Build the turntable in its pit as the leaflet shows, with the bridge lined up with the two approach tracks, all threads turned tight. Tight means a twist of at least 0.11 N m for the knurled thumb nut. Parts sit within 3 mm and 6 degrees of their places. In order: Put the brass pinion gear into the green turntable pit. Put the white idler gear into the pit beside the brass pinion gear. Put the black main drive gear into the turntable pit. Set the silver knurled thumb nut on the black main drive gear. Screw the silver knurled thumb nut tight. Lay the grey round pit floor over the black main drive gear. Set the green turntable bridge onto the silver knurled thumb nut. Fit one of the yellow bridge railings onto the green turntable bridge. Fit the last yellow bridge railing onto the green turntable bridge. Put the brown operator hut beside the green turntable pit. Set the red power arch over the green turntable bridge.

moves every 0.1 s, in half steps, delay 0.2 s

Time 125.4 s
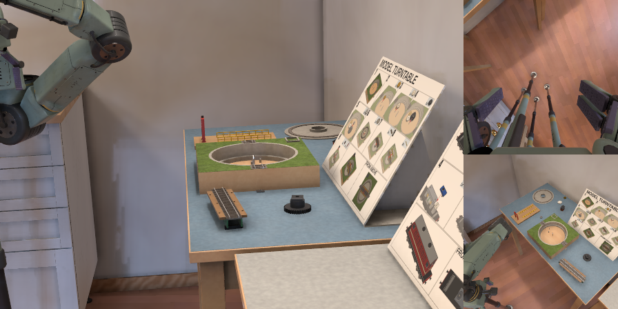C515 R382561630509600497450502413120e430540692

hold
B504499500
B513497500
B525494500
B537491499
B547488499
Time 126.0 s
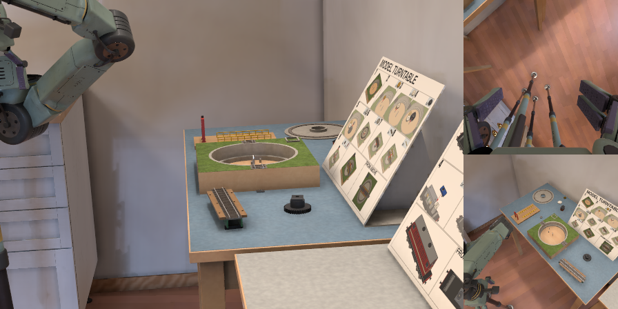C515 R387561630510599497450502413120e436540693

B555486499
B559486500
B560486499
B559485499
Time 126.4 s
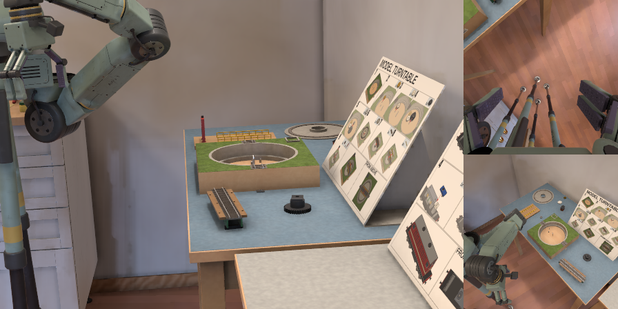C515 R411561632509600497450502413120e460540695

B555486499
B548488500
B539491500
B529493500
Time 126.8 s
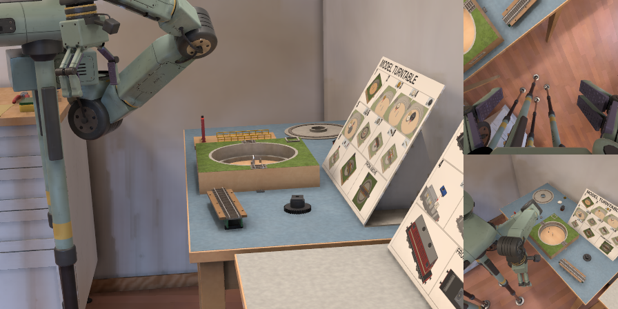C515 R434561634509600497450502414120e479540696

B517496499
hold
hold
hold
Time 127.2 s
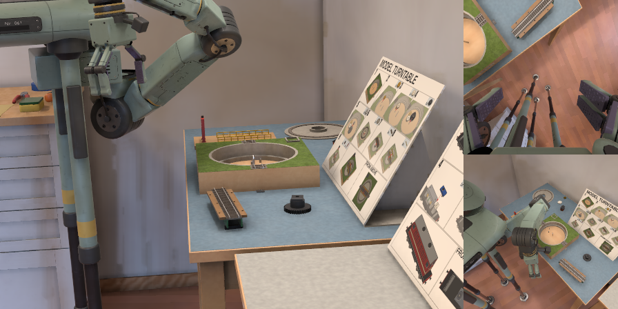C515 R445561636509600497450502414120e493540698

hold
hold
hold
R513496510501504498460e503496518
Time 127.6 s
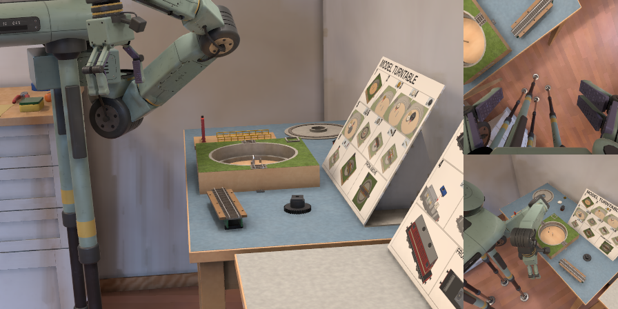C515 R444561636509600497450502414120e493540698

R530494524500510496460e510494538
R553502544500518493460e524502562
R571514557500522493460e535512583
R580522565501526491460e537522593
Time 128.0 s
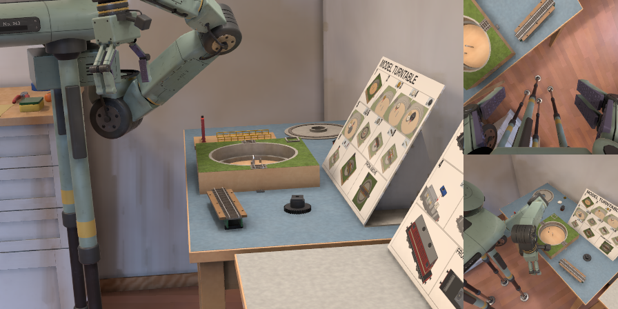C515 R451561641512599496443504418107e496540706

R582524566502526489460e530524596
R580524565503526490460e524526595
R579524564504526489460e518530593
R580526565504526489465e512534595
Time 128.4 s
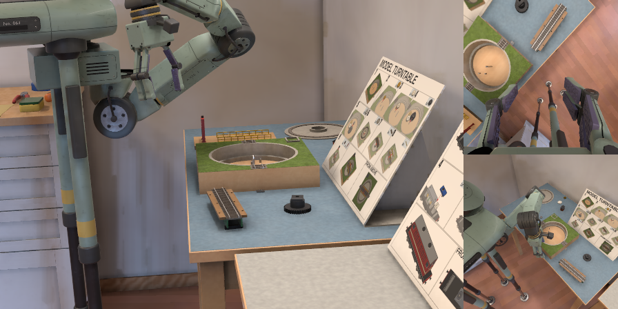C515 R468566655518598493429508430071e503545727

R579526564504524489500e507536592
R580526565504524489500e496530599
R580524565504524489500e477516612
R579524564504526489500e462508614
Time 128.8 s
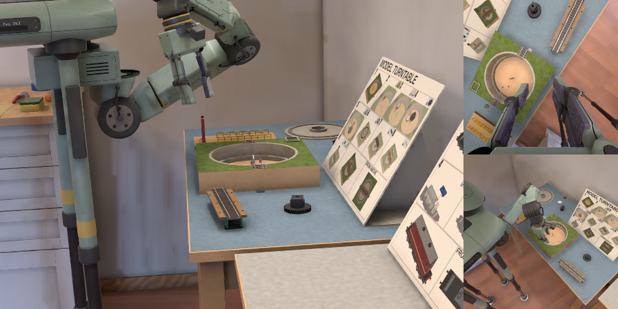C515 R486572669525597491418516446036e504553748

R579524564505526487500e450504610
R579526564507524488500e451510597
R579524564507524488500e454516584
R577524563508524491500e462526570
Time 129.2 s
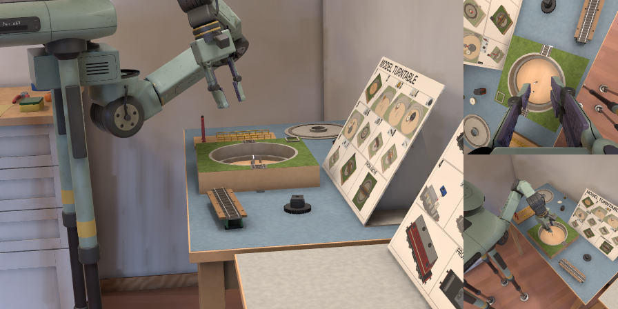C515 R504578684531594490411526463036e495556772

R579524564510524490500e460522562
R580526565510524490500e466526552
R579524564512524491500e477534544
R579524564514524492500e469516538
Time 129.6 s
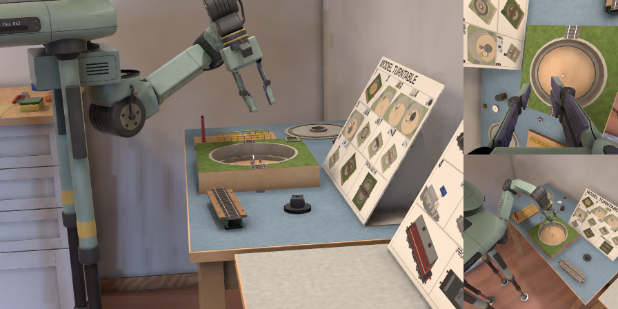C515 R522583698536593490408534483036e486561787

R580526565514522492500e469512533
R580524565516522493500
R579524564516522493500
R579526564517522494500
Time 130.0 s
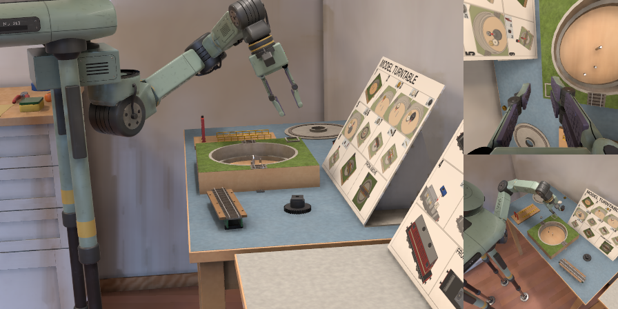C515 R539589713539592493408539503036e481566794

R580526565517522494500
R580524562517522494500
R580526565519522495500
R580526562519522495500
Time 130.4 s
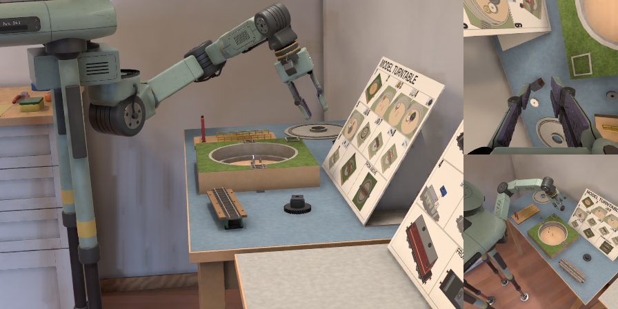C515 R557595727542591498412541524036e480571796

R581526563519522495500
R581526563517522494500
R581524563519522495500
R580524562519522495500e518516489
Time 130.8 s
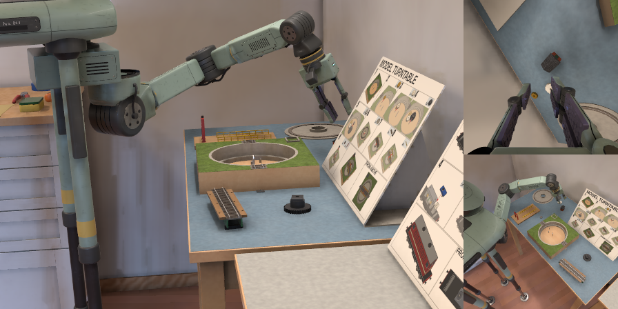C515 R574600742544590503419539544036e482574796

R574522556518520497500e522518485
R560520544514516496500e516512488
R541512528509512496500e512506491
R522506515505506499500
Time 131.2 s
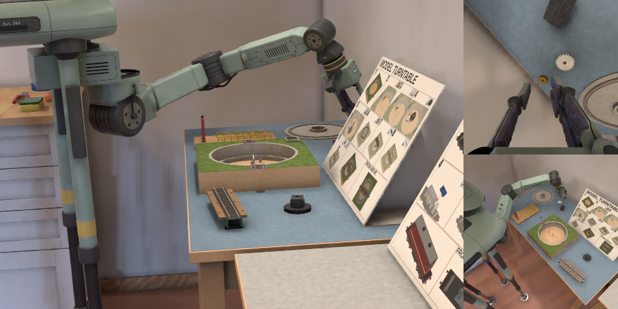C515 R588605754546588507426534559036e485576794

hold
hold
hold
hold
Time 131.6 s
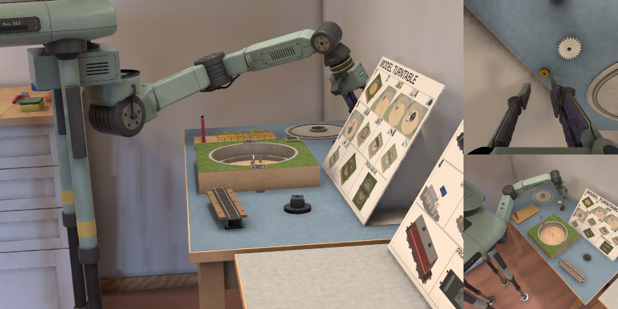C515 R592606757547588508429532563036e486577793

hold
R501498498
hold
R501500498
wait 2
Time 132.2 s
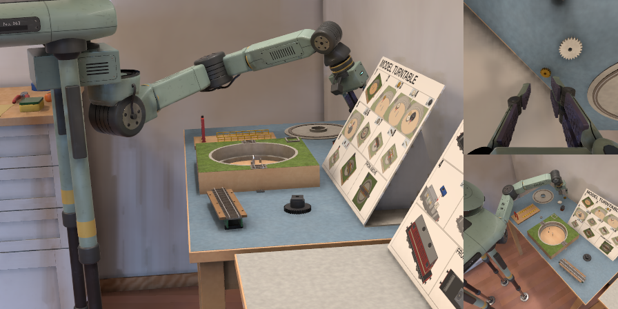C515 R593606756548588508429532563036e487577792

hold
R502504501501500505500
R504510500502500513500
R507518500501498522500
R511524502502498529500
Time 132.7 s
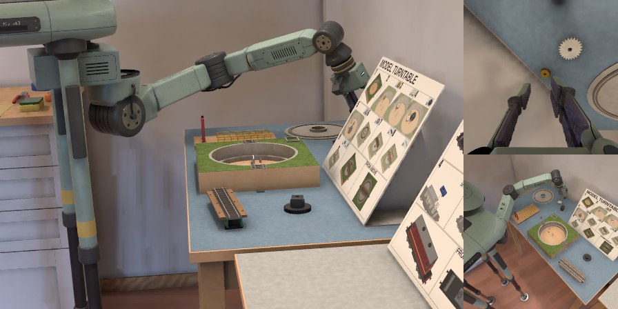C515 R593607756543590509428529563036e489576790

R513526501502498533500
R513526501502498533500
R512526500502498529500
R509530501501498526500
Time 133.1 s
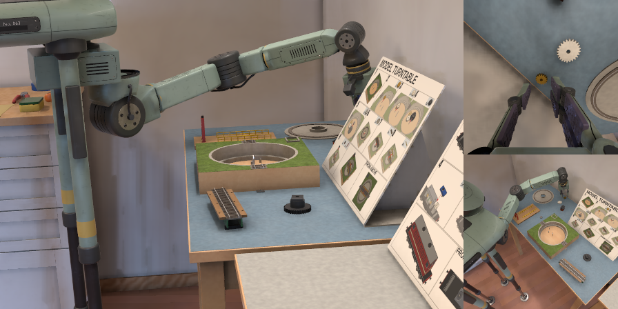C515 R596613757521597510422510562036e499575777

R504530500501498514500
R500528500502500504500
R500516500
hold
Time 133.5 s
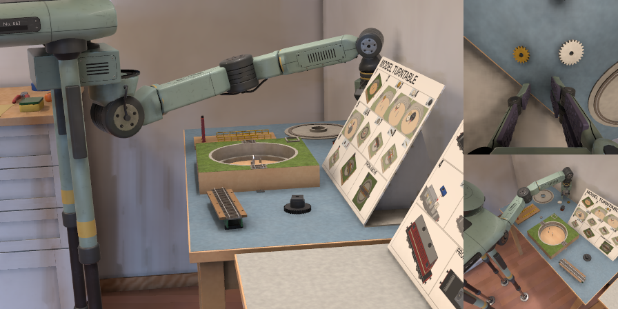C515 R597618757508599510421500561036e505576768

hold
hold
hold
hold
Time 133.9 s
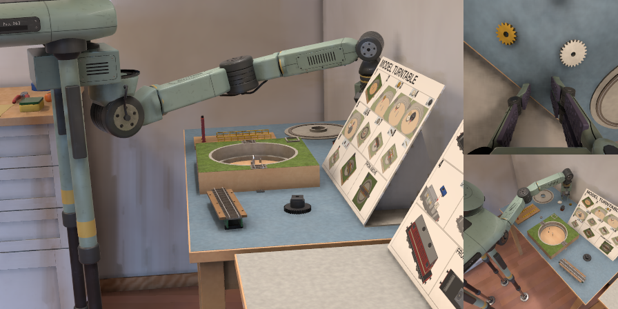C515 R597620757509599511421500561036e505577768

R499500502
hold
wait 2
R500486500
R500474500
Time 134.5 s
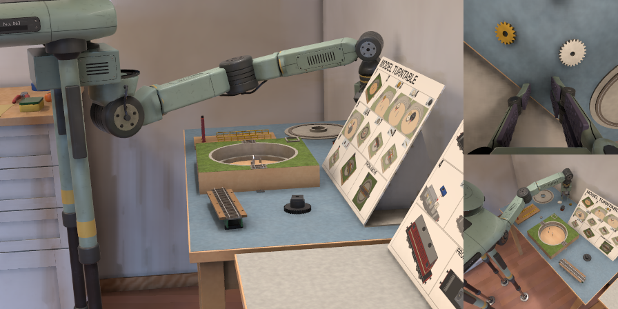C515 R597620757509599511421500561036e505577769

R498466492499494495500
R494468483496486491500
R490476473495480485500
R488486468492476482500
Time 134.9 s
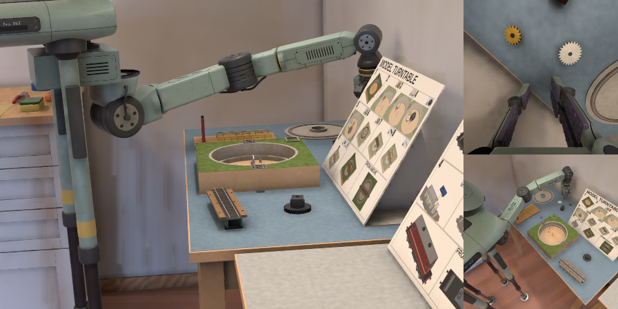C515 R596613755512599510418504557036e504574769

R488490465489474480500
R487490462489472480500
R486492464488472481500
R486492464486474480500
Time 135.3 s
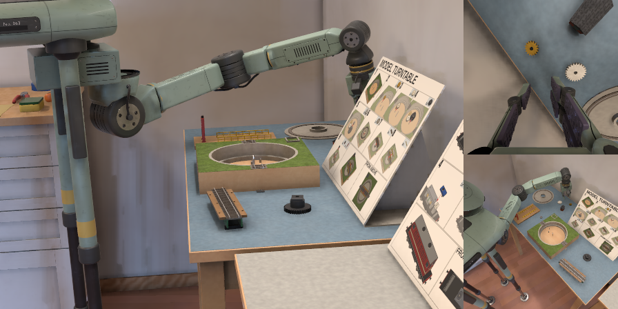C515 R594611748523597508411518542036e499574776

R488492465486474480500
R488490465485476482500
R488490465485476482500
R488490468485478482500e491512516
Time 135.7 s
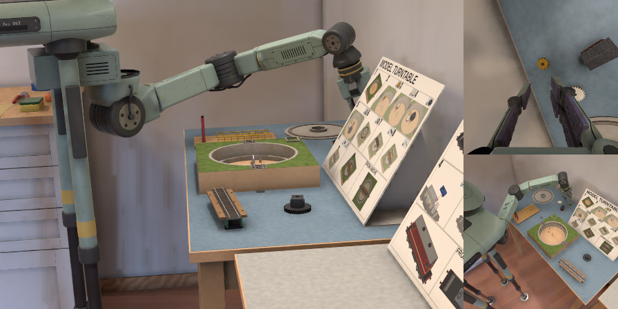C515 R590608739538592504409537518036e494576784

R490494473486482488500e493514512
R494496483491488492500e496510507
R498498492
hold
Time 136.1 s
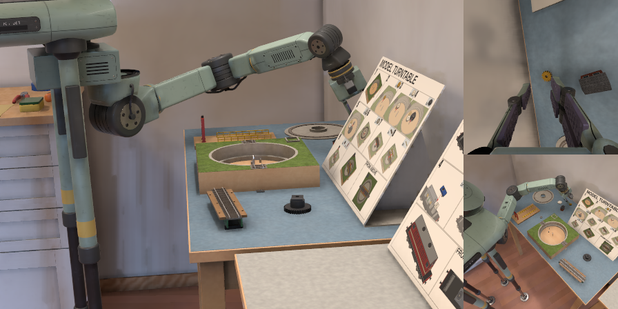C515 R588607734547588502412547502036e492578787

R501500498500500500500
R500500500
hold
R502504501497496505500
R504508500496490511500
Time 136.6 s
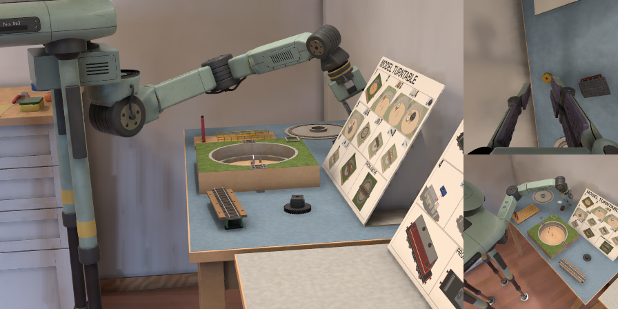C515 R588607733547588502412547501036e492578787

R507514500493486519500
R509516501492482526500
R510518499492478530500
R510518499492476530500
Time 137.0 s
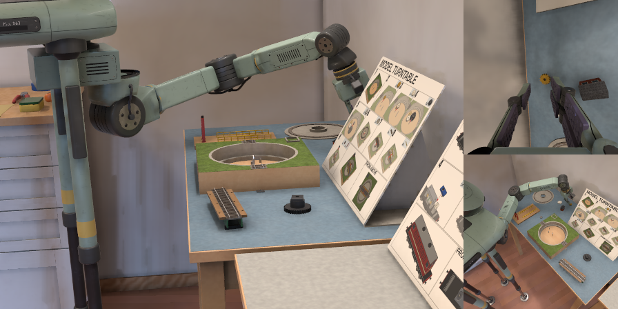C515 R589609733537593501408537492036e495578784

R510518499493478528500
R509520501495478529500
R509522501498478527500
R507524500500480523500
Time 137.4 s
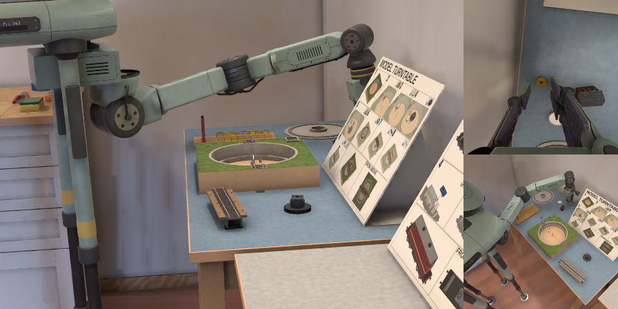C515 R592613733515599500405514474036e503577772

R504526500501488514500
R502528501500496504500
R500520500500498500500
hold
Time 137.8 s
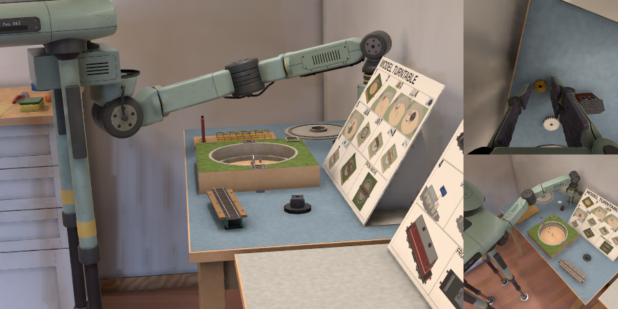C515 R593619733500600500407500463036e509578760

R500498500500500500500
hold
hold
R501500498500500500464
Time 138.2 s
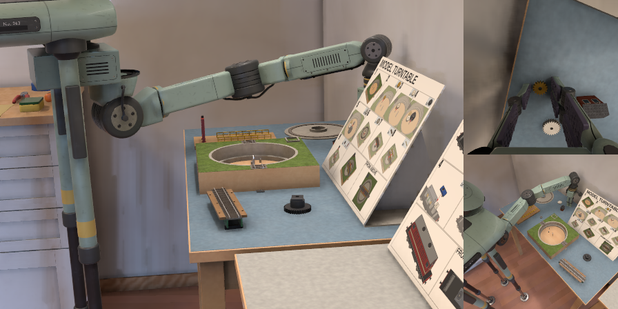C515 R593620733500600500407500462036e509579760

hold
hold
hold
hold
hold
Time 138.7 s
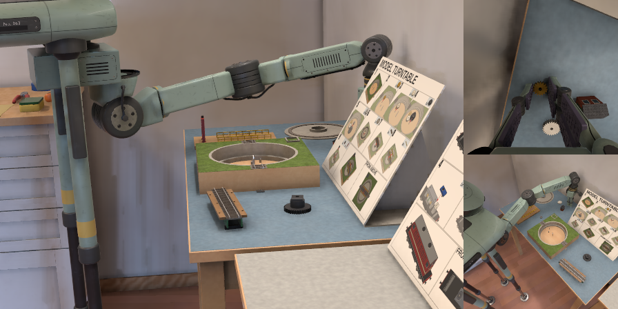C515 R593620733500600500407500462023e509579760

hold
hold
hold
hold
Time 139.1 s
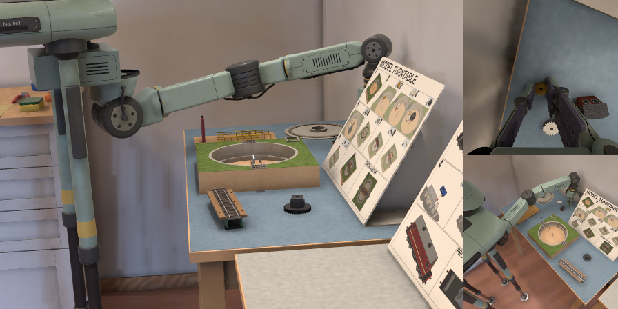C515 R593620733500600500407500462021e509579760

R500478500
R496454500500498500500
R482434494500488500500
R471426490500476500500
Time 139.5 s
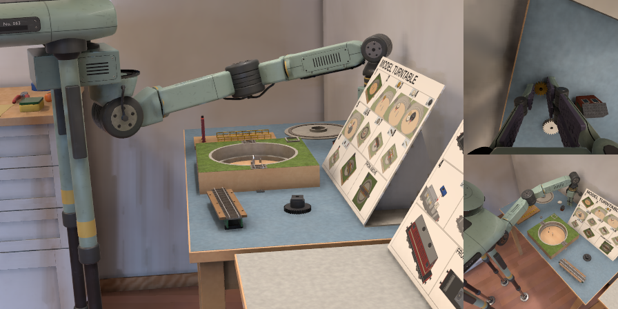C515 R593617733500600500408500462021e509576759

R461444487500468500500e479458525
R456472484500464500500e477472535
R452490484499462502500
R452498484499462502500e479490536
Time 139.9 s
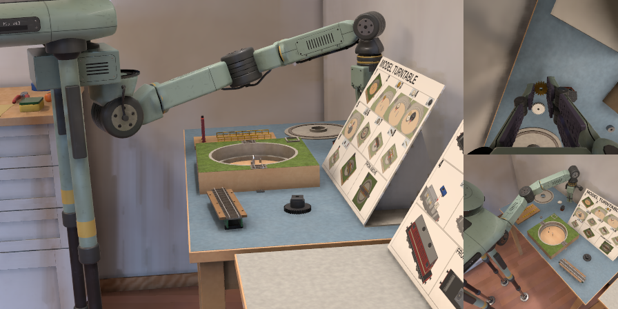C515 R587604731501600500415501448021e506570762

R453498485499462502500e475476532
R452498484499460502500e476478530
R452500484499462502500
R454500483499462502500
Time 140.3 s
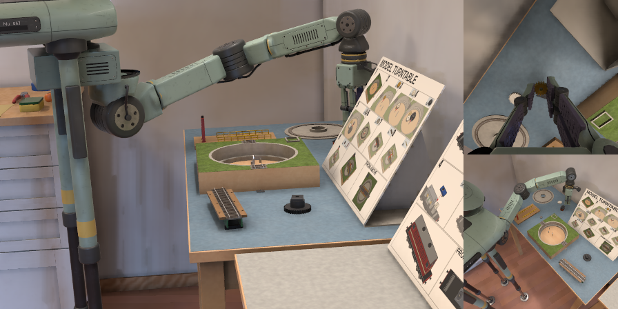C515 R575603727501600501436501423021e499565772

R454498483499462502500
R454498483499462502500
R453498482499462502500
R452498484499462502500
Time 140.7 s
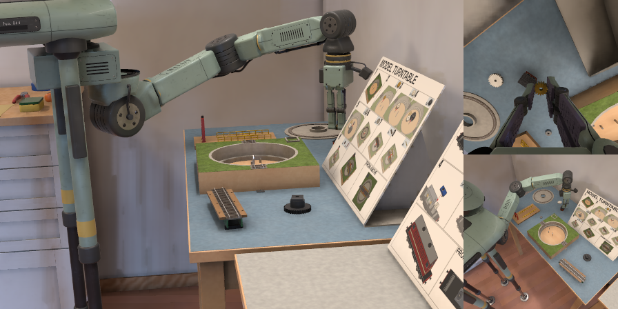C515 R565603723501600500461501408021e495563777

R453498485500462500500
R454498483500462500500
R453498482499460502500e487498515
R454498483499462502500e488500514
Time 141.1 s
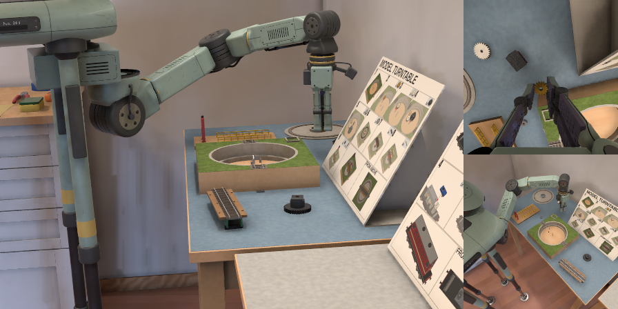C515 R556602720501600500486501401021e491560781

R453498485500462500500e483490513
R454498483500464500500e482486511
R452498484499462502500e481482510
R453498485499462502500
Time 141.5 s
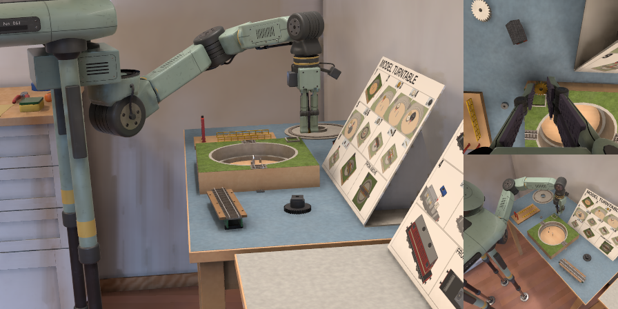C515 R544602716501600501519500402021e487558784

R454498483499462502500e484486507
R454498483499462502500e495506509
R454498483500462500500e495506509
R453500485500462500500e489494507
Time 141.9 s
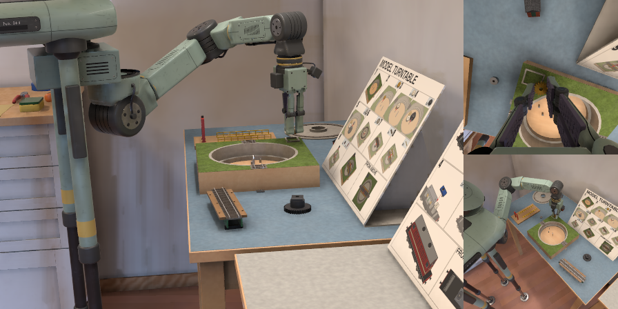C515 R535602713500600500543500410021e484555786

R452500484500462500500e490494506
R454506483499462502500e493498505
R456528484499464502500e502518508
R460546486499466502500e507528511
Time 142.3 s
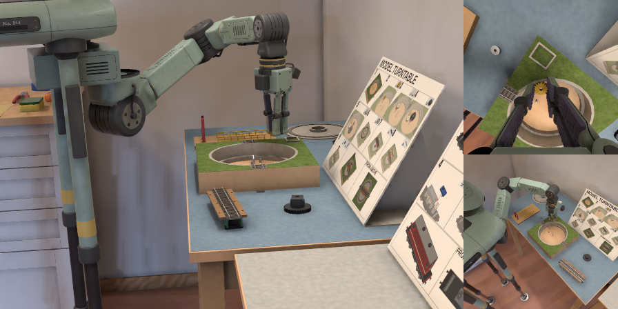C515 R525601709501600500568500426021e482554787

R473552491499478502500e507524508
R487548495500490500500e504516505
R497528498e502512504
Re502506501
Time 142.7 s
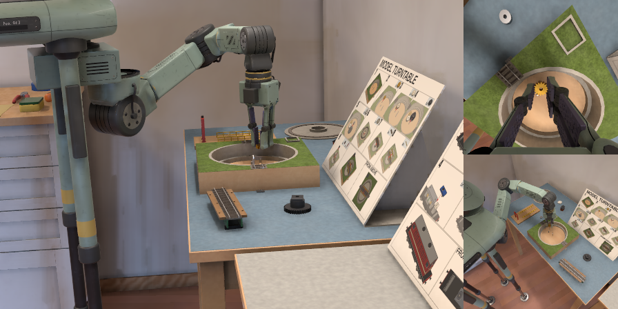C515 R516611706500600500583500444021e482559789

hold
hold
R502506501
R502510501499500502500
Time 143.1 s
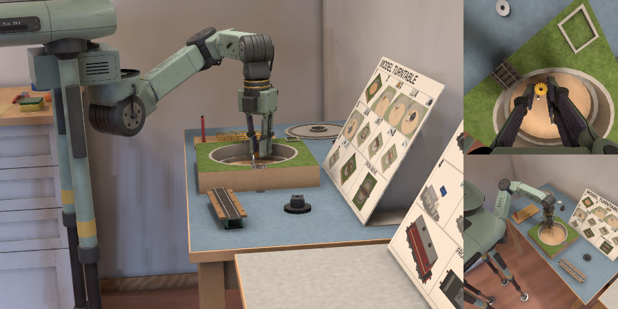C515 R516613706501600500584500445021e483560790

R500512500
R501510498
R500510500
R500512500
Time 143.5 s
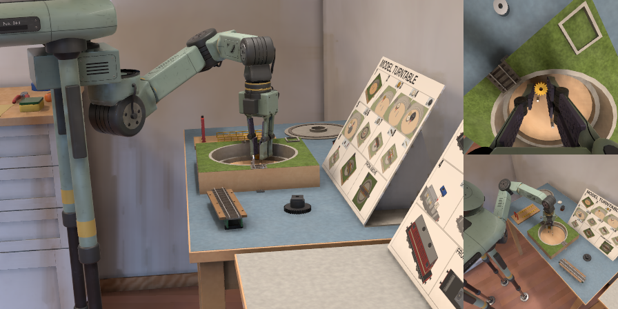C515 R516615706500600500584500445021e483561790

R500510500
R500508500
hold
hold
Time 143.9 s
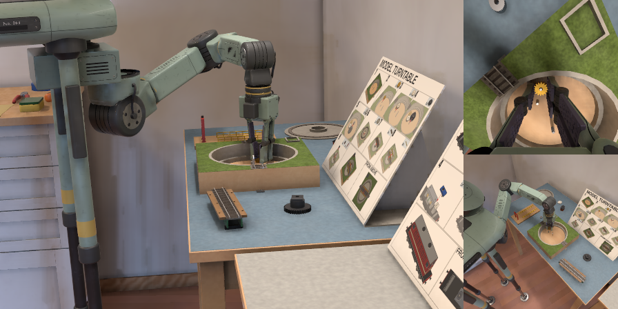C515 R516618706500600500584500445021e483562790

R500502500500500500510
R500502500500500500509
hold
hold
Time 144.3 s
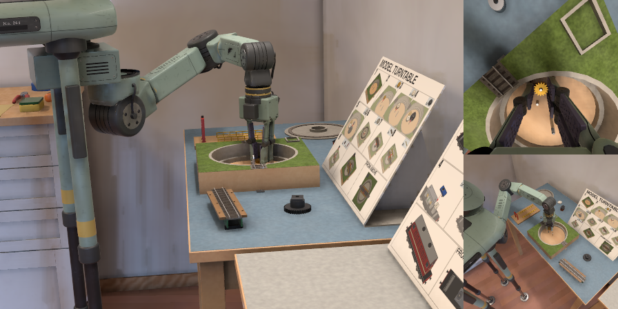C515 R516618706500600500584500445029e483562790

hold
hold
R500486500
R502468501
R504446505501500498500
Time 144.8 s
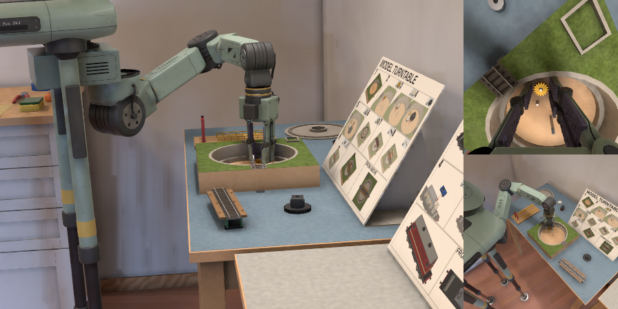C515 R516617706500600500584500445030e483562790

R513432510501500494500
R533432526501504487500
R557440545501508478500
R574466556501510470500e471512530
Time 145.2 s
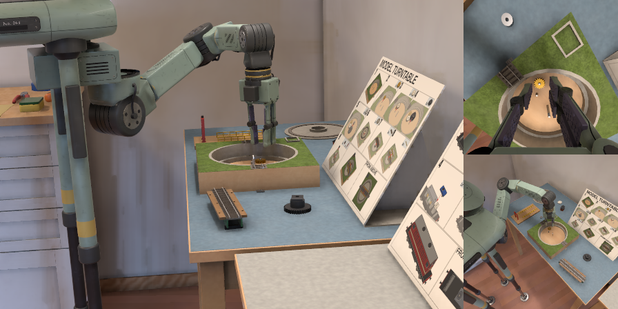C515 R519605708504600500583497445030e481557789

R580492562503510467500
R585506565504510465500
R587510566506510466500
R587512569506510473500
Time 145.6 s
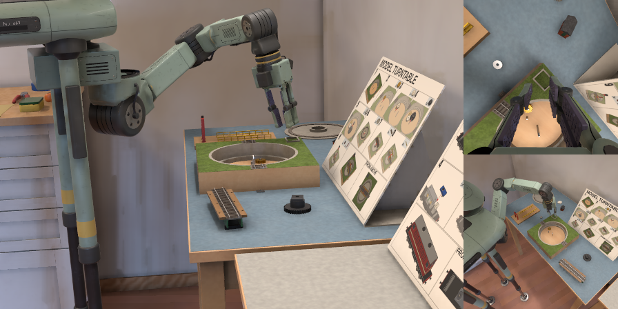C515 R537599722528596500575478438030e473560797

R586514568507510481500
R587514569510510487500
R585514565511508493500
R583516564510508494500
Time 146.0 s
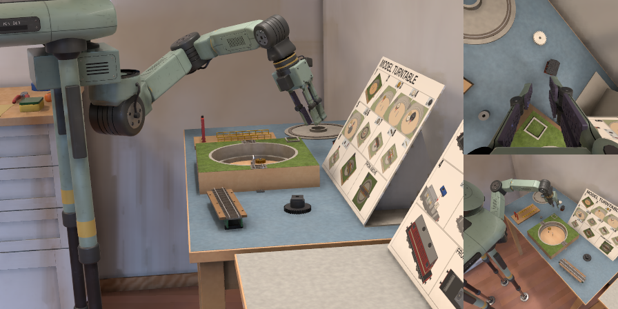C515 R554601735542591502567471432030e470564801

R578520561510508494500
R556524546509506496500
R539524529506504497500
R520516514
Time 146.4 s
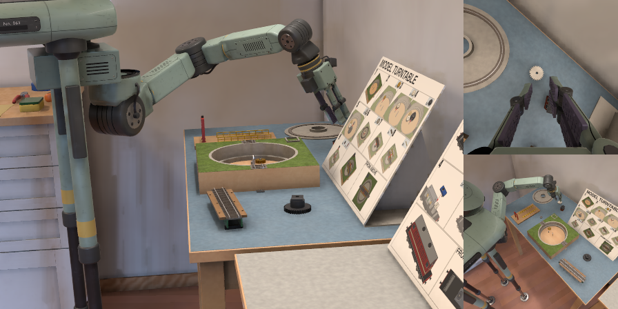C515 R572606750545589507562475425030e474568800

hold
hold
hold
R502506501499500506518
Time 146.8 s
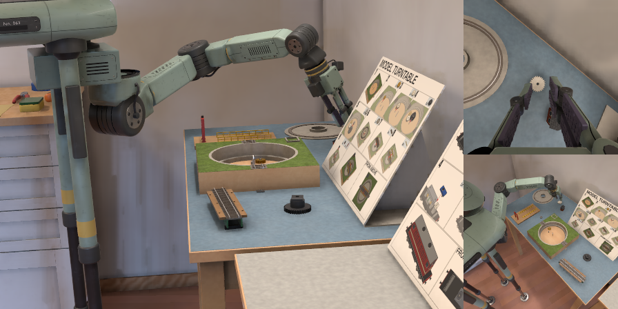C515 R574607752545589507561475425030e475569800

R504510500498500515500
R509516501497500526500
R511520502495500532500
R511522502493500535500
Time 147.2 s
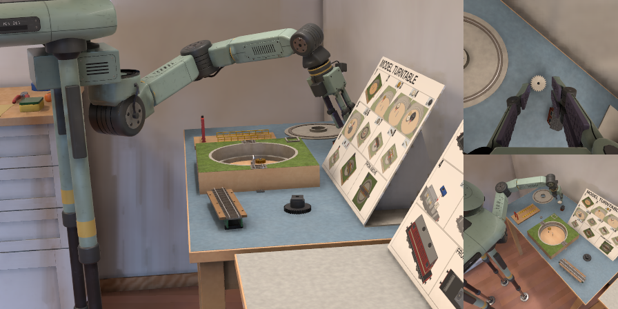C515 R575610752535593506563481425046e479569796

R511524502492500537500
R511524502494500534500
R511526502497500529500
R507528500498500520500
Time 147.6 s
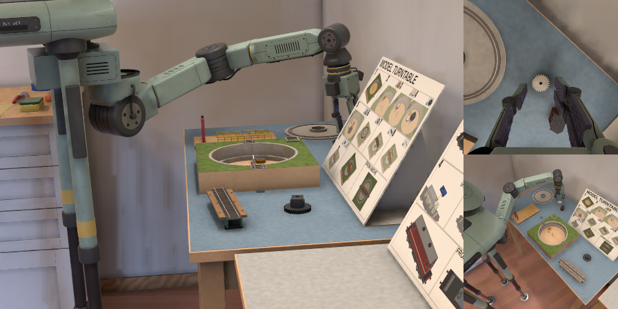C515 R578615752509600501566495425048e491571786

R503528499
R500518500
hold
hold
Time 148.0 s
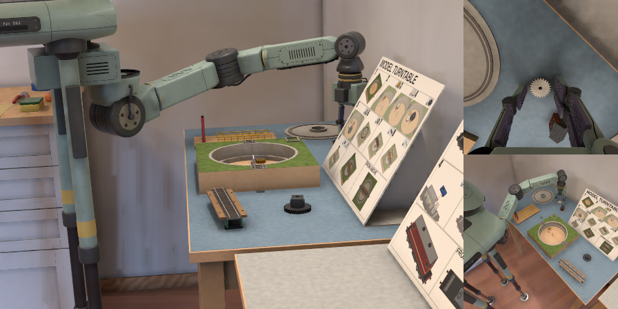C515 R579620752500600500567500425048e495574783

hold
R499500502500500500460
R500500500500500500460
R500500500500500500460
R500500500500500500460
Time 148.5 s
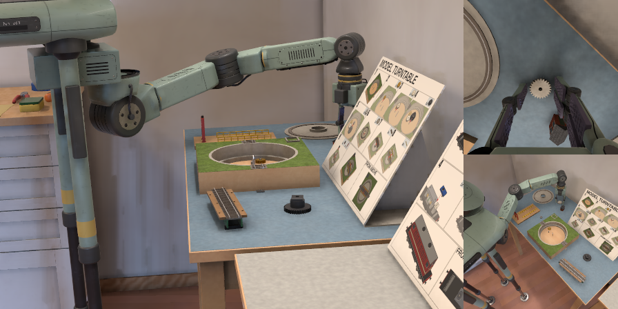C515 R579620752500600500567500425044e495574783

hold
hold
hold
hold
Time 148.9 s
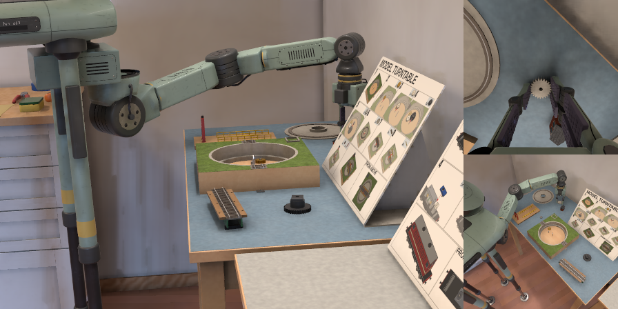C515 R579620752500600500567500425034e495574783

hold
hold
R498480499
R496458495501500498500
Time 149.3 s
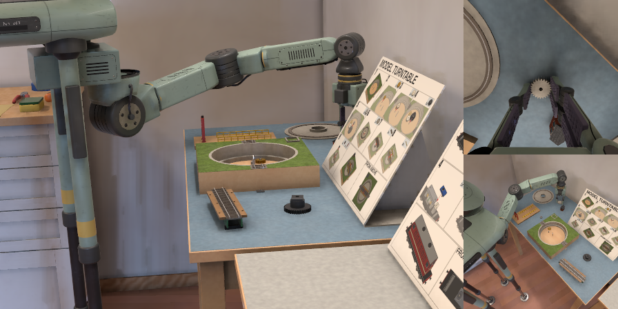C515 R579620752500600500567500425033e495574783

R479438484500502493500
R461428468499502486500e464472530
R441438454501504478500
R426460444501506475500
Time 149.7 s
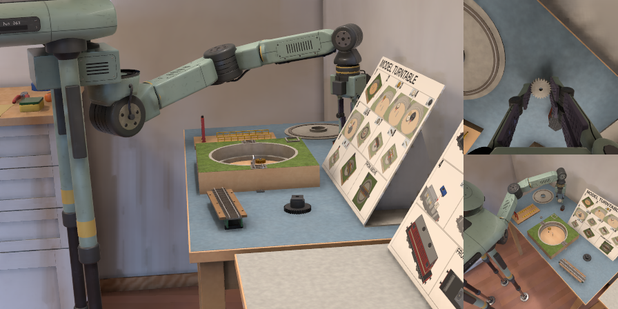C515 R576610750505600500566497425033e490568786

R420478438500506472500
R416488433500506472500
R414492432500506477500
R417492436499506486500
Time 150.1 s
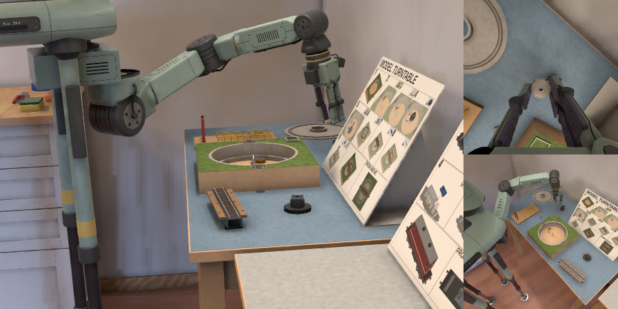C515 R560602737526597501561485422033e477564796

R415494435499506497500e489490503
R415494435501506510500
R413496434501508522500
R412496433501508531500
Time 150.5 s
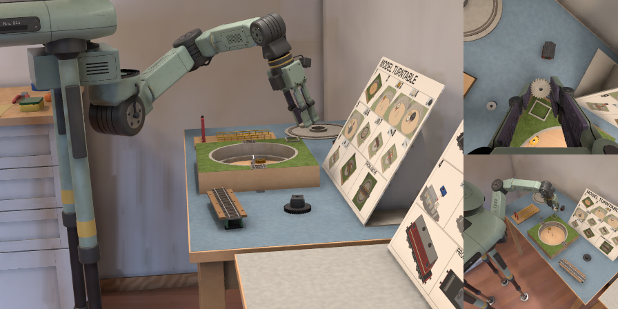C515 R541600723534594500556480420033e473560797

R412502433500506532500
R415512435500506532500
R426536444500506528500e540508470
R440558456500504523500
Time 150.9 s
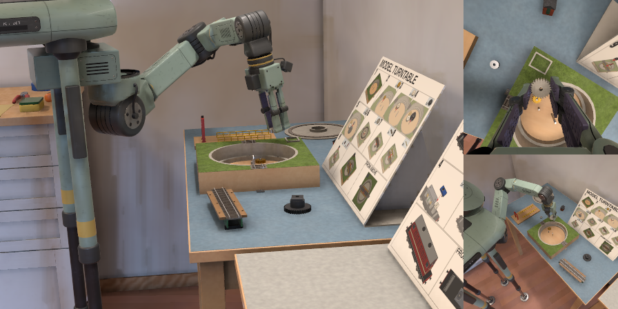C515 R522600709515599500555492417033e480556790

R465562473498502515500
R487548490499500506500
R495528497
hold
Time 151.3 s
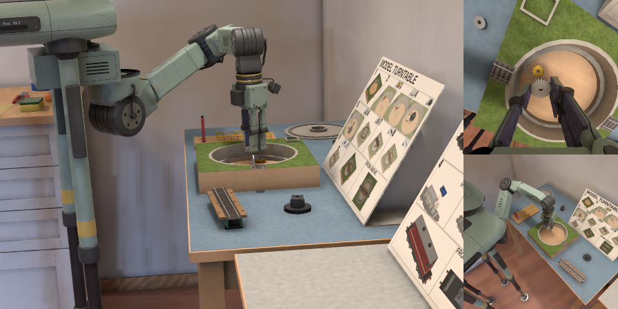C515 R511611701501600500553500415033e485560787

hold
hold
R501504498
R501508498
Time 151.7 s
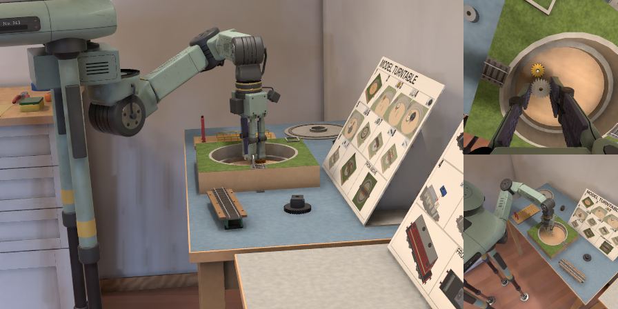C515 R511614701500600500553500415033e485560787

R500510500
R500510500
R500512500
R500512500
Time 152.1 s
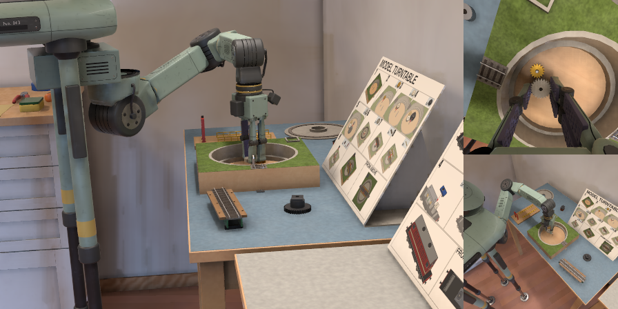C515 R511615700500600500553500415033e486561787

R500508500
R500506500
hold
hold
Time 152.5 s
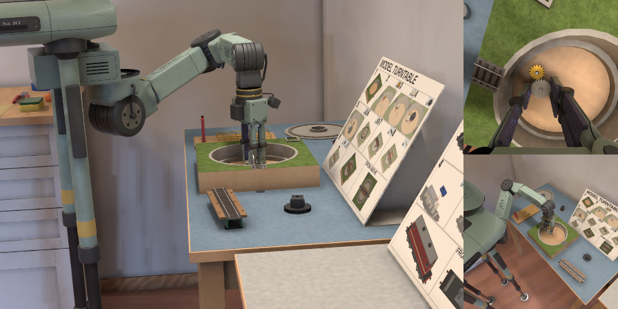C515 R511618700500600500553500415033e486562787

hold
R500502500500500500510
R500502500500500500509
hold
hold
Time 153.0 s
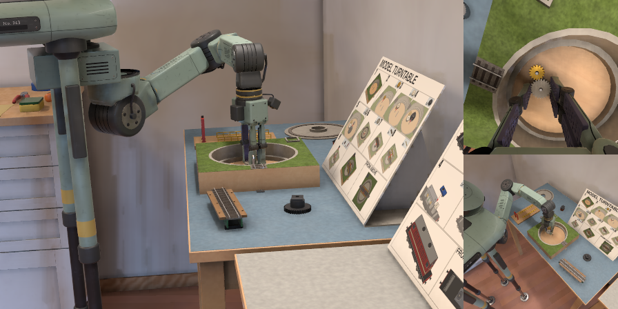C515 R511618700500600500553500415038e486562787

hold
hold
R500484500
R500466500
R501444498500502500500
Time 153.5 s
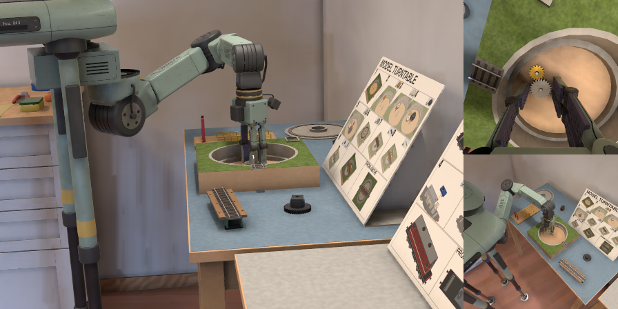C515 R511617700500600500553500415042e486561787

R501426494498502499500e496478491
R507414476494506494500
R512416456493512489500
R517442431491518483500e524478458
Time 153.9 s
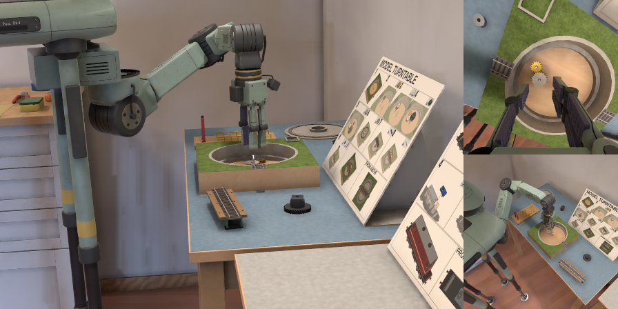C515 R511604699502600498552498415042e485558786

R522472414488522477500e550514450
R524498410487522474500e553528452
R524514406488524472500e543518453
R524520403488526472500e547528446
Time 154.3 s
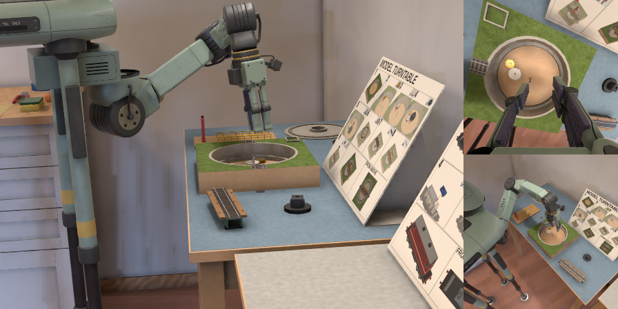C515 R516593681517598488536483408042e493556775

R523522400490526473500e553540440
R524524398491524479500e545528429
R523524396496526484500e536514426
R524524394498528487500e533510420
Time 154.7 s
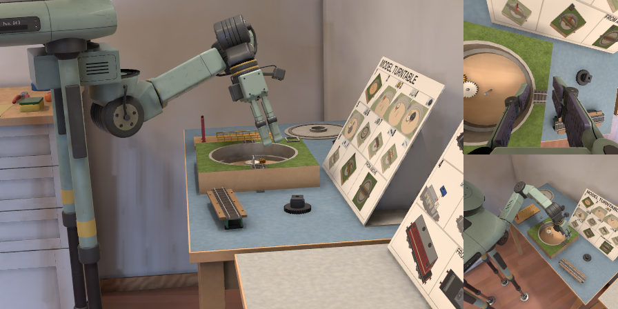C515 R521598659531592478514472405042e504562761

R525524397501526491500e528510419
R523524396500526493500e525514417
R521524399500526493500e520518421
R517520422500520493500
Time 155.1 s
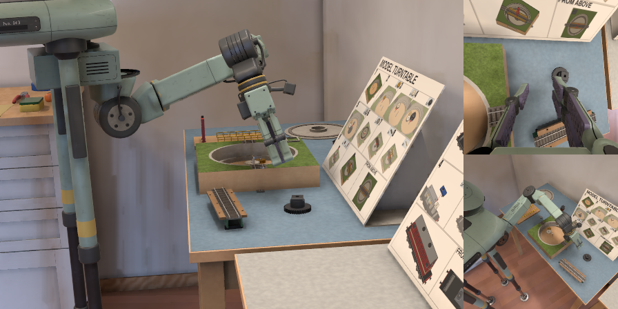C515 R526602639532591472495472404042e509563747

R512514447499514495500
R507506472
hold
R500502500
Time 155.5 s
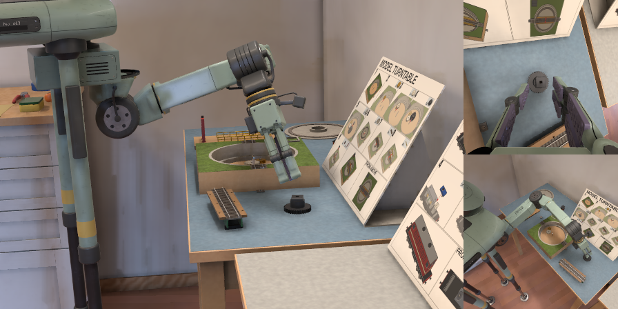C515 R529606624531589468482473405042e512566732

hold
hold
hold
R501502498505500503493
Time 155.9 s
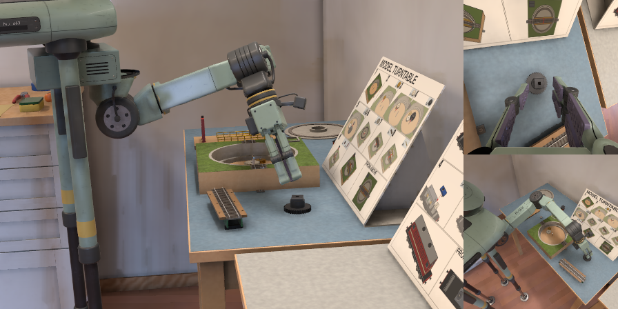C515 R529606624532589468482473406042e512566733

R505506496511500509500
R507510492518500517500
R507512492523500525500
R508512491526500527500
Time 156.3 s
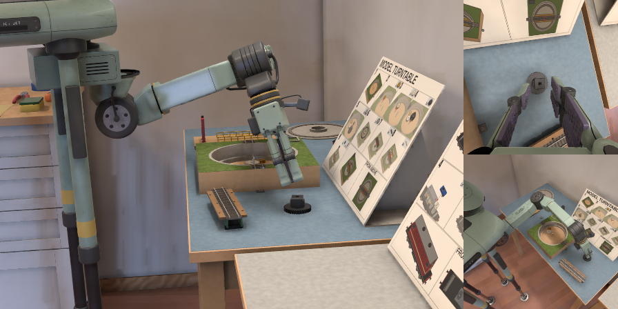C515 R530607623525593475483479404035e512566727

R508514491527500525500
R509516492524500523500
R508518493520500521500
R505524496514500512500
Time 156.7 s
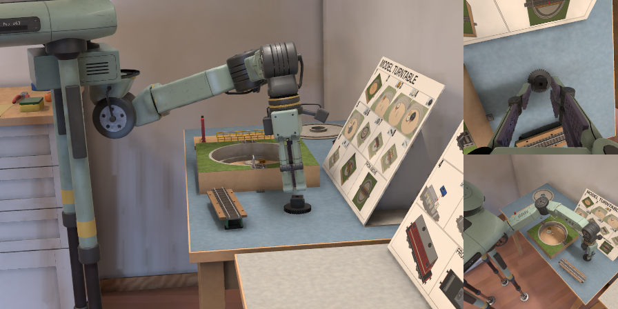C515 R532610621508599492486493401035e511566715

R501528498
R500518500
hold
R500500500500500500500
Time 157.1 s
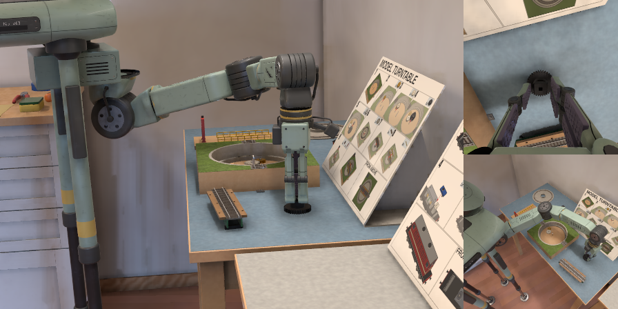C515 R532615620500600500486500401035e510569706

hold
R500500500500500500465
hold
hold
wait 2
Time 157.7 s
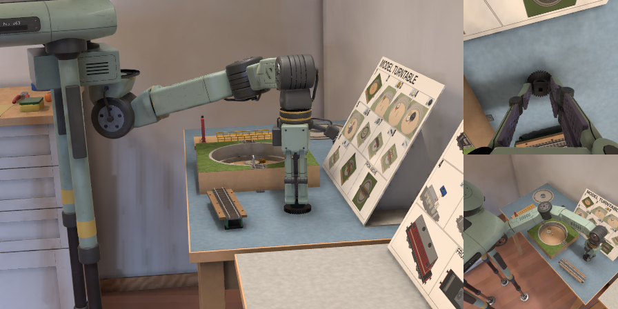C515 R532615620500600500486500401027e511570707

hold
hold
hold
hold
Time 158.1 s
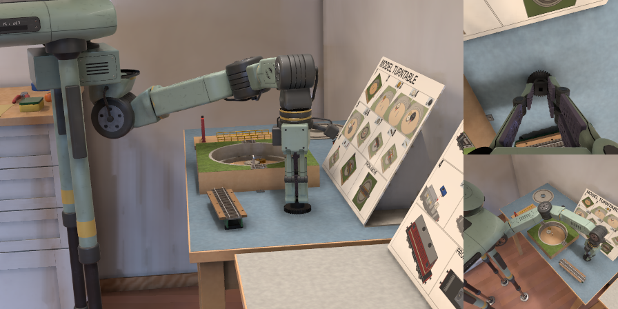C515 R532615620500600500486500401024e511570707

hold
R499482502
R500460504
R495434516496498495500
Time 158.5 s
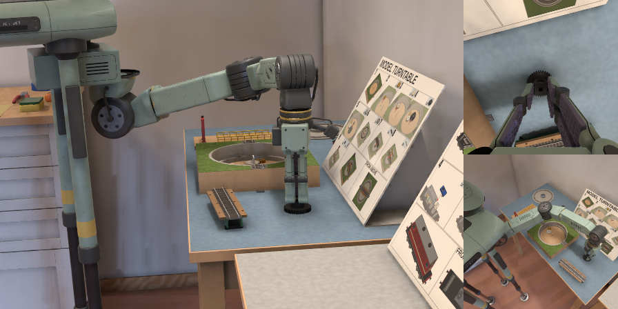C515 R532615620500600500486500401023e510569707

R491422532492498491500
R485430558487496483500
R478452578482492478500e502472621
R475476587481492477500e496488634
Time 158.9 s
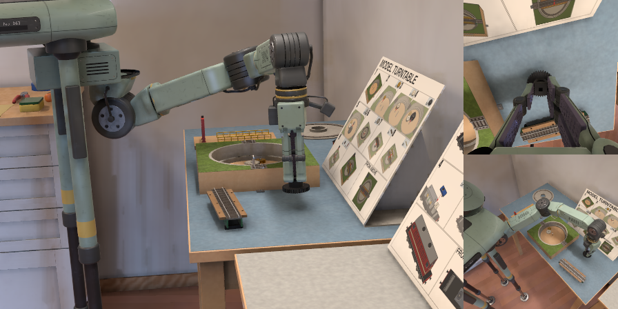C515 R531600626506600495487496401023e510560718

R474490593481492477500e488498641
R472496597482490483500
R471498599487490490500
R472500597500492504500
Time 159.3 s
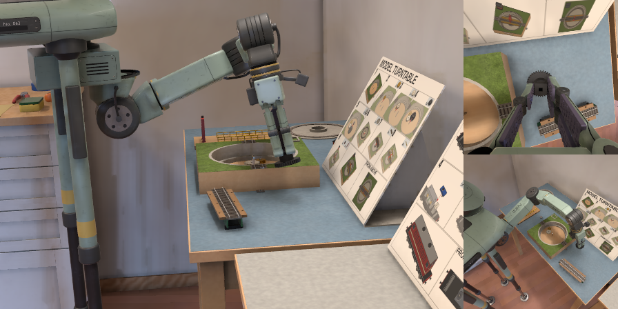C515 R525596645525595482492483402023e507559748

R471502599509492517500
R470502596514492524500e480512555
R469502598519492527500e481510545
R471508594522492529500
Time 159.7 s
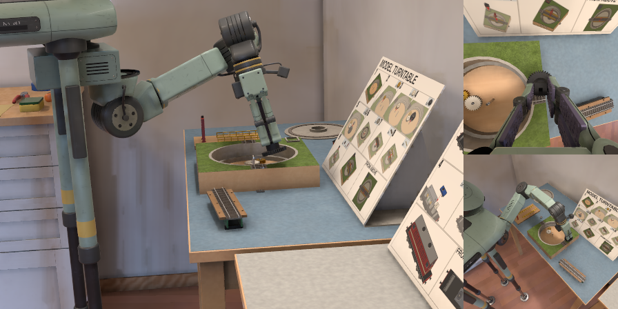C515 R519595667522596483499483401023e501561766

R472518588521492528500
R480526562513494521500
R490530533509496512500
R495520513
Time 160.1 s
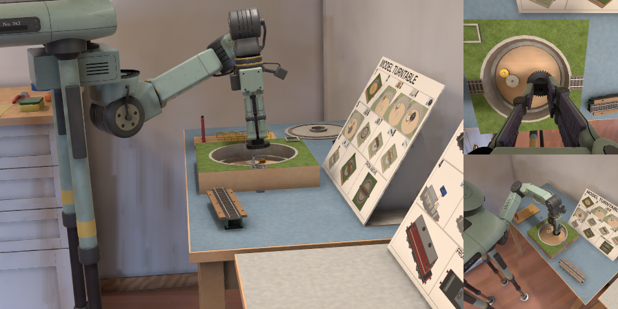C515 R513597685505600496506496400023e498562773

R498506503
hold
hold
R500506500
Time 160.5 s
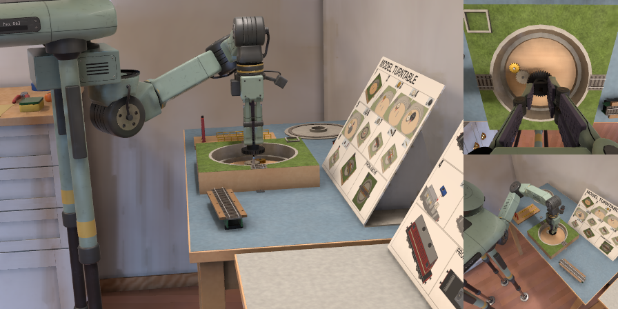C515 R512601689500600500508500400023e497564775

R500510500499500502500
R502512501
R500514500
R500520500
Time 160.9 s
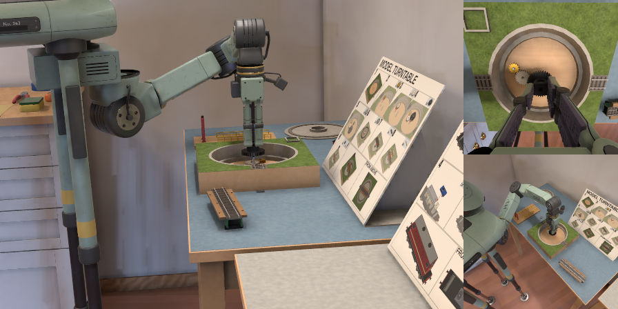C515 R512603689499600500508500400023e497565775

R500526500
R500530500
R500538500
R500528500e505520503
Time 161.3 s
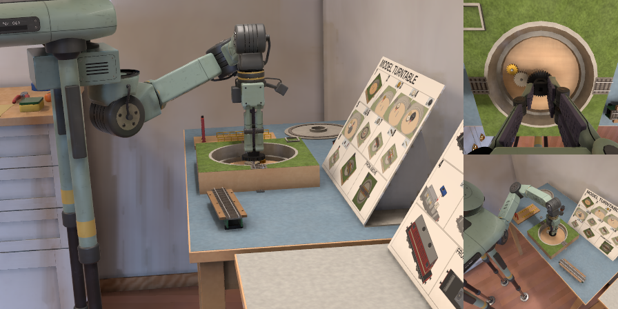C515 R512608689500600500508500400023e497567776

R500514500
R500510500
R500510500
hold
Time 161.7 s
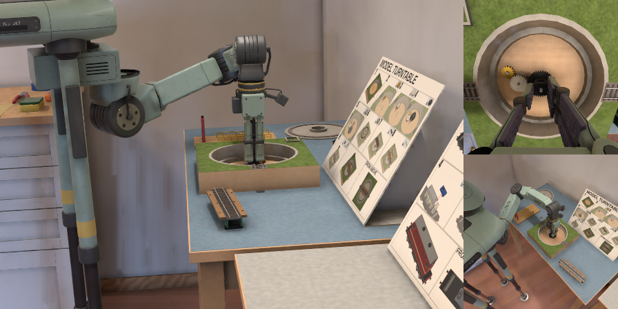C515 R512612689499600500508500400023e498570777

hold
R500502500500500500510
hold
hold
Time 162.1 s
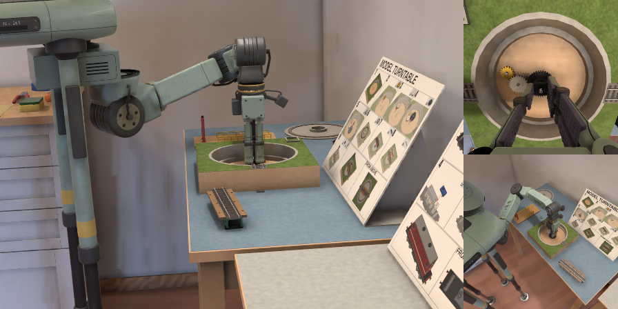C515 R512613689500600500508500400025e498570777

hold
hold
hold
R501486498
R501470503500498500500
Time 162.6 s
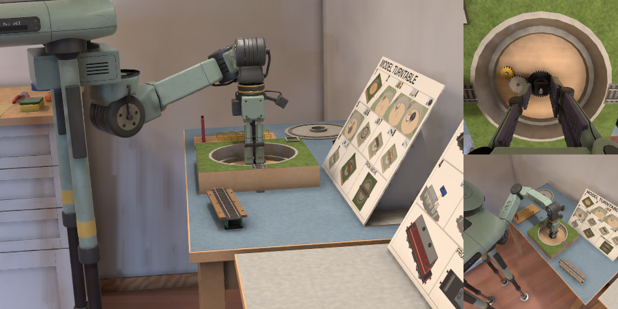C515 R512613689500600500508500400033e498570777

R502456517500496496500
R504450537501492491500
R506460566501486487500
R507474592502480480500e418466575
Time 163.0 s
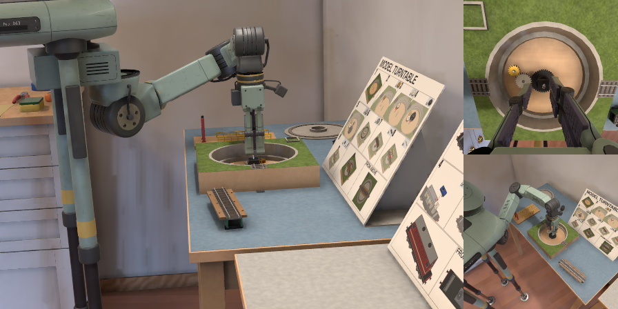C515 R512604693503600500511499401033e495566779

R510486603501476478500e402472582
R510492603500476477500e407502578
R511498605500478477500e409524574
R511502605500478477500e405532568
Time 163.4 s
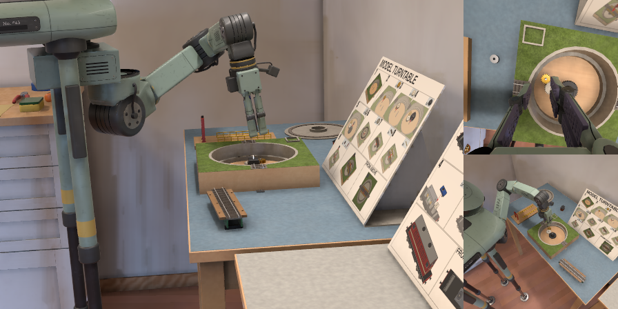C515 R514600715519598502527496404033e475563797

R509514600500478477500e393526561
R509528588499480478500e391518548
R506536557498488487500e426520531
R501538526499496495500e469524514
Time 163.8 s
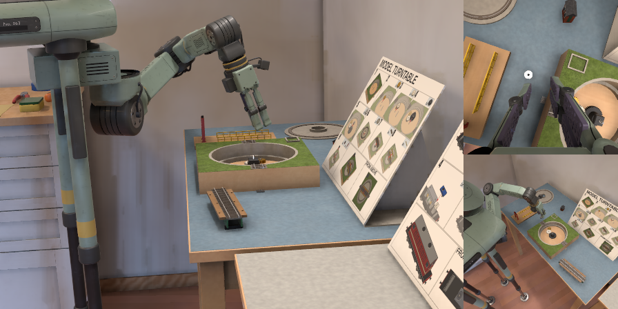C515 R516604737536593505541489410033e452569810

R500524507501498498500
hold
hold
R503504499499500506500
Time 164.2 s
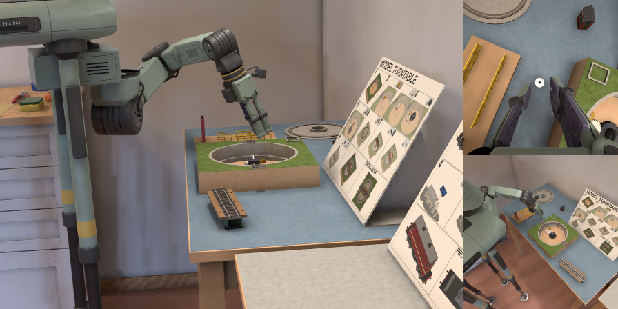C515 R517609740538592505543487411033e448572813

R504508500497500512500
R506514501497500521500
R511518502497500529500
R513520501495500532500
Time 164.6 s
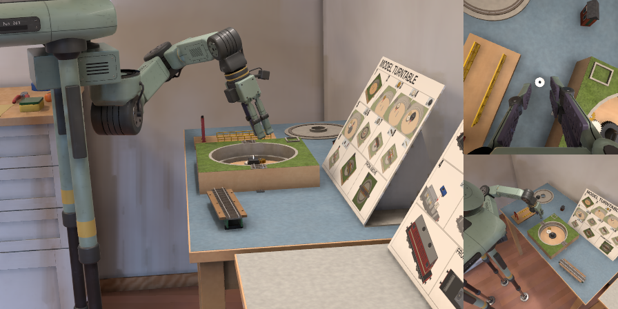C515 R517611740530595504544490411033e451572812

R512520500495500532500
R511522502496500528500
R508526502499500522500
R503528502499500513500
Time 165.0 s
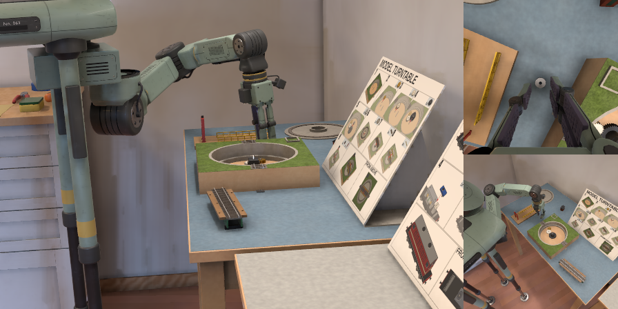C515 R520615741508600501546497411033e458572809

R502524501
R500514500
hold
hold
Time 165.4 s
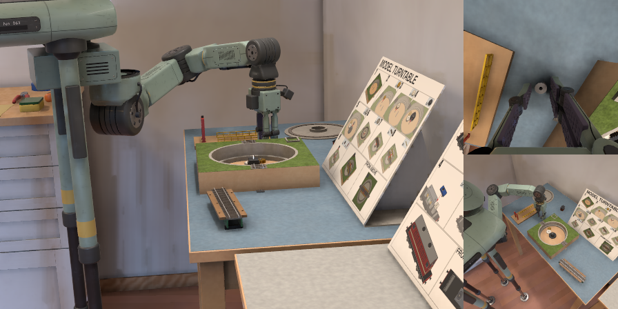C515 R521620741500600500546500411033e462574808

hold
R500500500500500500467
hold
hold
hold
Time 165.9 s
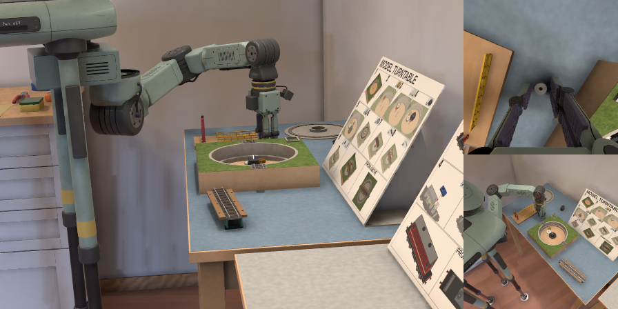C515 R521620741500600500546500411033e462574808

hold
hold
hold
hold
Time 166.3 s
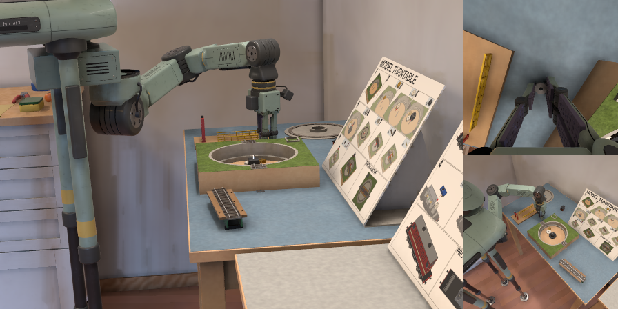C515 R521620741500600500546500411020e462574808

hold
hold
R500478500
R500454496e498464492
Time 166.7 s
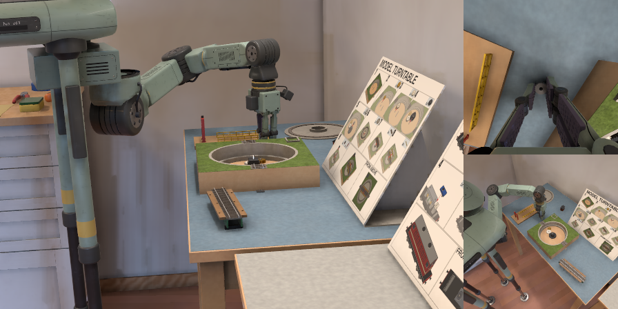C515 R521620741500600500546500411019e462574808

R498430480499494497500e499446486
R494418462500486493500e505444480
R489438436497476489500
R486470413496468486500
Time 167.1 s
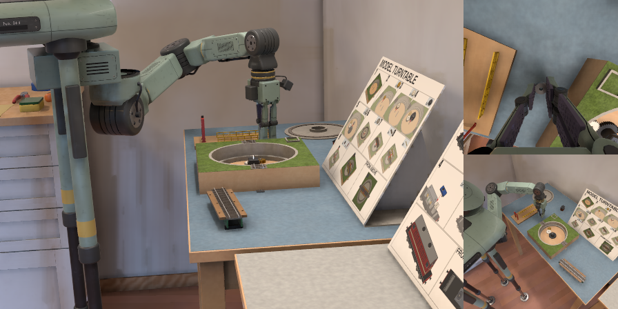C515 R520608738502600500549499413019e462564805

R484492403495466488500e533464466
R482502399493464492500e557490461
R482506399494464499500e572498451
R483506402495464509500e582500439
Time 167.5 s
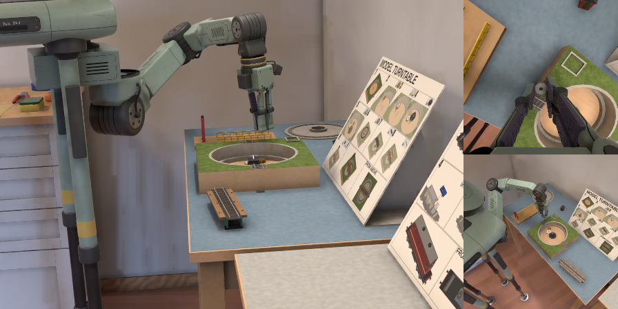C515 R518602722510599500565493424019e467556799

R482506407498464515500e582500430
R482510411500468516500e567490428
R486516432500476512500e542486443
R491520456499484506500e525494464
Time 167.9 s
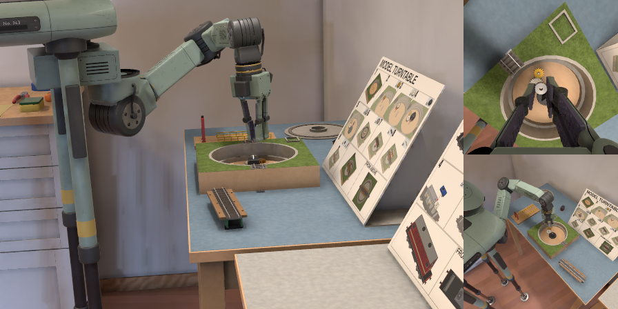C515 R513604698504600500585496448019e487555782

R496514479498492503500
R499504495
hold
hold
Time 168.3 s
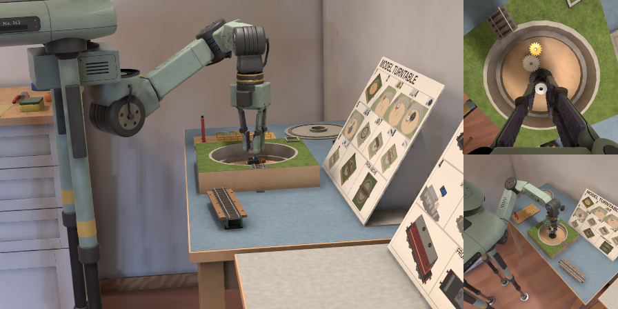C515 R511607689500600500590501457019e491554777

R502504501
R501508498
R501508498
R500508500501500498500
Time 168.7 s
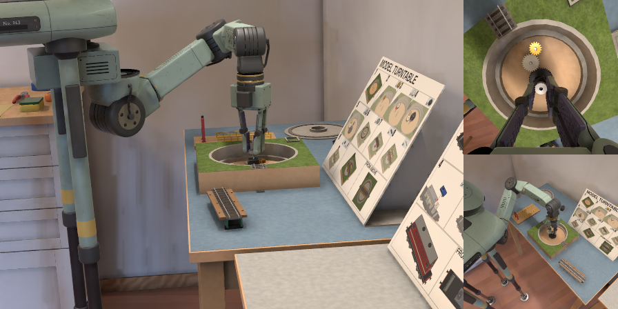C515 R511608689500600500590501457019e491554777

R499510502
R500510500
hold
R500502500
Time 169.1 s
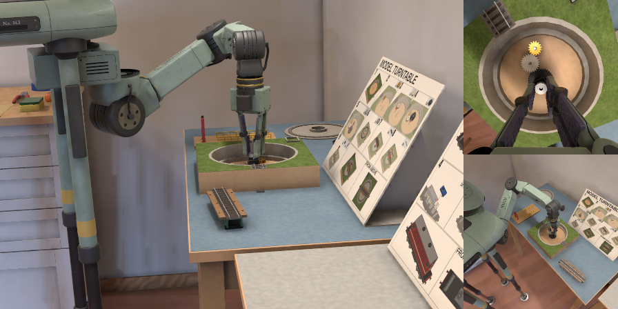C515 R511609689500600501590500457019e491554777

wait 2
R500502500500546500507
R500502500500592500500
R500502500500608500500e526554499
R500502500500610500500
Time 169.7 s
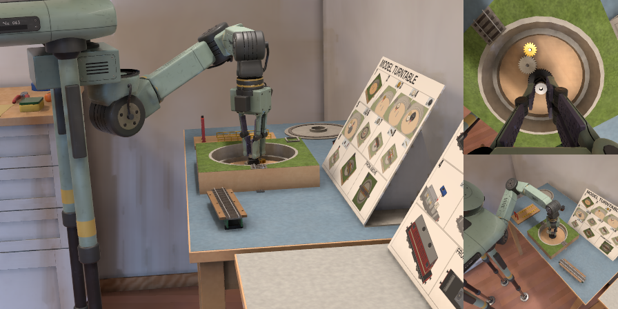C515 R511610689500600501571500430019e493558777

R500502500499610502500
R500502500499610502500e507520500
R501502498500612500500e497494501
R501502498500610500500e500500500
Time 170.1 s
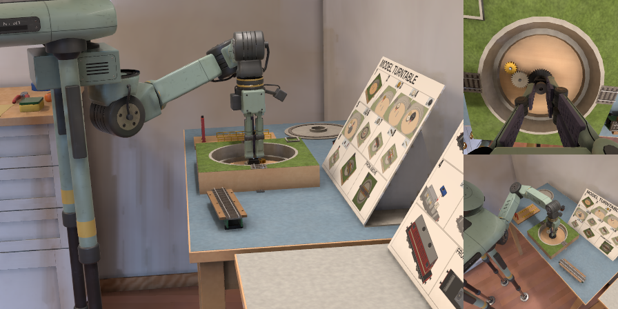C515 R512610689500600500496500400019e497567776

R500502500500608500500e502504501
R498502499500608500500e503506499
R498502499500610500500e497494501
R498502499500610500500e501504498
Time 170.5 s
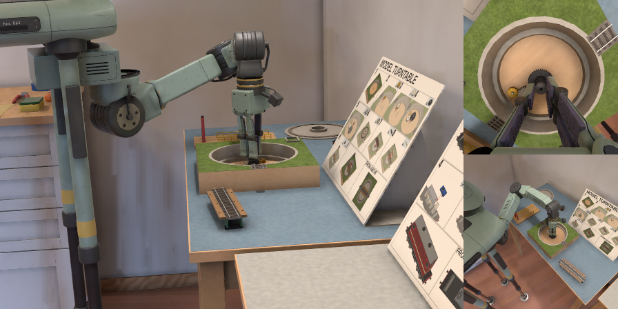C515 R512610689501600500430501428019e497567777

R498502499502610501500e501500498
R498502499501608503500e504506498
R498502499499608502500e500500500
R498502499500608500500e500500500
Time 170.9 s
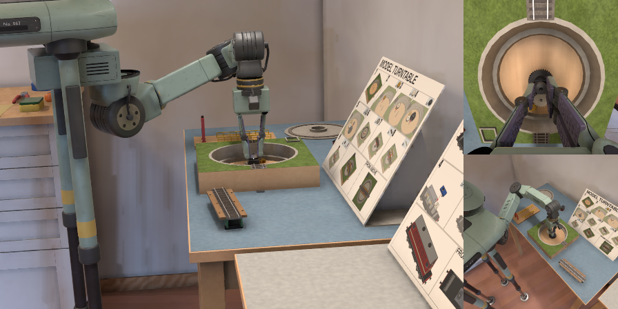C515 R512610689501600500401500514019e497567776

R498502499500608500500e500500500
R498502499502610501500e504504498
R498502499502608501500e501500498
R498502499502610501500e497494501
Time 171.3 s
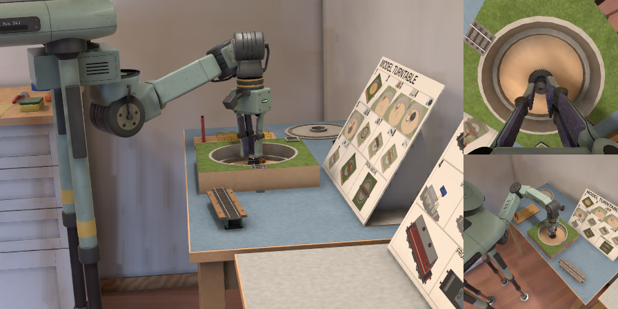C515 R512610689501600500435501576019e497567777

R498502499500610500500e500502500
R500502500500608500500e500500500
R500500500502606501500e503504499
R500500500502608501500e503504499
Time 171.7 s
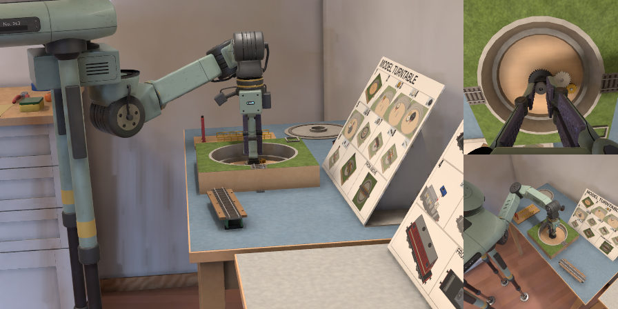C515 R512610689501600500513500599019e497567776

R500500500500610500500e503506499
R500500500500602500500
R500500500500564500500
hold
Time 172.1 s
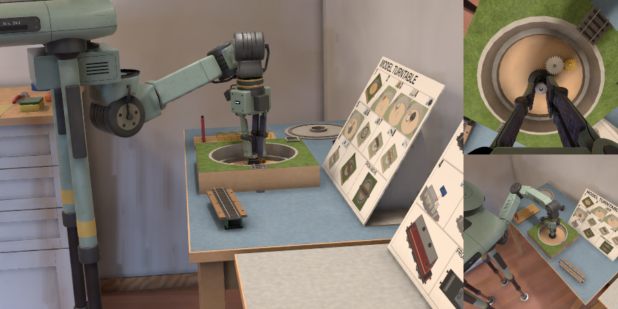C515 R512610689500600500581500558019e498568776

R500500500500502500500
hold
R500500500500498500510
R500502500500484500506
R500502500500464500500
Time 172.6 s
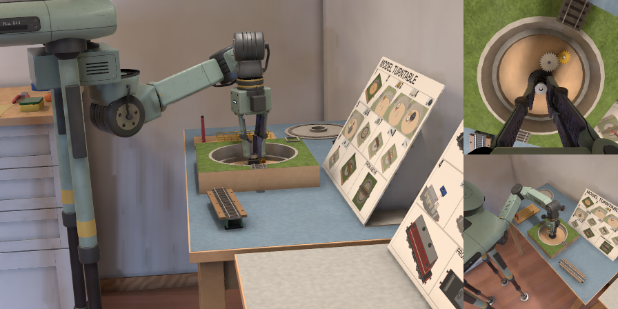C515 R512610689500600500590500543019e499571776

R500500500500436500500
R500500500500412500500e480456507
R500500500500400500500
R500500500500400500500
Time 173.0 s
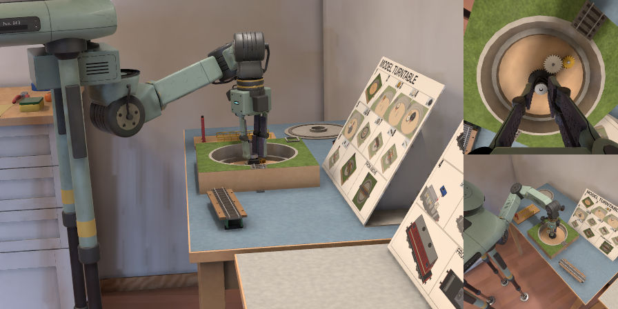C515 R512610689500600500569500573025e496565777

R500500500498398499500e485474503
R500500500498396499500e492488502
R500500500500396500500e502504501
R500500500500398500500e502504501
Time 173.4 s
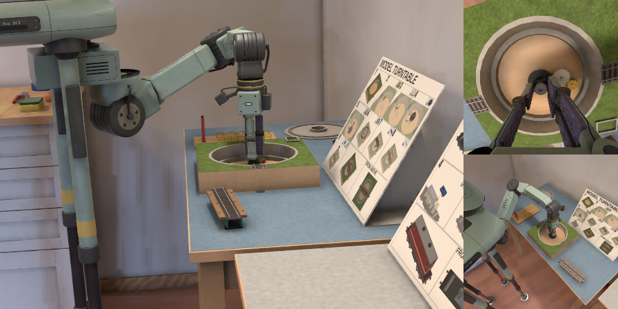C515 R512610689500600500509499600026e493559777

R500500500500398500500e502504501
R500500500500398500500e499498502
R500500500498398499500e499502502
R500500500500400500500e502508504
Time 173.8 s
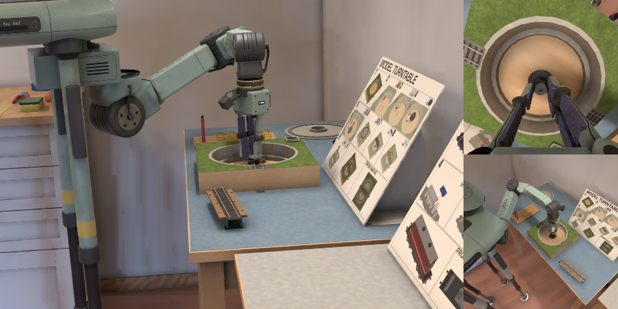C515 R511610689500600501428500570025e493558777

R500500500500398500500e500500500
R501500498500396500500e500498500
R500500500500398500500e497496501
R500500500500398500500e502504501
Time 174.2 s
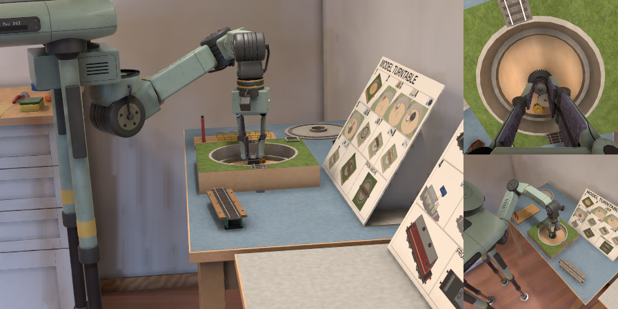C515 R512610689500600500400500500025e493559777

R500500500500398500500e498498503
R500500500500400500500e501500498
R500500500500400500500e500500500
R500500500500398500500e502504501
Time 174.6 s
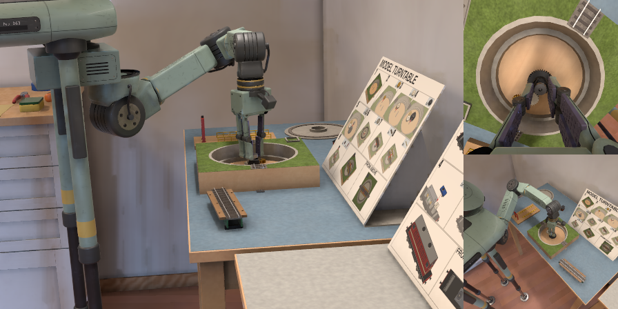C515 R512610689500600500429500430025e493559777

R499500502500398500500e497496501
R500500500500396500500e500500500
R500500500501398498500e498494499
R500500500500398500500e498498499
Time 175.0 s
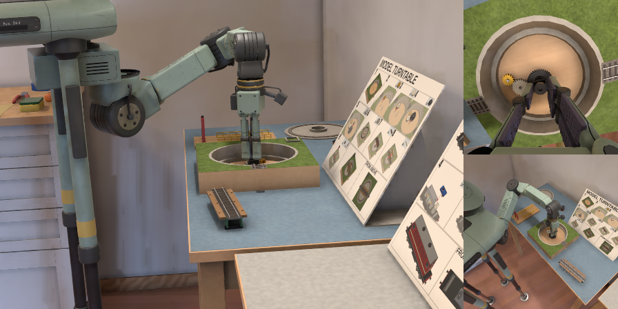C515 R511610689500600500499500400025e493559777

R500500500500400500500e502506501
R500500500500400500500e500500500
R500500500500400500500
R500500500500406500500e496490500
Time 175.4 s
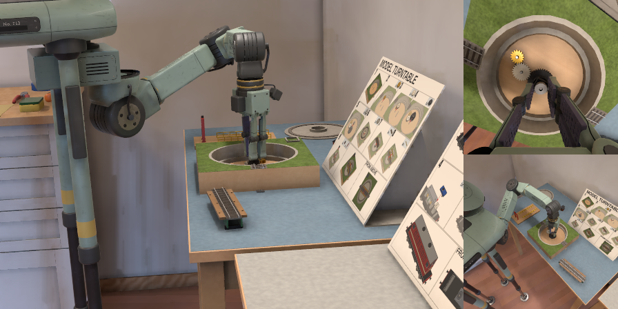C515 R512610689500600500569500428025e493558777

R500500500500440500500e506512501
R500500500500480500500
hold
hold
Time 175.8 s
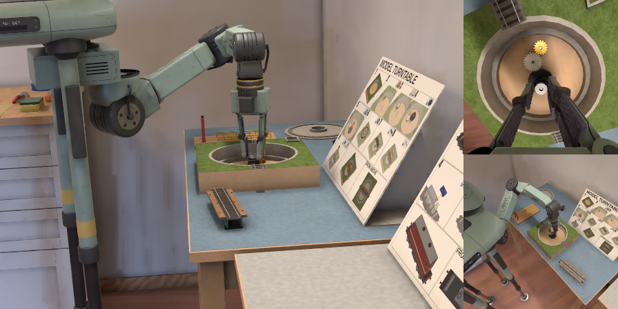C515 R512610689500600500597500475026e493557777

R500500500500544500491
R500500500500590500500e523548500
R500500500500606500500
R500502500500604500500
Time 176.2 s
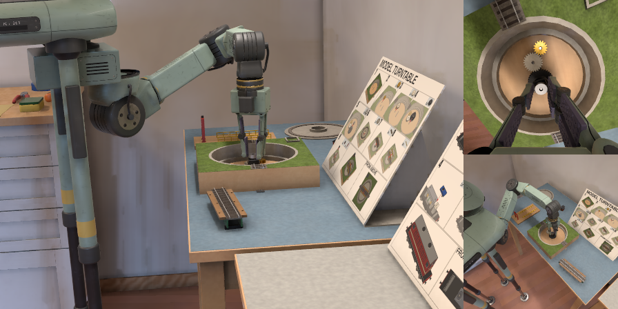C515 R511610689500600500589500454022e495562777

R500502500500606500500e505512499
R501502498500604500496e501500498
R501502498500604500500e500500500
R500502500500604500500e502504497
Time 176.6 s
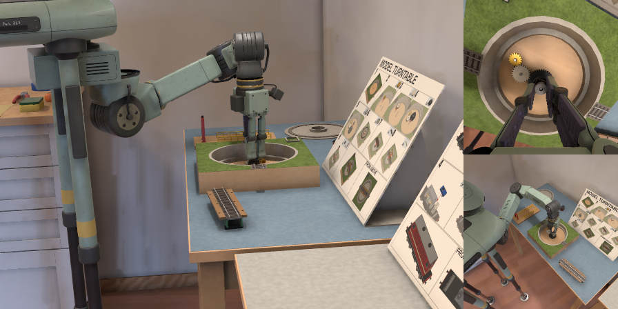C515 R512610689501600500528500404019e497567777

R498502499500604500500e500500500
R498500499502604501500e503504499
R499500497502604501500e501498498
R498500499500604500500e501502498
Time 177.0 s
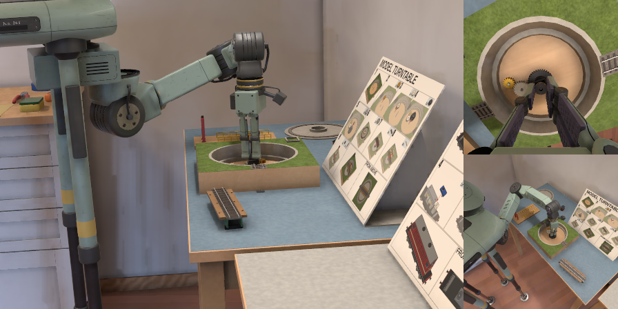C515 R512610689501600500451500413019e497567776

R498500499499606502500e499500502
R498500499499606502500e496490500
R498500499500606500500e499496497
R498500499500604500500e501500498
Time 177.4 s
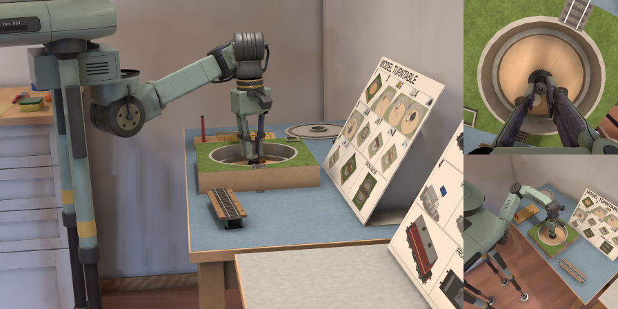C515 R512610689500600500403500475019e497567777

R498500499502606501500e503504499
R498500499500604500500e501502498
R498500499500606500500e501502498
R498500499502606501500e500498500
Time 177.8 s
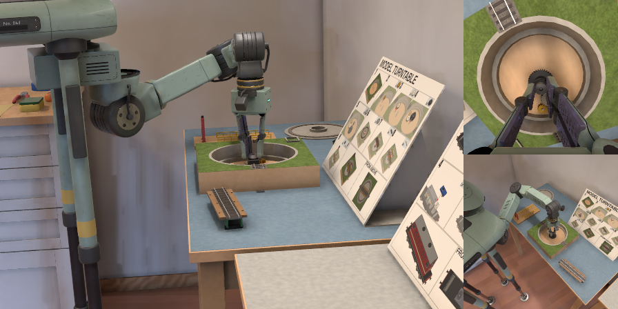C515 R512610689501600500414500552019e497567777

R498500499502606501500e503504499
R498500499499604502500e500500500
R498500499499604502500e500500500
R500500500500606500500e496490500
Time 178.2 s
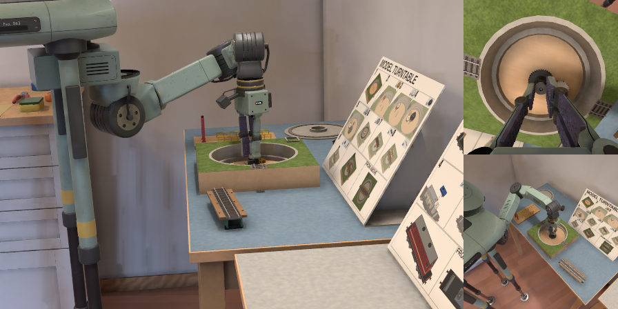C515 R512610689501600500478500597019e497567776

R500500500500606500500e501500498
R500500500500608500500e500500500
R500500500500604500500e504508498
R500500500501596498500
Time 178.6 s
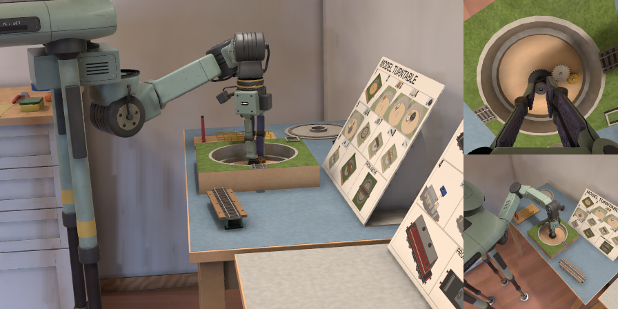C515 R512610689500600500547500588019e497567777

R500500500500562500500
R500500500500520500500
hold
hold
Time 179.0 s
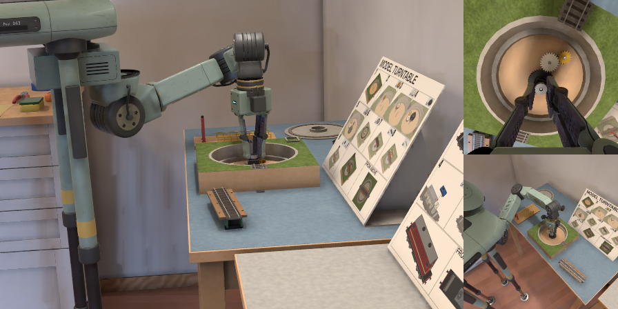C515 R512610689500600500591500541019e499571776

R500500500500482500510
R500502500500462500506
R500502500500434500500
R500500500500412500500e481456505
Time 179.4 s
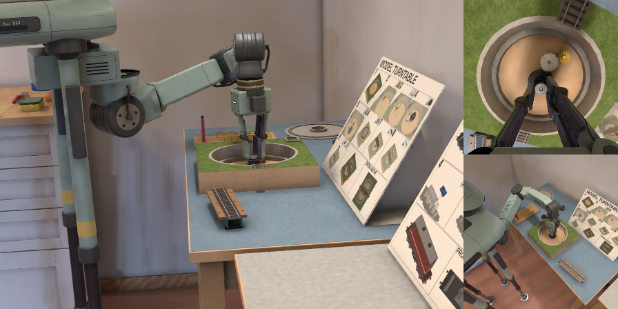C515 R512610689500600500587500549023e498569776

R500498500500402500500
R500498500500398500500
R500500500500396500500e486472501
R500500500498398499500e492490502
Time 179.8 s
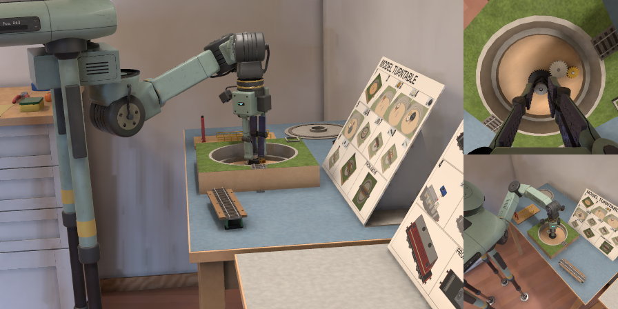C515 R511610689500600501538499592025e494560777

R500500500498396499500e501506503
R500500500500398500500e499498502
R500500500500398500500e500500500
R500500500500396500500e500500500
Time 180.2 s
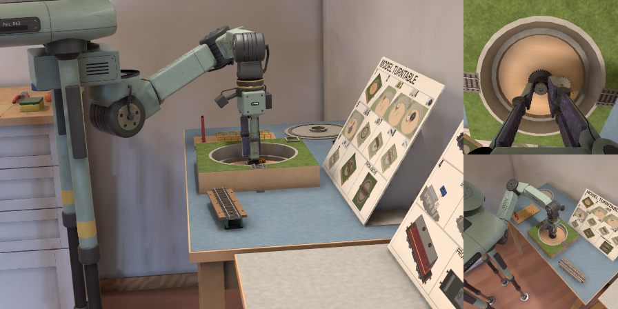C515 R511610689500600500462500593025e493558777

R500500500500398500500e502504501
R500500500500400500500e504508500
R500500500500398500500e501500498
R500500500500396500500e499498502
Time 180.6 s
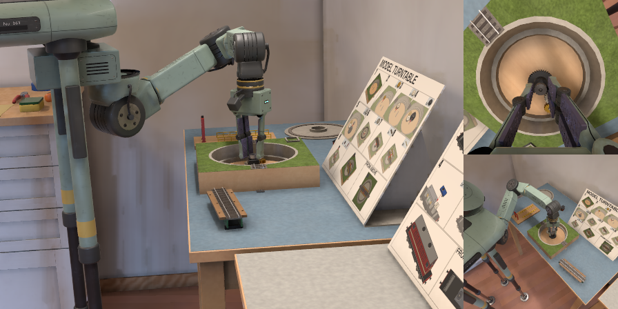C515 R511610689500600500412500547025e493559777

R500500500500398500500e497496501
R500500500500400500500e502506501
R500500500500398500500e497496501
R500500500500400500500e500500500
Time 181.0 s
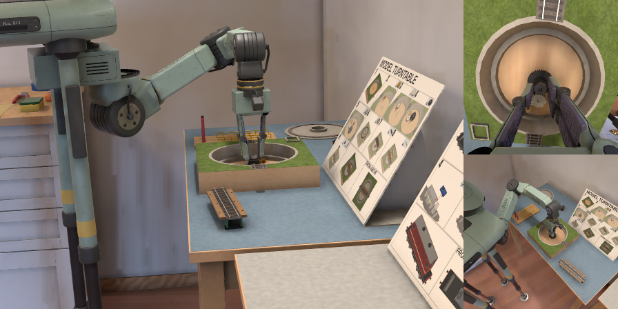C515 R511610689500600500408500462025e493559777

R500500500501396498500e502502501
R500500500501396498500e502506504
R500500500500398500500e497496501
R500500500500396500500e498496499
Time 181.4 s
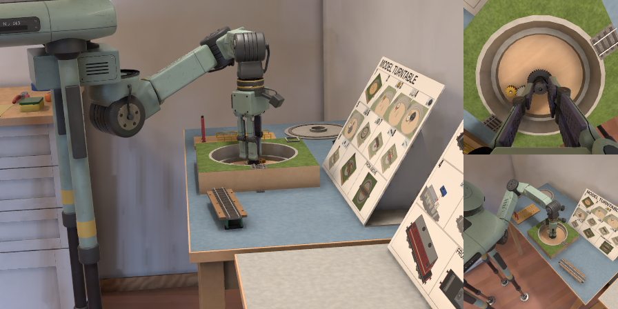C515 R512610689500600500460501408025e494559777

R500500500500398500500e502504501
R500500500498398499500e499502502
R500500500500396500500e500500500
R500500500500398500500e498494499
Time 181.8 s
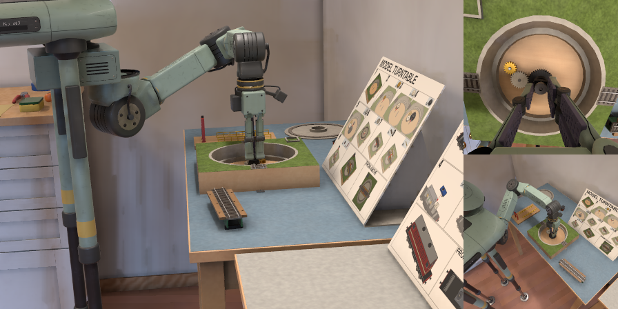C515 R511610689500600500537500407025e493559777

R500500500500398500500
R500500500500406500500e496490500
R500500500500442500500e506514501
hold
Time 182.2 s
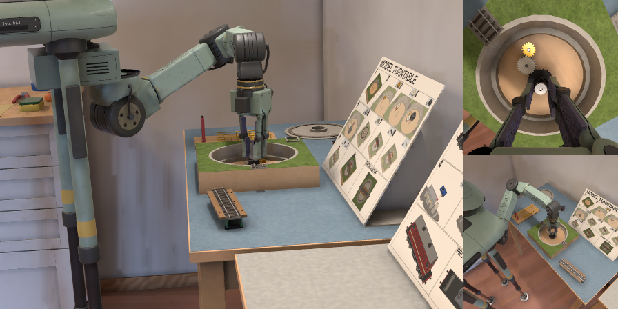C515 R512610689500600500588500452025e492556777

hold
R500498500500500500500
R500500500
R500500500500508500491
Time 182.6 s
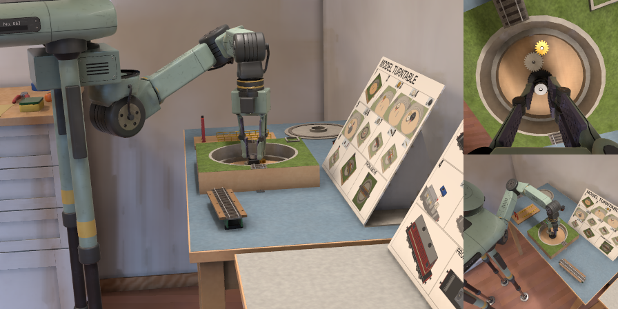C515 R512610689500600500597500476025e493558777

R500500500500546500500
R500500500500584500500e522542499
R500502500500602500500
R500502500500604500500
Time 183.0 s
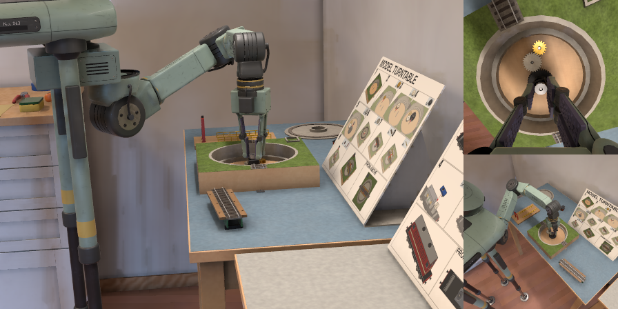C515 R511610689500600500589500453020e495562777

R500500500500604500496e505514499
R501500498500604500500e501502498
R501500498500604500500e500498500
R501500498500604500500e503504499
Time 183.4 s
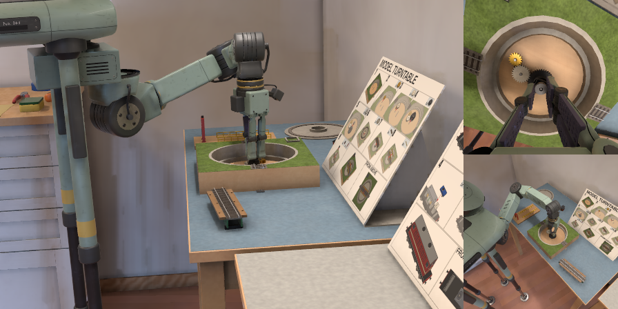C515 R512610689500600500538500408020e497567777

R498500499500604500500e500500500
R498500499500604500500e501502498
R498500499500604500500e500500500
R498500499500606500500e502506501
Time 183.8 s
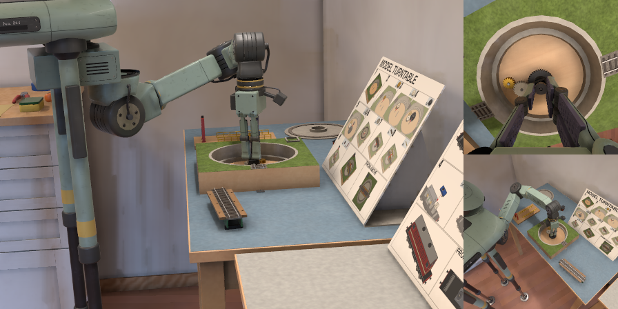C515 R512610689500600500460500408020e497567777

R498500499500606500500e499500502
R498500499502604501500e501500498
R498500499502604501500e501498498
R498500499500606500500e496488500
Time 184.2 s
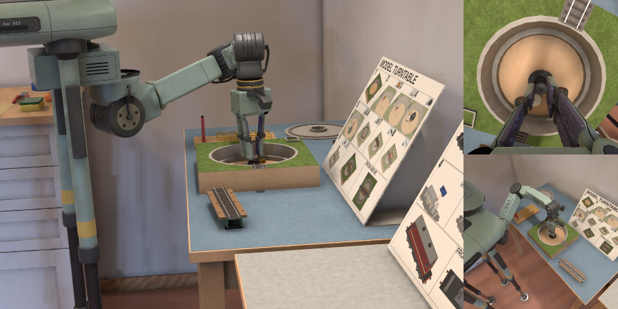C515 R512610689501600500403501474020e497568777

R498500499500606500500e498498503
R498500499502604501500e501500498
R498500499502606501500e503504499
R498500499502606501500e502502501
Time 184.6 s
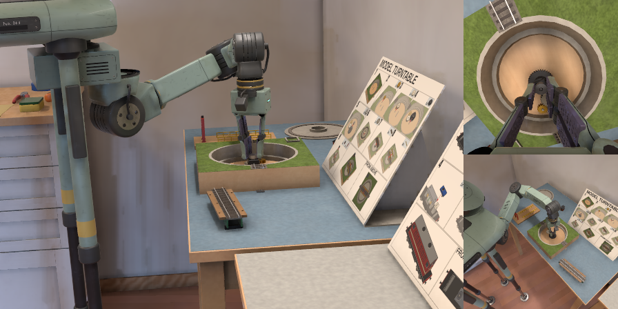C515 R512610689501600500409501542020e497567777

R498500499501606503500e501502503
R498500499501606503500e500498500
R497500501500604500500e500502500
R499500502500604500500e500502500
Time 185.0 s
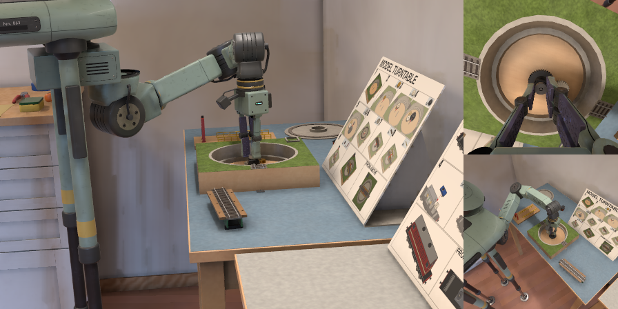C515 R512610689500600500478500598020e497567776

R500500500502604501500e503502499
R500500500502606501500e501498498
R500500500500606500500e500502500
R500500500500598500500
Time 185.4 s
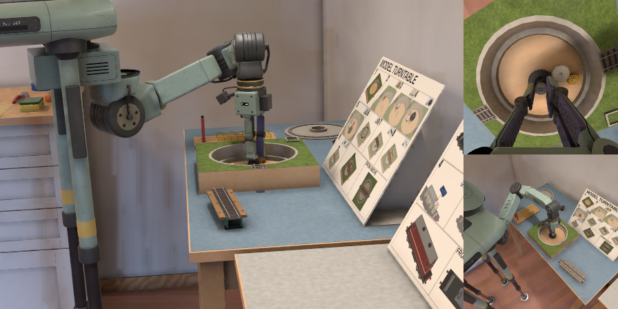C515 R512610689500600500546500589020e498568776

R500500500500560500500
R500500500500522500500
hold
hold
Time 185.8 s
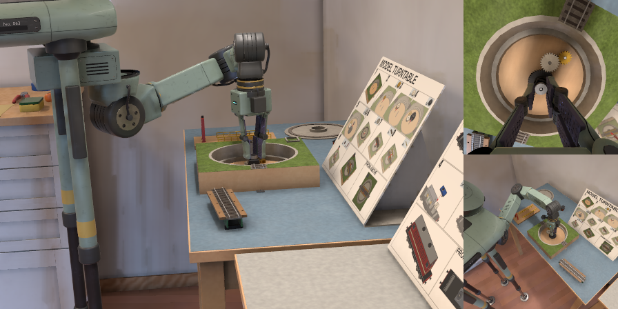C515 R512610689500600500591500542020e499570776

R500500500500484500510
R500500500500462500506
R500502500500434500500
R500500500500410500500
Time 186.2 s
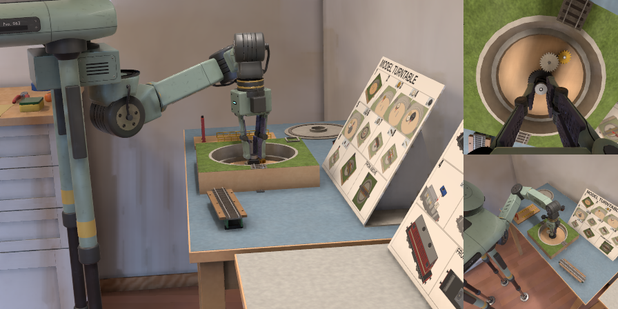C515 R512610689500600500589500545020e499570776

R500500500500400500500e476450505
R500500500500398500500
R500500500498398499500e489482503
R500498500498396499500e494492503
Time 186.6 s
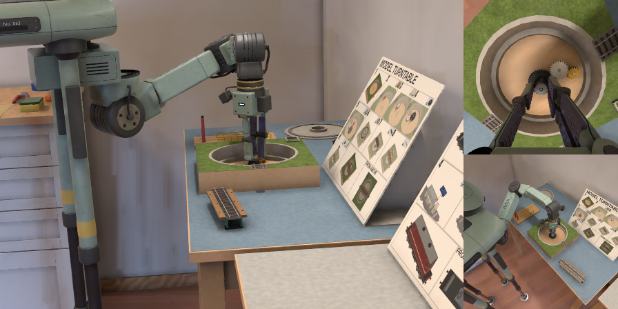C515 R512611689500600501538499593026e494559777

R500500500500398500500e500500500
R500500500500400500500e502502501
R500500500500398500500e502504501
R500500500500398500500e497496501
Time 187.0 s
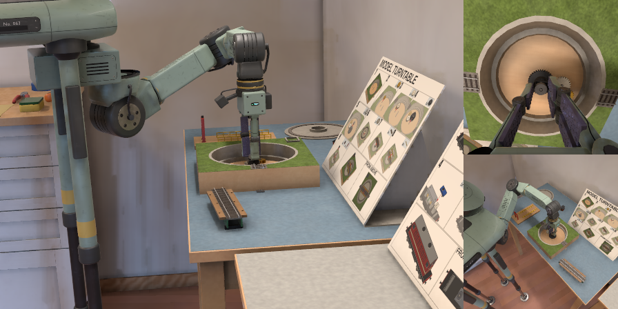C515 R511611689500600500461500592026e493559777

R500500500500398500500e500500500
R502500501500396500500e503506502
R500500500500398500500e499498502
R500500500500398500500e499498502
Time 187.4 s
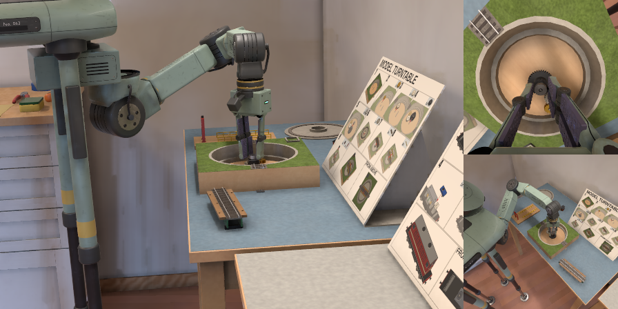C515 R511611689500600500408500538026e493559777

R500500500500398500500e497496501
R500500500500398500500e503506499
R500500500500396500500e497498501
R500500500500398500500e500502500
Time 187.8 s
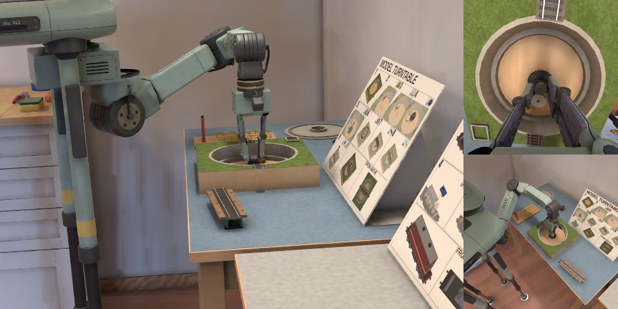C515 R512611689500600500408500462026e493559777

R500500500501400498500e502502501
R500500500500398500500e502504501
R500500500500398500500e497494501
R500500500500398500500e500498500
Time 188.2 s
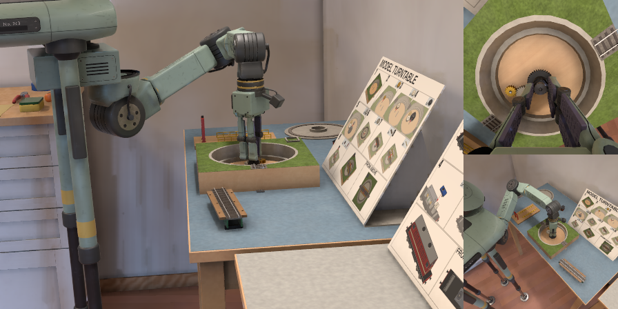C515 R512611689500600500453500412026e493559777

R500500500500398500500e504508500
R500500500500400500500e500502500
R500500500500398500500e498498499
R500500500500398500500e497494501
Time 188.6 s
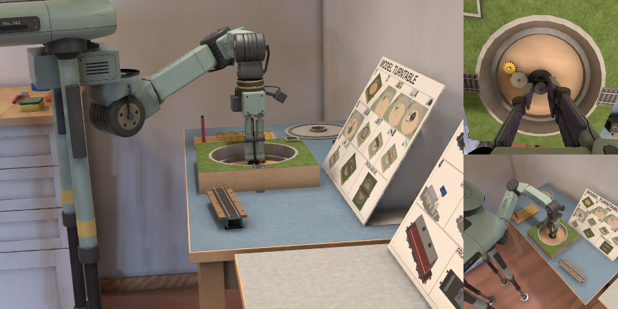C515 R512611689500600500537500407026e493559777

R500500500500398500500
R500500500500404500500e496490500
R500500500500442500500e506514501
R500500500500480500500
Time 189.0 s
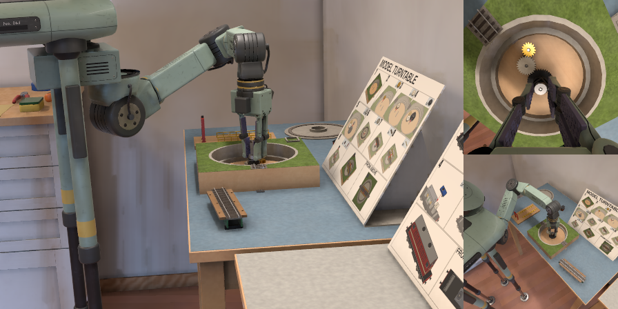C515 R512611689500600500592500460026e492556777

hold
hold
R500502500500546500490
R500502500500590500500e523544497
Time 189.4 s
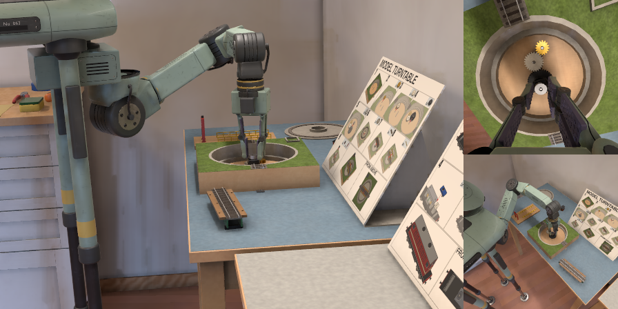C515 R511610689500600500597500477026e492557777

R500500500500602500500
R500500500500606500500
R500500500500604500500e508518498
R500500500500606500500
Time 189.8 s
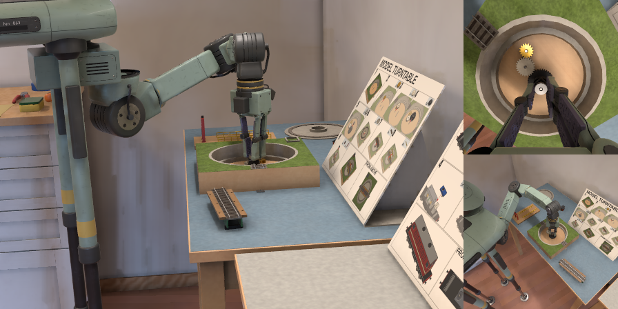C515 R511611689500600500564500423020e497567777

R501500498500606500500e500498500
R501500498500606500500e497492501
R501500498500602500500e497492501
R501500498500606500500e500500500
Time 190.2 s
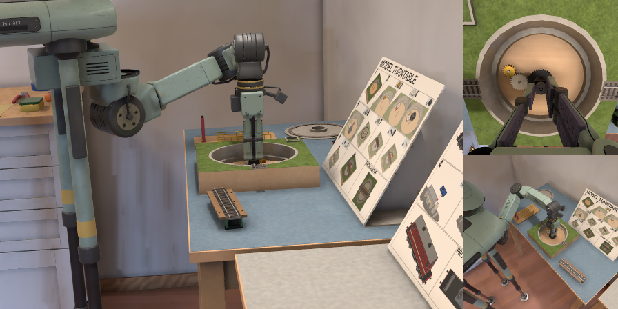C515 R511611689500600500498500400020e497568776

R499500497500604500500e500500500
R499500497500606500500e503506499
R499500497500604500500e500498500
R499498497500606500500e500498500
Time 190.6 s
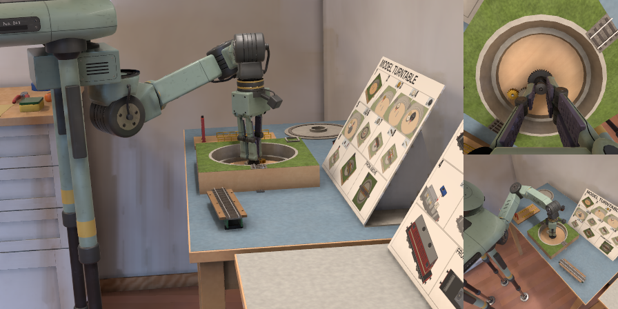C515 R512611689500600500427500431020e497567777

R498498499500606500500e499498502
R498498499499604502500e501502498
R498498499499606502500e498496499
R498498499500606500500e501502498
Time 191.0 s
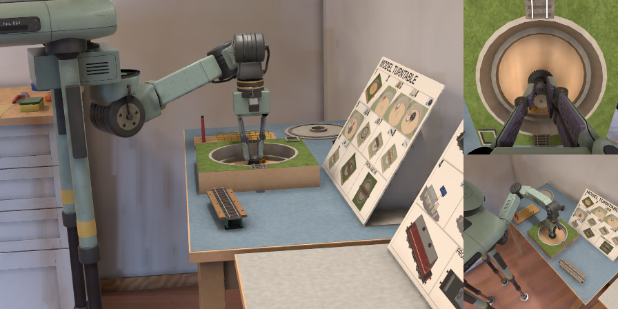C515 R512611689501600500400501504020e497568777

R498498499500606500500e501500498
R498498499500604500500e497490498
R498498499500604500500e498494499
R498498499502606501500e500498500
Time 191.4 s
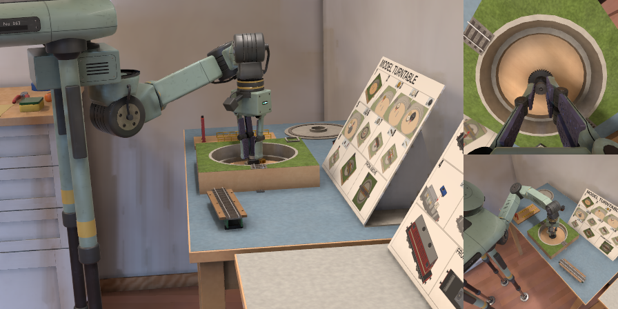C515 R512611689501600500434500575020e497568777

R497498501502606501500e501500498
R497498501500604500500e498496499
R497498501500604500500e501502498
R497498501502604501500e501500498
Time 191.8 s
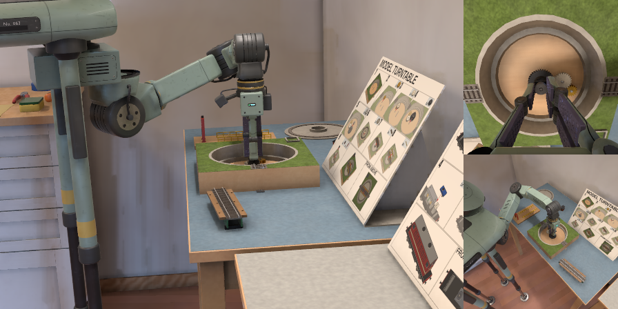C515 R512611689501600500508500600020e497567777

R499498502502606501500e502502497
R499498502502598501500
R500498500500562500500
R500498500500522500500
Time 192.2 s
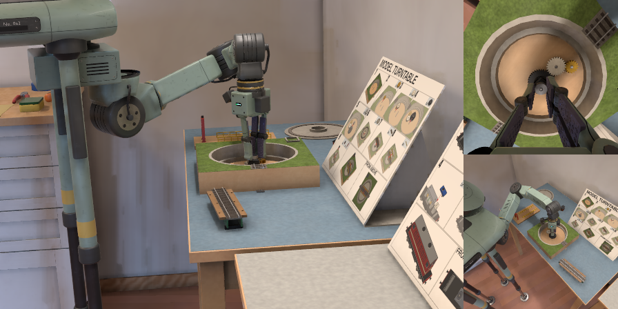C515 R512611689500600500583500556020e498570776

hold
hold
hold
hold
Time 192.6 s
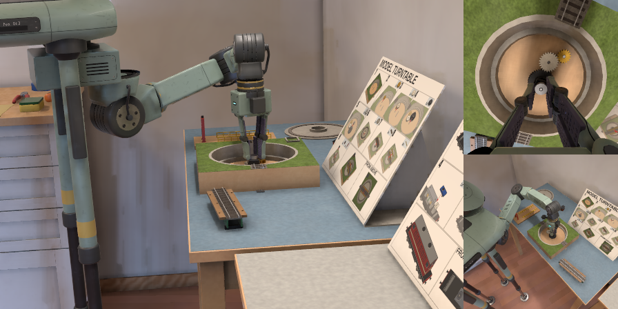C515 R512611689500600500592500540020e499571776

hold
R500496500
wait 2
R500498500500484500510
R500498500500462500506
R500500500500434500500
R499500502500410500500e480456507
R499500502500402500500
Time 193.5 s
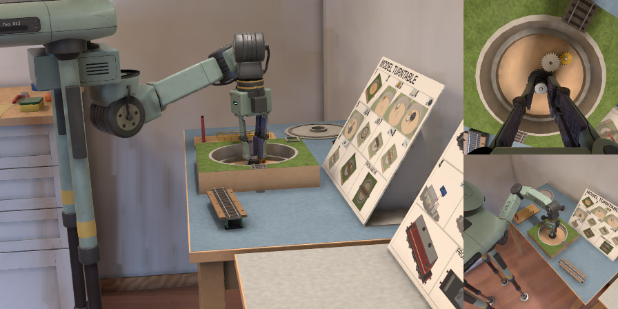C515 R512611689500600500581500558026e497567776

R500500500500400500500
R500500500500396500500e490480501
R500500500498398499500e497498501
R500500500498400499500e501504498
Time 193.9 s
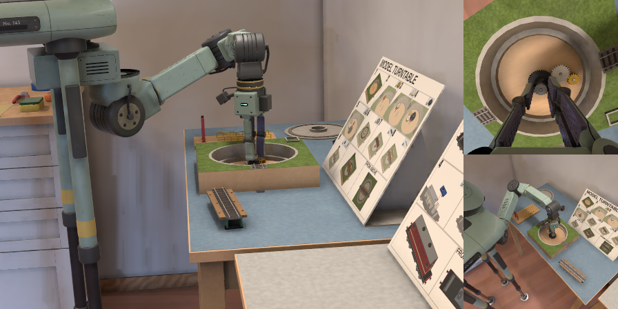C515 R512611689500600501519499598026e493559777

R500500500500398500500e497496501
R500500500500396500500e500498500
R500500500500398500500e504508500
R500500500498400499500e500502500
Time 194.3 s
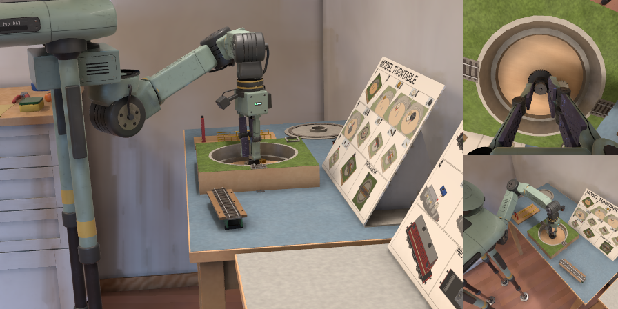C515 R512611689500600501444500583026e493559777

R501500498498400499500e497498501
R498500499500396500500e497494501
R500500500500396500500e503504499
R500500500500398500500e497496501
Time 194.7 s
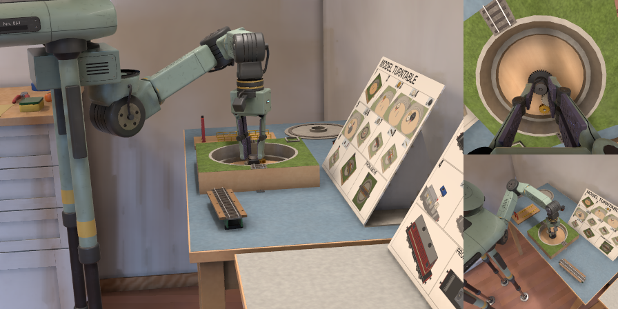C515 R512611689501600500402500520026e493559777

R500500500500398500500e501500498
R500498500500398500500e502502501
R500500500500398500500e503504499
R500500500500396500500e497496501
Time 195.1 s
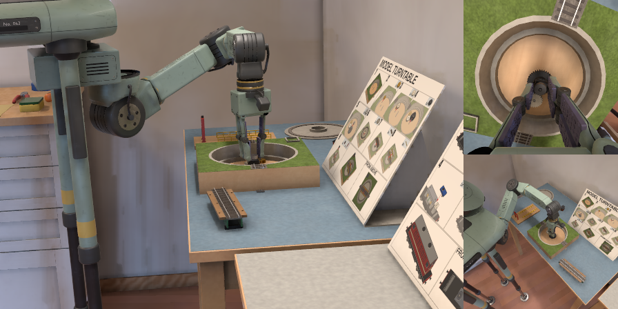C515 R511611689500600501416500446026e493559777

R500500500498396499500e499500502
R500500500500396500500e502504501
R500500500500396500500e500500500
R500500500500398500500e500500500
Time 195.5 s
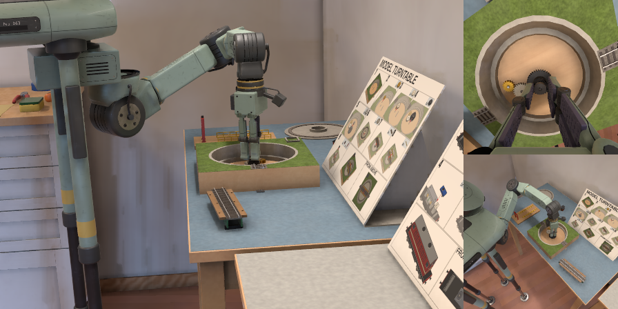C515 R511611689500600500470500405026e493559777

R500500500500398500500e497496501
R500500500500398500500e503506499
R500500500500398500500e497496501
R500500500500398500500e490480501
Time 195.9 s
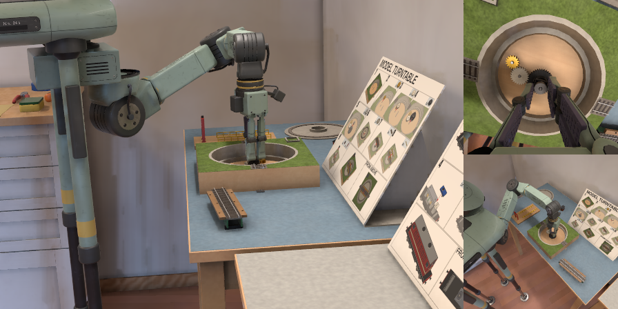C515 R511611689500600500546500411026e493559777

R500500500500404500500e496490500
R500500500500440500500
R500500500500478500500e502504501
hold
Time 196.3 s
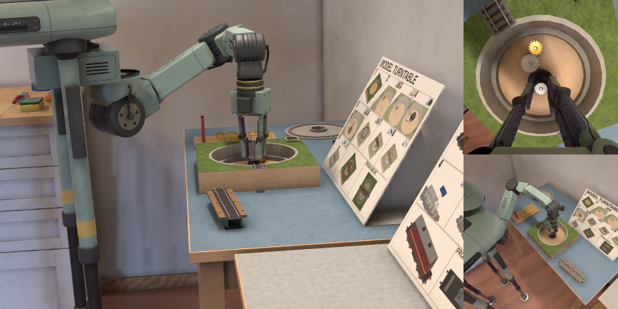C515 R511611689500600500596500472026e492557777

hold
hold
hold
R500502500
hold
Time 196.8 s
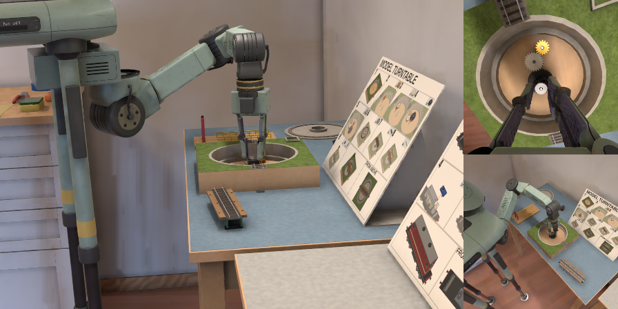C515 R511611689500600500597500476026e493557777

R500502500
hold
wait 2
R500500500500544500474
R500500500500588500500
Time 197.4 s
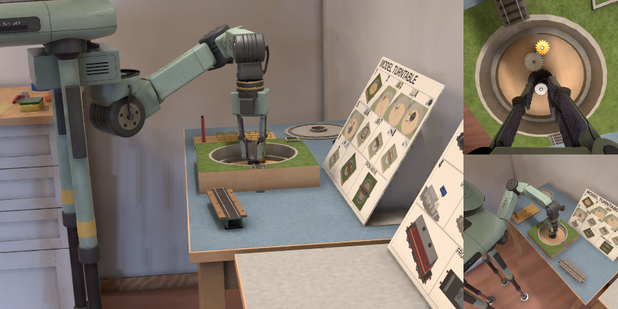C515 R511611689500600500597500476026e493558777

R500500500500600500500e523548497
R500500500500602500500
R500500500500602500500e508516498
R501500498500604500500
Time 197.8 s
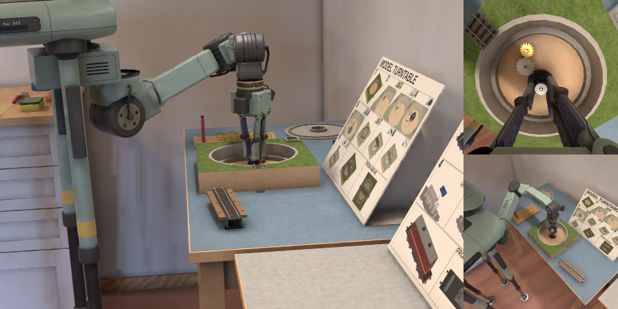C515 R511611689500600500566500425020e497567777

R501500498500602500500e500498500
R501500498500606500500e500500500
R501500498500602500500e497494501
R501500498500604500500
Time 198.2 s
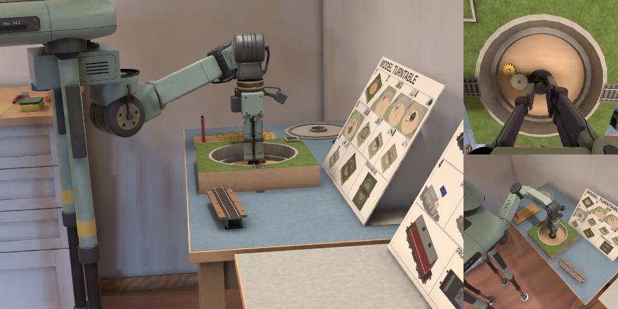C515 R511611689500600500502500400019e497567777

R499500497500602500500e498494499
R499500497500604500500
R499500497500602500500e498494499
R499500497500604500500
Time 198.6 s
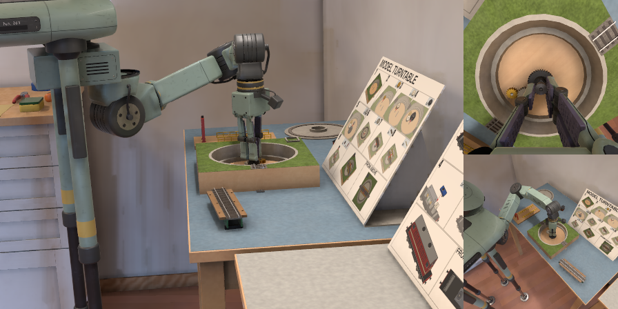C515 R512611689500600500424500435019e497568777

R499500497500604500500e498494499
R499498497500604500500
R498498499500600500500e497494501
R498498499499602502500e500500500
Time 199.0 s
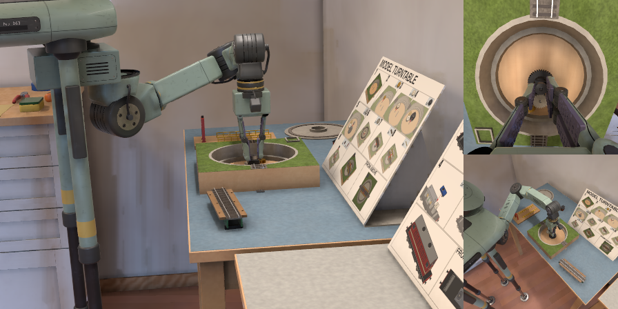C515 R512611689500600500400500499019e497567777

R497498498500604500500e498494499
R497498498500602500500e502502497
R497498498502602501500e499496502
R498498499501604503500e503504499
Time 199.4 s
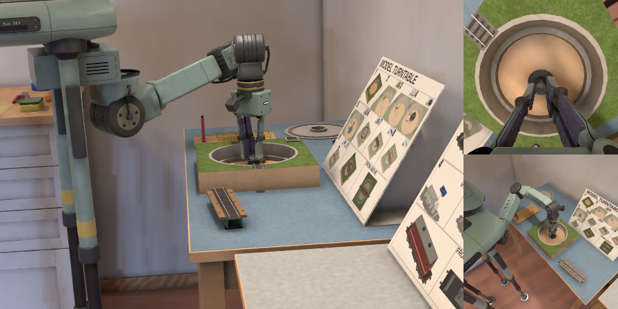C515 R512611689501600500435500576019e497568777

R498498499501606503500e499496502
R498498499500598500500e500500500
R498498499501560498500
R500500500500524500500
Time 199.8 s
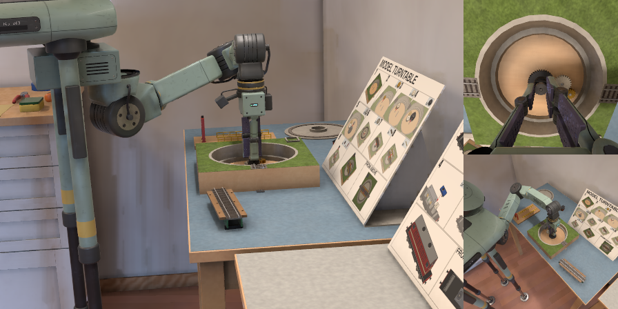C515 R512611689500600500506500600020e497567777

hold
hold
R500500500500536500500e495488501
R500500500500564500500e495488501
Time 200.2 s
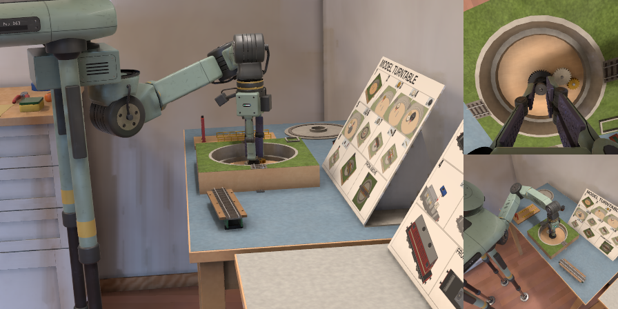C515 R511611689500600500524500597019e498568776

R498500499500548500500
R500498500500520500500
hold
hold
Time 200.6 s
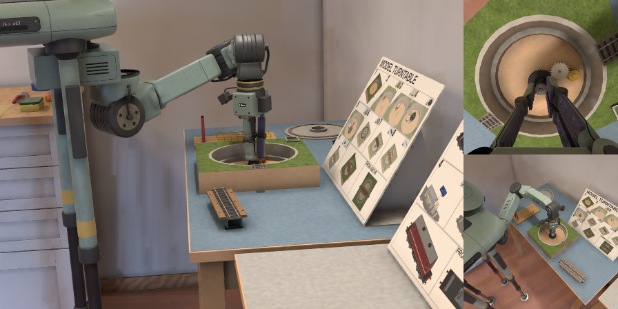C515 R511611689500600500552500585019e497567777

hold
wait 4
R500496500500500500510
R500496500500500500509
R500498500500502500500
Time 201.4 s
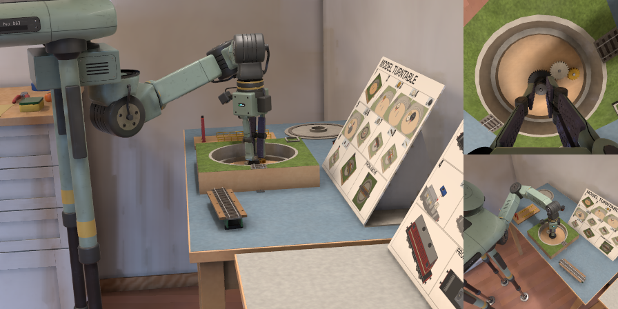C515 R512611689500600500553500585019e497567777

hold
hold
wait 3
R500502500
hold
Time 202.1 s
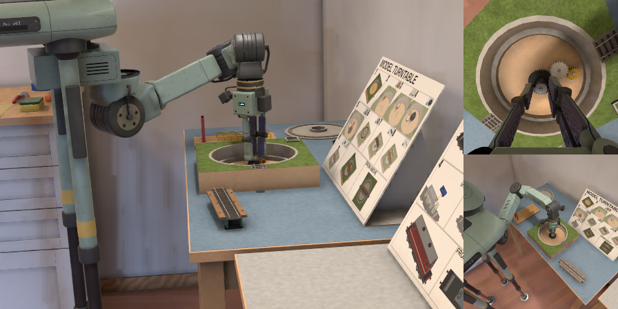C515 R512611689500600500553500585028e497567777

hold
hold
R500486500500500500536
R501472503500498500500
R509464521500492496500
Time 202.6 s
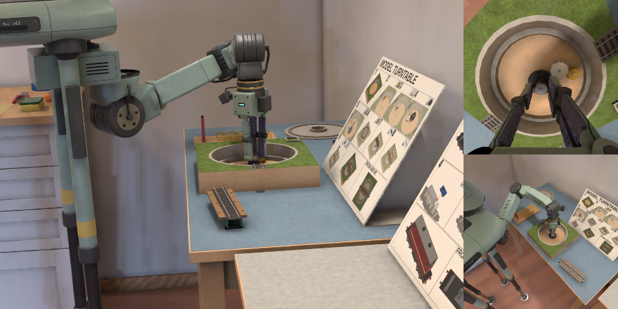C515 R512611689500600500553500585028e497567776

R521466544502486489500
R532476569500478484500
R536488581499474481500
R541496586500472479500
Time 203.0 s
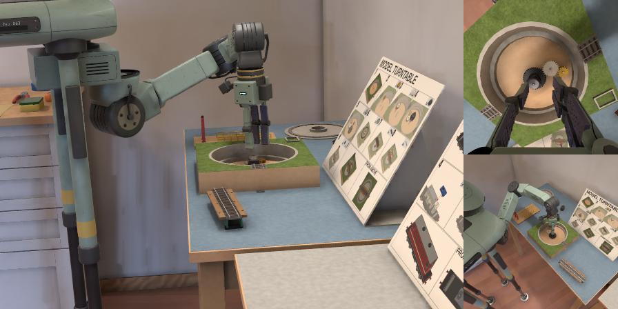C515 R514604694504600501548497588047e494564780

R543500590499470478500
R541502589496470479500
R541502589496470479500
R541502589496472479500
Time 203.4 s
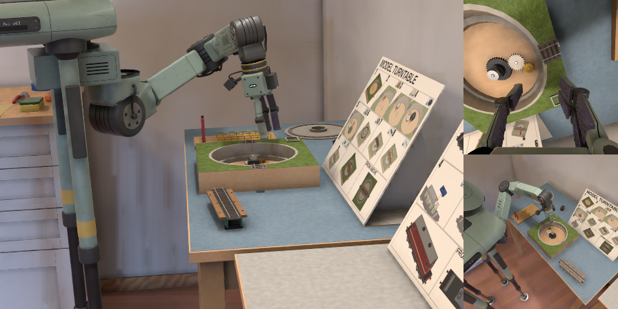C515 R522602712519598502528493596064e481566794

R542502591496470479500
R543502594494470483500
R544502592495470485500
R544504595495470488500
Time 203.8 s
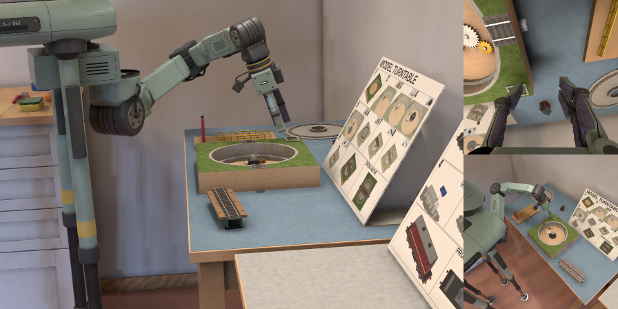C515 R533603735535594504502495600064e464572807

R542504596496470491500
R543502597497468494500
R544502595496468495500
R544502595496470495500
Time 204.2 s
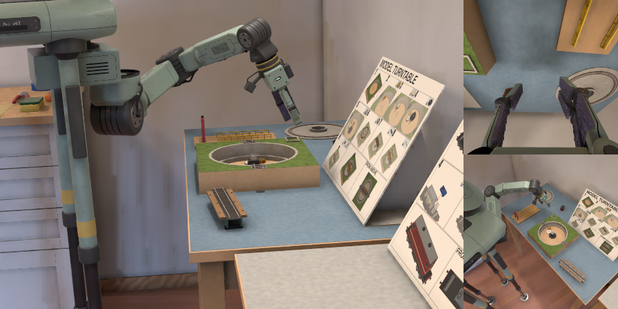C515 R542604756540591509478500598064e456576811

R541504593497470494500
R541506593497470494500
R540508588497472494500
R531514566499478495500
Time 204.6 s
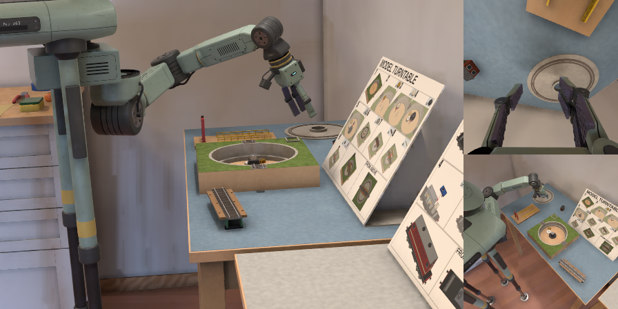C515 R552605778541590515456504590064e453578812

R519518539499486497500
R509512517499494497500
R504504505
hold
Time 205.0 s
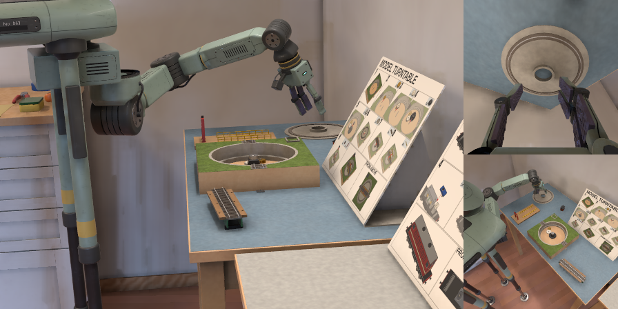C515 R558608790541589519444507583064e453580813

hold
hold
hold
R502504501498500508500
R503510502494500515500
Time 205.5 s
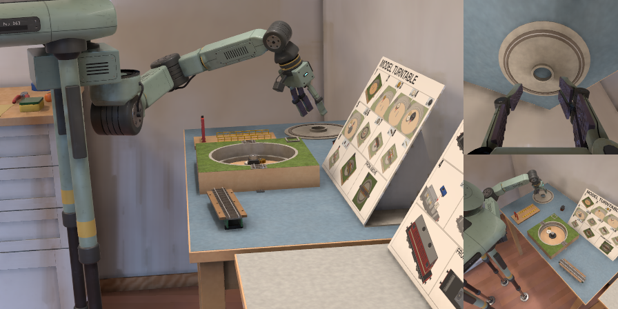C515 R558608791541589519444508583064e453580813

R508516502490500522500
R510520503486500529500
R509520505484500532500e558502476
R509522505485500533500e561498471
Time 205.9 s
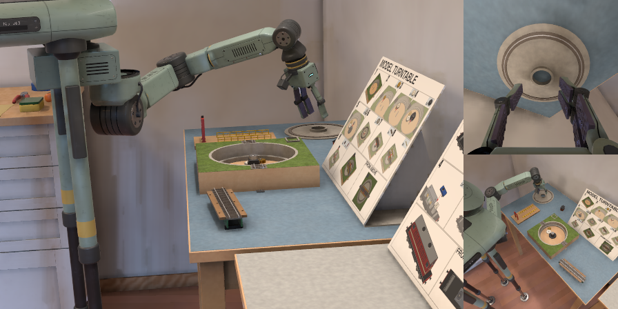C515 R559611791526596512443505582064e461578810

R510524503486500531500e555490469
R509524505487500527500e545482470
R505524503493500517500e524488482
R502526501e509508496
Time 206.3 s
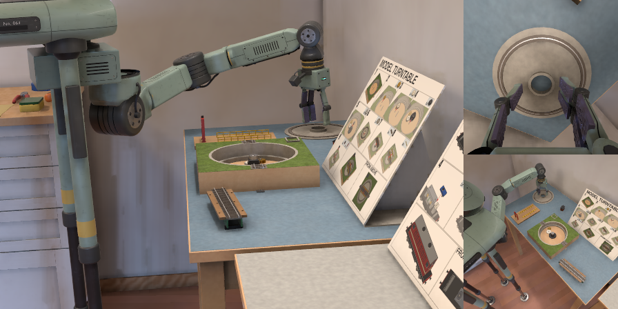C515 R561616792503600501443501582064e473577803

R500516500e501510503
Re499502502
hold
R500500500
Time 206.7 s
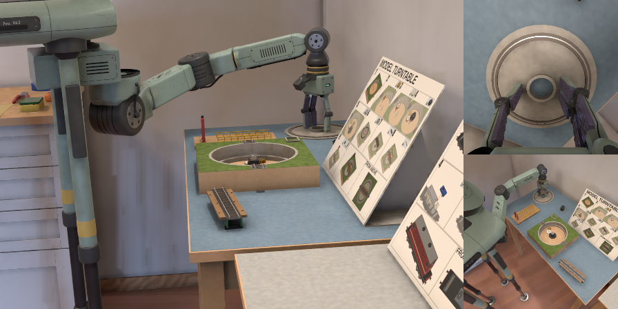C515 R561620792500600500442500582064e474578803

R500500500500500500460
R500500500500500500460
R501500498500500500460
R500500500500500500460
R500500500500500500460
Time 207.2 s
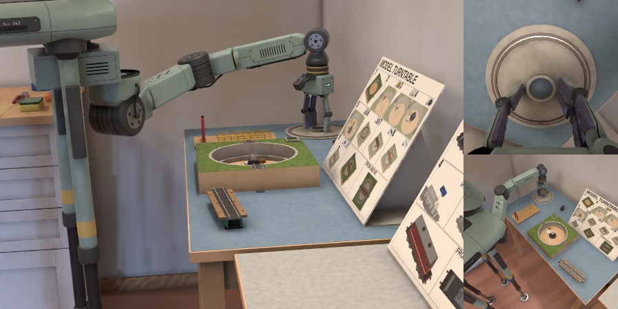C515 R561619792500600500442500582056e474578803

R500500500500500500490
R500500500500500500490
R500500500500500500490
hold
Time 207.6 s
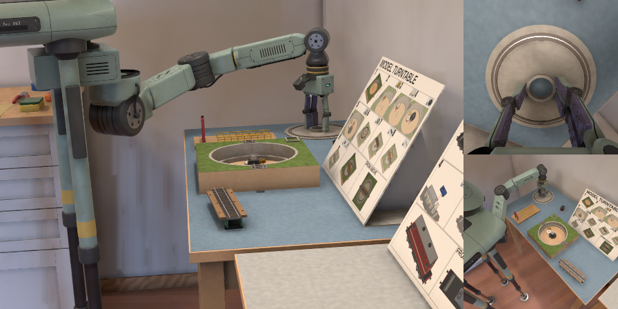C515 R561619792500600500442500582050e474578803

hold
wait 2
R500482500e500478496
R497460494e498456492
R487436474500498500500e493450492
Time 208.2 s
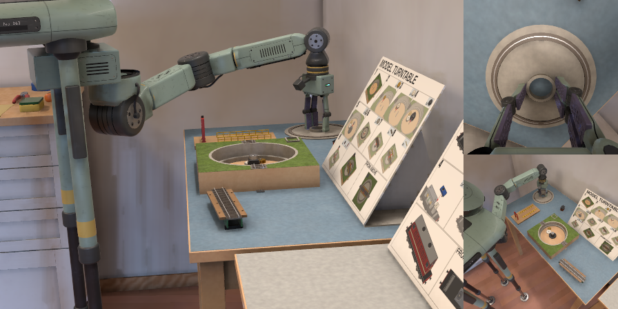C515 R561619792500600500442500582050e474578803

R478430455500496500500
R467442433500494500500
R458464416499494502500
R456482408499494502500
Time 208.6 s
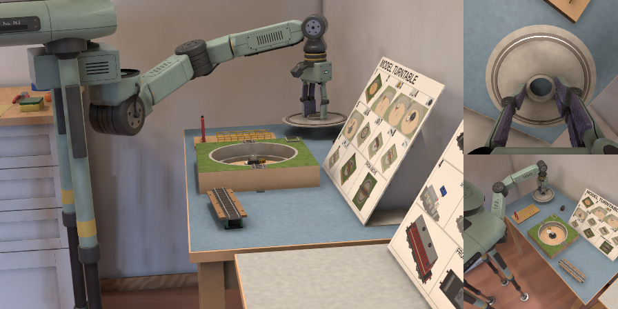C515 R559608787500600501441500581050e472568801

R456492405499494502500
R454496404497492501500
R455496407497492501500
R454498404499494502500
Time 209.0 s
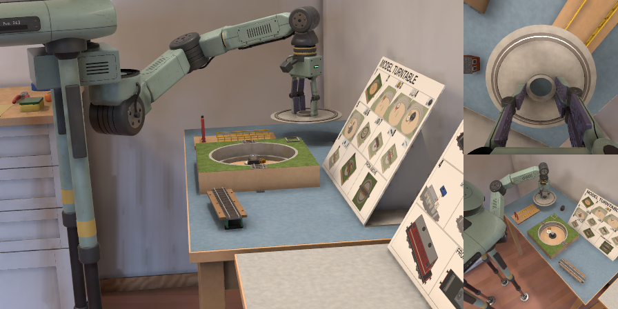C515 R548602765500600501437499578050e469563801

R455498402499494502500
R455498402499492502500
R454498404498492499500e521494484
R453498406498494499500
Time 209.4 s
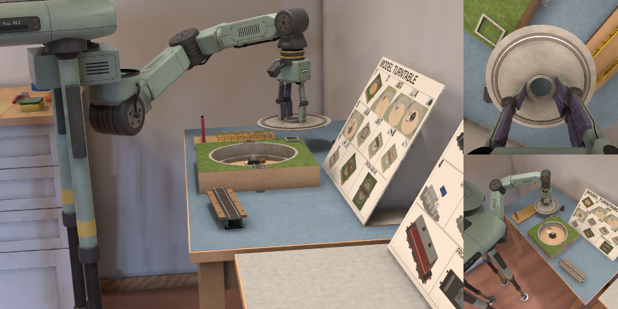C515 R538602744500600501433499574050e470560799

R456498405499494502500
R457496403499494502500
R455496402497494501500
R454498404497492501500e536486461
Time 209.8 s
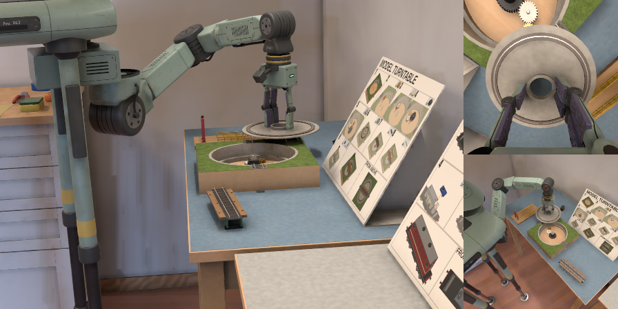C515 R528602723500600501429499570050e476556793

R453500406500492500500e554508455
R456502405500494500500e560514449
R459504414499494502500e546500448
R467510433e531492458
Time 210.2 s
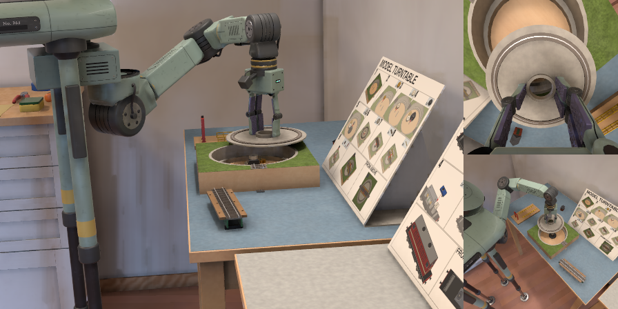C515 R518602702501600501425499566050e487555783

R479516456498498499500e527508474
R491510479498498499500e519516488
hold
hold
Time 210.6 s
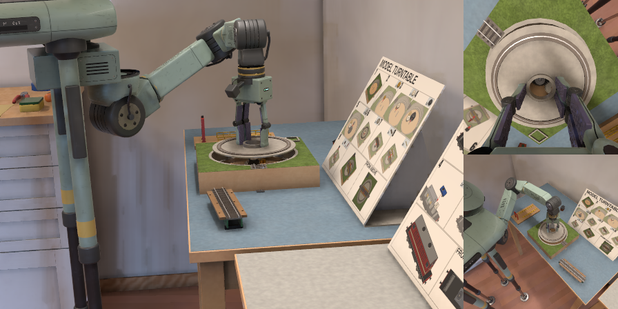C515 R512604689500600501423500564050e493556776

hold
R502506501
R501512503
R499514502
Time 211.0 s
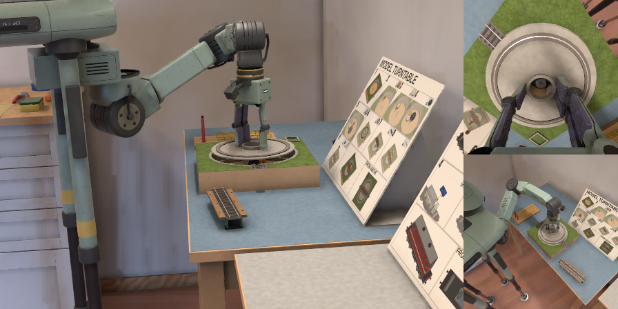C515 R512604689500600501423500564050e493556776

R500516500
R500520500499500502500
R500524500
R500526500
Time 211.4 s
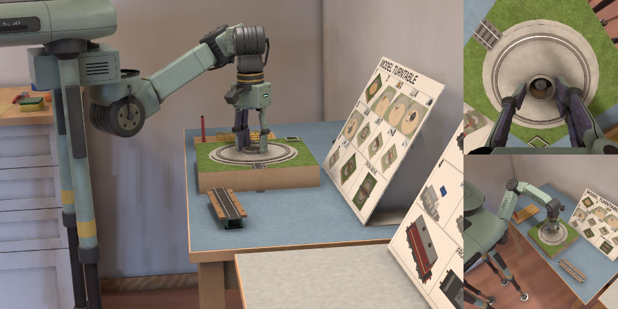C515 R512608689500600501423500564050e493558777

R500524500
R500520500
R500514500
R500506500
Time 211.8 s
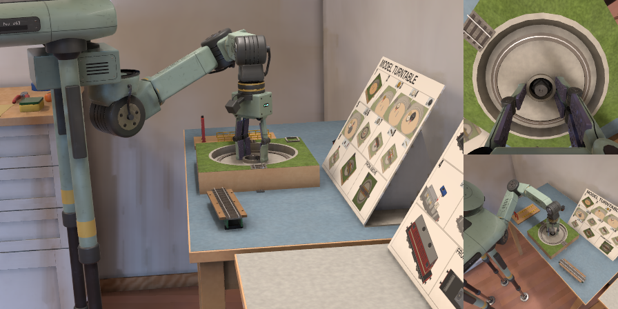C515 R512613689500600500423499564050e494560777

hold
hold
R500502500500500500512
hold
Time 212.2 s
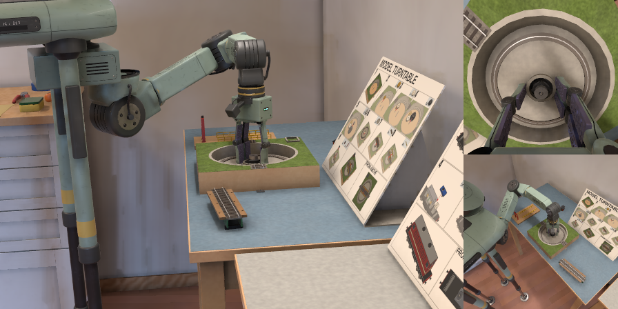C515 R512614689500600500423500564050e494561777

hold
hold
hold
hold
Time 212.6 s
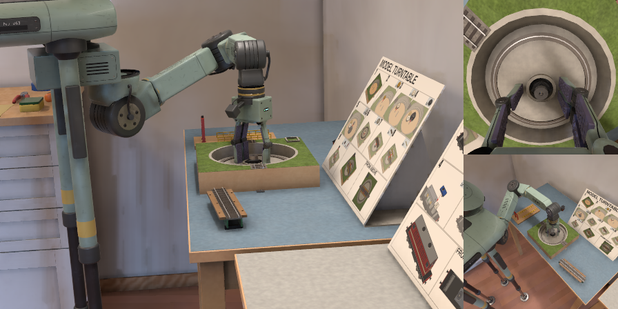C515 R512615689500600500423500564062e494561778

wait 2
R500486500500500500504
R498470496500498500500
R494456478497492498500
R489452455493484496500e515488470
R482462432490476497500e529500457
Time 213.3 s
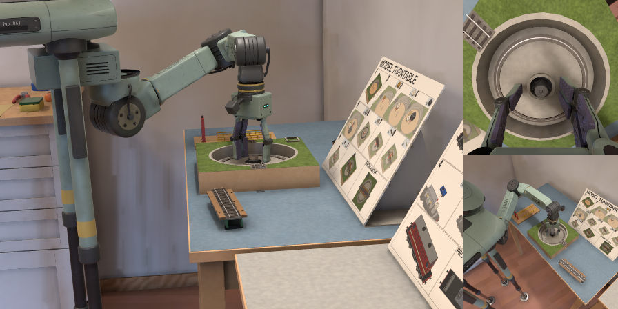C515 R512611689500600500423500563066e494560777

R479478416486470496500e529496450
R476488410484466495500e534508446
R475492412483466497500e533512443
R478496411482468499500e535520439
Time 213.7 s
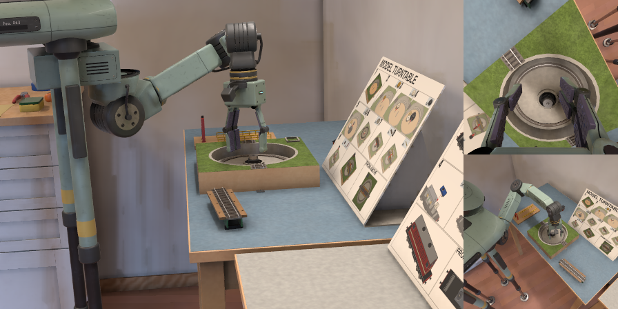C515 R507603672504600492411508546066e501558765

R477496413482468499500e529512438
R474496409482468499500e522500439
R478496411482468499500e522510434
R476496410478468501500e520512433
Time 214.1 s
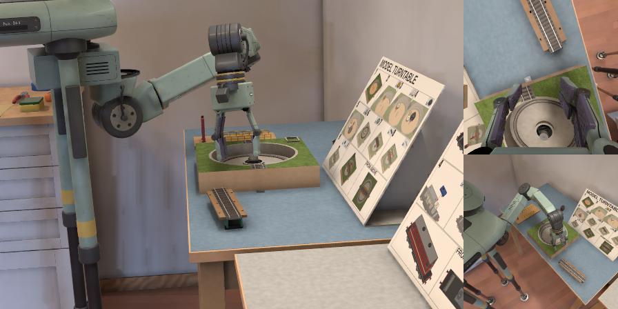C515 R502602653509598481403513521066e507560751

R478498411480468502500e510496439
R478504411480468502500e504488438
R478512418480472502500
R484522440485480503500
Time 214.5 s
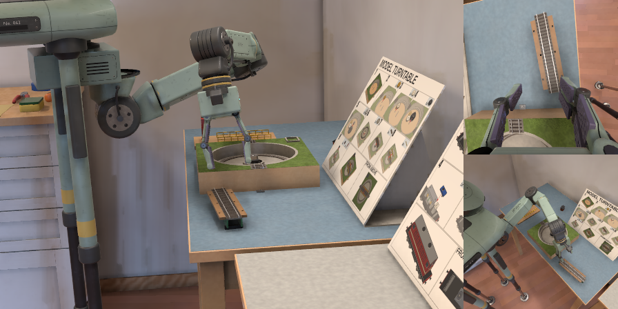C515 R497601633514594470401513494066e509560736

R490530464490488501500
R498520487
hold
R502500501
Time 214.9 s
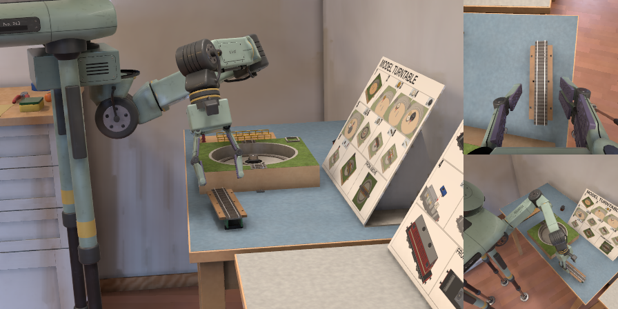C515 R493606622517592464402510480066e510560729

hold
R501502498499500502500
R504508493499500506500
R509516489498502511500
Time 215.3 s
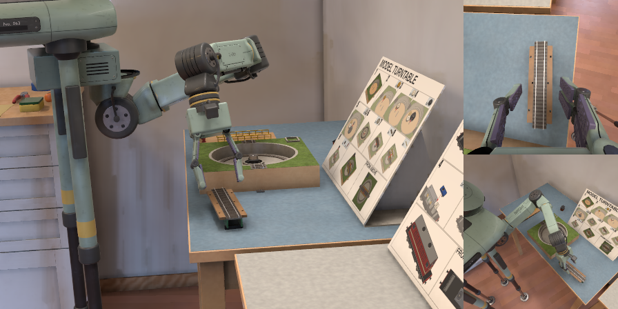C515 R494606621517592463402510480066e510560730

R511534485500504512500
R510548487500502512500
R504544493
R501532498
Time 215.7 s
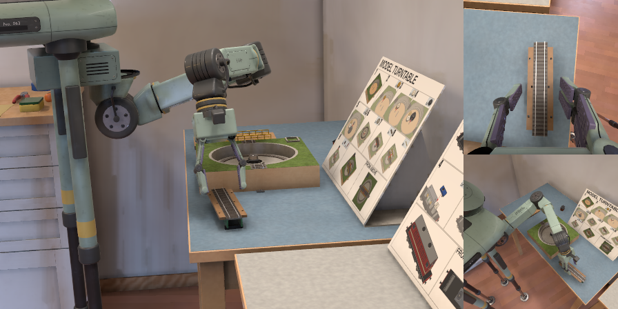C515 R495612619509592463402502482066e512567728

R499516502
hold
R500500500
hold
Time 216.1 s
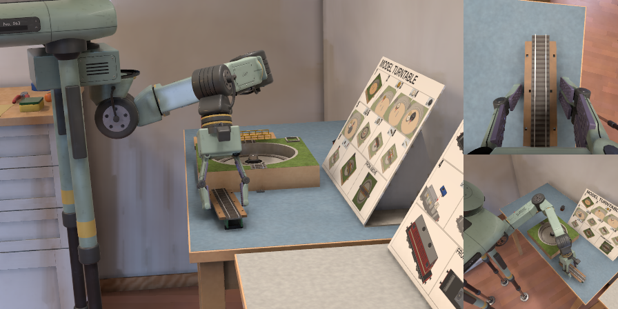C515 R496618618507592463402500482066e513569728

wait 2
R500500500500500500460
R500500500500500500460
R500500500500500500460
R500500500500500500460
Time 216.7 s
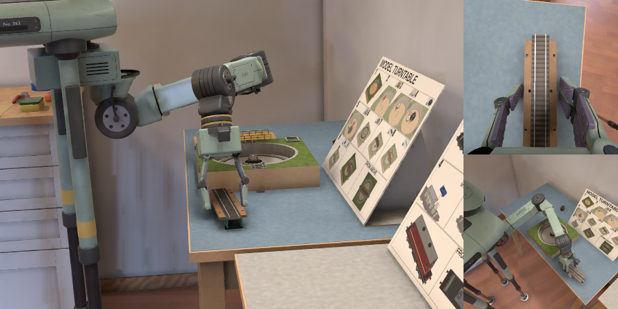C515 R496618618507592463402500482058e513569728

R500500500500500500490
R500500500500502500490
R500500500500502500490
hold
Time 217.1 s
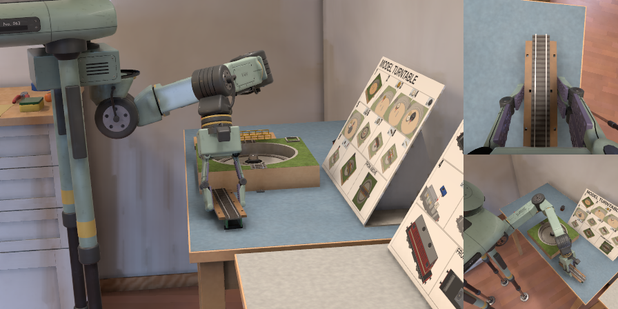C515 R496618618507592463402500482053e513569728

hold
hold
R500482500
R501460503
R503436515
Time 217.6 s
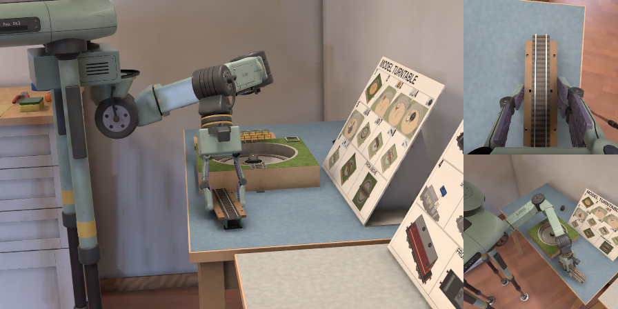C515 R496618618507592462402500482053e513569729

R507422532
R514426556500502500500
R519446578
R521472591502504501500e493516584
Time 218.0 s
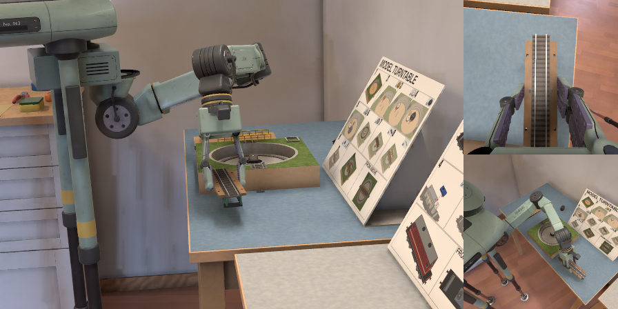C515 R496605622507592462402500482053e511564732

R521492595502506501500
R523502601
R521506600502504501500
R523506601500504500500
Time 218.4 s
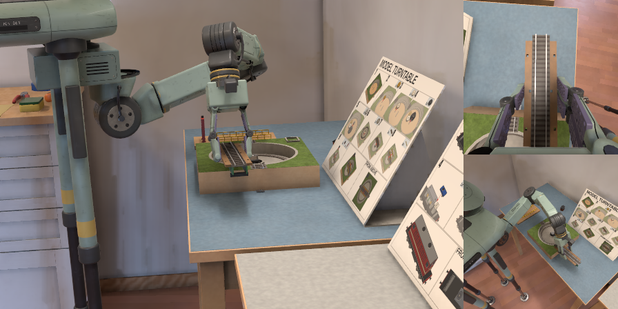C515 R501597641506592462401500485053e509566750

R524508602500504500500
R523508601502504501500
R522508598502504501500
R523510596502504501500
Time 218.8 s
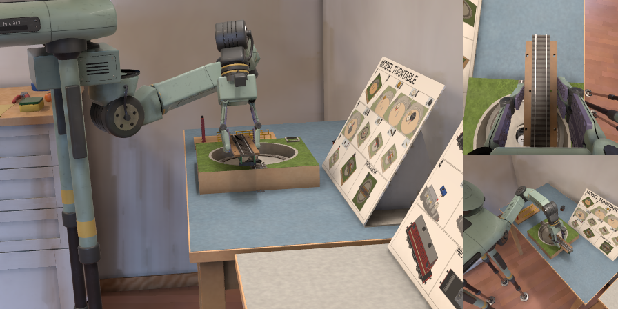C515 R506599666505592461401501488053e500576776

R521514591502504501500e458548561
R516518569502504501500
R509520544
R502512520
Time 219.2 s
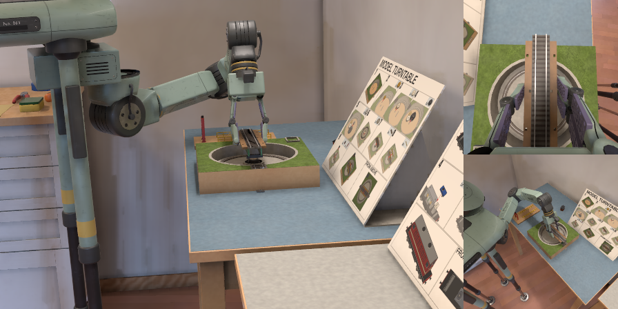C515 R510600684504592461400500491053e493584787

R501504505
hold
hold
R498510499
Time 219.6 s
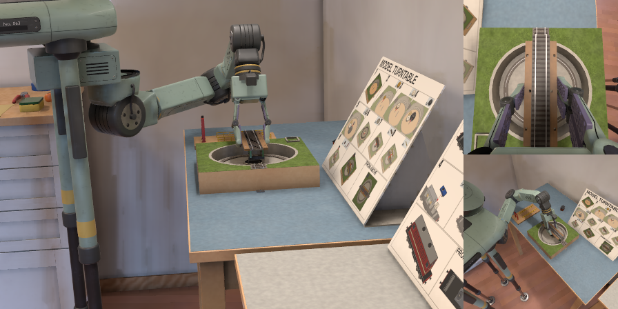C515 R512603690503592462400500492053e490588791

R498518499
R500522500
R502522501
R500520500
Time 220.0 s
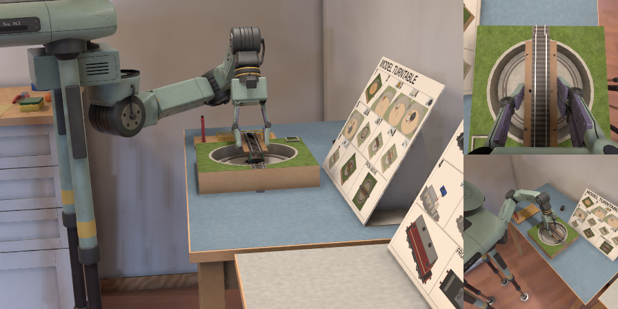C515 R511606690503592462400500492053e489590792

R500518500
R500514500
R500510500
R500508500
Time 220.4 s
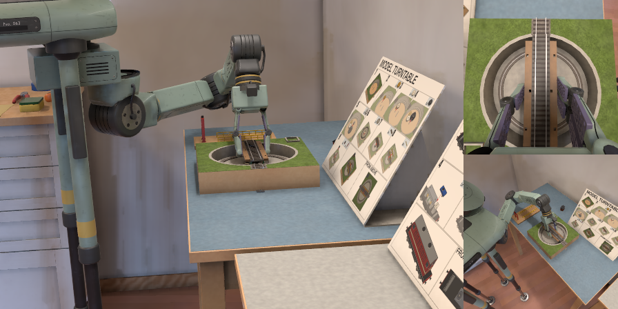C515 R512610690503592462400500492053e489592792

R500506500
R500504500
hold
R500502500500500500500
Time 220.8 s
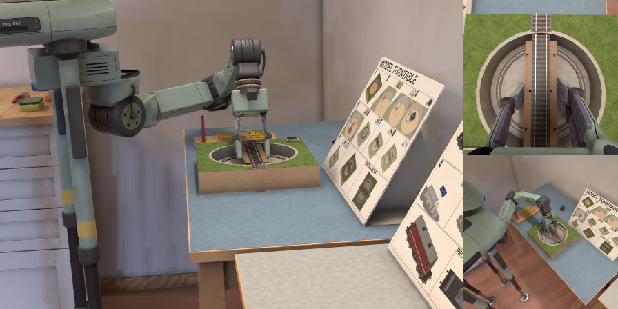C515 R512612690503592462400500492053e488593793

hold
R500504500500500500512
hold
hold
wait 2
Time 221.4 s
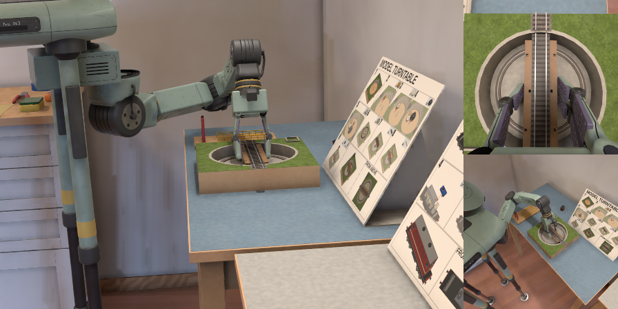C515 R512612690503592462400500492064e488593793

hold
R500484500
R500470500
R500464500
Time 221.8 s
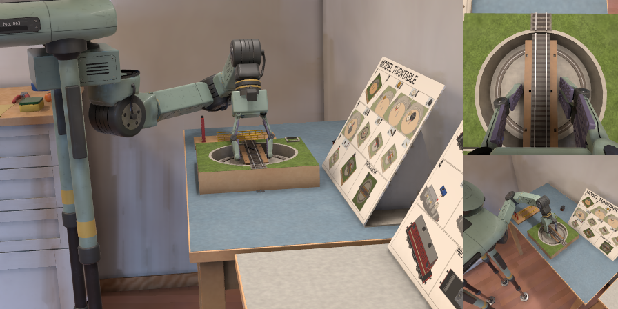C515 R512611690503592462400500492065e488592793

R501464503501502498500
R499462518505508496500
R496466535508516491500
R494480550511524485500
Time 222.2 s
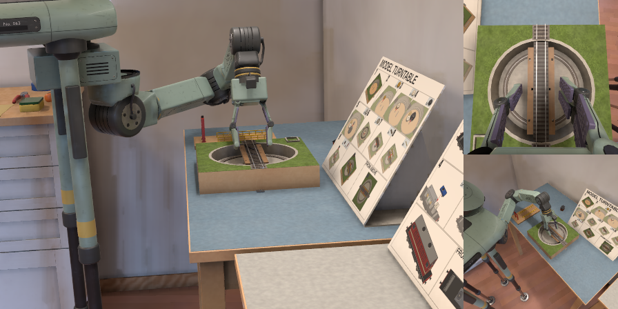C515 R512603691504593463400502495065e489587792

R494496559514530483500e468490528
R494502563516532484500e457482535
R493504565516530484500e447472536
R492506562516530484500e445476535
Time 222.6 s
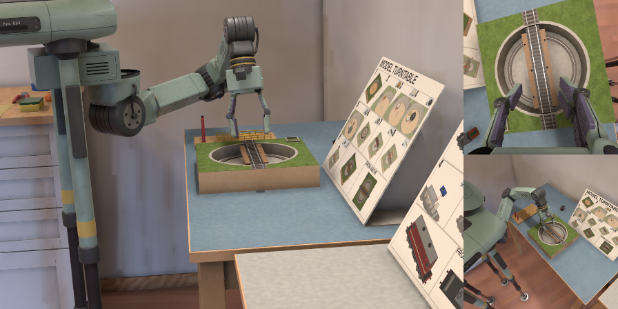C515 R510600702508595470402512514065e485585796

R494506563517532487500e441472535
R494508563519532488500e434466534
R494506563519530488500e428464532
R494506563519532488500e431472527
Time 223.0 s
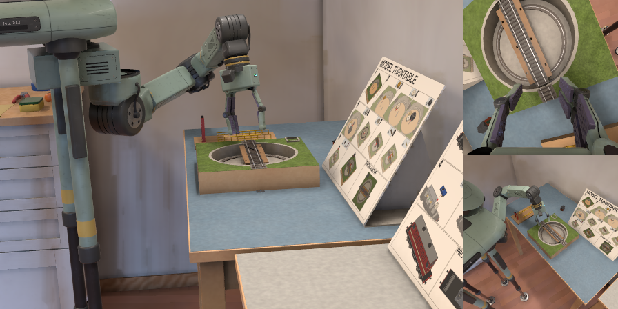C515 R509602718513597481411520541065e468578806

R494506563518532489500e434478522
R495506561519530490500e438482520
R493504560519530490500e434482518
R493504560520530493500e445494515
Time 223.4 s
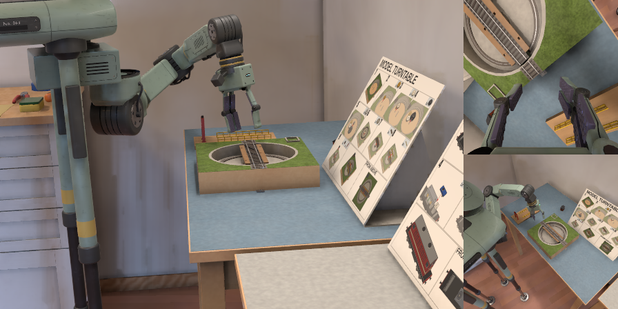C515 R507603732519598490426520564065e453573811

R493506565520532493500e442498513
R494506563520532493500e437492510
R494506563522530494500e442496508
R494506563522530494500e435490504
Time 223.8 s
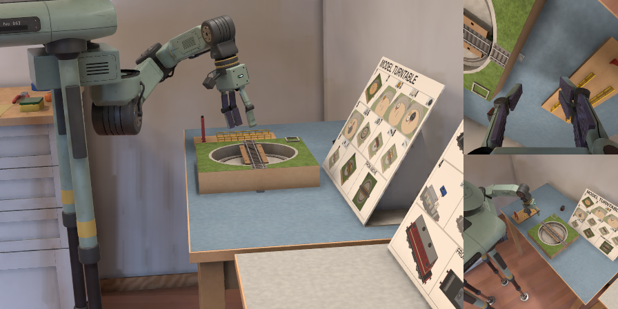C515 R506604746523597500445513582065e439572814

R493506560522530494500e438496503
R492504562523530497500e449510505
R495504561523530497500e446504501
R495506561523530497500e436492495
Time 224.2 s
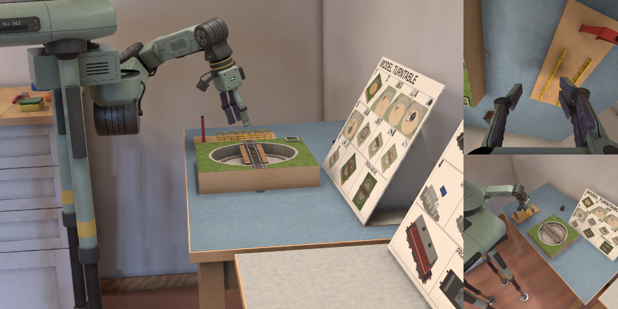C515 R504605760528596510466500594065e426573816

R492506558523528500500e446500497
R494504547519522499500e464510498
R496502530512516500500
R498500515
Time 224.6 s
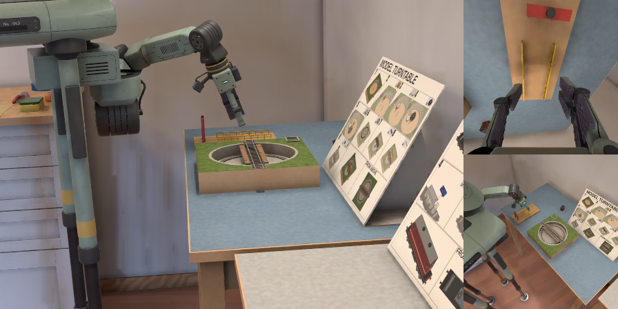C515 R503607772532593519486485598065e415574815

hold
R500500500502500501500
R500500500
R500500500500500500460
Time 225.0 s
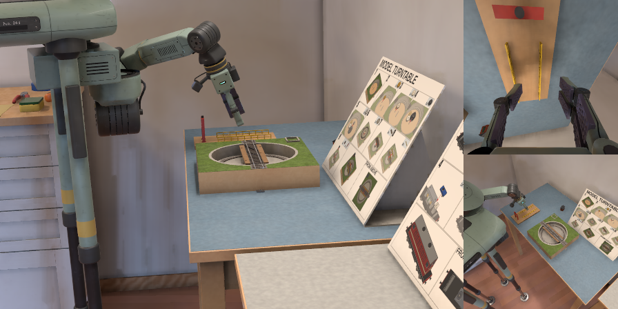C515 R502607774533593519490483598065e413575815

R502504501498500503460
R505506503494500510460
R507510504489500519460
R509512505484500523463
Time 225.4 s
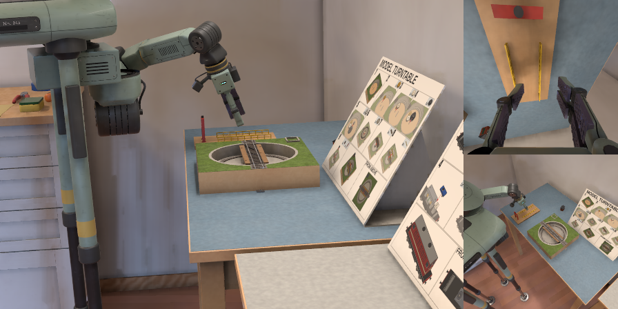C515 R503607774529594518491484598052e415574815

R510514506482500527500e534480497
R510516506483500529500e529464494
R508522507486500524500e528478495
R506528506489500519500
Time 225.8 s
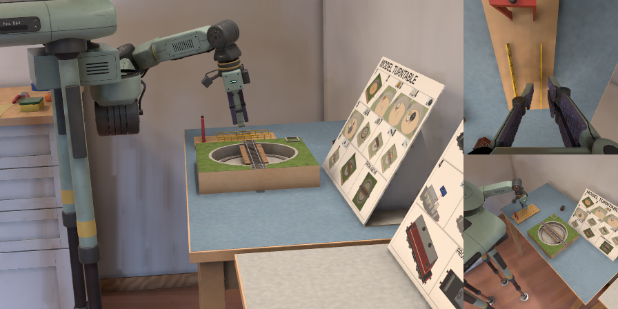C515 R505610776510599506493495600016e422570815

R502530504493500512500
R500524500
R500514500
R500504500
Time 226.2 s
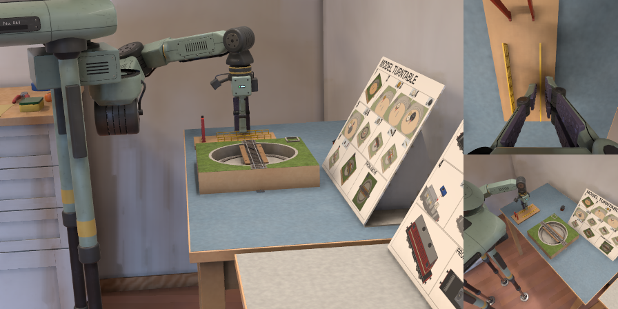C515 R506616776500600500493500600015e426572815

hold
hold
R500500500500500500485
hold
hold
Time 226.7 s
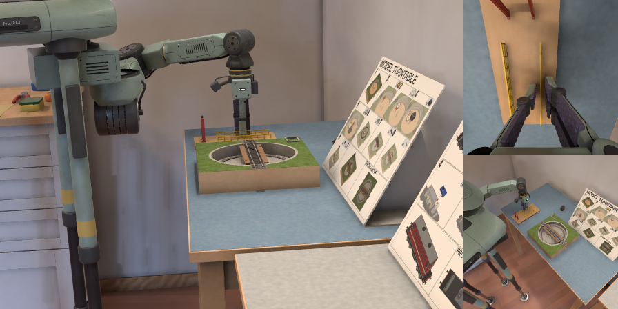C515 R506617776500600500493500600015e426572815

hold
hold
hold
hold
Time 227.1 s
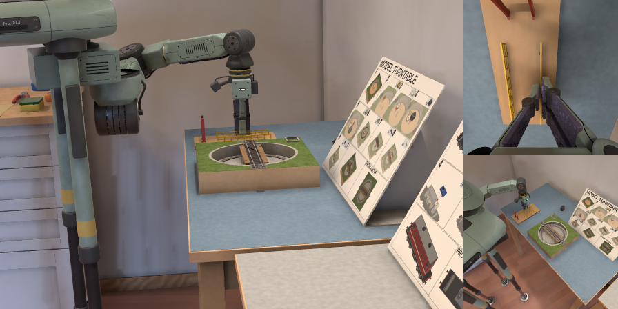C515 R506617776500600500493500600002e426572815

hold
hold
hold
R500488500
R501476498500498500500
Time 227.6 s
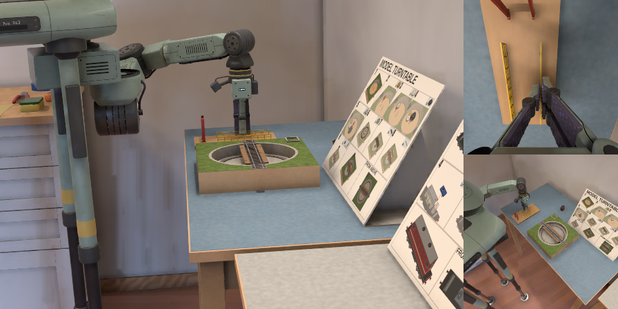C515 R506617776500600500493500600002e426572815

R501458491500494500500
R500446477500488500500
R499448453500478500500
R500462436500468500500
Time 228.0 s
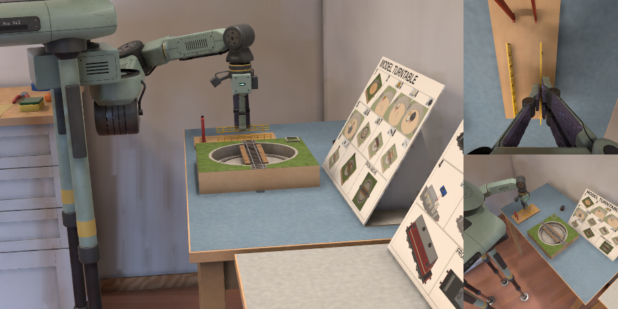C515 R506612776500600500491500600002e427569815

R501480427500462500500e524448479
R500490424497460501500e526454478
R500494424497462501500e539480488
R500496428498464499500e547492490
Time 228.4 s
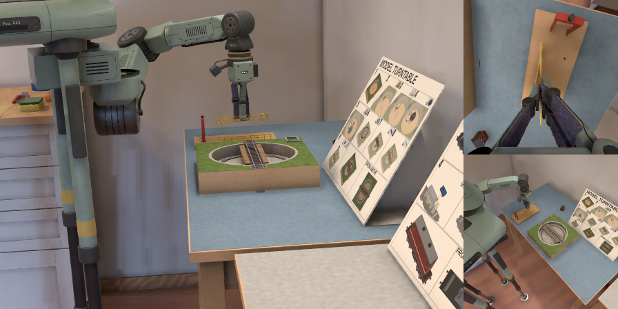C515 R506603763500600501469499595002e431558811

R501498427500462500500e554496490
R501496427500462500500e555492485
R500496424498460499500e558496483
R499496426498460499500e566504482
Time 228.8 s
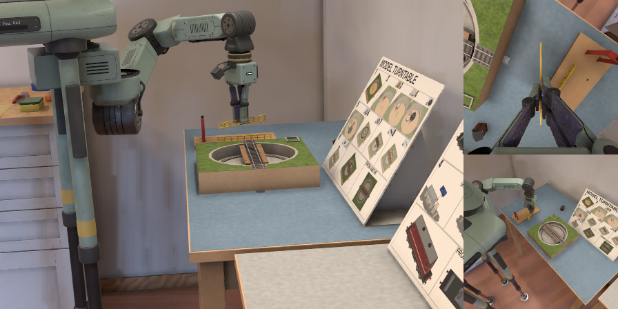C515 R506602746500600501443499582002e441554808

R499496426497460501500e574512480
R502496425497462501500e572508475
R501496427500462500500e565494468
R501494427500460500500e566494462
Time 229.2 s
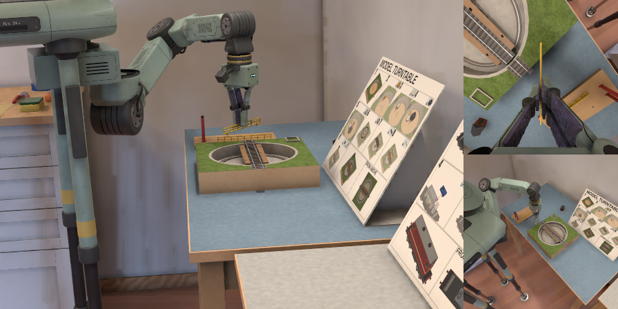C515 R506601730500600500421500561002e456554803

R500494424498460499500e571504460
R500496424498462499500e564500456
R501498427498462499500e560498452
R500498428498462499500e564508449
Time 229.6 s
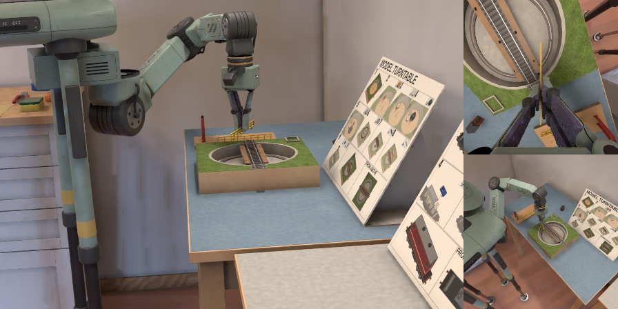C515 R506600711500600500405500532002e475553792

R500504428500462500500e561506447
R500512433499464502500e553506448
R499522446498472499500e545518462
R499530469498484499500e528520479
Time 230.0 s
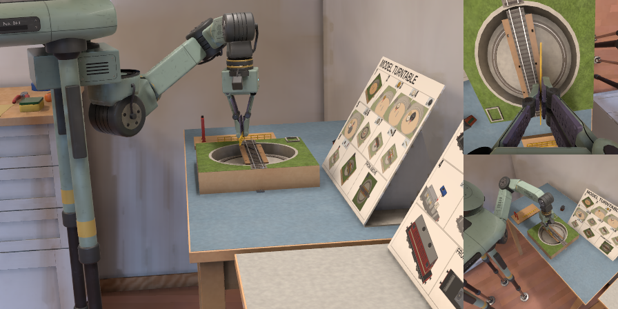C515 R506600697500600501400500507002e485554783

R501522487
hold
hold
hold
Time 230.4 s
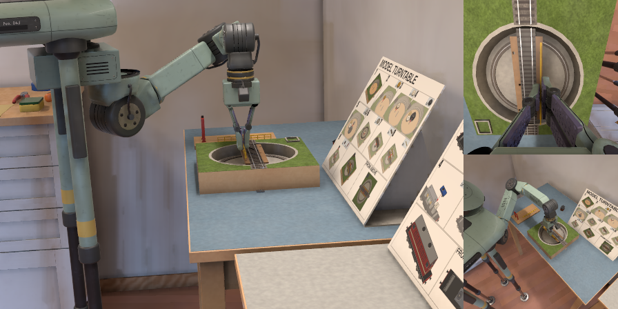C515 R506605689500600500400500493002e492556777

R499500502500498500500
R499502502
R500504500
R500504500
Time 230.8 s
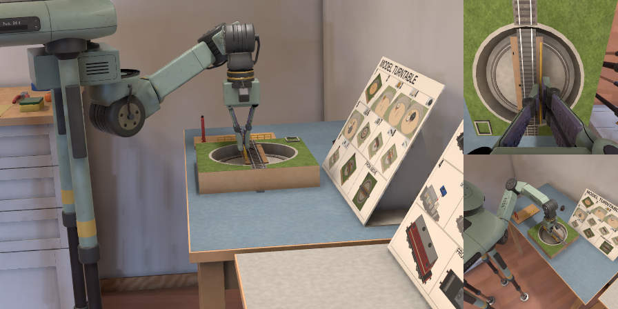C515 R506605689500600500400500492002e492557777

R500506500
R500506500
R500506500
R500506500
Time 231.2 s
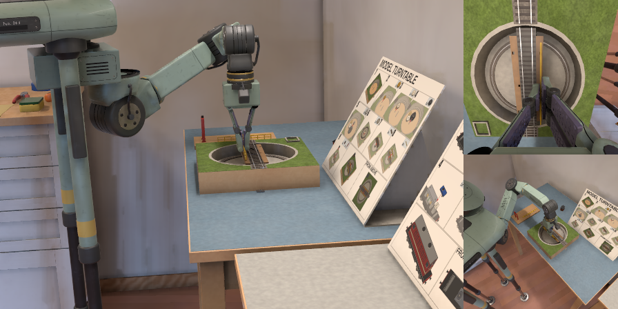C515 R506606689500600500400500492002e492557778

hold
hold
hold
R500502500500500500510
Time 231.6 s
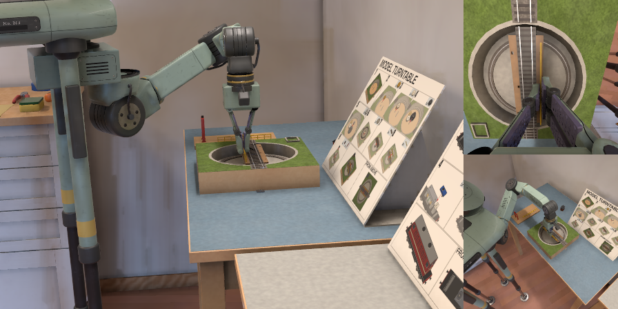C515 R506607689500600500400500492002e492557778

R500502500500500500507
hold
hold
hold
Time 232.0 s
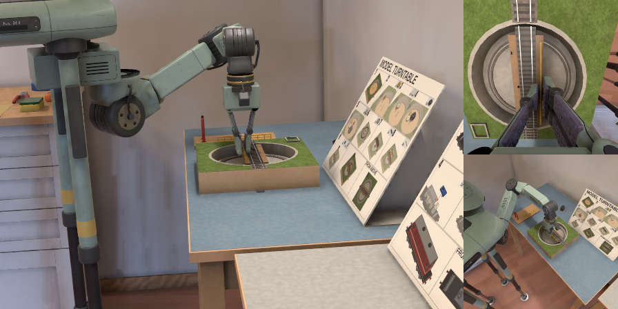C515 R506607689500600500400500492013e492557777

hold
R500486500
R501472503
R500468512501494498500
R500474521502486497500
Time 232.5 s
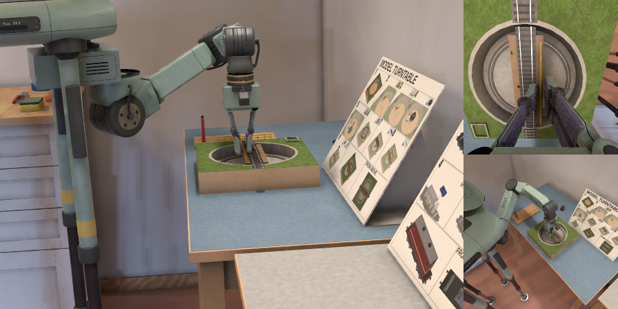C515 R506605689500600500400500492013e492556777

R498482536501476494500
R497490549502468492500
R499496555502466492500
R499500555502466492500e464510542
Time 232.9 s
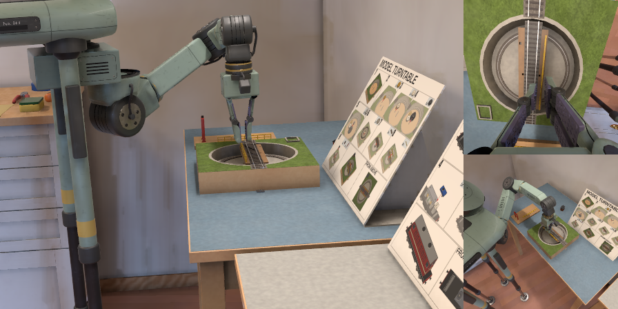C515 R506600695504600501402504478013e484553783

R498500556501466491500e472528541
R499500555501466491500e465518540
R498500556501464491500
R498502556501464491500
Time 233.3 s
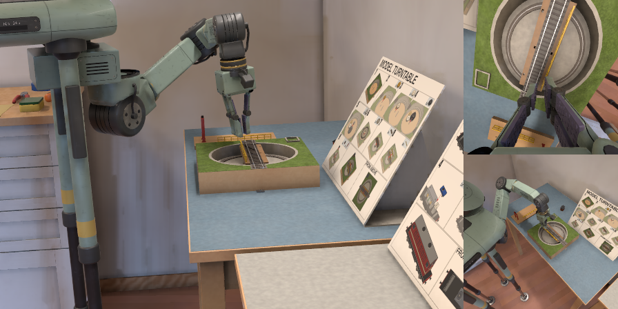C515 R505600707510599503412510454013e476556793

R499502555501466491500
R499500555499466490500
R499500555498466492500
R499500555498466492500
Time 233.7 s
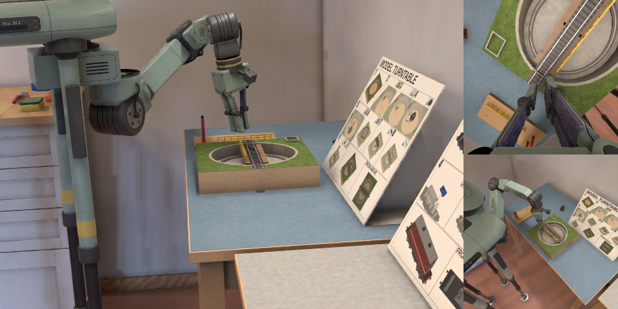C515 R505600720516599506428516432013e464556801

R498500556499466490500
R499500555497468489500
R499502555497466489500
R499502555497466489500
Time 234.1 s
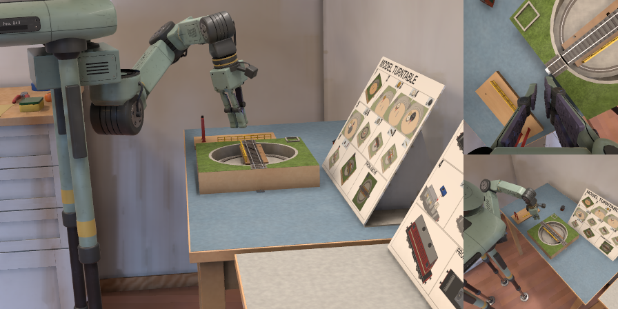C515 R504600732521597509450518415013e450558807

R497500554495466488500
R499500555495466488500e432506514
R498500556493466489500e429508512
R498502556493468489500
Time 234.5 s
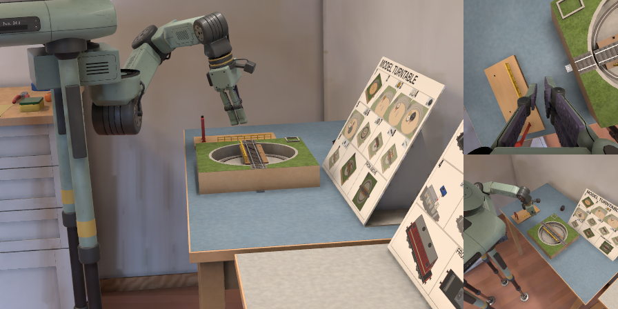C515 R504600743526596511472519406013e440560810

R499510555494468487500
R499518550495470488500
R498526536495478493500
R500530521498488496500
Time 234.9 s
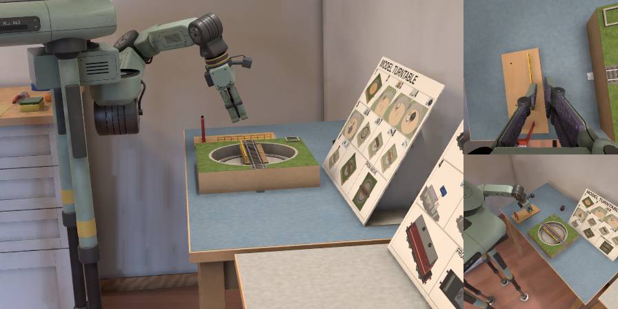C515 R504601755532594513498515401013e425563813

R499520509499494497500
hold
R500500500
hold
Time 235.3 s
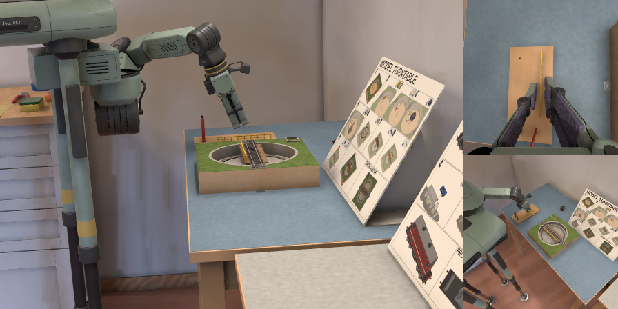C515 R503607761534593515510512401013e419568814

R500500500
hold
R500502500499500502503
R502504501498500508500
R505508503494500515500
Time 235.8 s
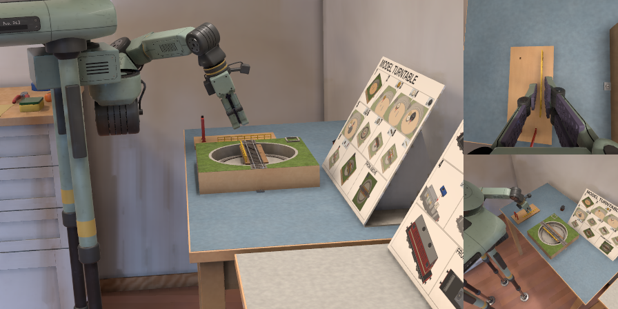C515 R503607761534593515510512401013e419568814

R509510505489500524500
R511512504488502528500
R511514504487500530500
R510520503488500528500
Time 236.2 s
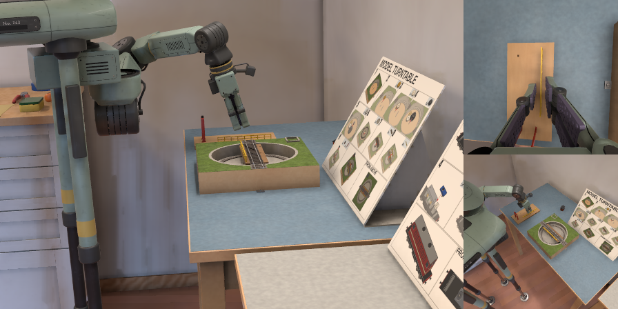C515 R505609761521597509509507401016e426567814

R507526504490500525500
R505530503494500515500
R502528501
R500520500499500502500
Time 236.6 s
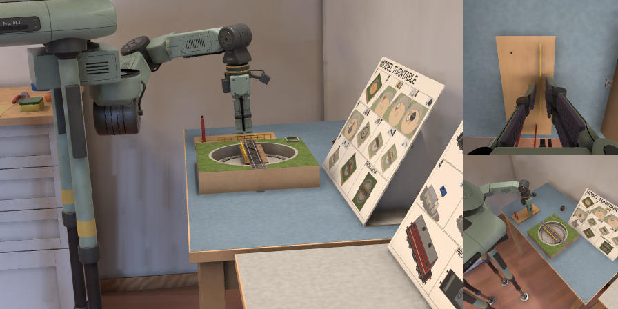C515 R507614762501600501508500400016e434568814

hold
hold
hold
R500500500501500498484
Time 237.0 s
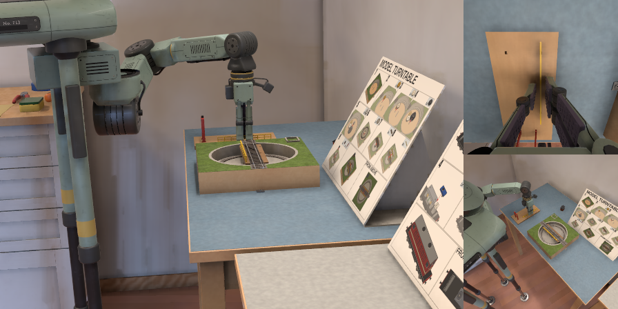C515 R507617762500600500507500400016e434569814

hold
hold
hold
hold
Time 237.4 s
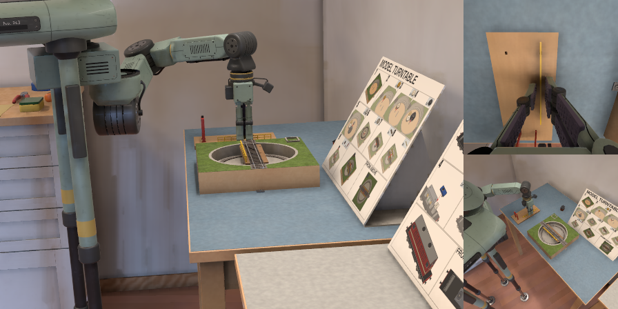C515 R507617762500600500507500400012e434569814

hold
hold
hold
hold
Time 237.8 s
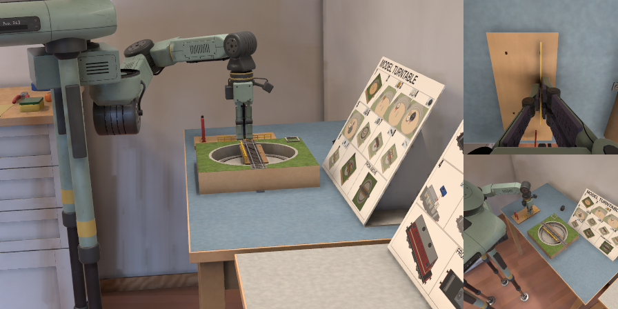C515 R507617762500600500507500400002e434569814

hold
R500488500
R501476498
R501458491500506500500
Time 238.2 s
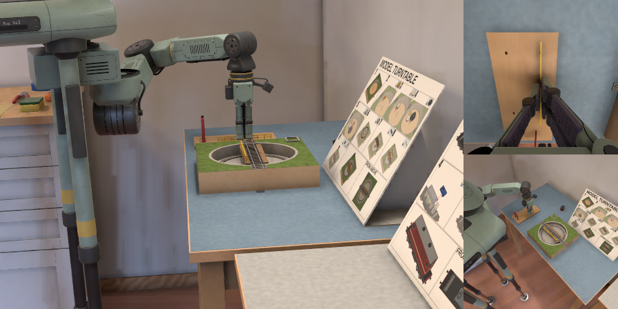C515 R507617762500600500507500400002e434569814

R502444480500512500500
R505450464499522502500
R508464447501534503500
R510480439500538500500
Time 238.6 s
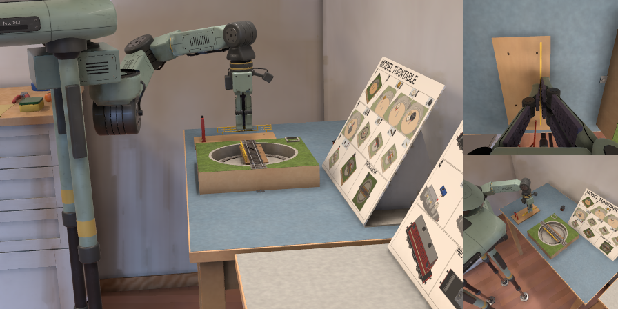C515 R507607759501600500501500400002e438564812

R510490439500538500500
R508494438500538500500
R508496438500538500500
R508496438498538499500
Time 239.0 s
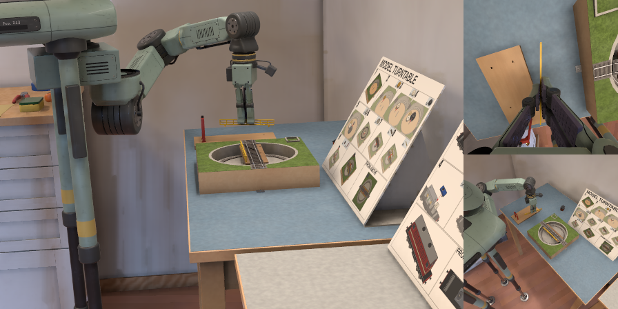C515 R509603748500600500476500403002e447562810

R509496441497538501500
R510496439497540501500
R510496439500538500500e560504472
R509496441500536500500
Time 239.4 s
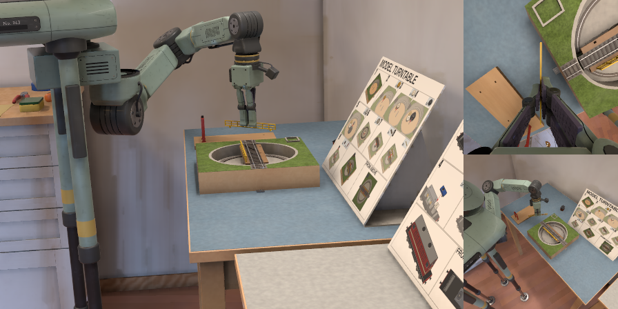C515 R511602734500600500449500414002e460561805

R509496441498538499500
R508496438498538499500
R508496438500538500500
R510496439500538500500
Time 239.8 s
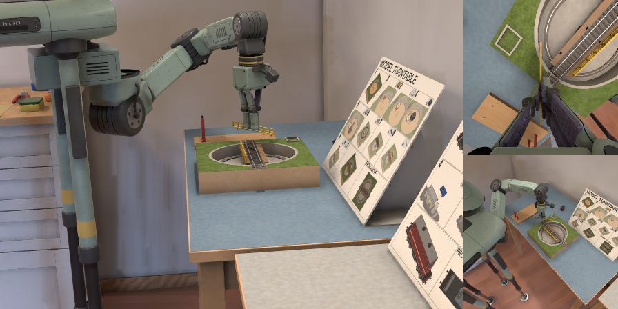C515 R513601720500600500426500433002e473561798

R508496438498538499500
R508496438498538499500
R509498441498538499500
R510504439498538499500
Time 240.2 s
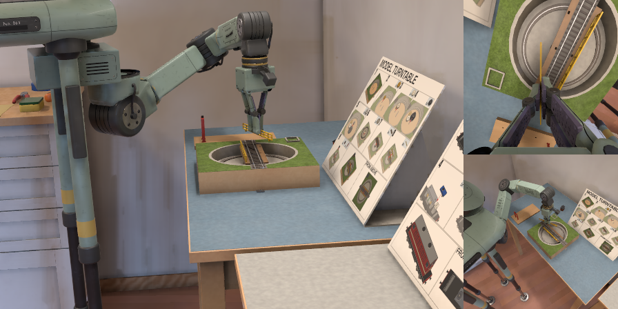C515 R515600705500600500408500461002e487561786

R508512442500536500500
R506522457500526500500
R503530474498516499500
R502520489498508499500
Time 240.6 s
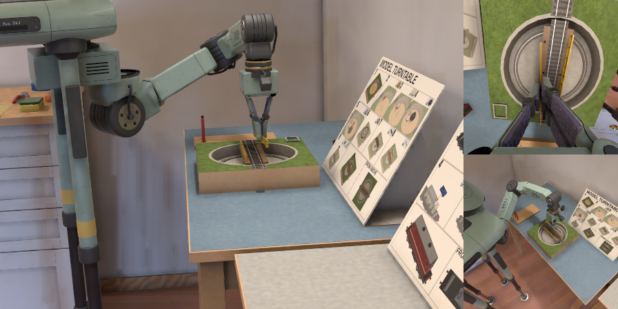C515 R517601692499600500401500488002e496563776

hold
hold
hold
R499502502
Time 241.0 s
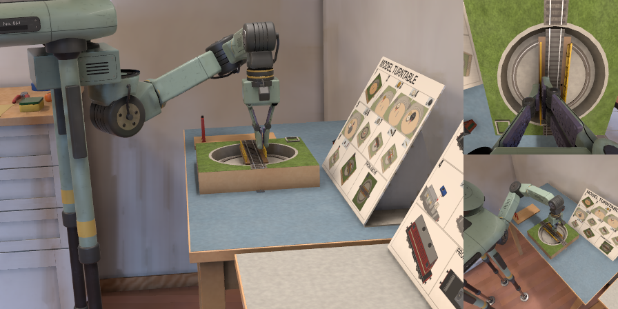C515 R517605690500600500400500493002e497564775

R499504502
R500506500
hold
R500506500
R500506500
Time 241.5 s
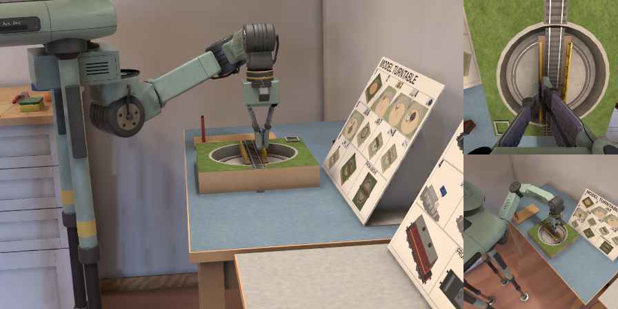C515 R517606690500600500400500493002e497565776

R500506500
R500506500
R500504500
hold
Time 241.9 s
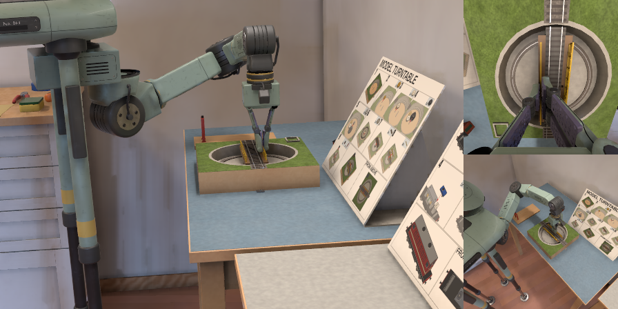C515 R517607690500600500400500493002e497565776

hold
R500502500500500500510
R500502500500500500507
hold
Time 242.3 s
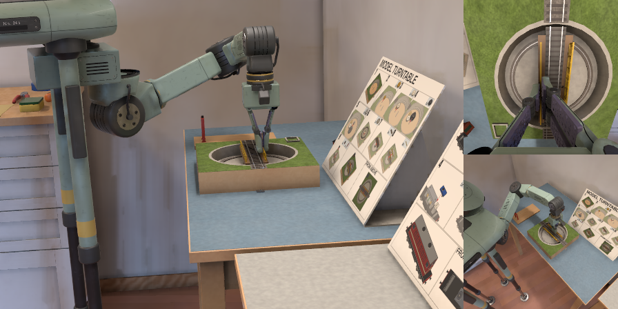C515 R517607690500600500400500493004e497565776

hold
hold
hold
R500486500500500500537
R502470501
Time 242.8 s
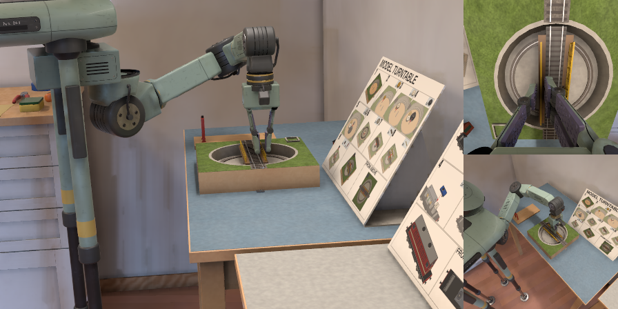C515 R517607690500600500400500493013e497565776

R511462509499496495500
R525462521498494487500
R546472540496490479500
R565488556494486471500
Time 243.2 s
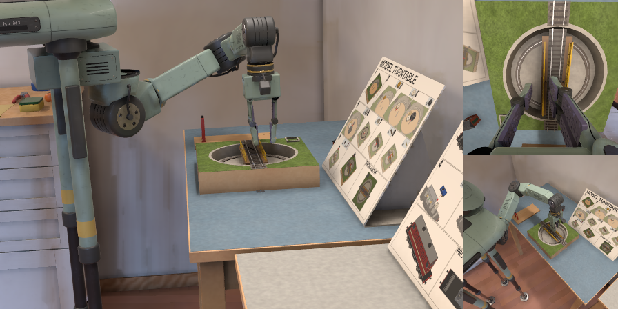C515 R520600692505600499401505490038e495562777

R572500563493484468500e462520554
R574504564493484468500e462528554
R577504567491484472500e464534551
R579506571489484480500e467536545
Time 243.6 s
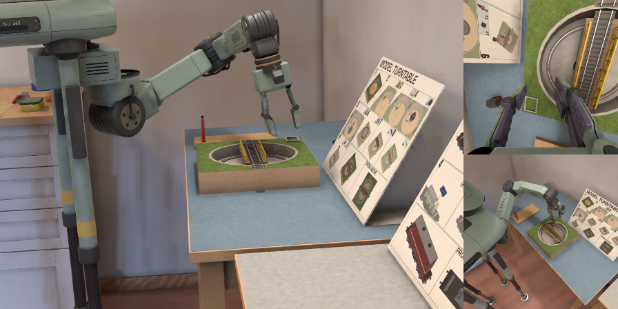C515 R535599705527596495406526478050e486565789

R581506572487484490500
R581508572487484499500
R577510570487484502500
R575514566486484504500
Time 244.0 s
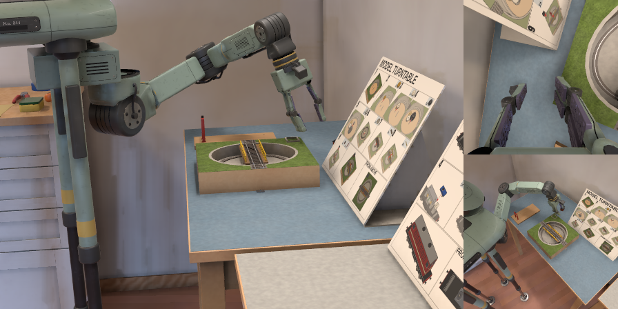C515 R553600721536593491412530464050e481573796

R554518550491488504500
R535522532495494501500
R517514514
R505504503500498500500
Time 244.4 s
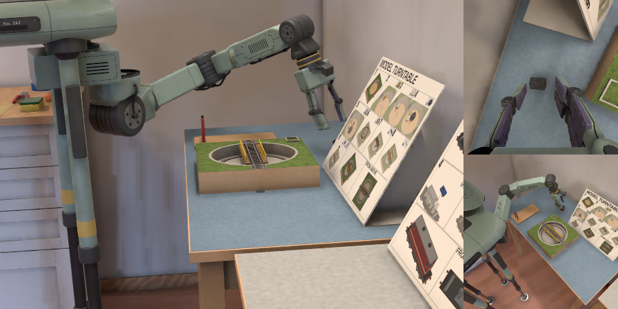C515 R565604732534593486414525455050e481578797

hold
hold
R503504499494502503500
R507506500486504508500
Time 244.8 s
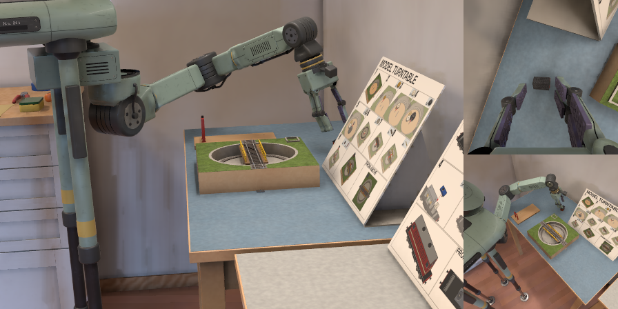C515 R566604733534593487415524454050e481578797

R512510500479504516500
R513516501475506520500
R513534501477506517500
R509548501482504511500
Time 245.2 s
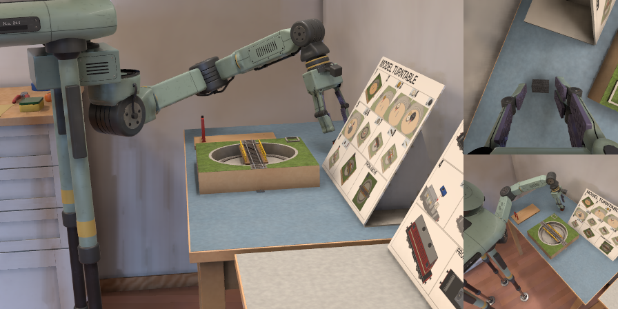C515 R568606733525593474412511454050e483581797

R505546499
R502534501497500501500
R500518500
R500506500
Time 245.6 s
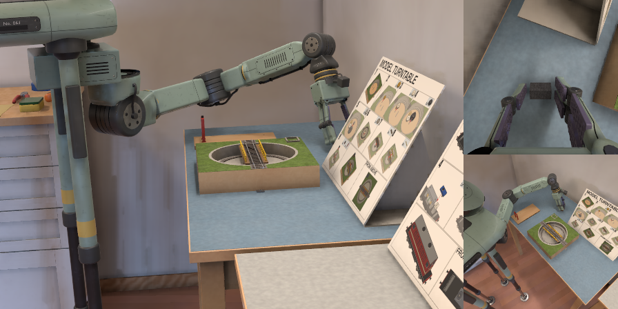C515 R570615733518591464410500456050e485590796

hold
hold
R500500500500500500460
R500500500500500500460
R500500500500500500460
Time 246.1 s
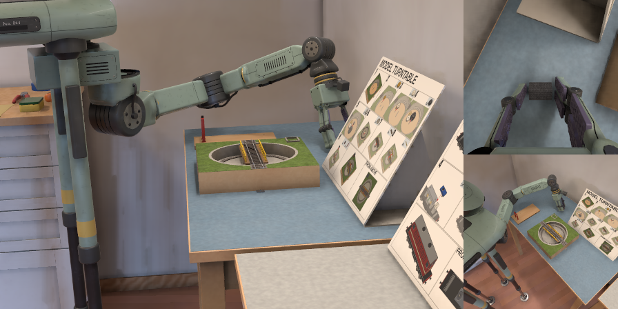C515 R570617733518591464410500456050e484591796

R500500500500500500460
R500498500500500500462
hold
R500500500
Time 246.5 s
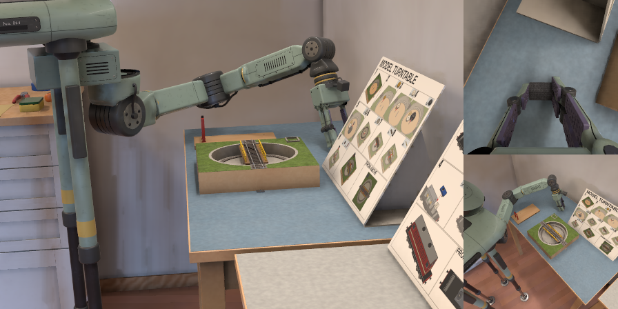C515 R570617733518591464410500456037e484591796

hold
hold
hold
R500480500
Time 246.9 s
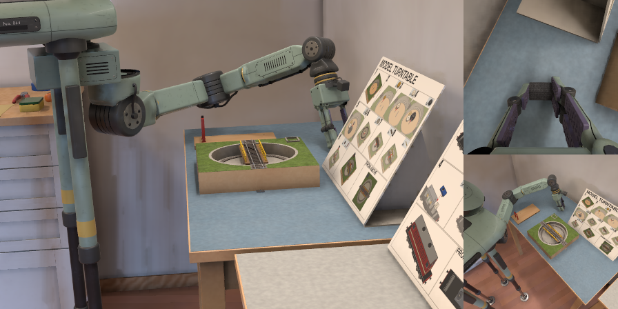C515 R570617733518591464410500456036e484591796

R498456499500498500500
R489438496502488501500
R478434490503478502500e496462500
R472452488502472501500
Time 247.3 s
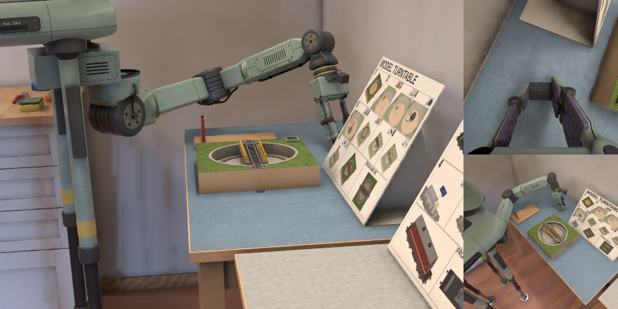C515 R569608732519592465412500452036e484586796

R469480486501468503500
R467494485501466503500
R467496485499466502500
R468496488499466502500
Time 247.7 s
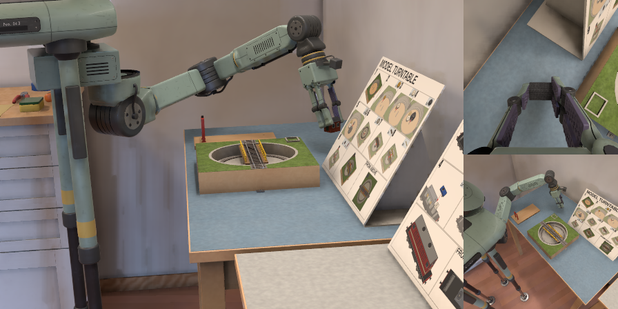C515 R563602730525592471424500435036e482582798

R469496486500468500500
R465496484498466499500
R467496485498466499500
R469494486497466498500
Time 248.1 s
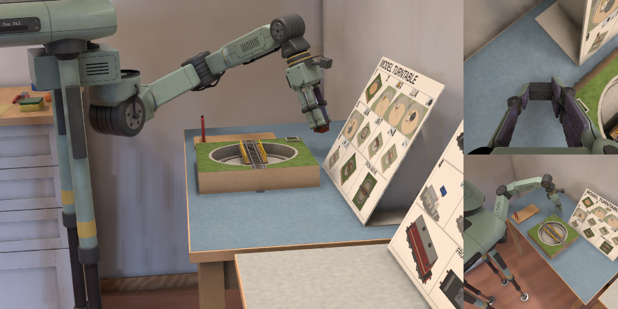C515 R554601726533592479446500416036e476577801

R467496485497468498500
R467496485495468497500
R467496485495466497500
R467496485496466495500
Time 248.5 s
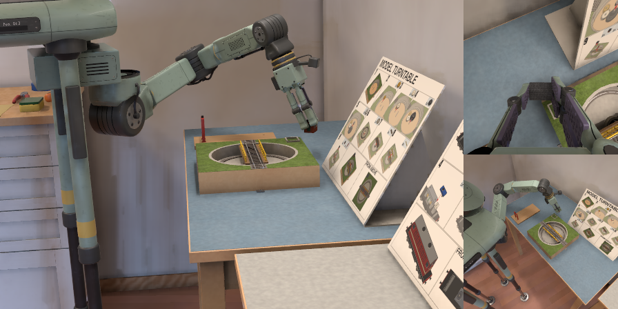C515 R548600723539591485466499406036e473573802

R467496485496466495500
R467496485494468494500
R469500486494470494500e494482499
R475510490494476494500e498494499
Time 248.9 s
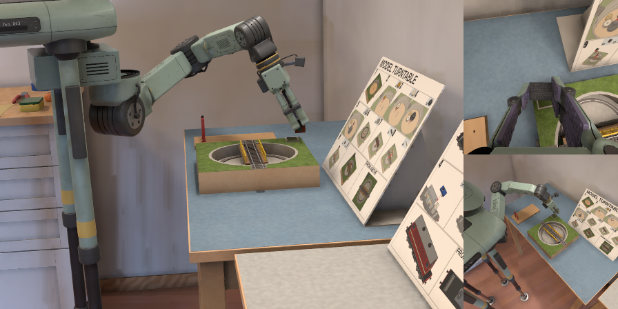C515 R540599720546588493494495400036e470566801

R485516494497486498500
R493514496497494501500
hold
hold
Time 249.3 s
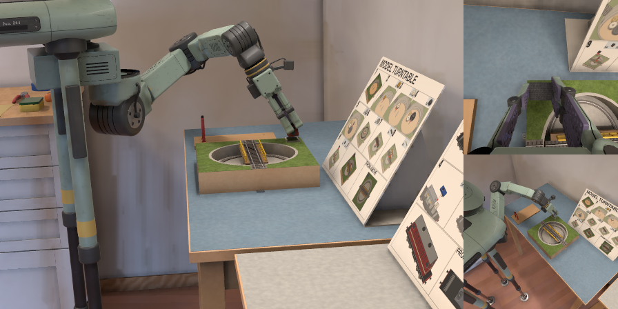C515 R536601718549587497507492401036e469565801

hold
R500502500501498498500
R500504500
R500506500
R500506500
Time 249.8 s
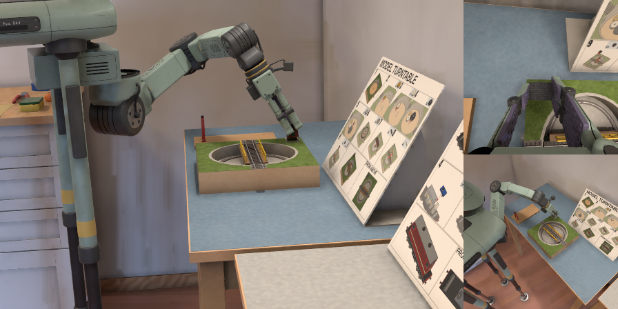C515 R536602718550587497508492401036e470565801

R496504502
R496502502502500501500
R502504501508500509500
R506506497514500520500
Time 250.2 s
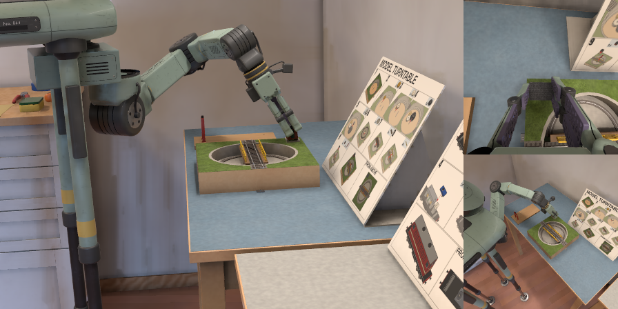C515 R536603718550587497508492401036e469565802

R505506496510498515500
R501504498504500505500
R500502500
hold
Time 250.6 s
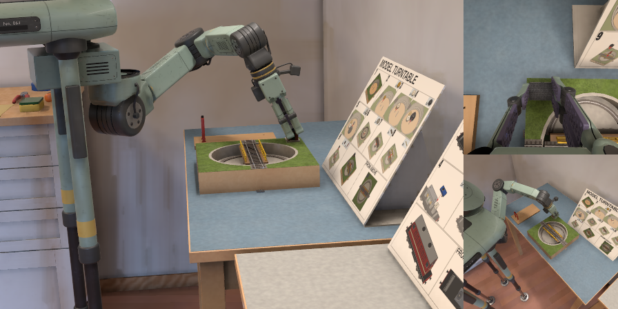C515 R536604718541591504508500400036e474561797

hold
R500500500500500500512
hold
hold
hold
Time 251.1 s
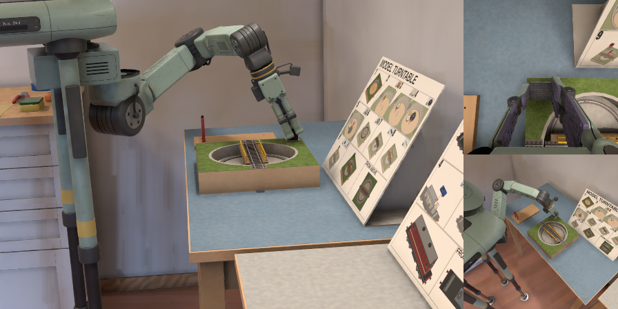C515 R536604718541591504508500400038e474561797

hold
hold
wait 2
R500486500
R500470500
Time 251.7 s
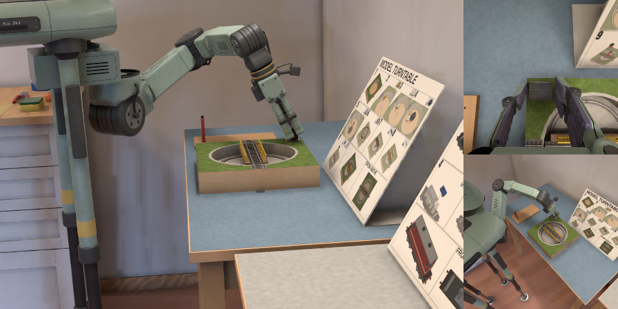C515 R536604718541591504508500400049e474561797

R500462500
R499462502500498500500
R488468509496490502500
R475472520494482503500
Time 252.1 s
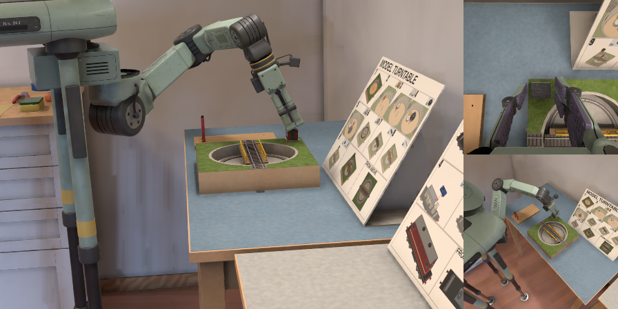C515 R536597718541591504508500400049e473558796

R464482530490474506500
R456492537487468506500
R452498539487466506500
R449500540487466506500
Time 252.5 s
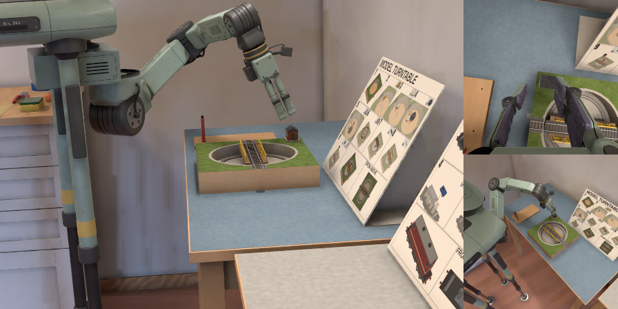C515 R530592723538593504524495403049e469556798

R450500538488466509500
R450500538488464509500
R450500538489464507500e450508522
R452500539491466508500e452508519
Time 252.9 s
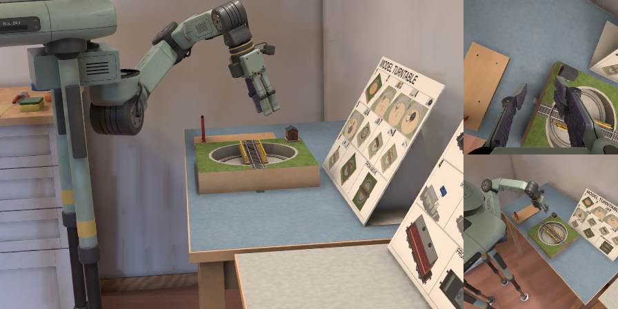C515 R517592733531595504552486416049e454557806

R452502539491464508500e446506517
R450500538491464508500
R449500540493464508500
R449500540493464508500
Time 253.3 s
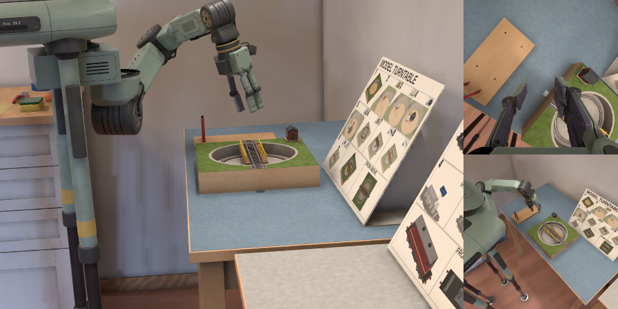C515 R508592740526596504571484431049e446559809

R450500538493462508500
R453500537493464508500
R452500539493464508500
R452500539493464508500
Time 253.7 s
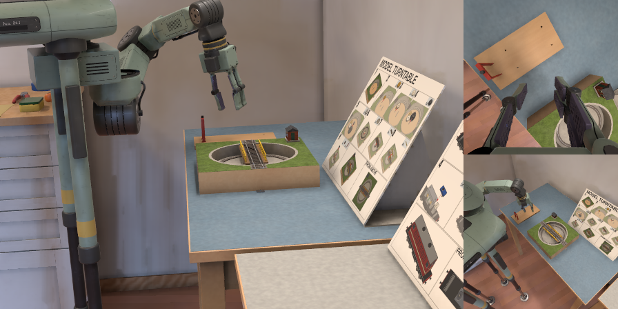C515 R497592749520598505588485455049e431560811

R450500538495464509500e438508499
R450500538495464509500e440508496
R452498539496464507500e429496487
R453500537498464508500e415476472
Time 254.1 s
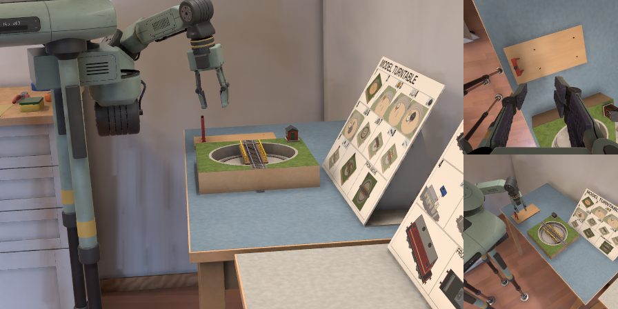C515 R486592757513599505597488481049e416561812

R462500529499472506500e433478473
R476500518500482504500e460492486
R488500509499490502500
R496500502
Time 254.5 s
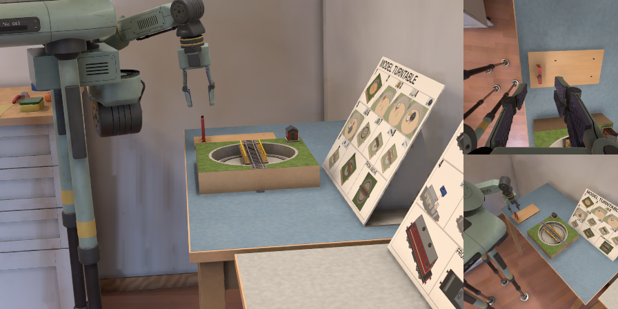C515 R477592765508600505599492506049e399559807

hold
hold
R506514506497500505472
R510530510494500510500
R511546509492502509500
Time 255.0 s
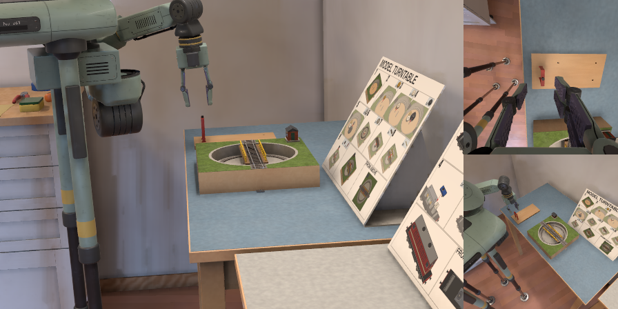C515 R476592765507600505599493508049e399559807

R509556505494502506500
R503548502498500503500
R502530501
R500514500
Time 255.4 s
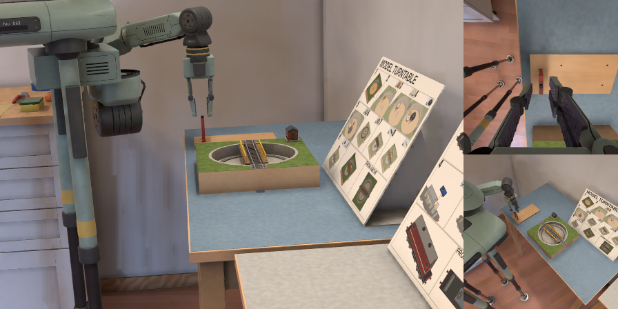C515 R478603767500600500600500507021e401563809

R500504500
hold
hold
R500500500500500500480
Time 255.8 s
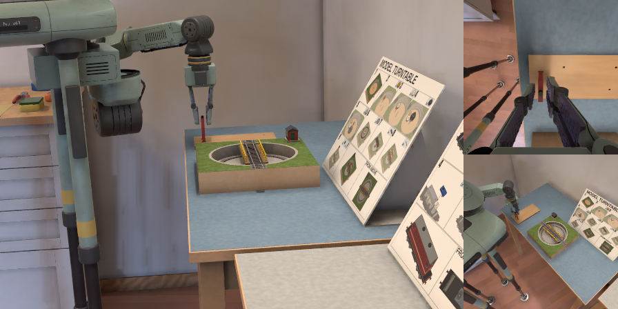C515 R478606767500600500600500508021e401564809

hold
hold
hold
hold
hold
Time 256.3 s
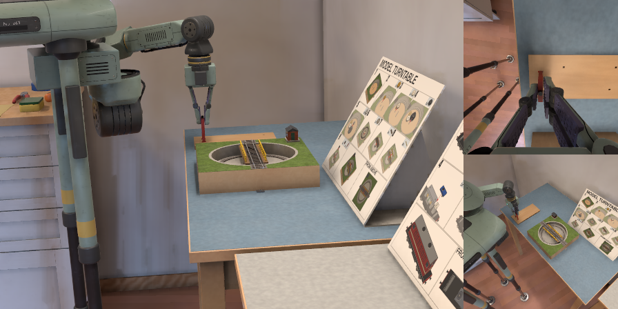C515 R478606767500600500600500508008e401564809

hold
hold
hold
hold
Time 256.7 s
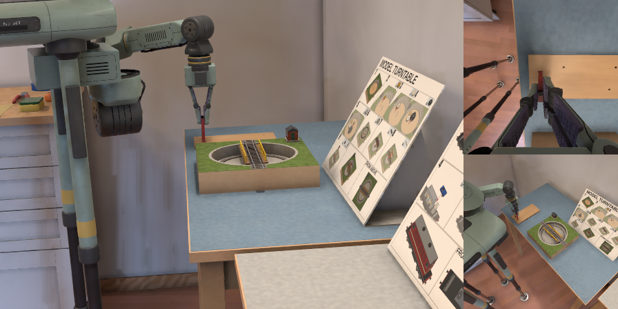C515 R478606767500600500600500508007e401564809

R500490500
R500476500
R502460497500502500500
R504446489500506500500
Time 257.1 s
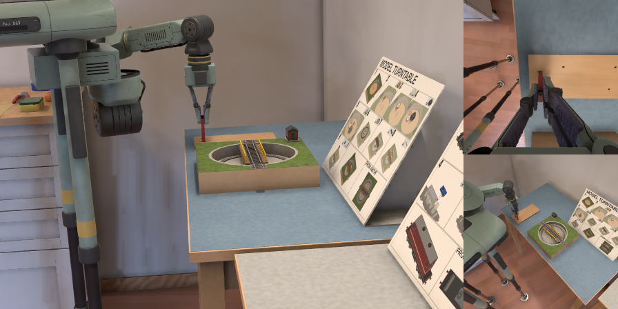C515 R478604767500600500600500508007e401562809

R513442470500518500500e542472499
R523446449499530502500
R526466439499536502500
R527484437498536499500
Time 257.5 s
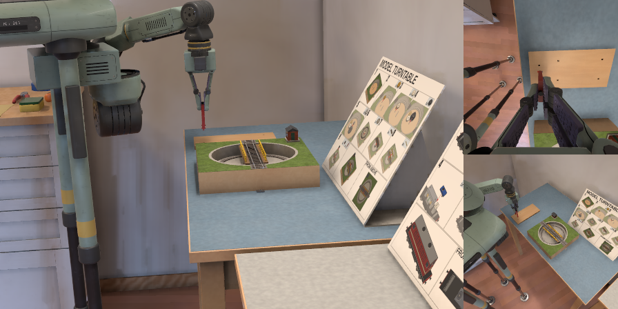C515 R480594764501600500600499501007e405558808

R527492437498536499500
R526496439500536500500
R527496437498538499500
R527496437498536499500e577490491
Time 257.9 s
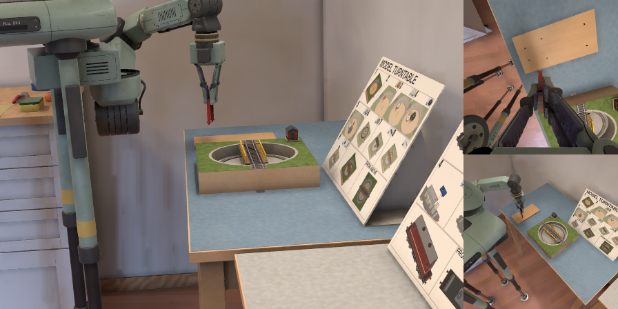C515 R486588748500600500595500470007e425551808

R527496437498536499500
R528496435498538499500
R527496437498536499500e582498478
R525496436498536499500e600516479
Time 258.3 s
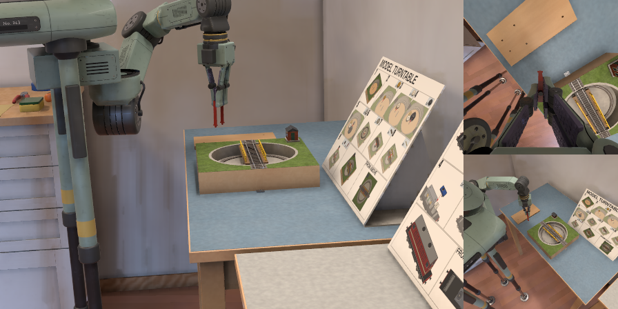C515 R492588736500600500585500448007e438548805

R527496437498536499500e596516474
R526496439500536500500e578500464
R527496437500536500500
R527496437498538499500
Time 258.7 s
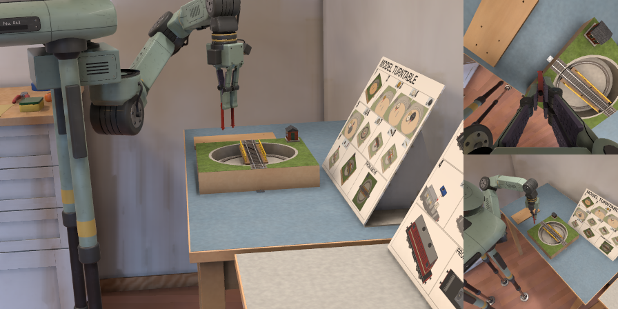C515 R498587720500600499565500424007e462549798

R526496439498536499500
R527496437499536497500
R527498437499536497500
R525502436498538499500
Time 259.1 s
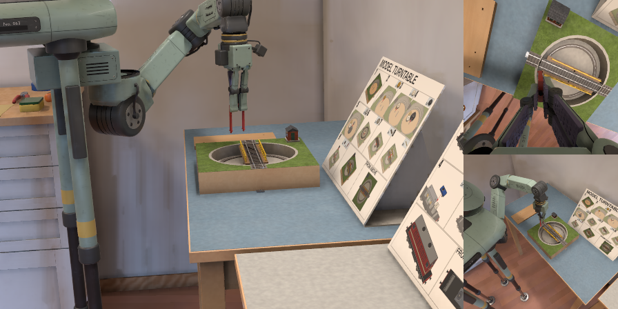C515 R504586706499600500541500409007e476547787

R526512439498536499500e558514452
R523524444498532499500
R517534463498520499500
R506536485498508499500
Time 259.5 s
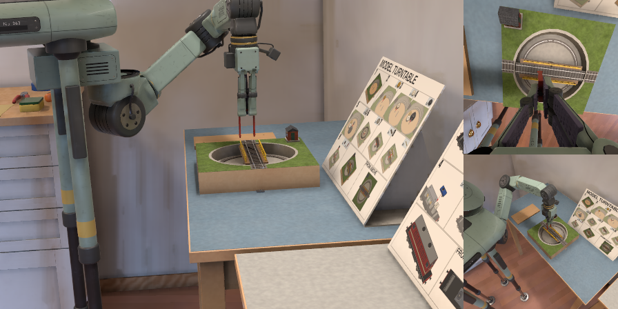C515 R509587694499600499517499401007e486548779

R501524498498502499500
hold
hold
hold
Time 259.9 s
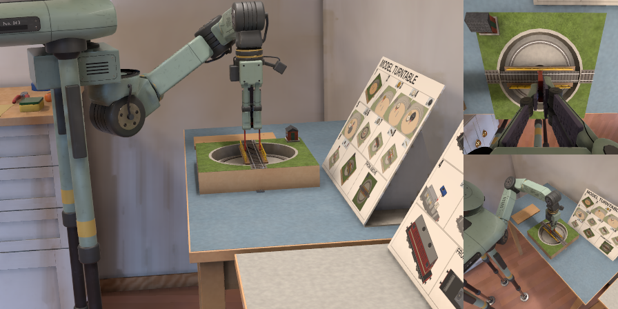C515 R511593689500600499507499400007e490552776

R499502502
R497504501498500499500
R498504499
R500504500
R500506500
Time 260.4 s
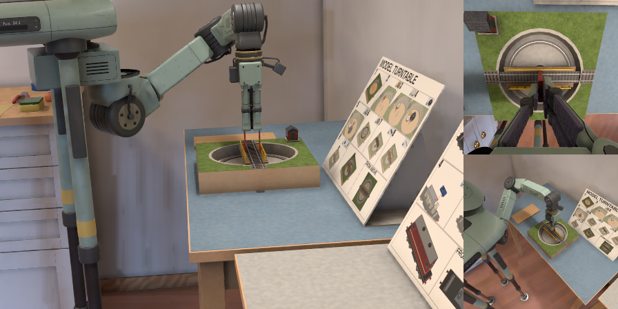C515 R511594689500600498507498400007e490552776

R500506500
R500506500
R500508500
hold
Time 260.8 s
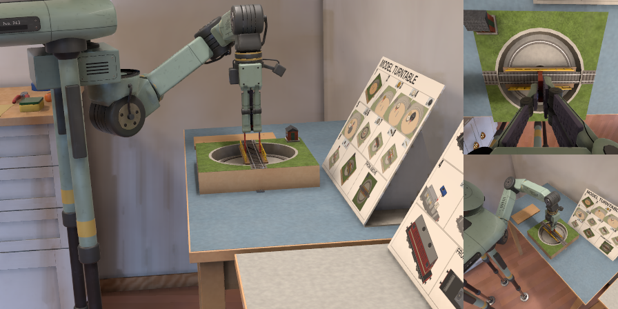C515 R511595689500600498507498400007e490552777

hold
R500500500500500500512
hold
hold
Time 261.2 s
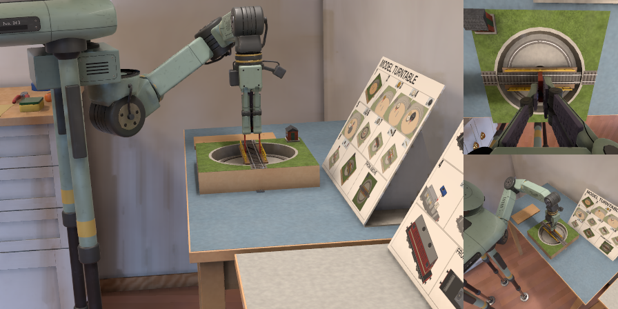C515 R511596689500600498507498400008e490553777

hold
hold
hold
R500488500500500500540
R500474500500500500540
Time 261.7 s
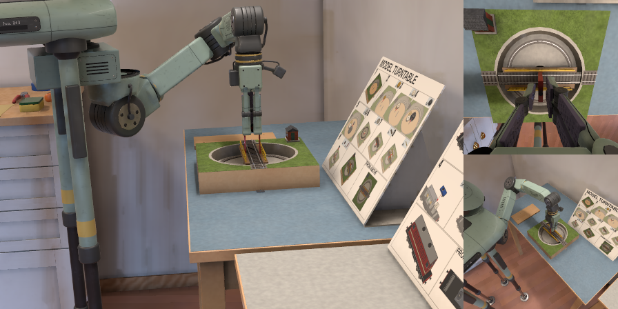C515 R511596689500600498507498400019e490553777

R500466500500500500540
R500462500500500500540
R499456502499500495540
R496450500495500485539
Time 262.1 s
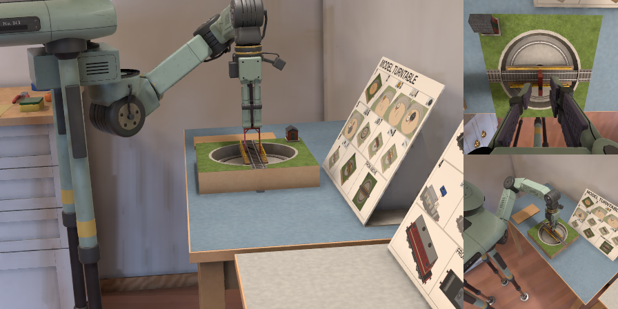C515 R511590689500600498507498400037e489551776

R495448501491500476500e477488517
R494448503489500471500e485504522
R494452503487498470500e493514519
R494454503489498471500e489508519
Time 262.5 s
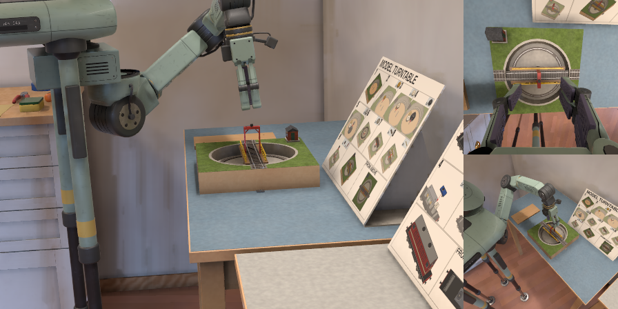C515 R510577690517598491506490401077e485548779

R495464504492500477500
R496476502495500485500
R500488500497500494500
R500496500499500497500
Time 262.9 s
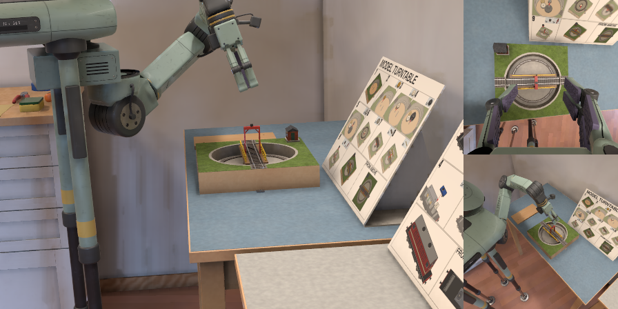C515 R509569690534593485505483402080e482548782

hold
hold
hold
hold
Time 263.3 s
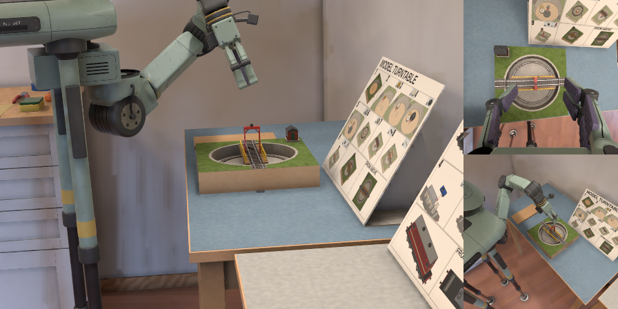C515 R509569690535592485505482402080e482548783

hold
hold
hold
hold
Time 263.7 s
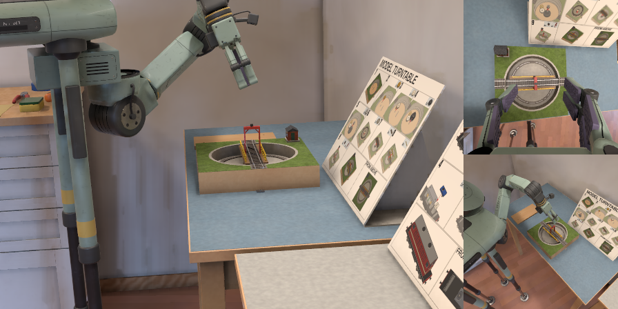C515 R509569690535592485505482402080e482548783

hold
hold
hold
hold
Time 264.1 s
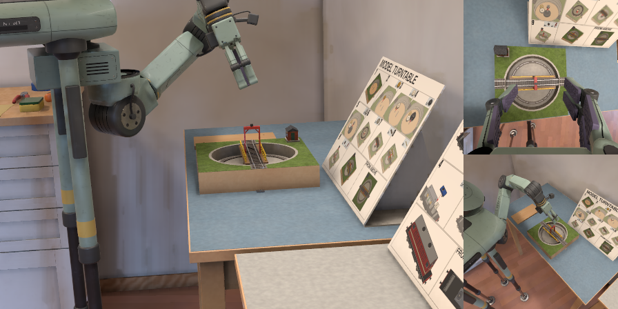C515 R509569690535592485505482402080e482548783

done
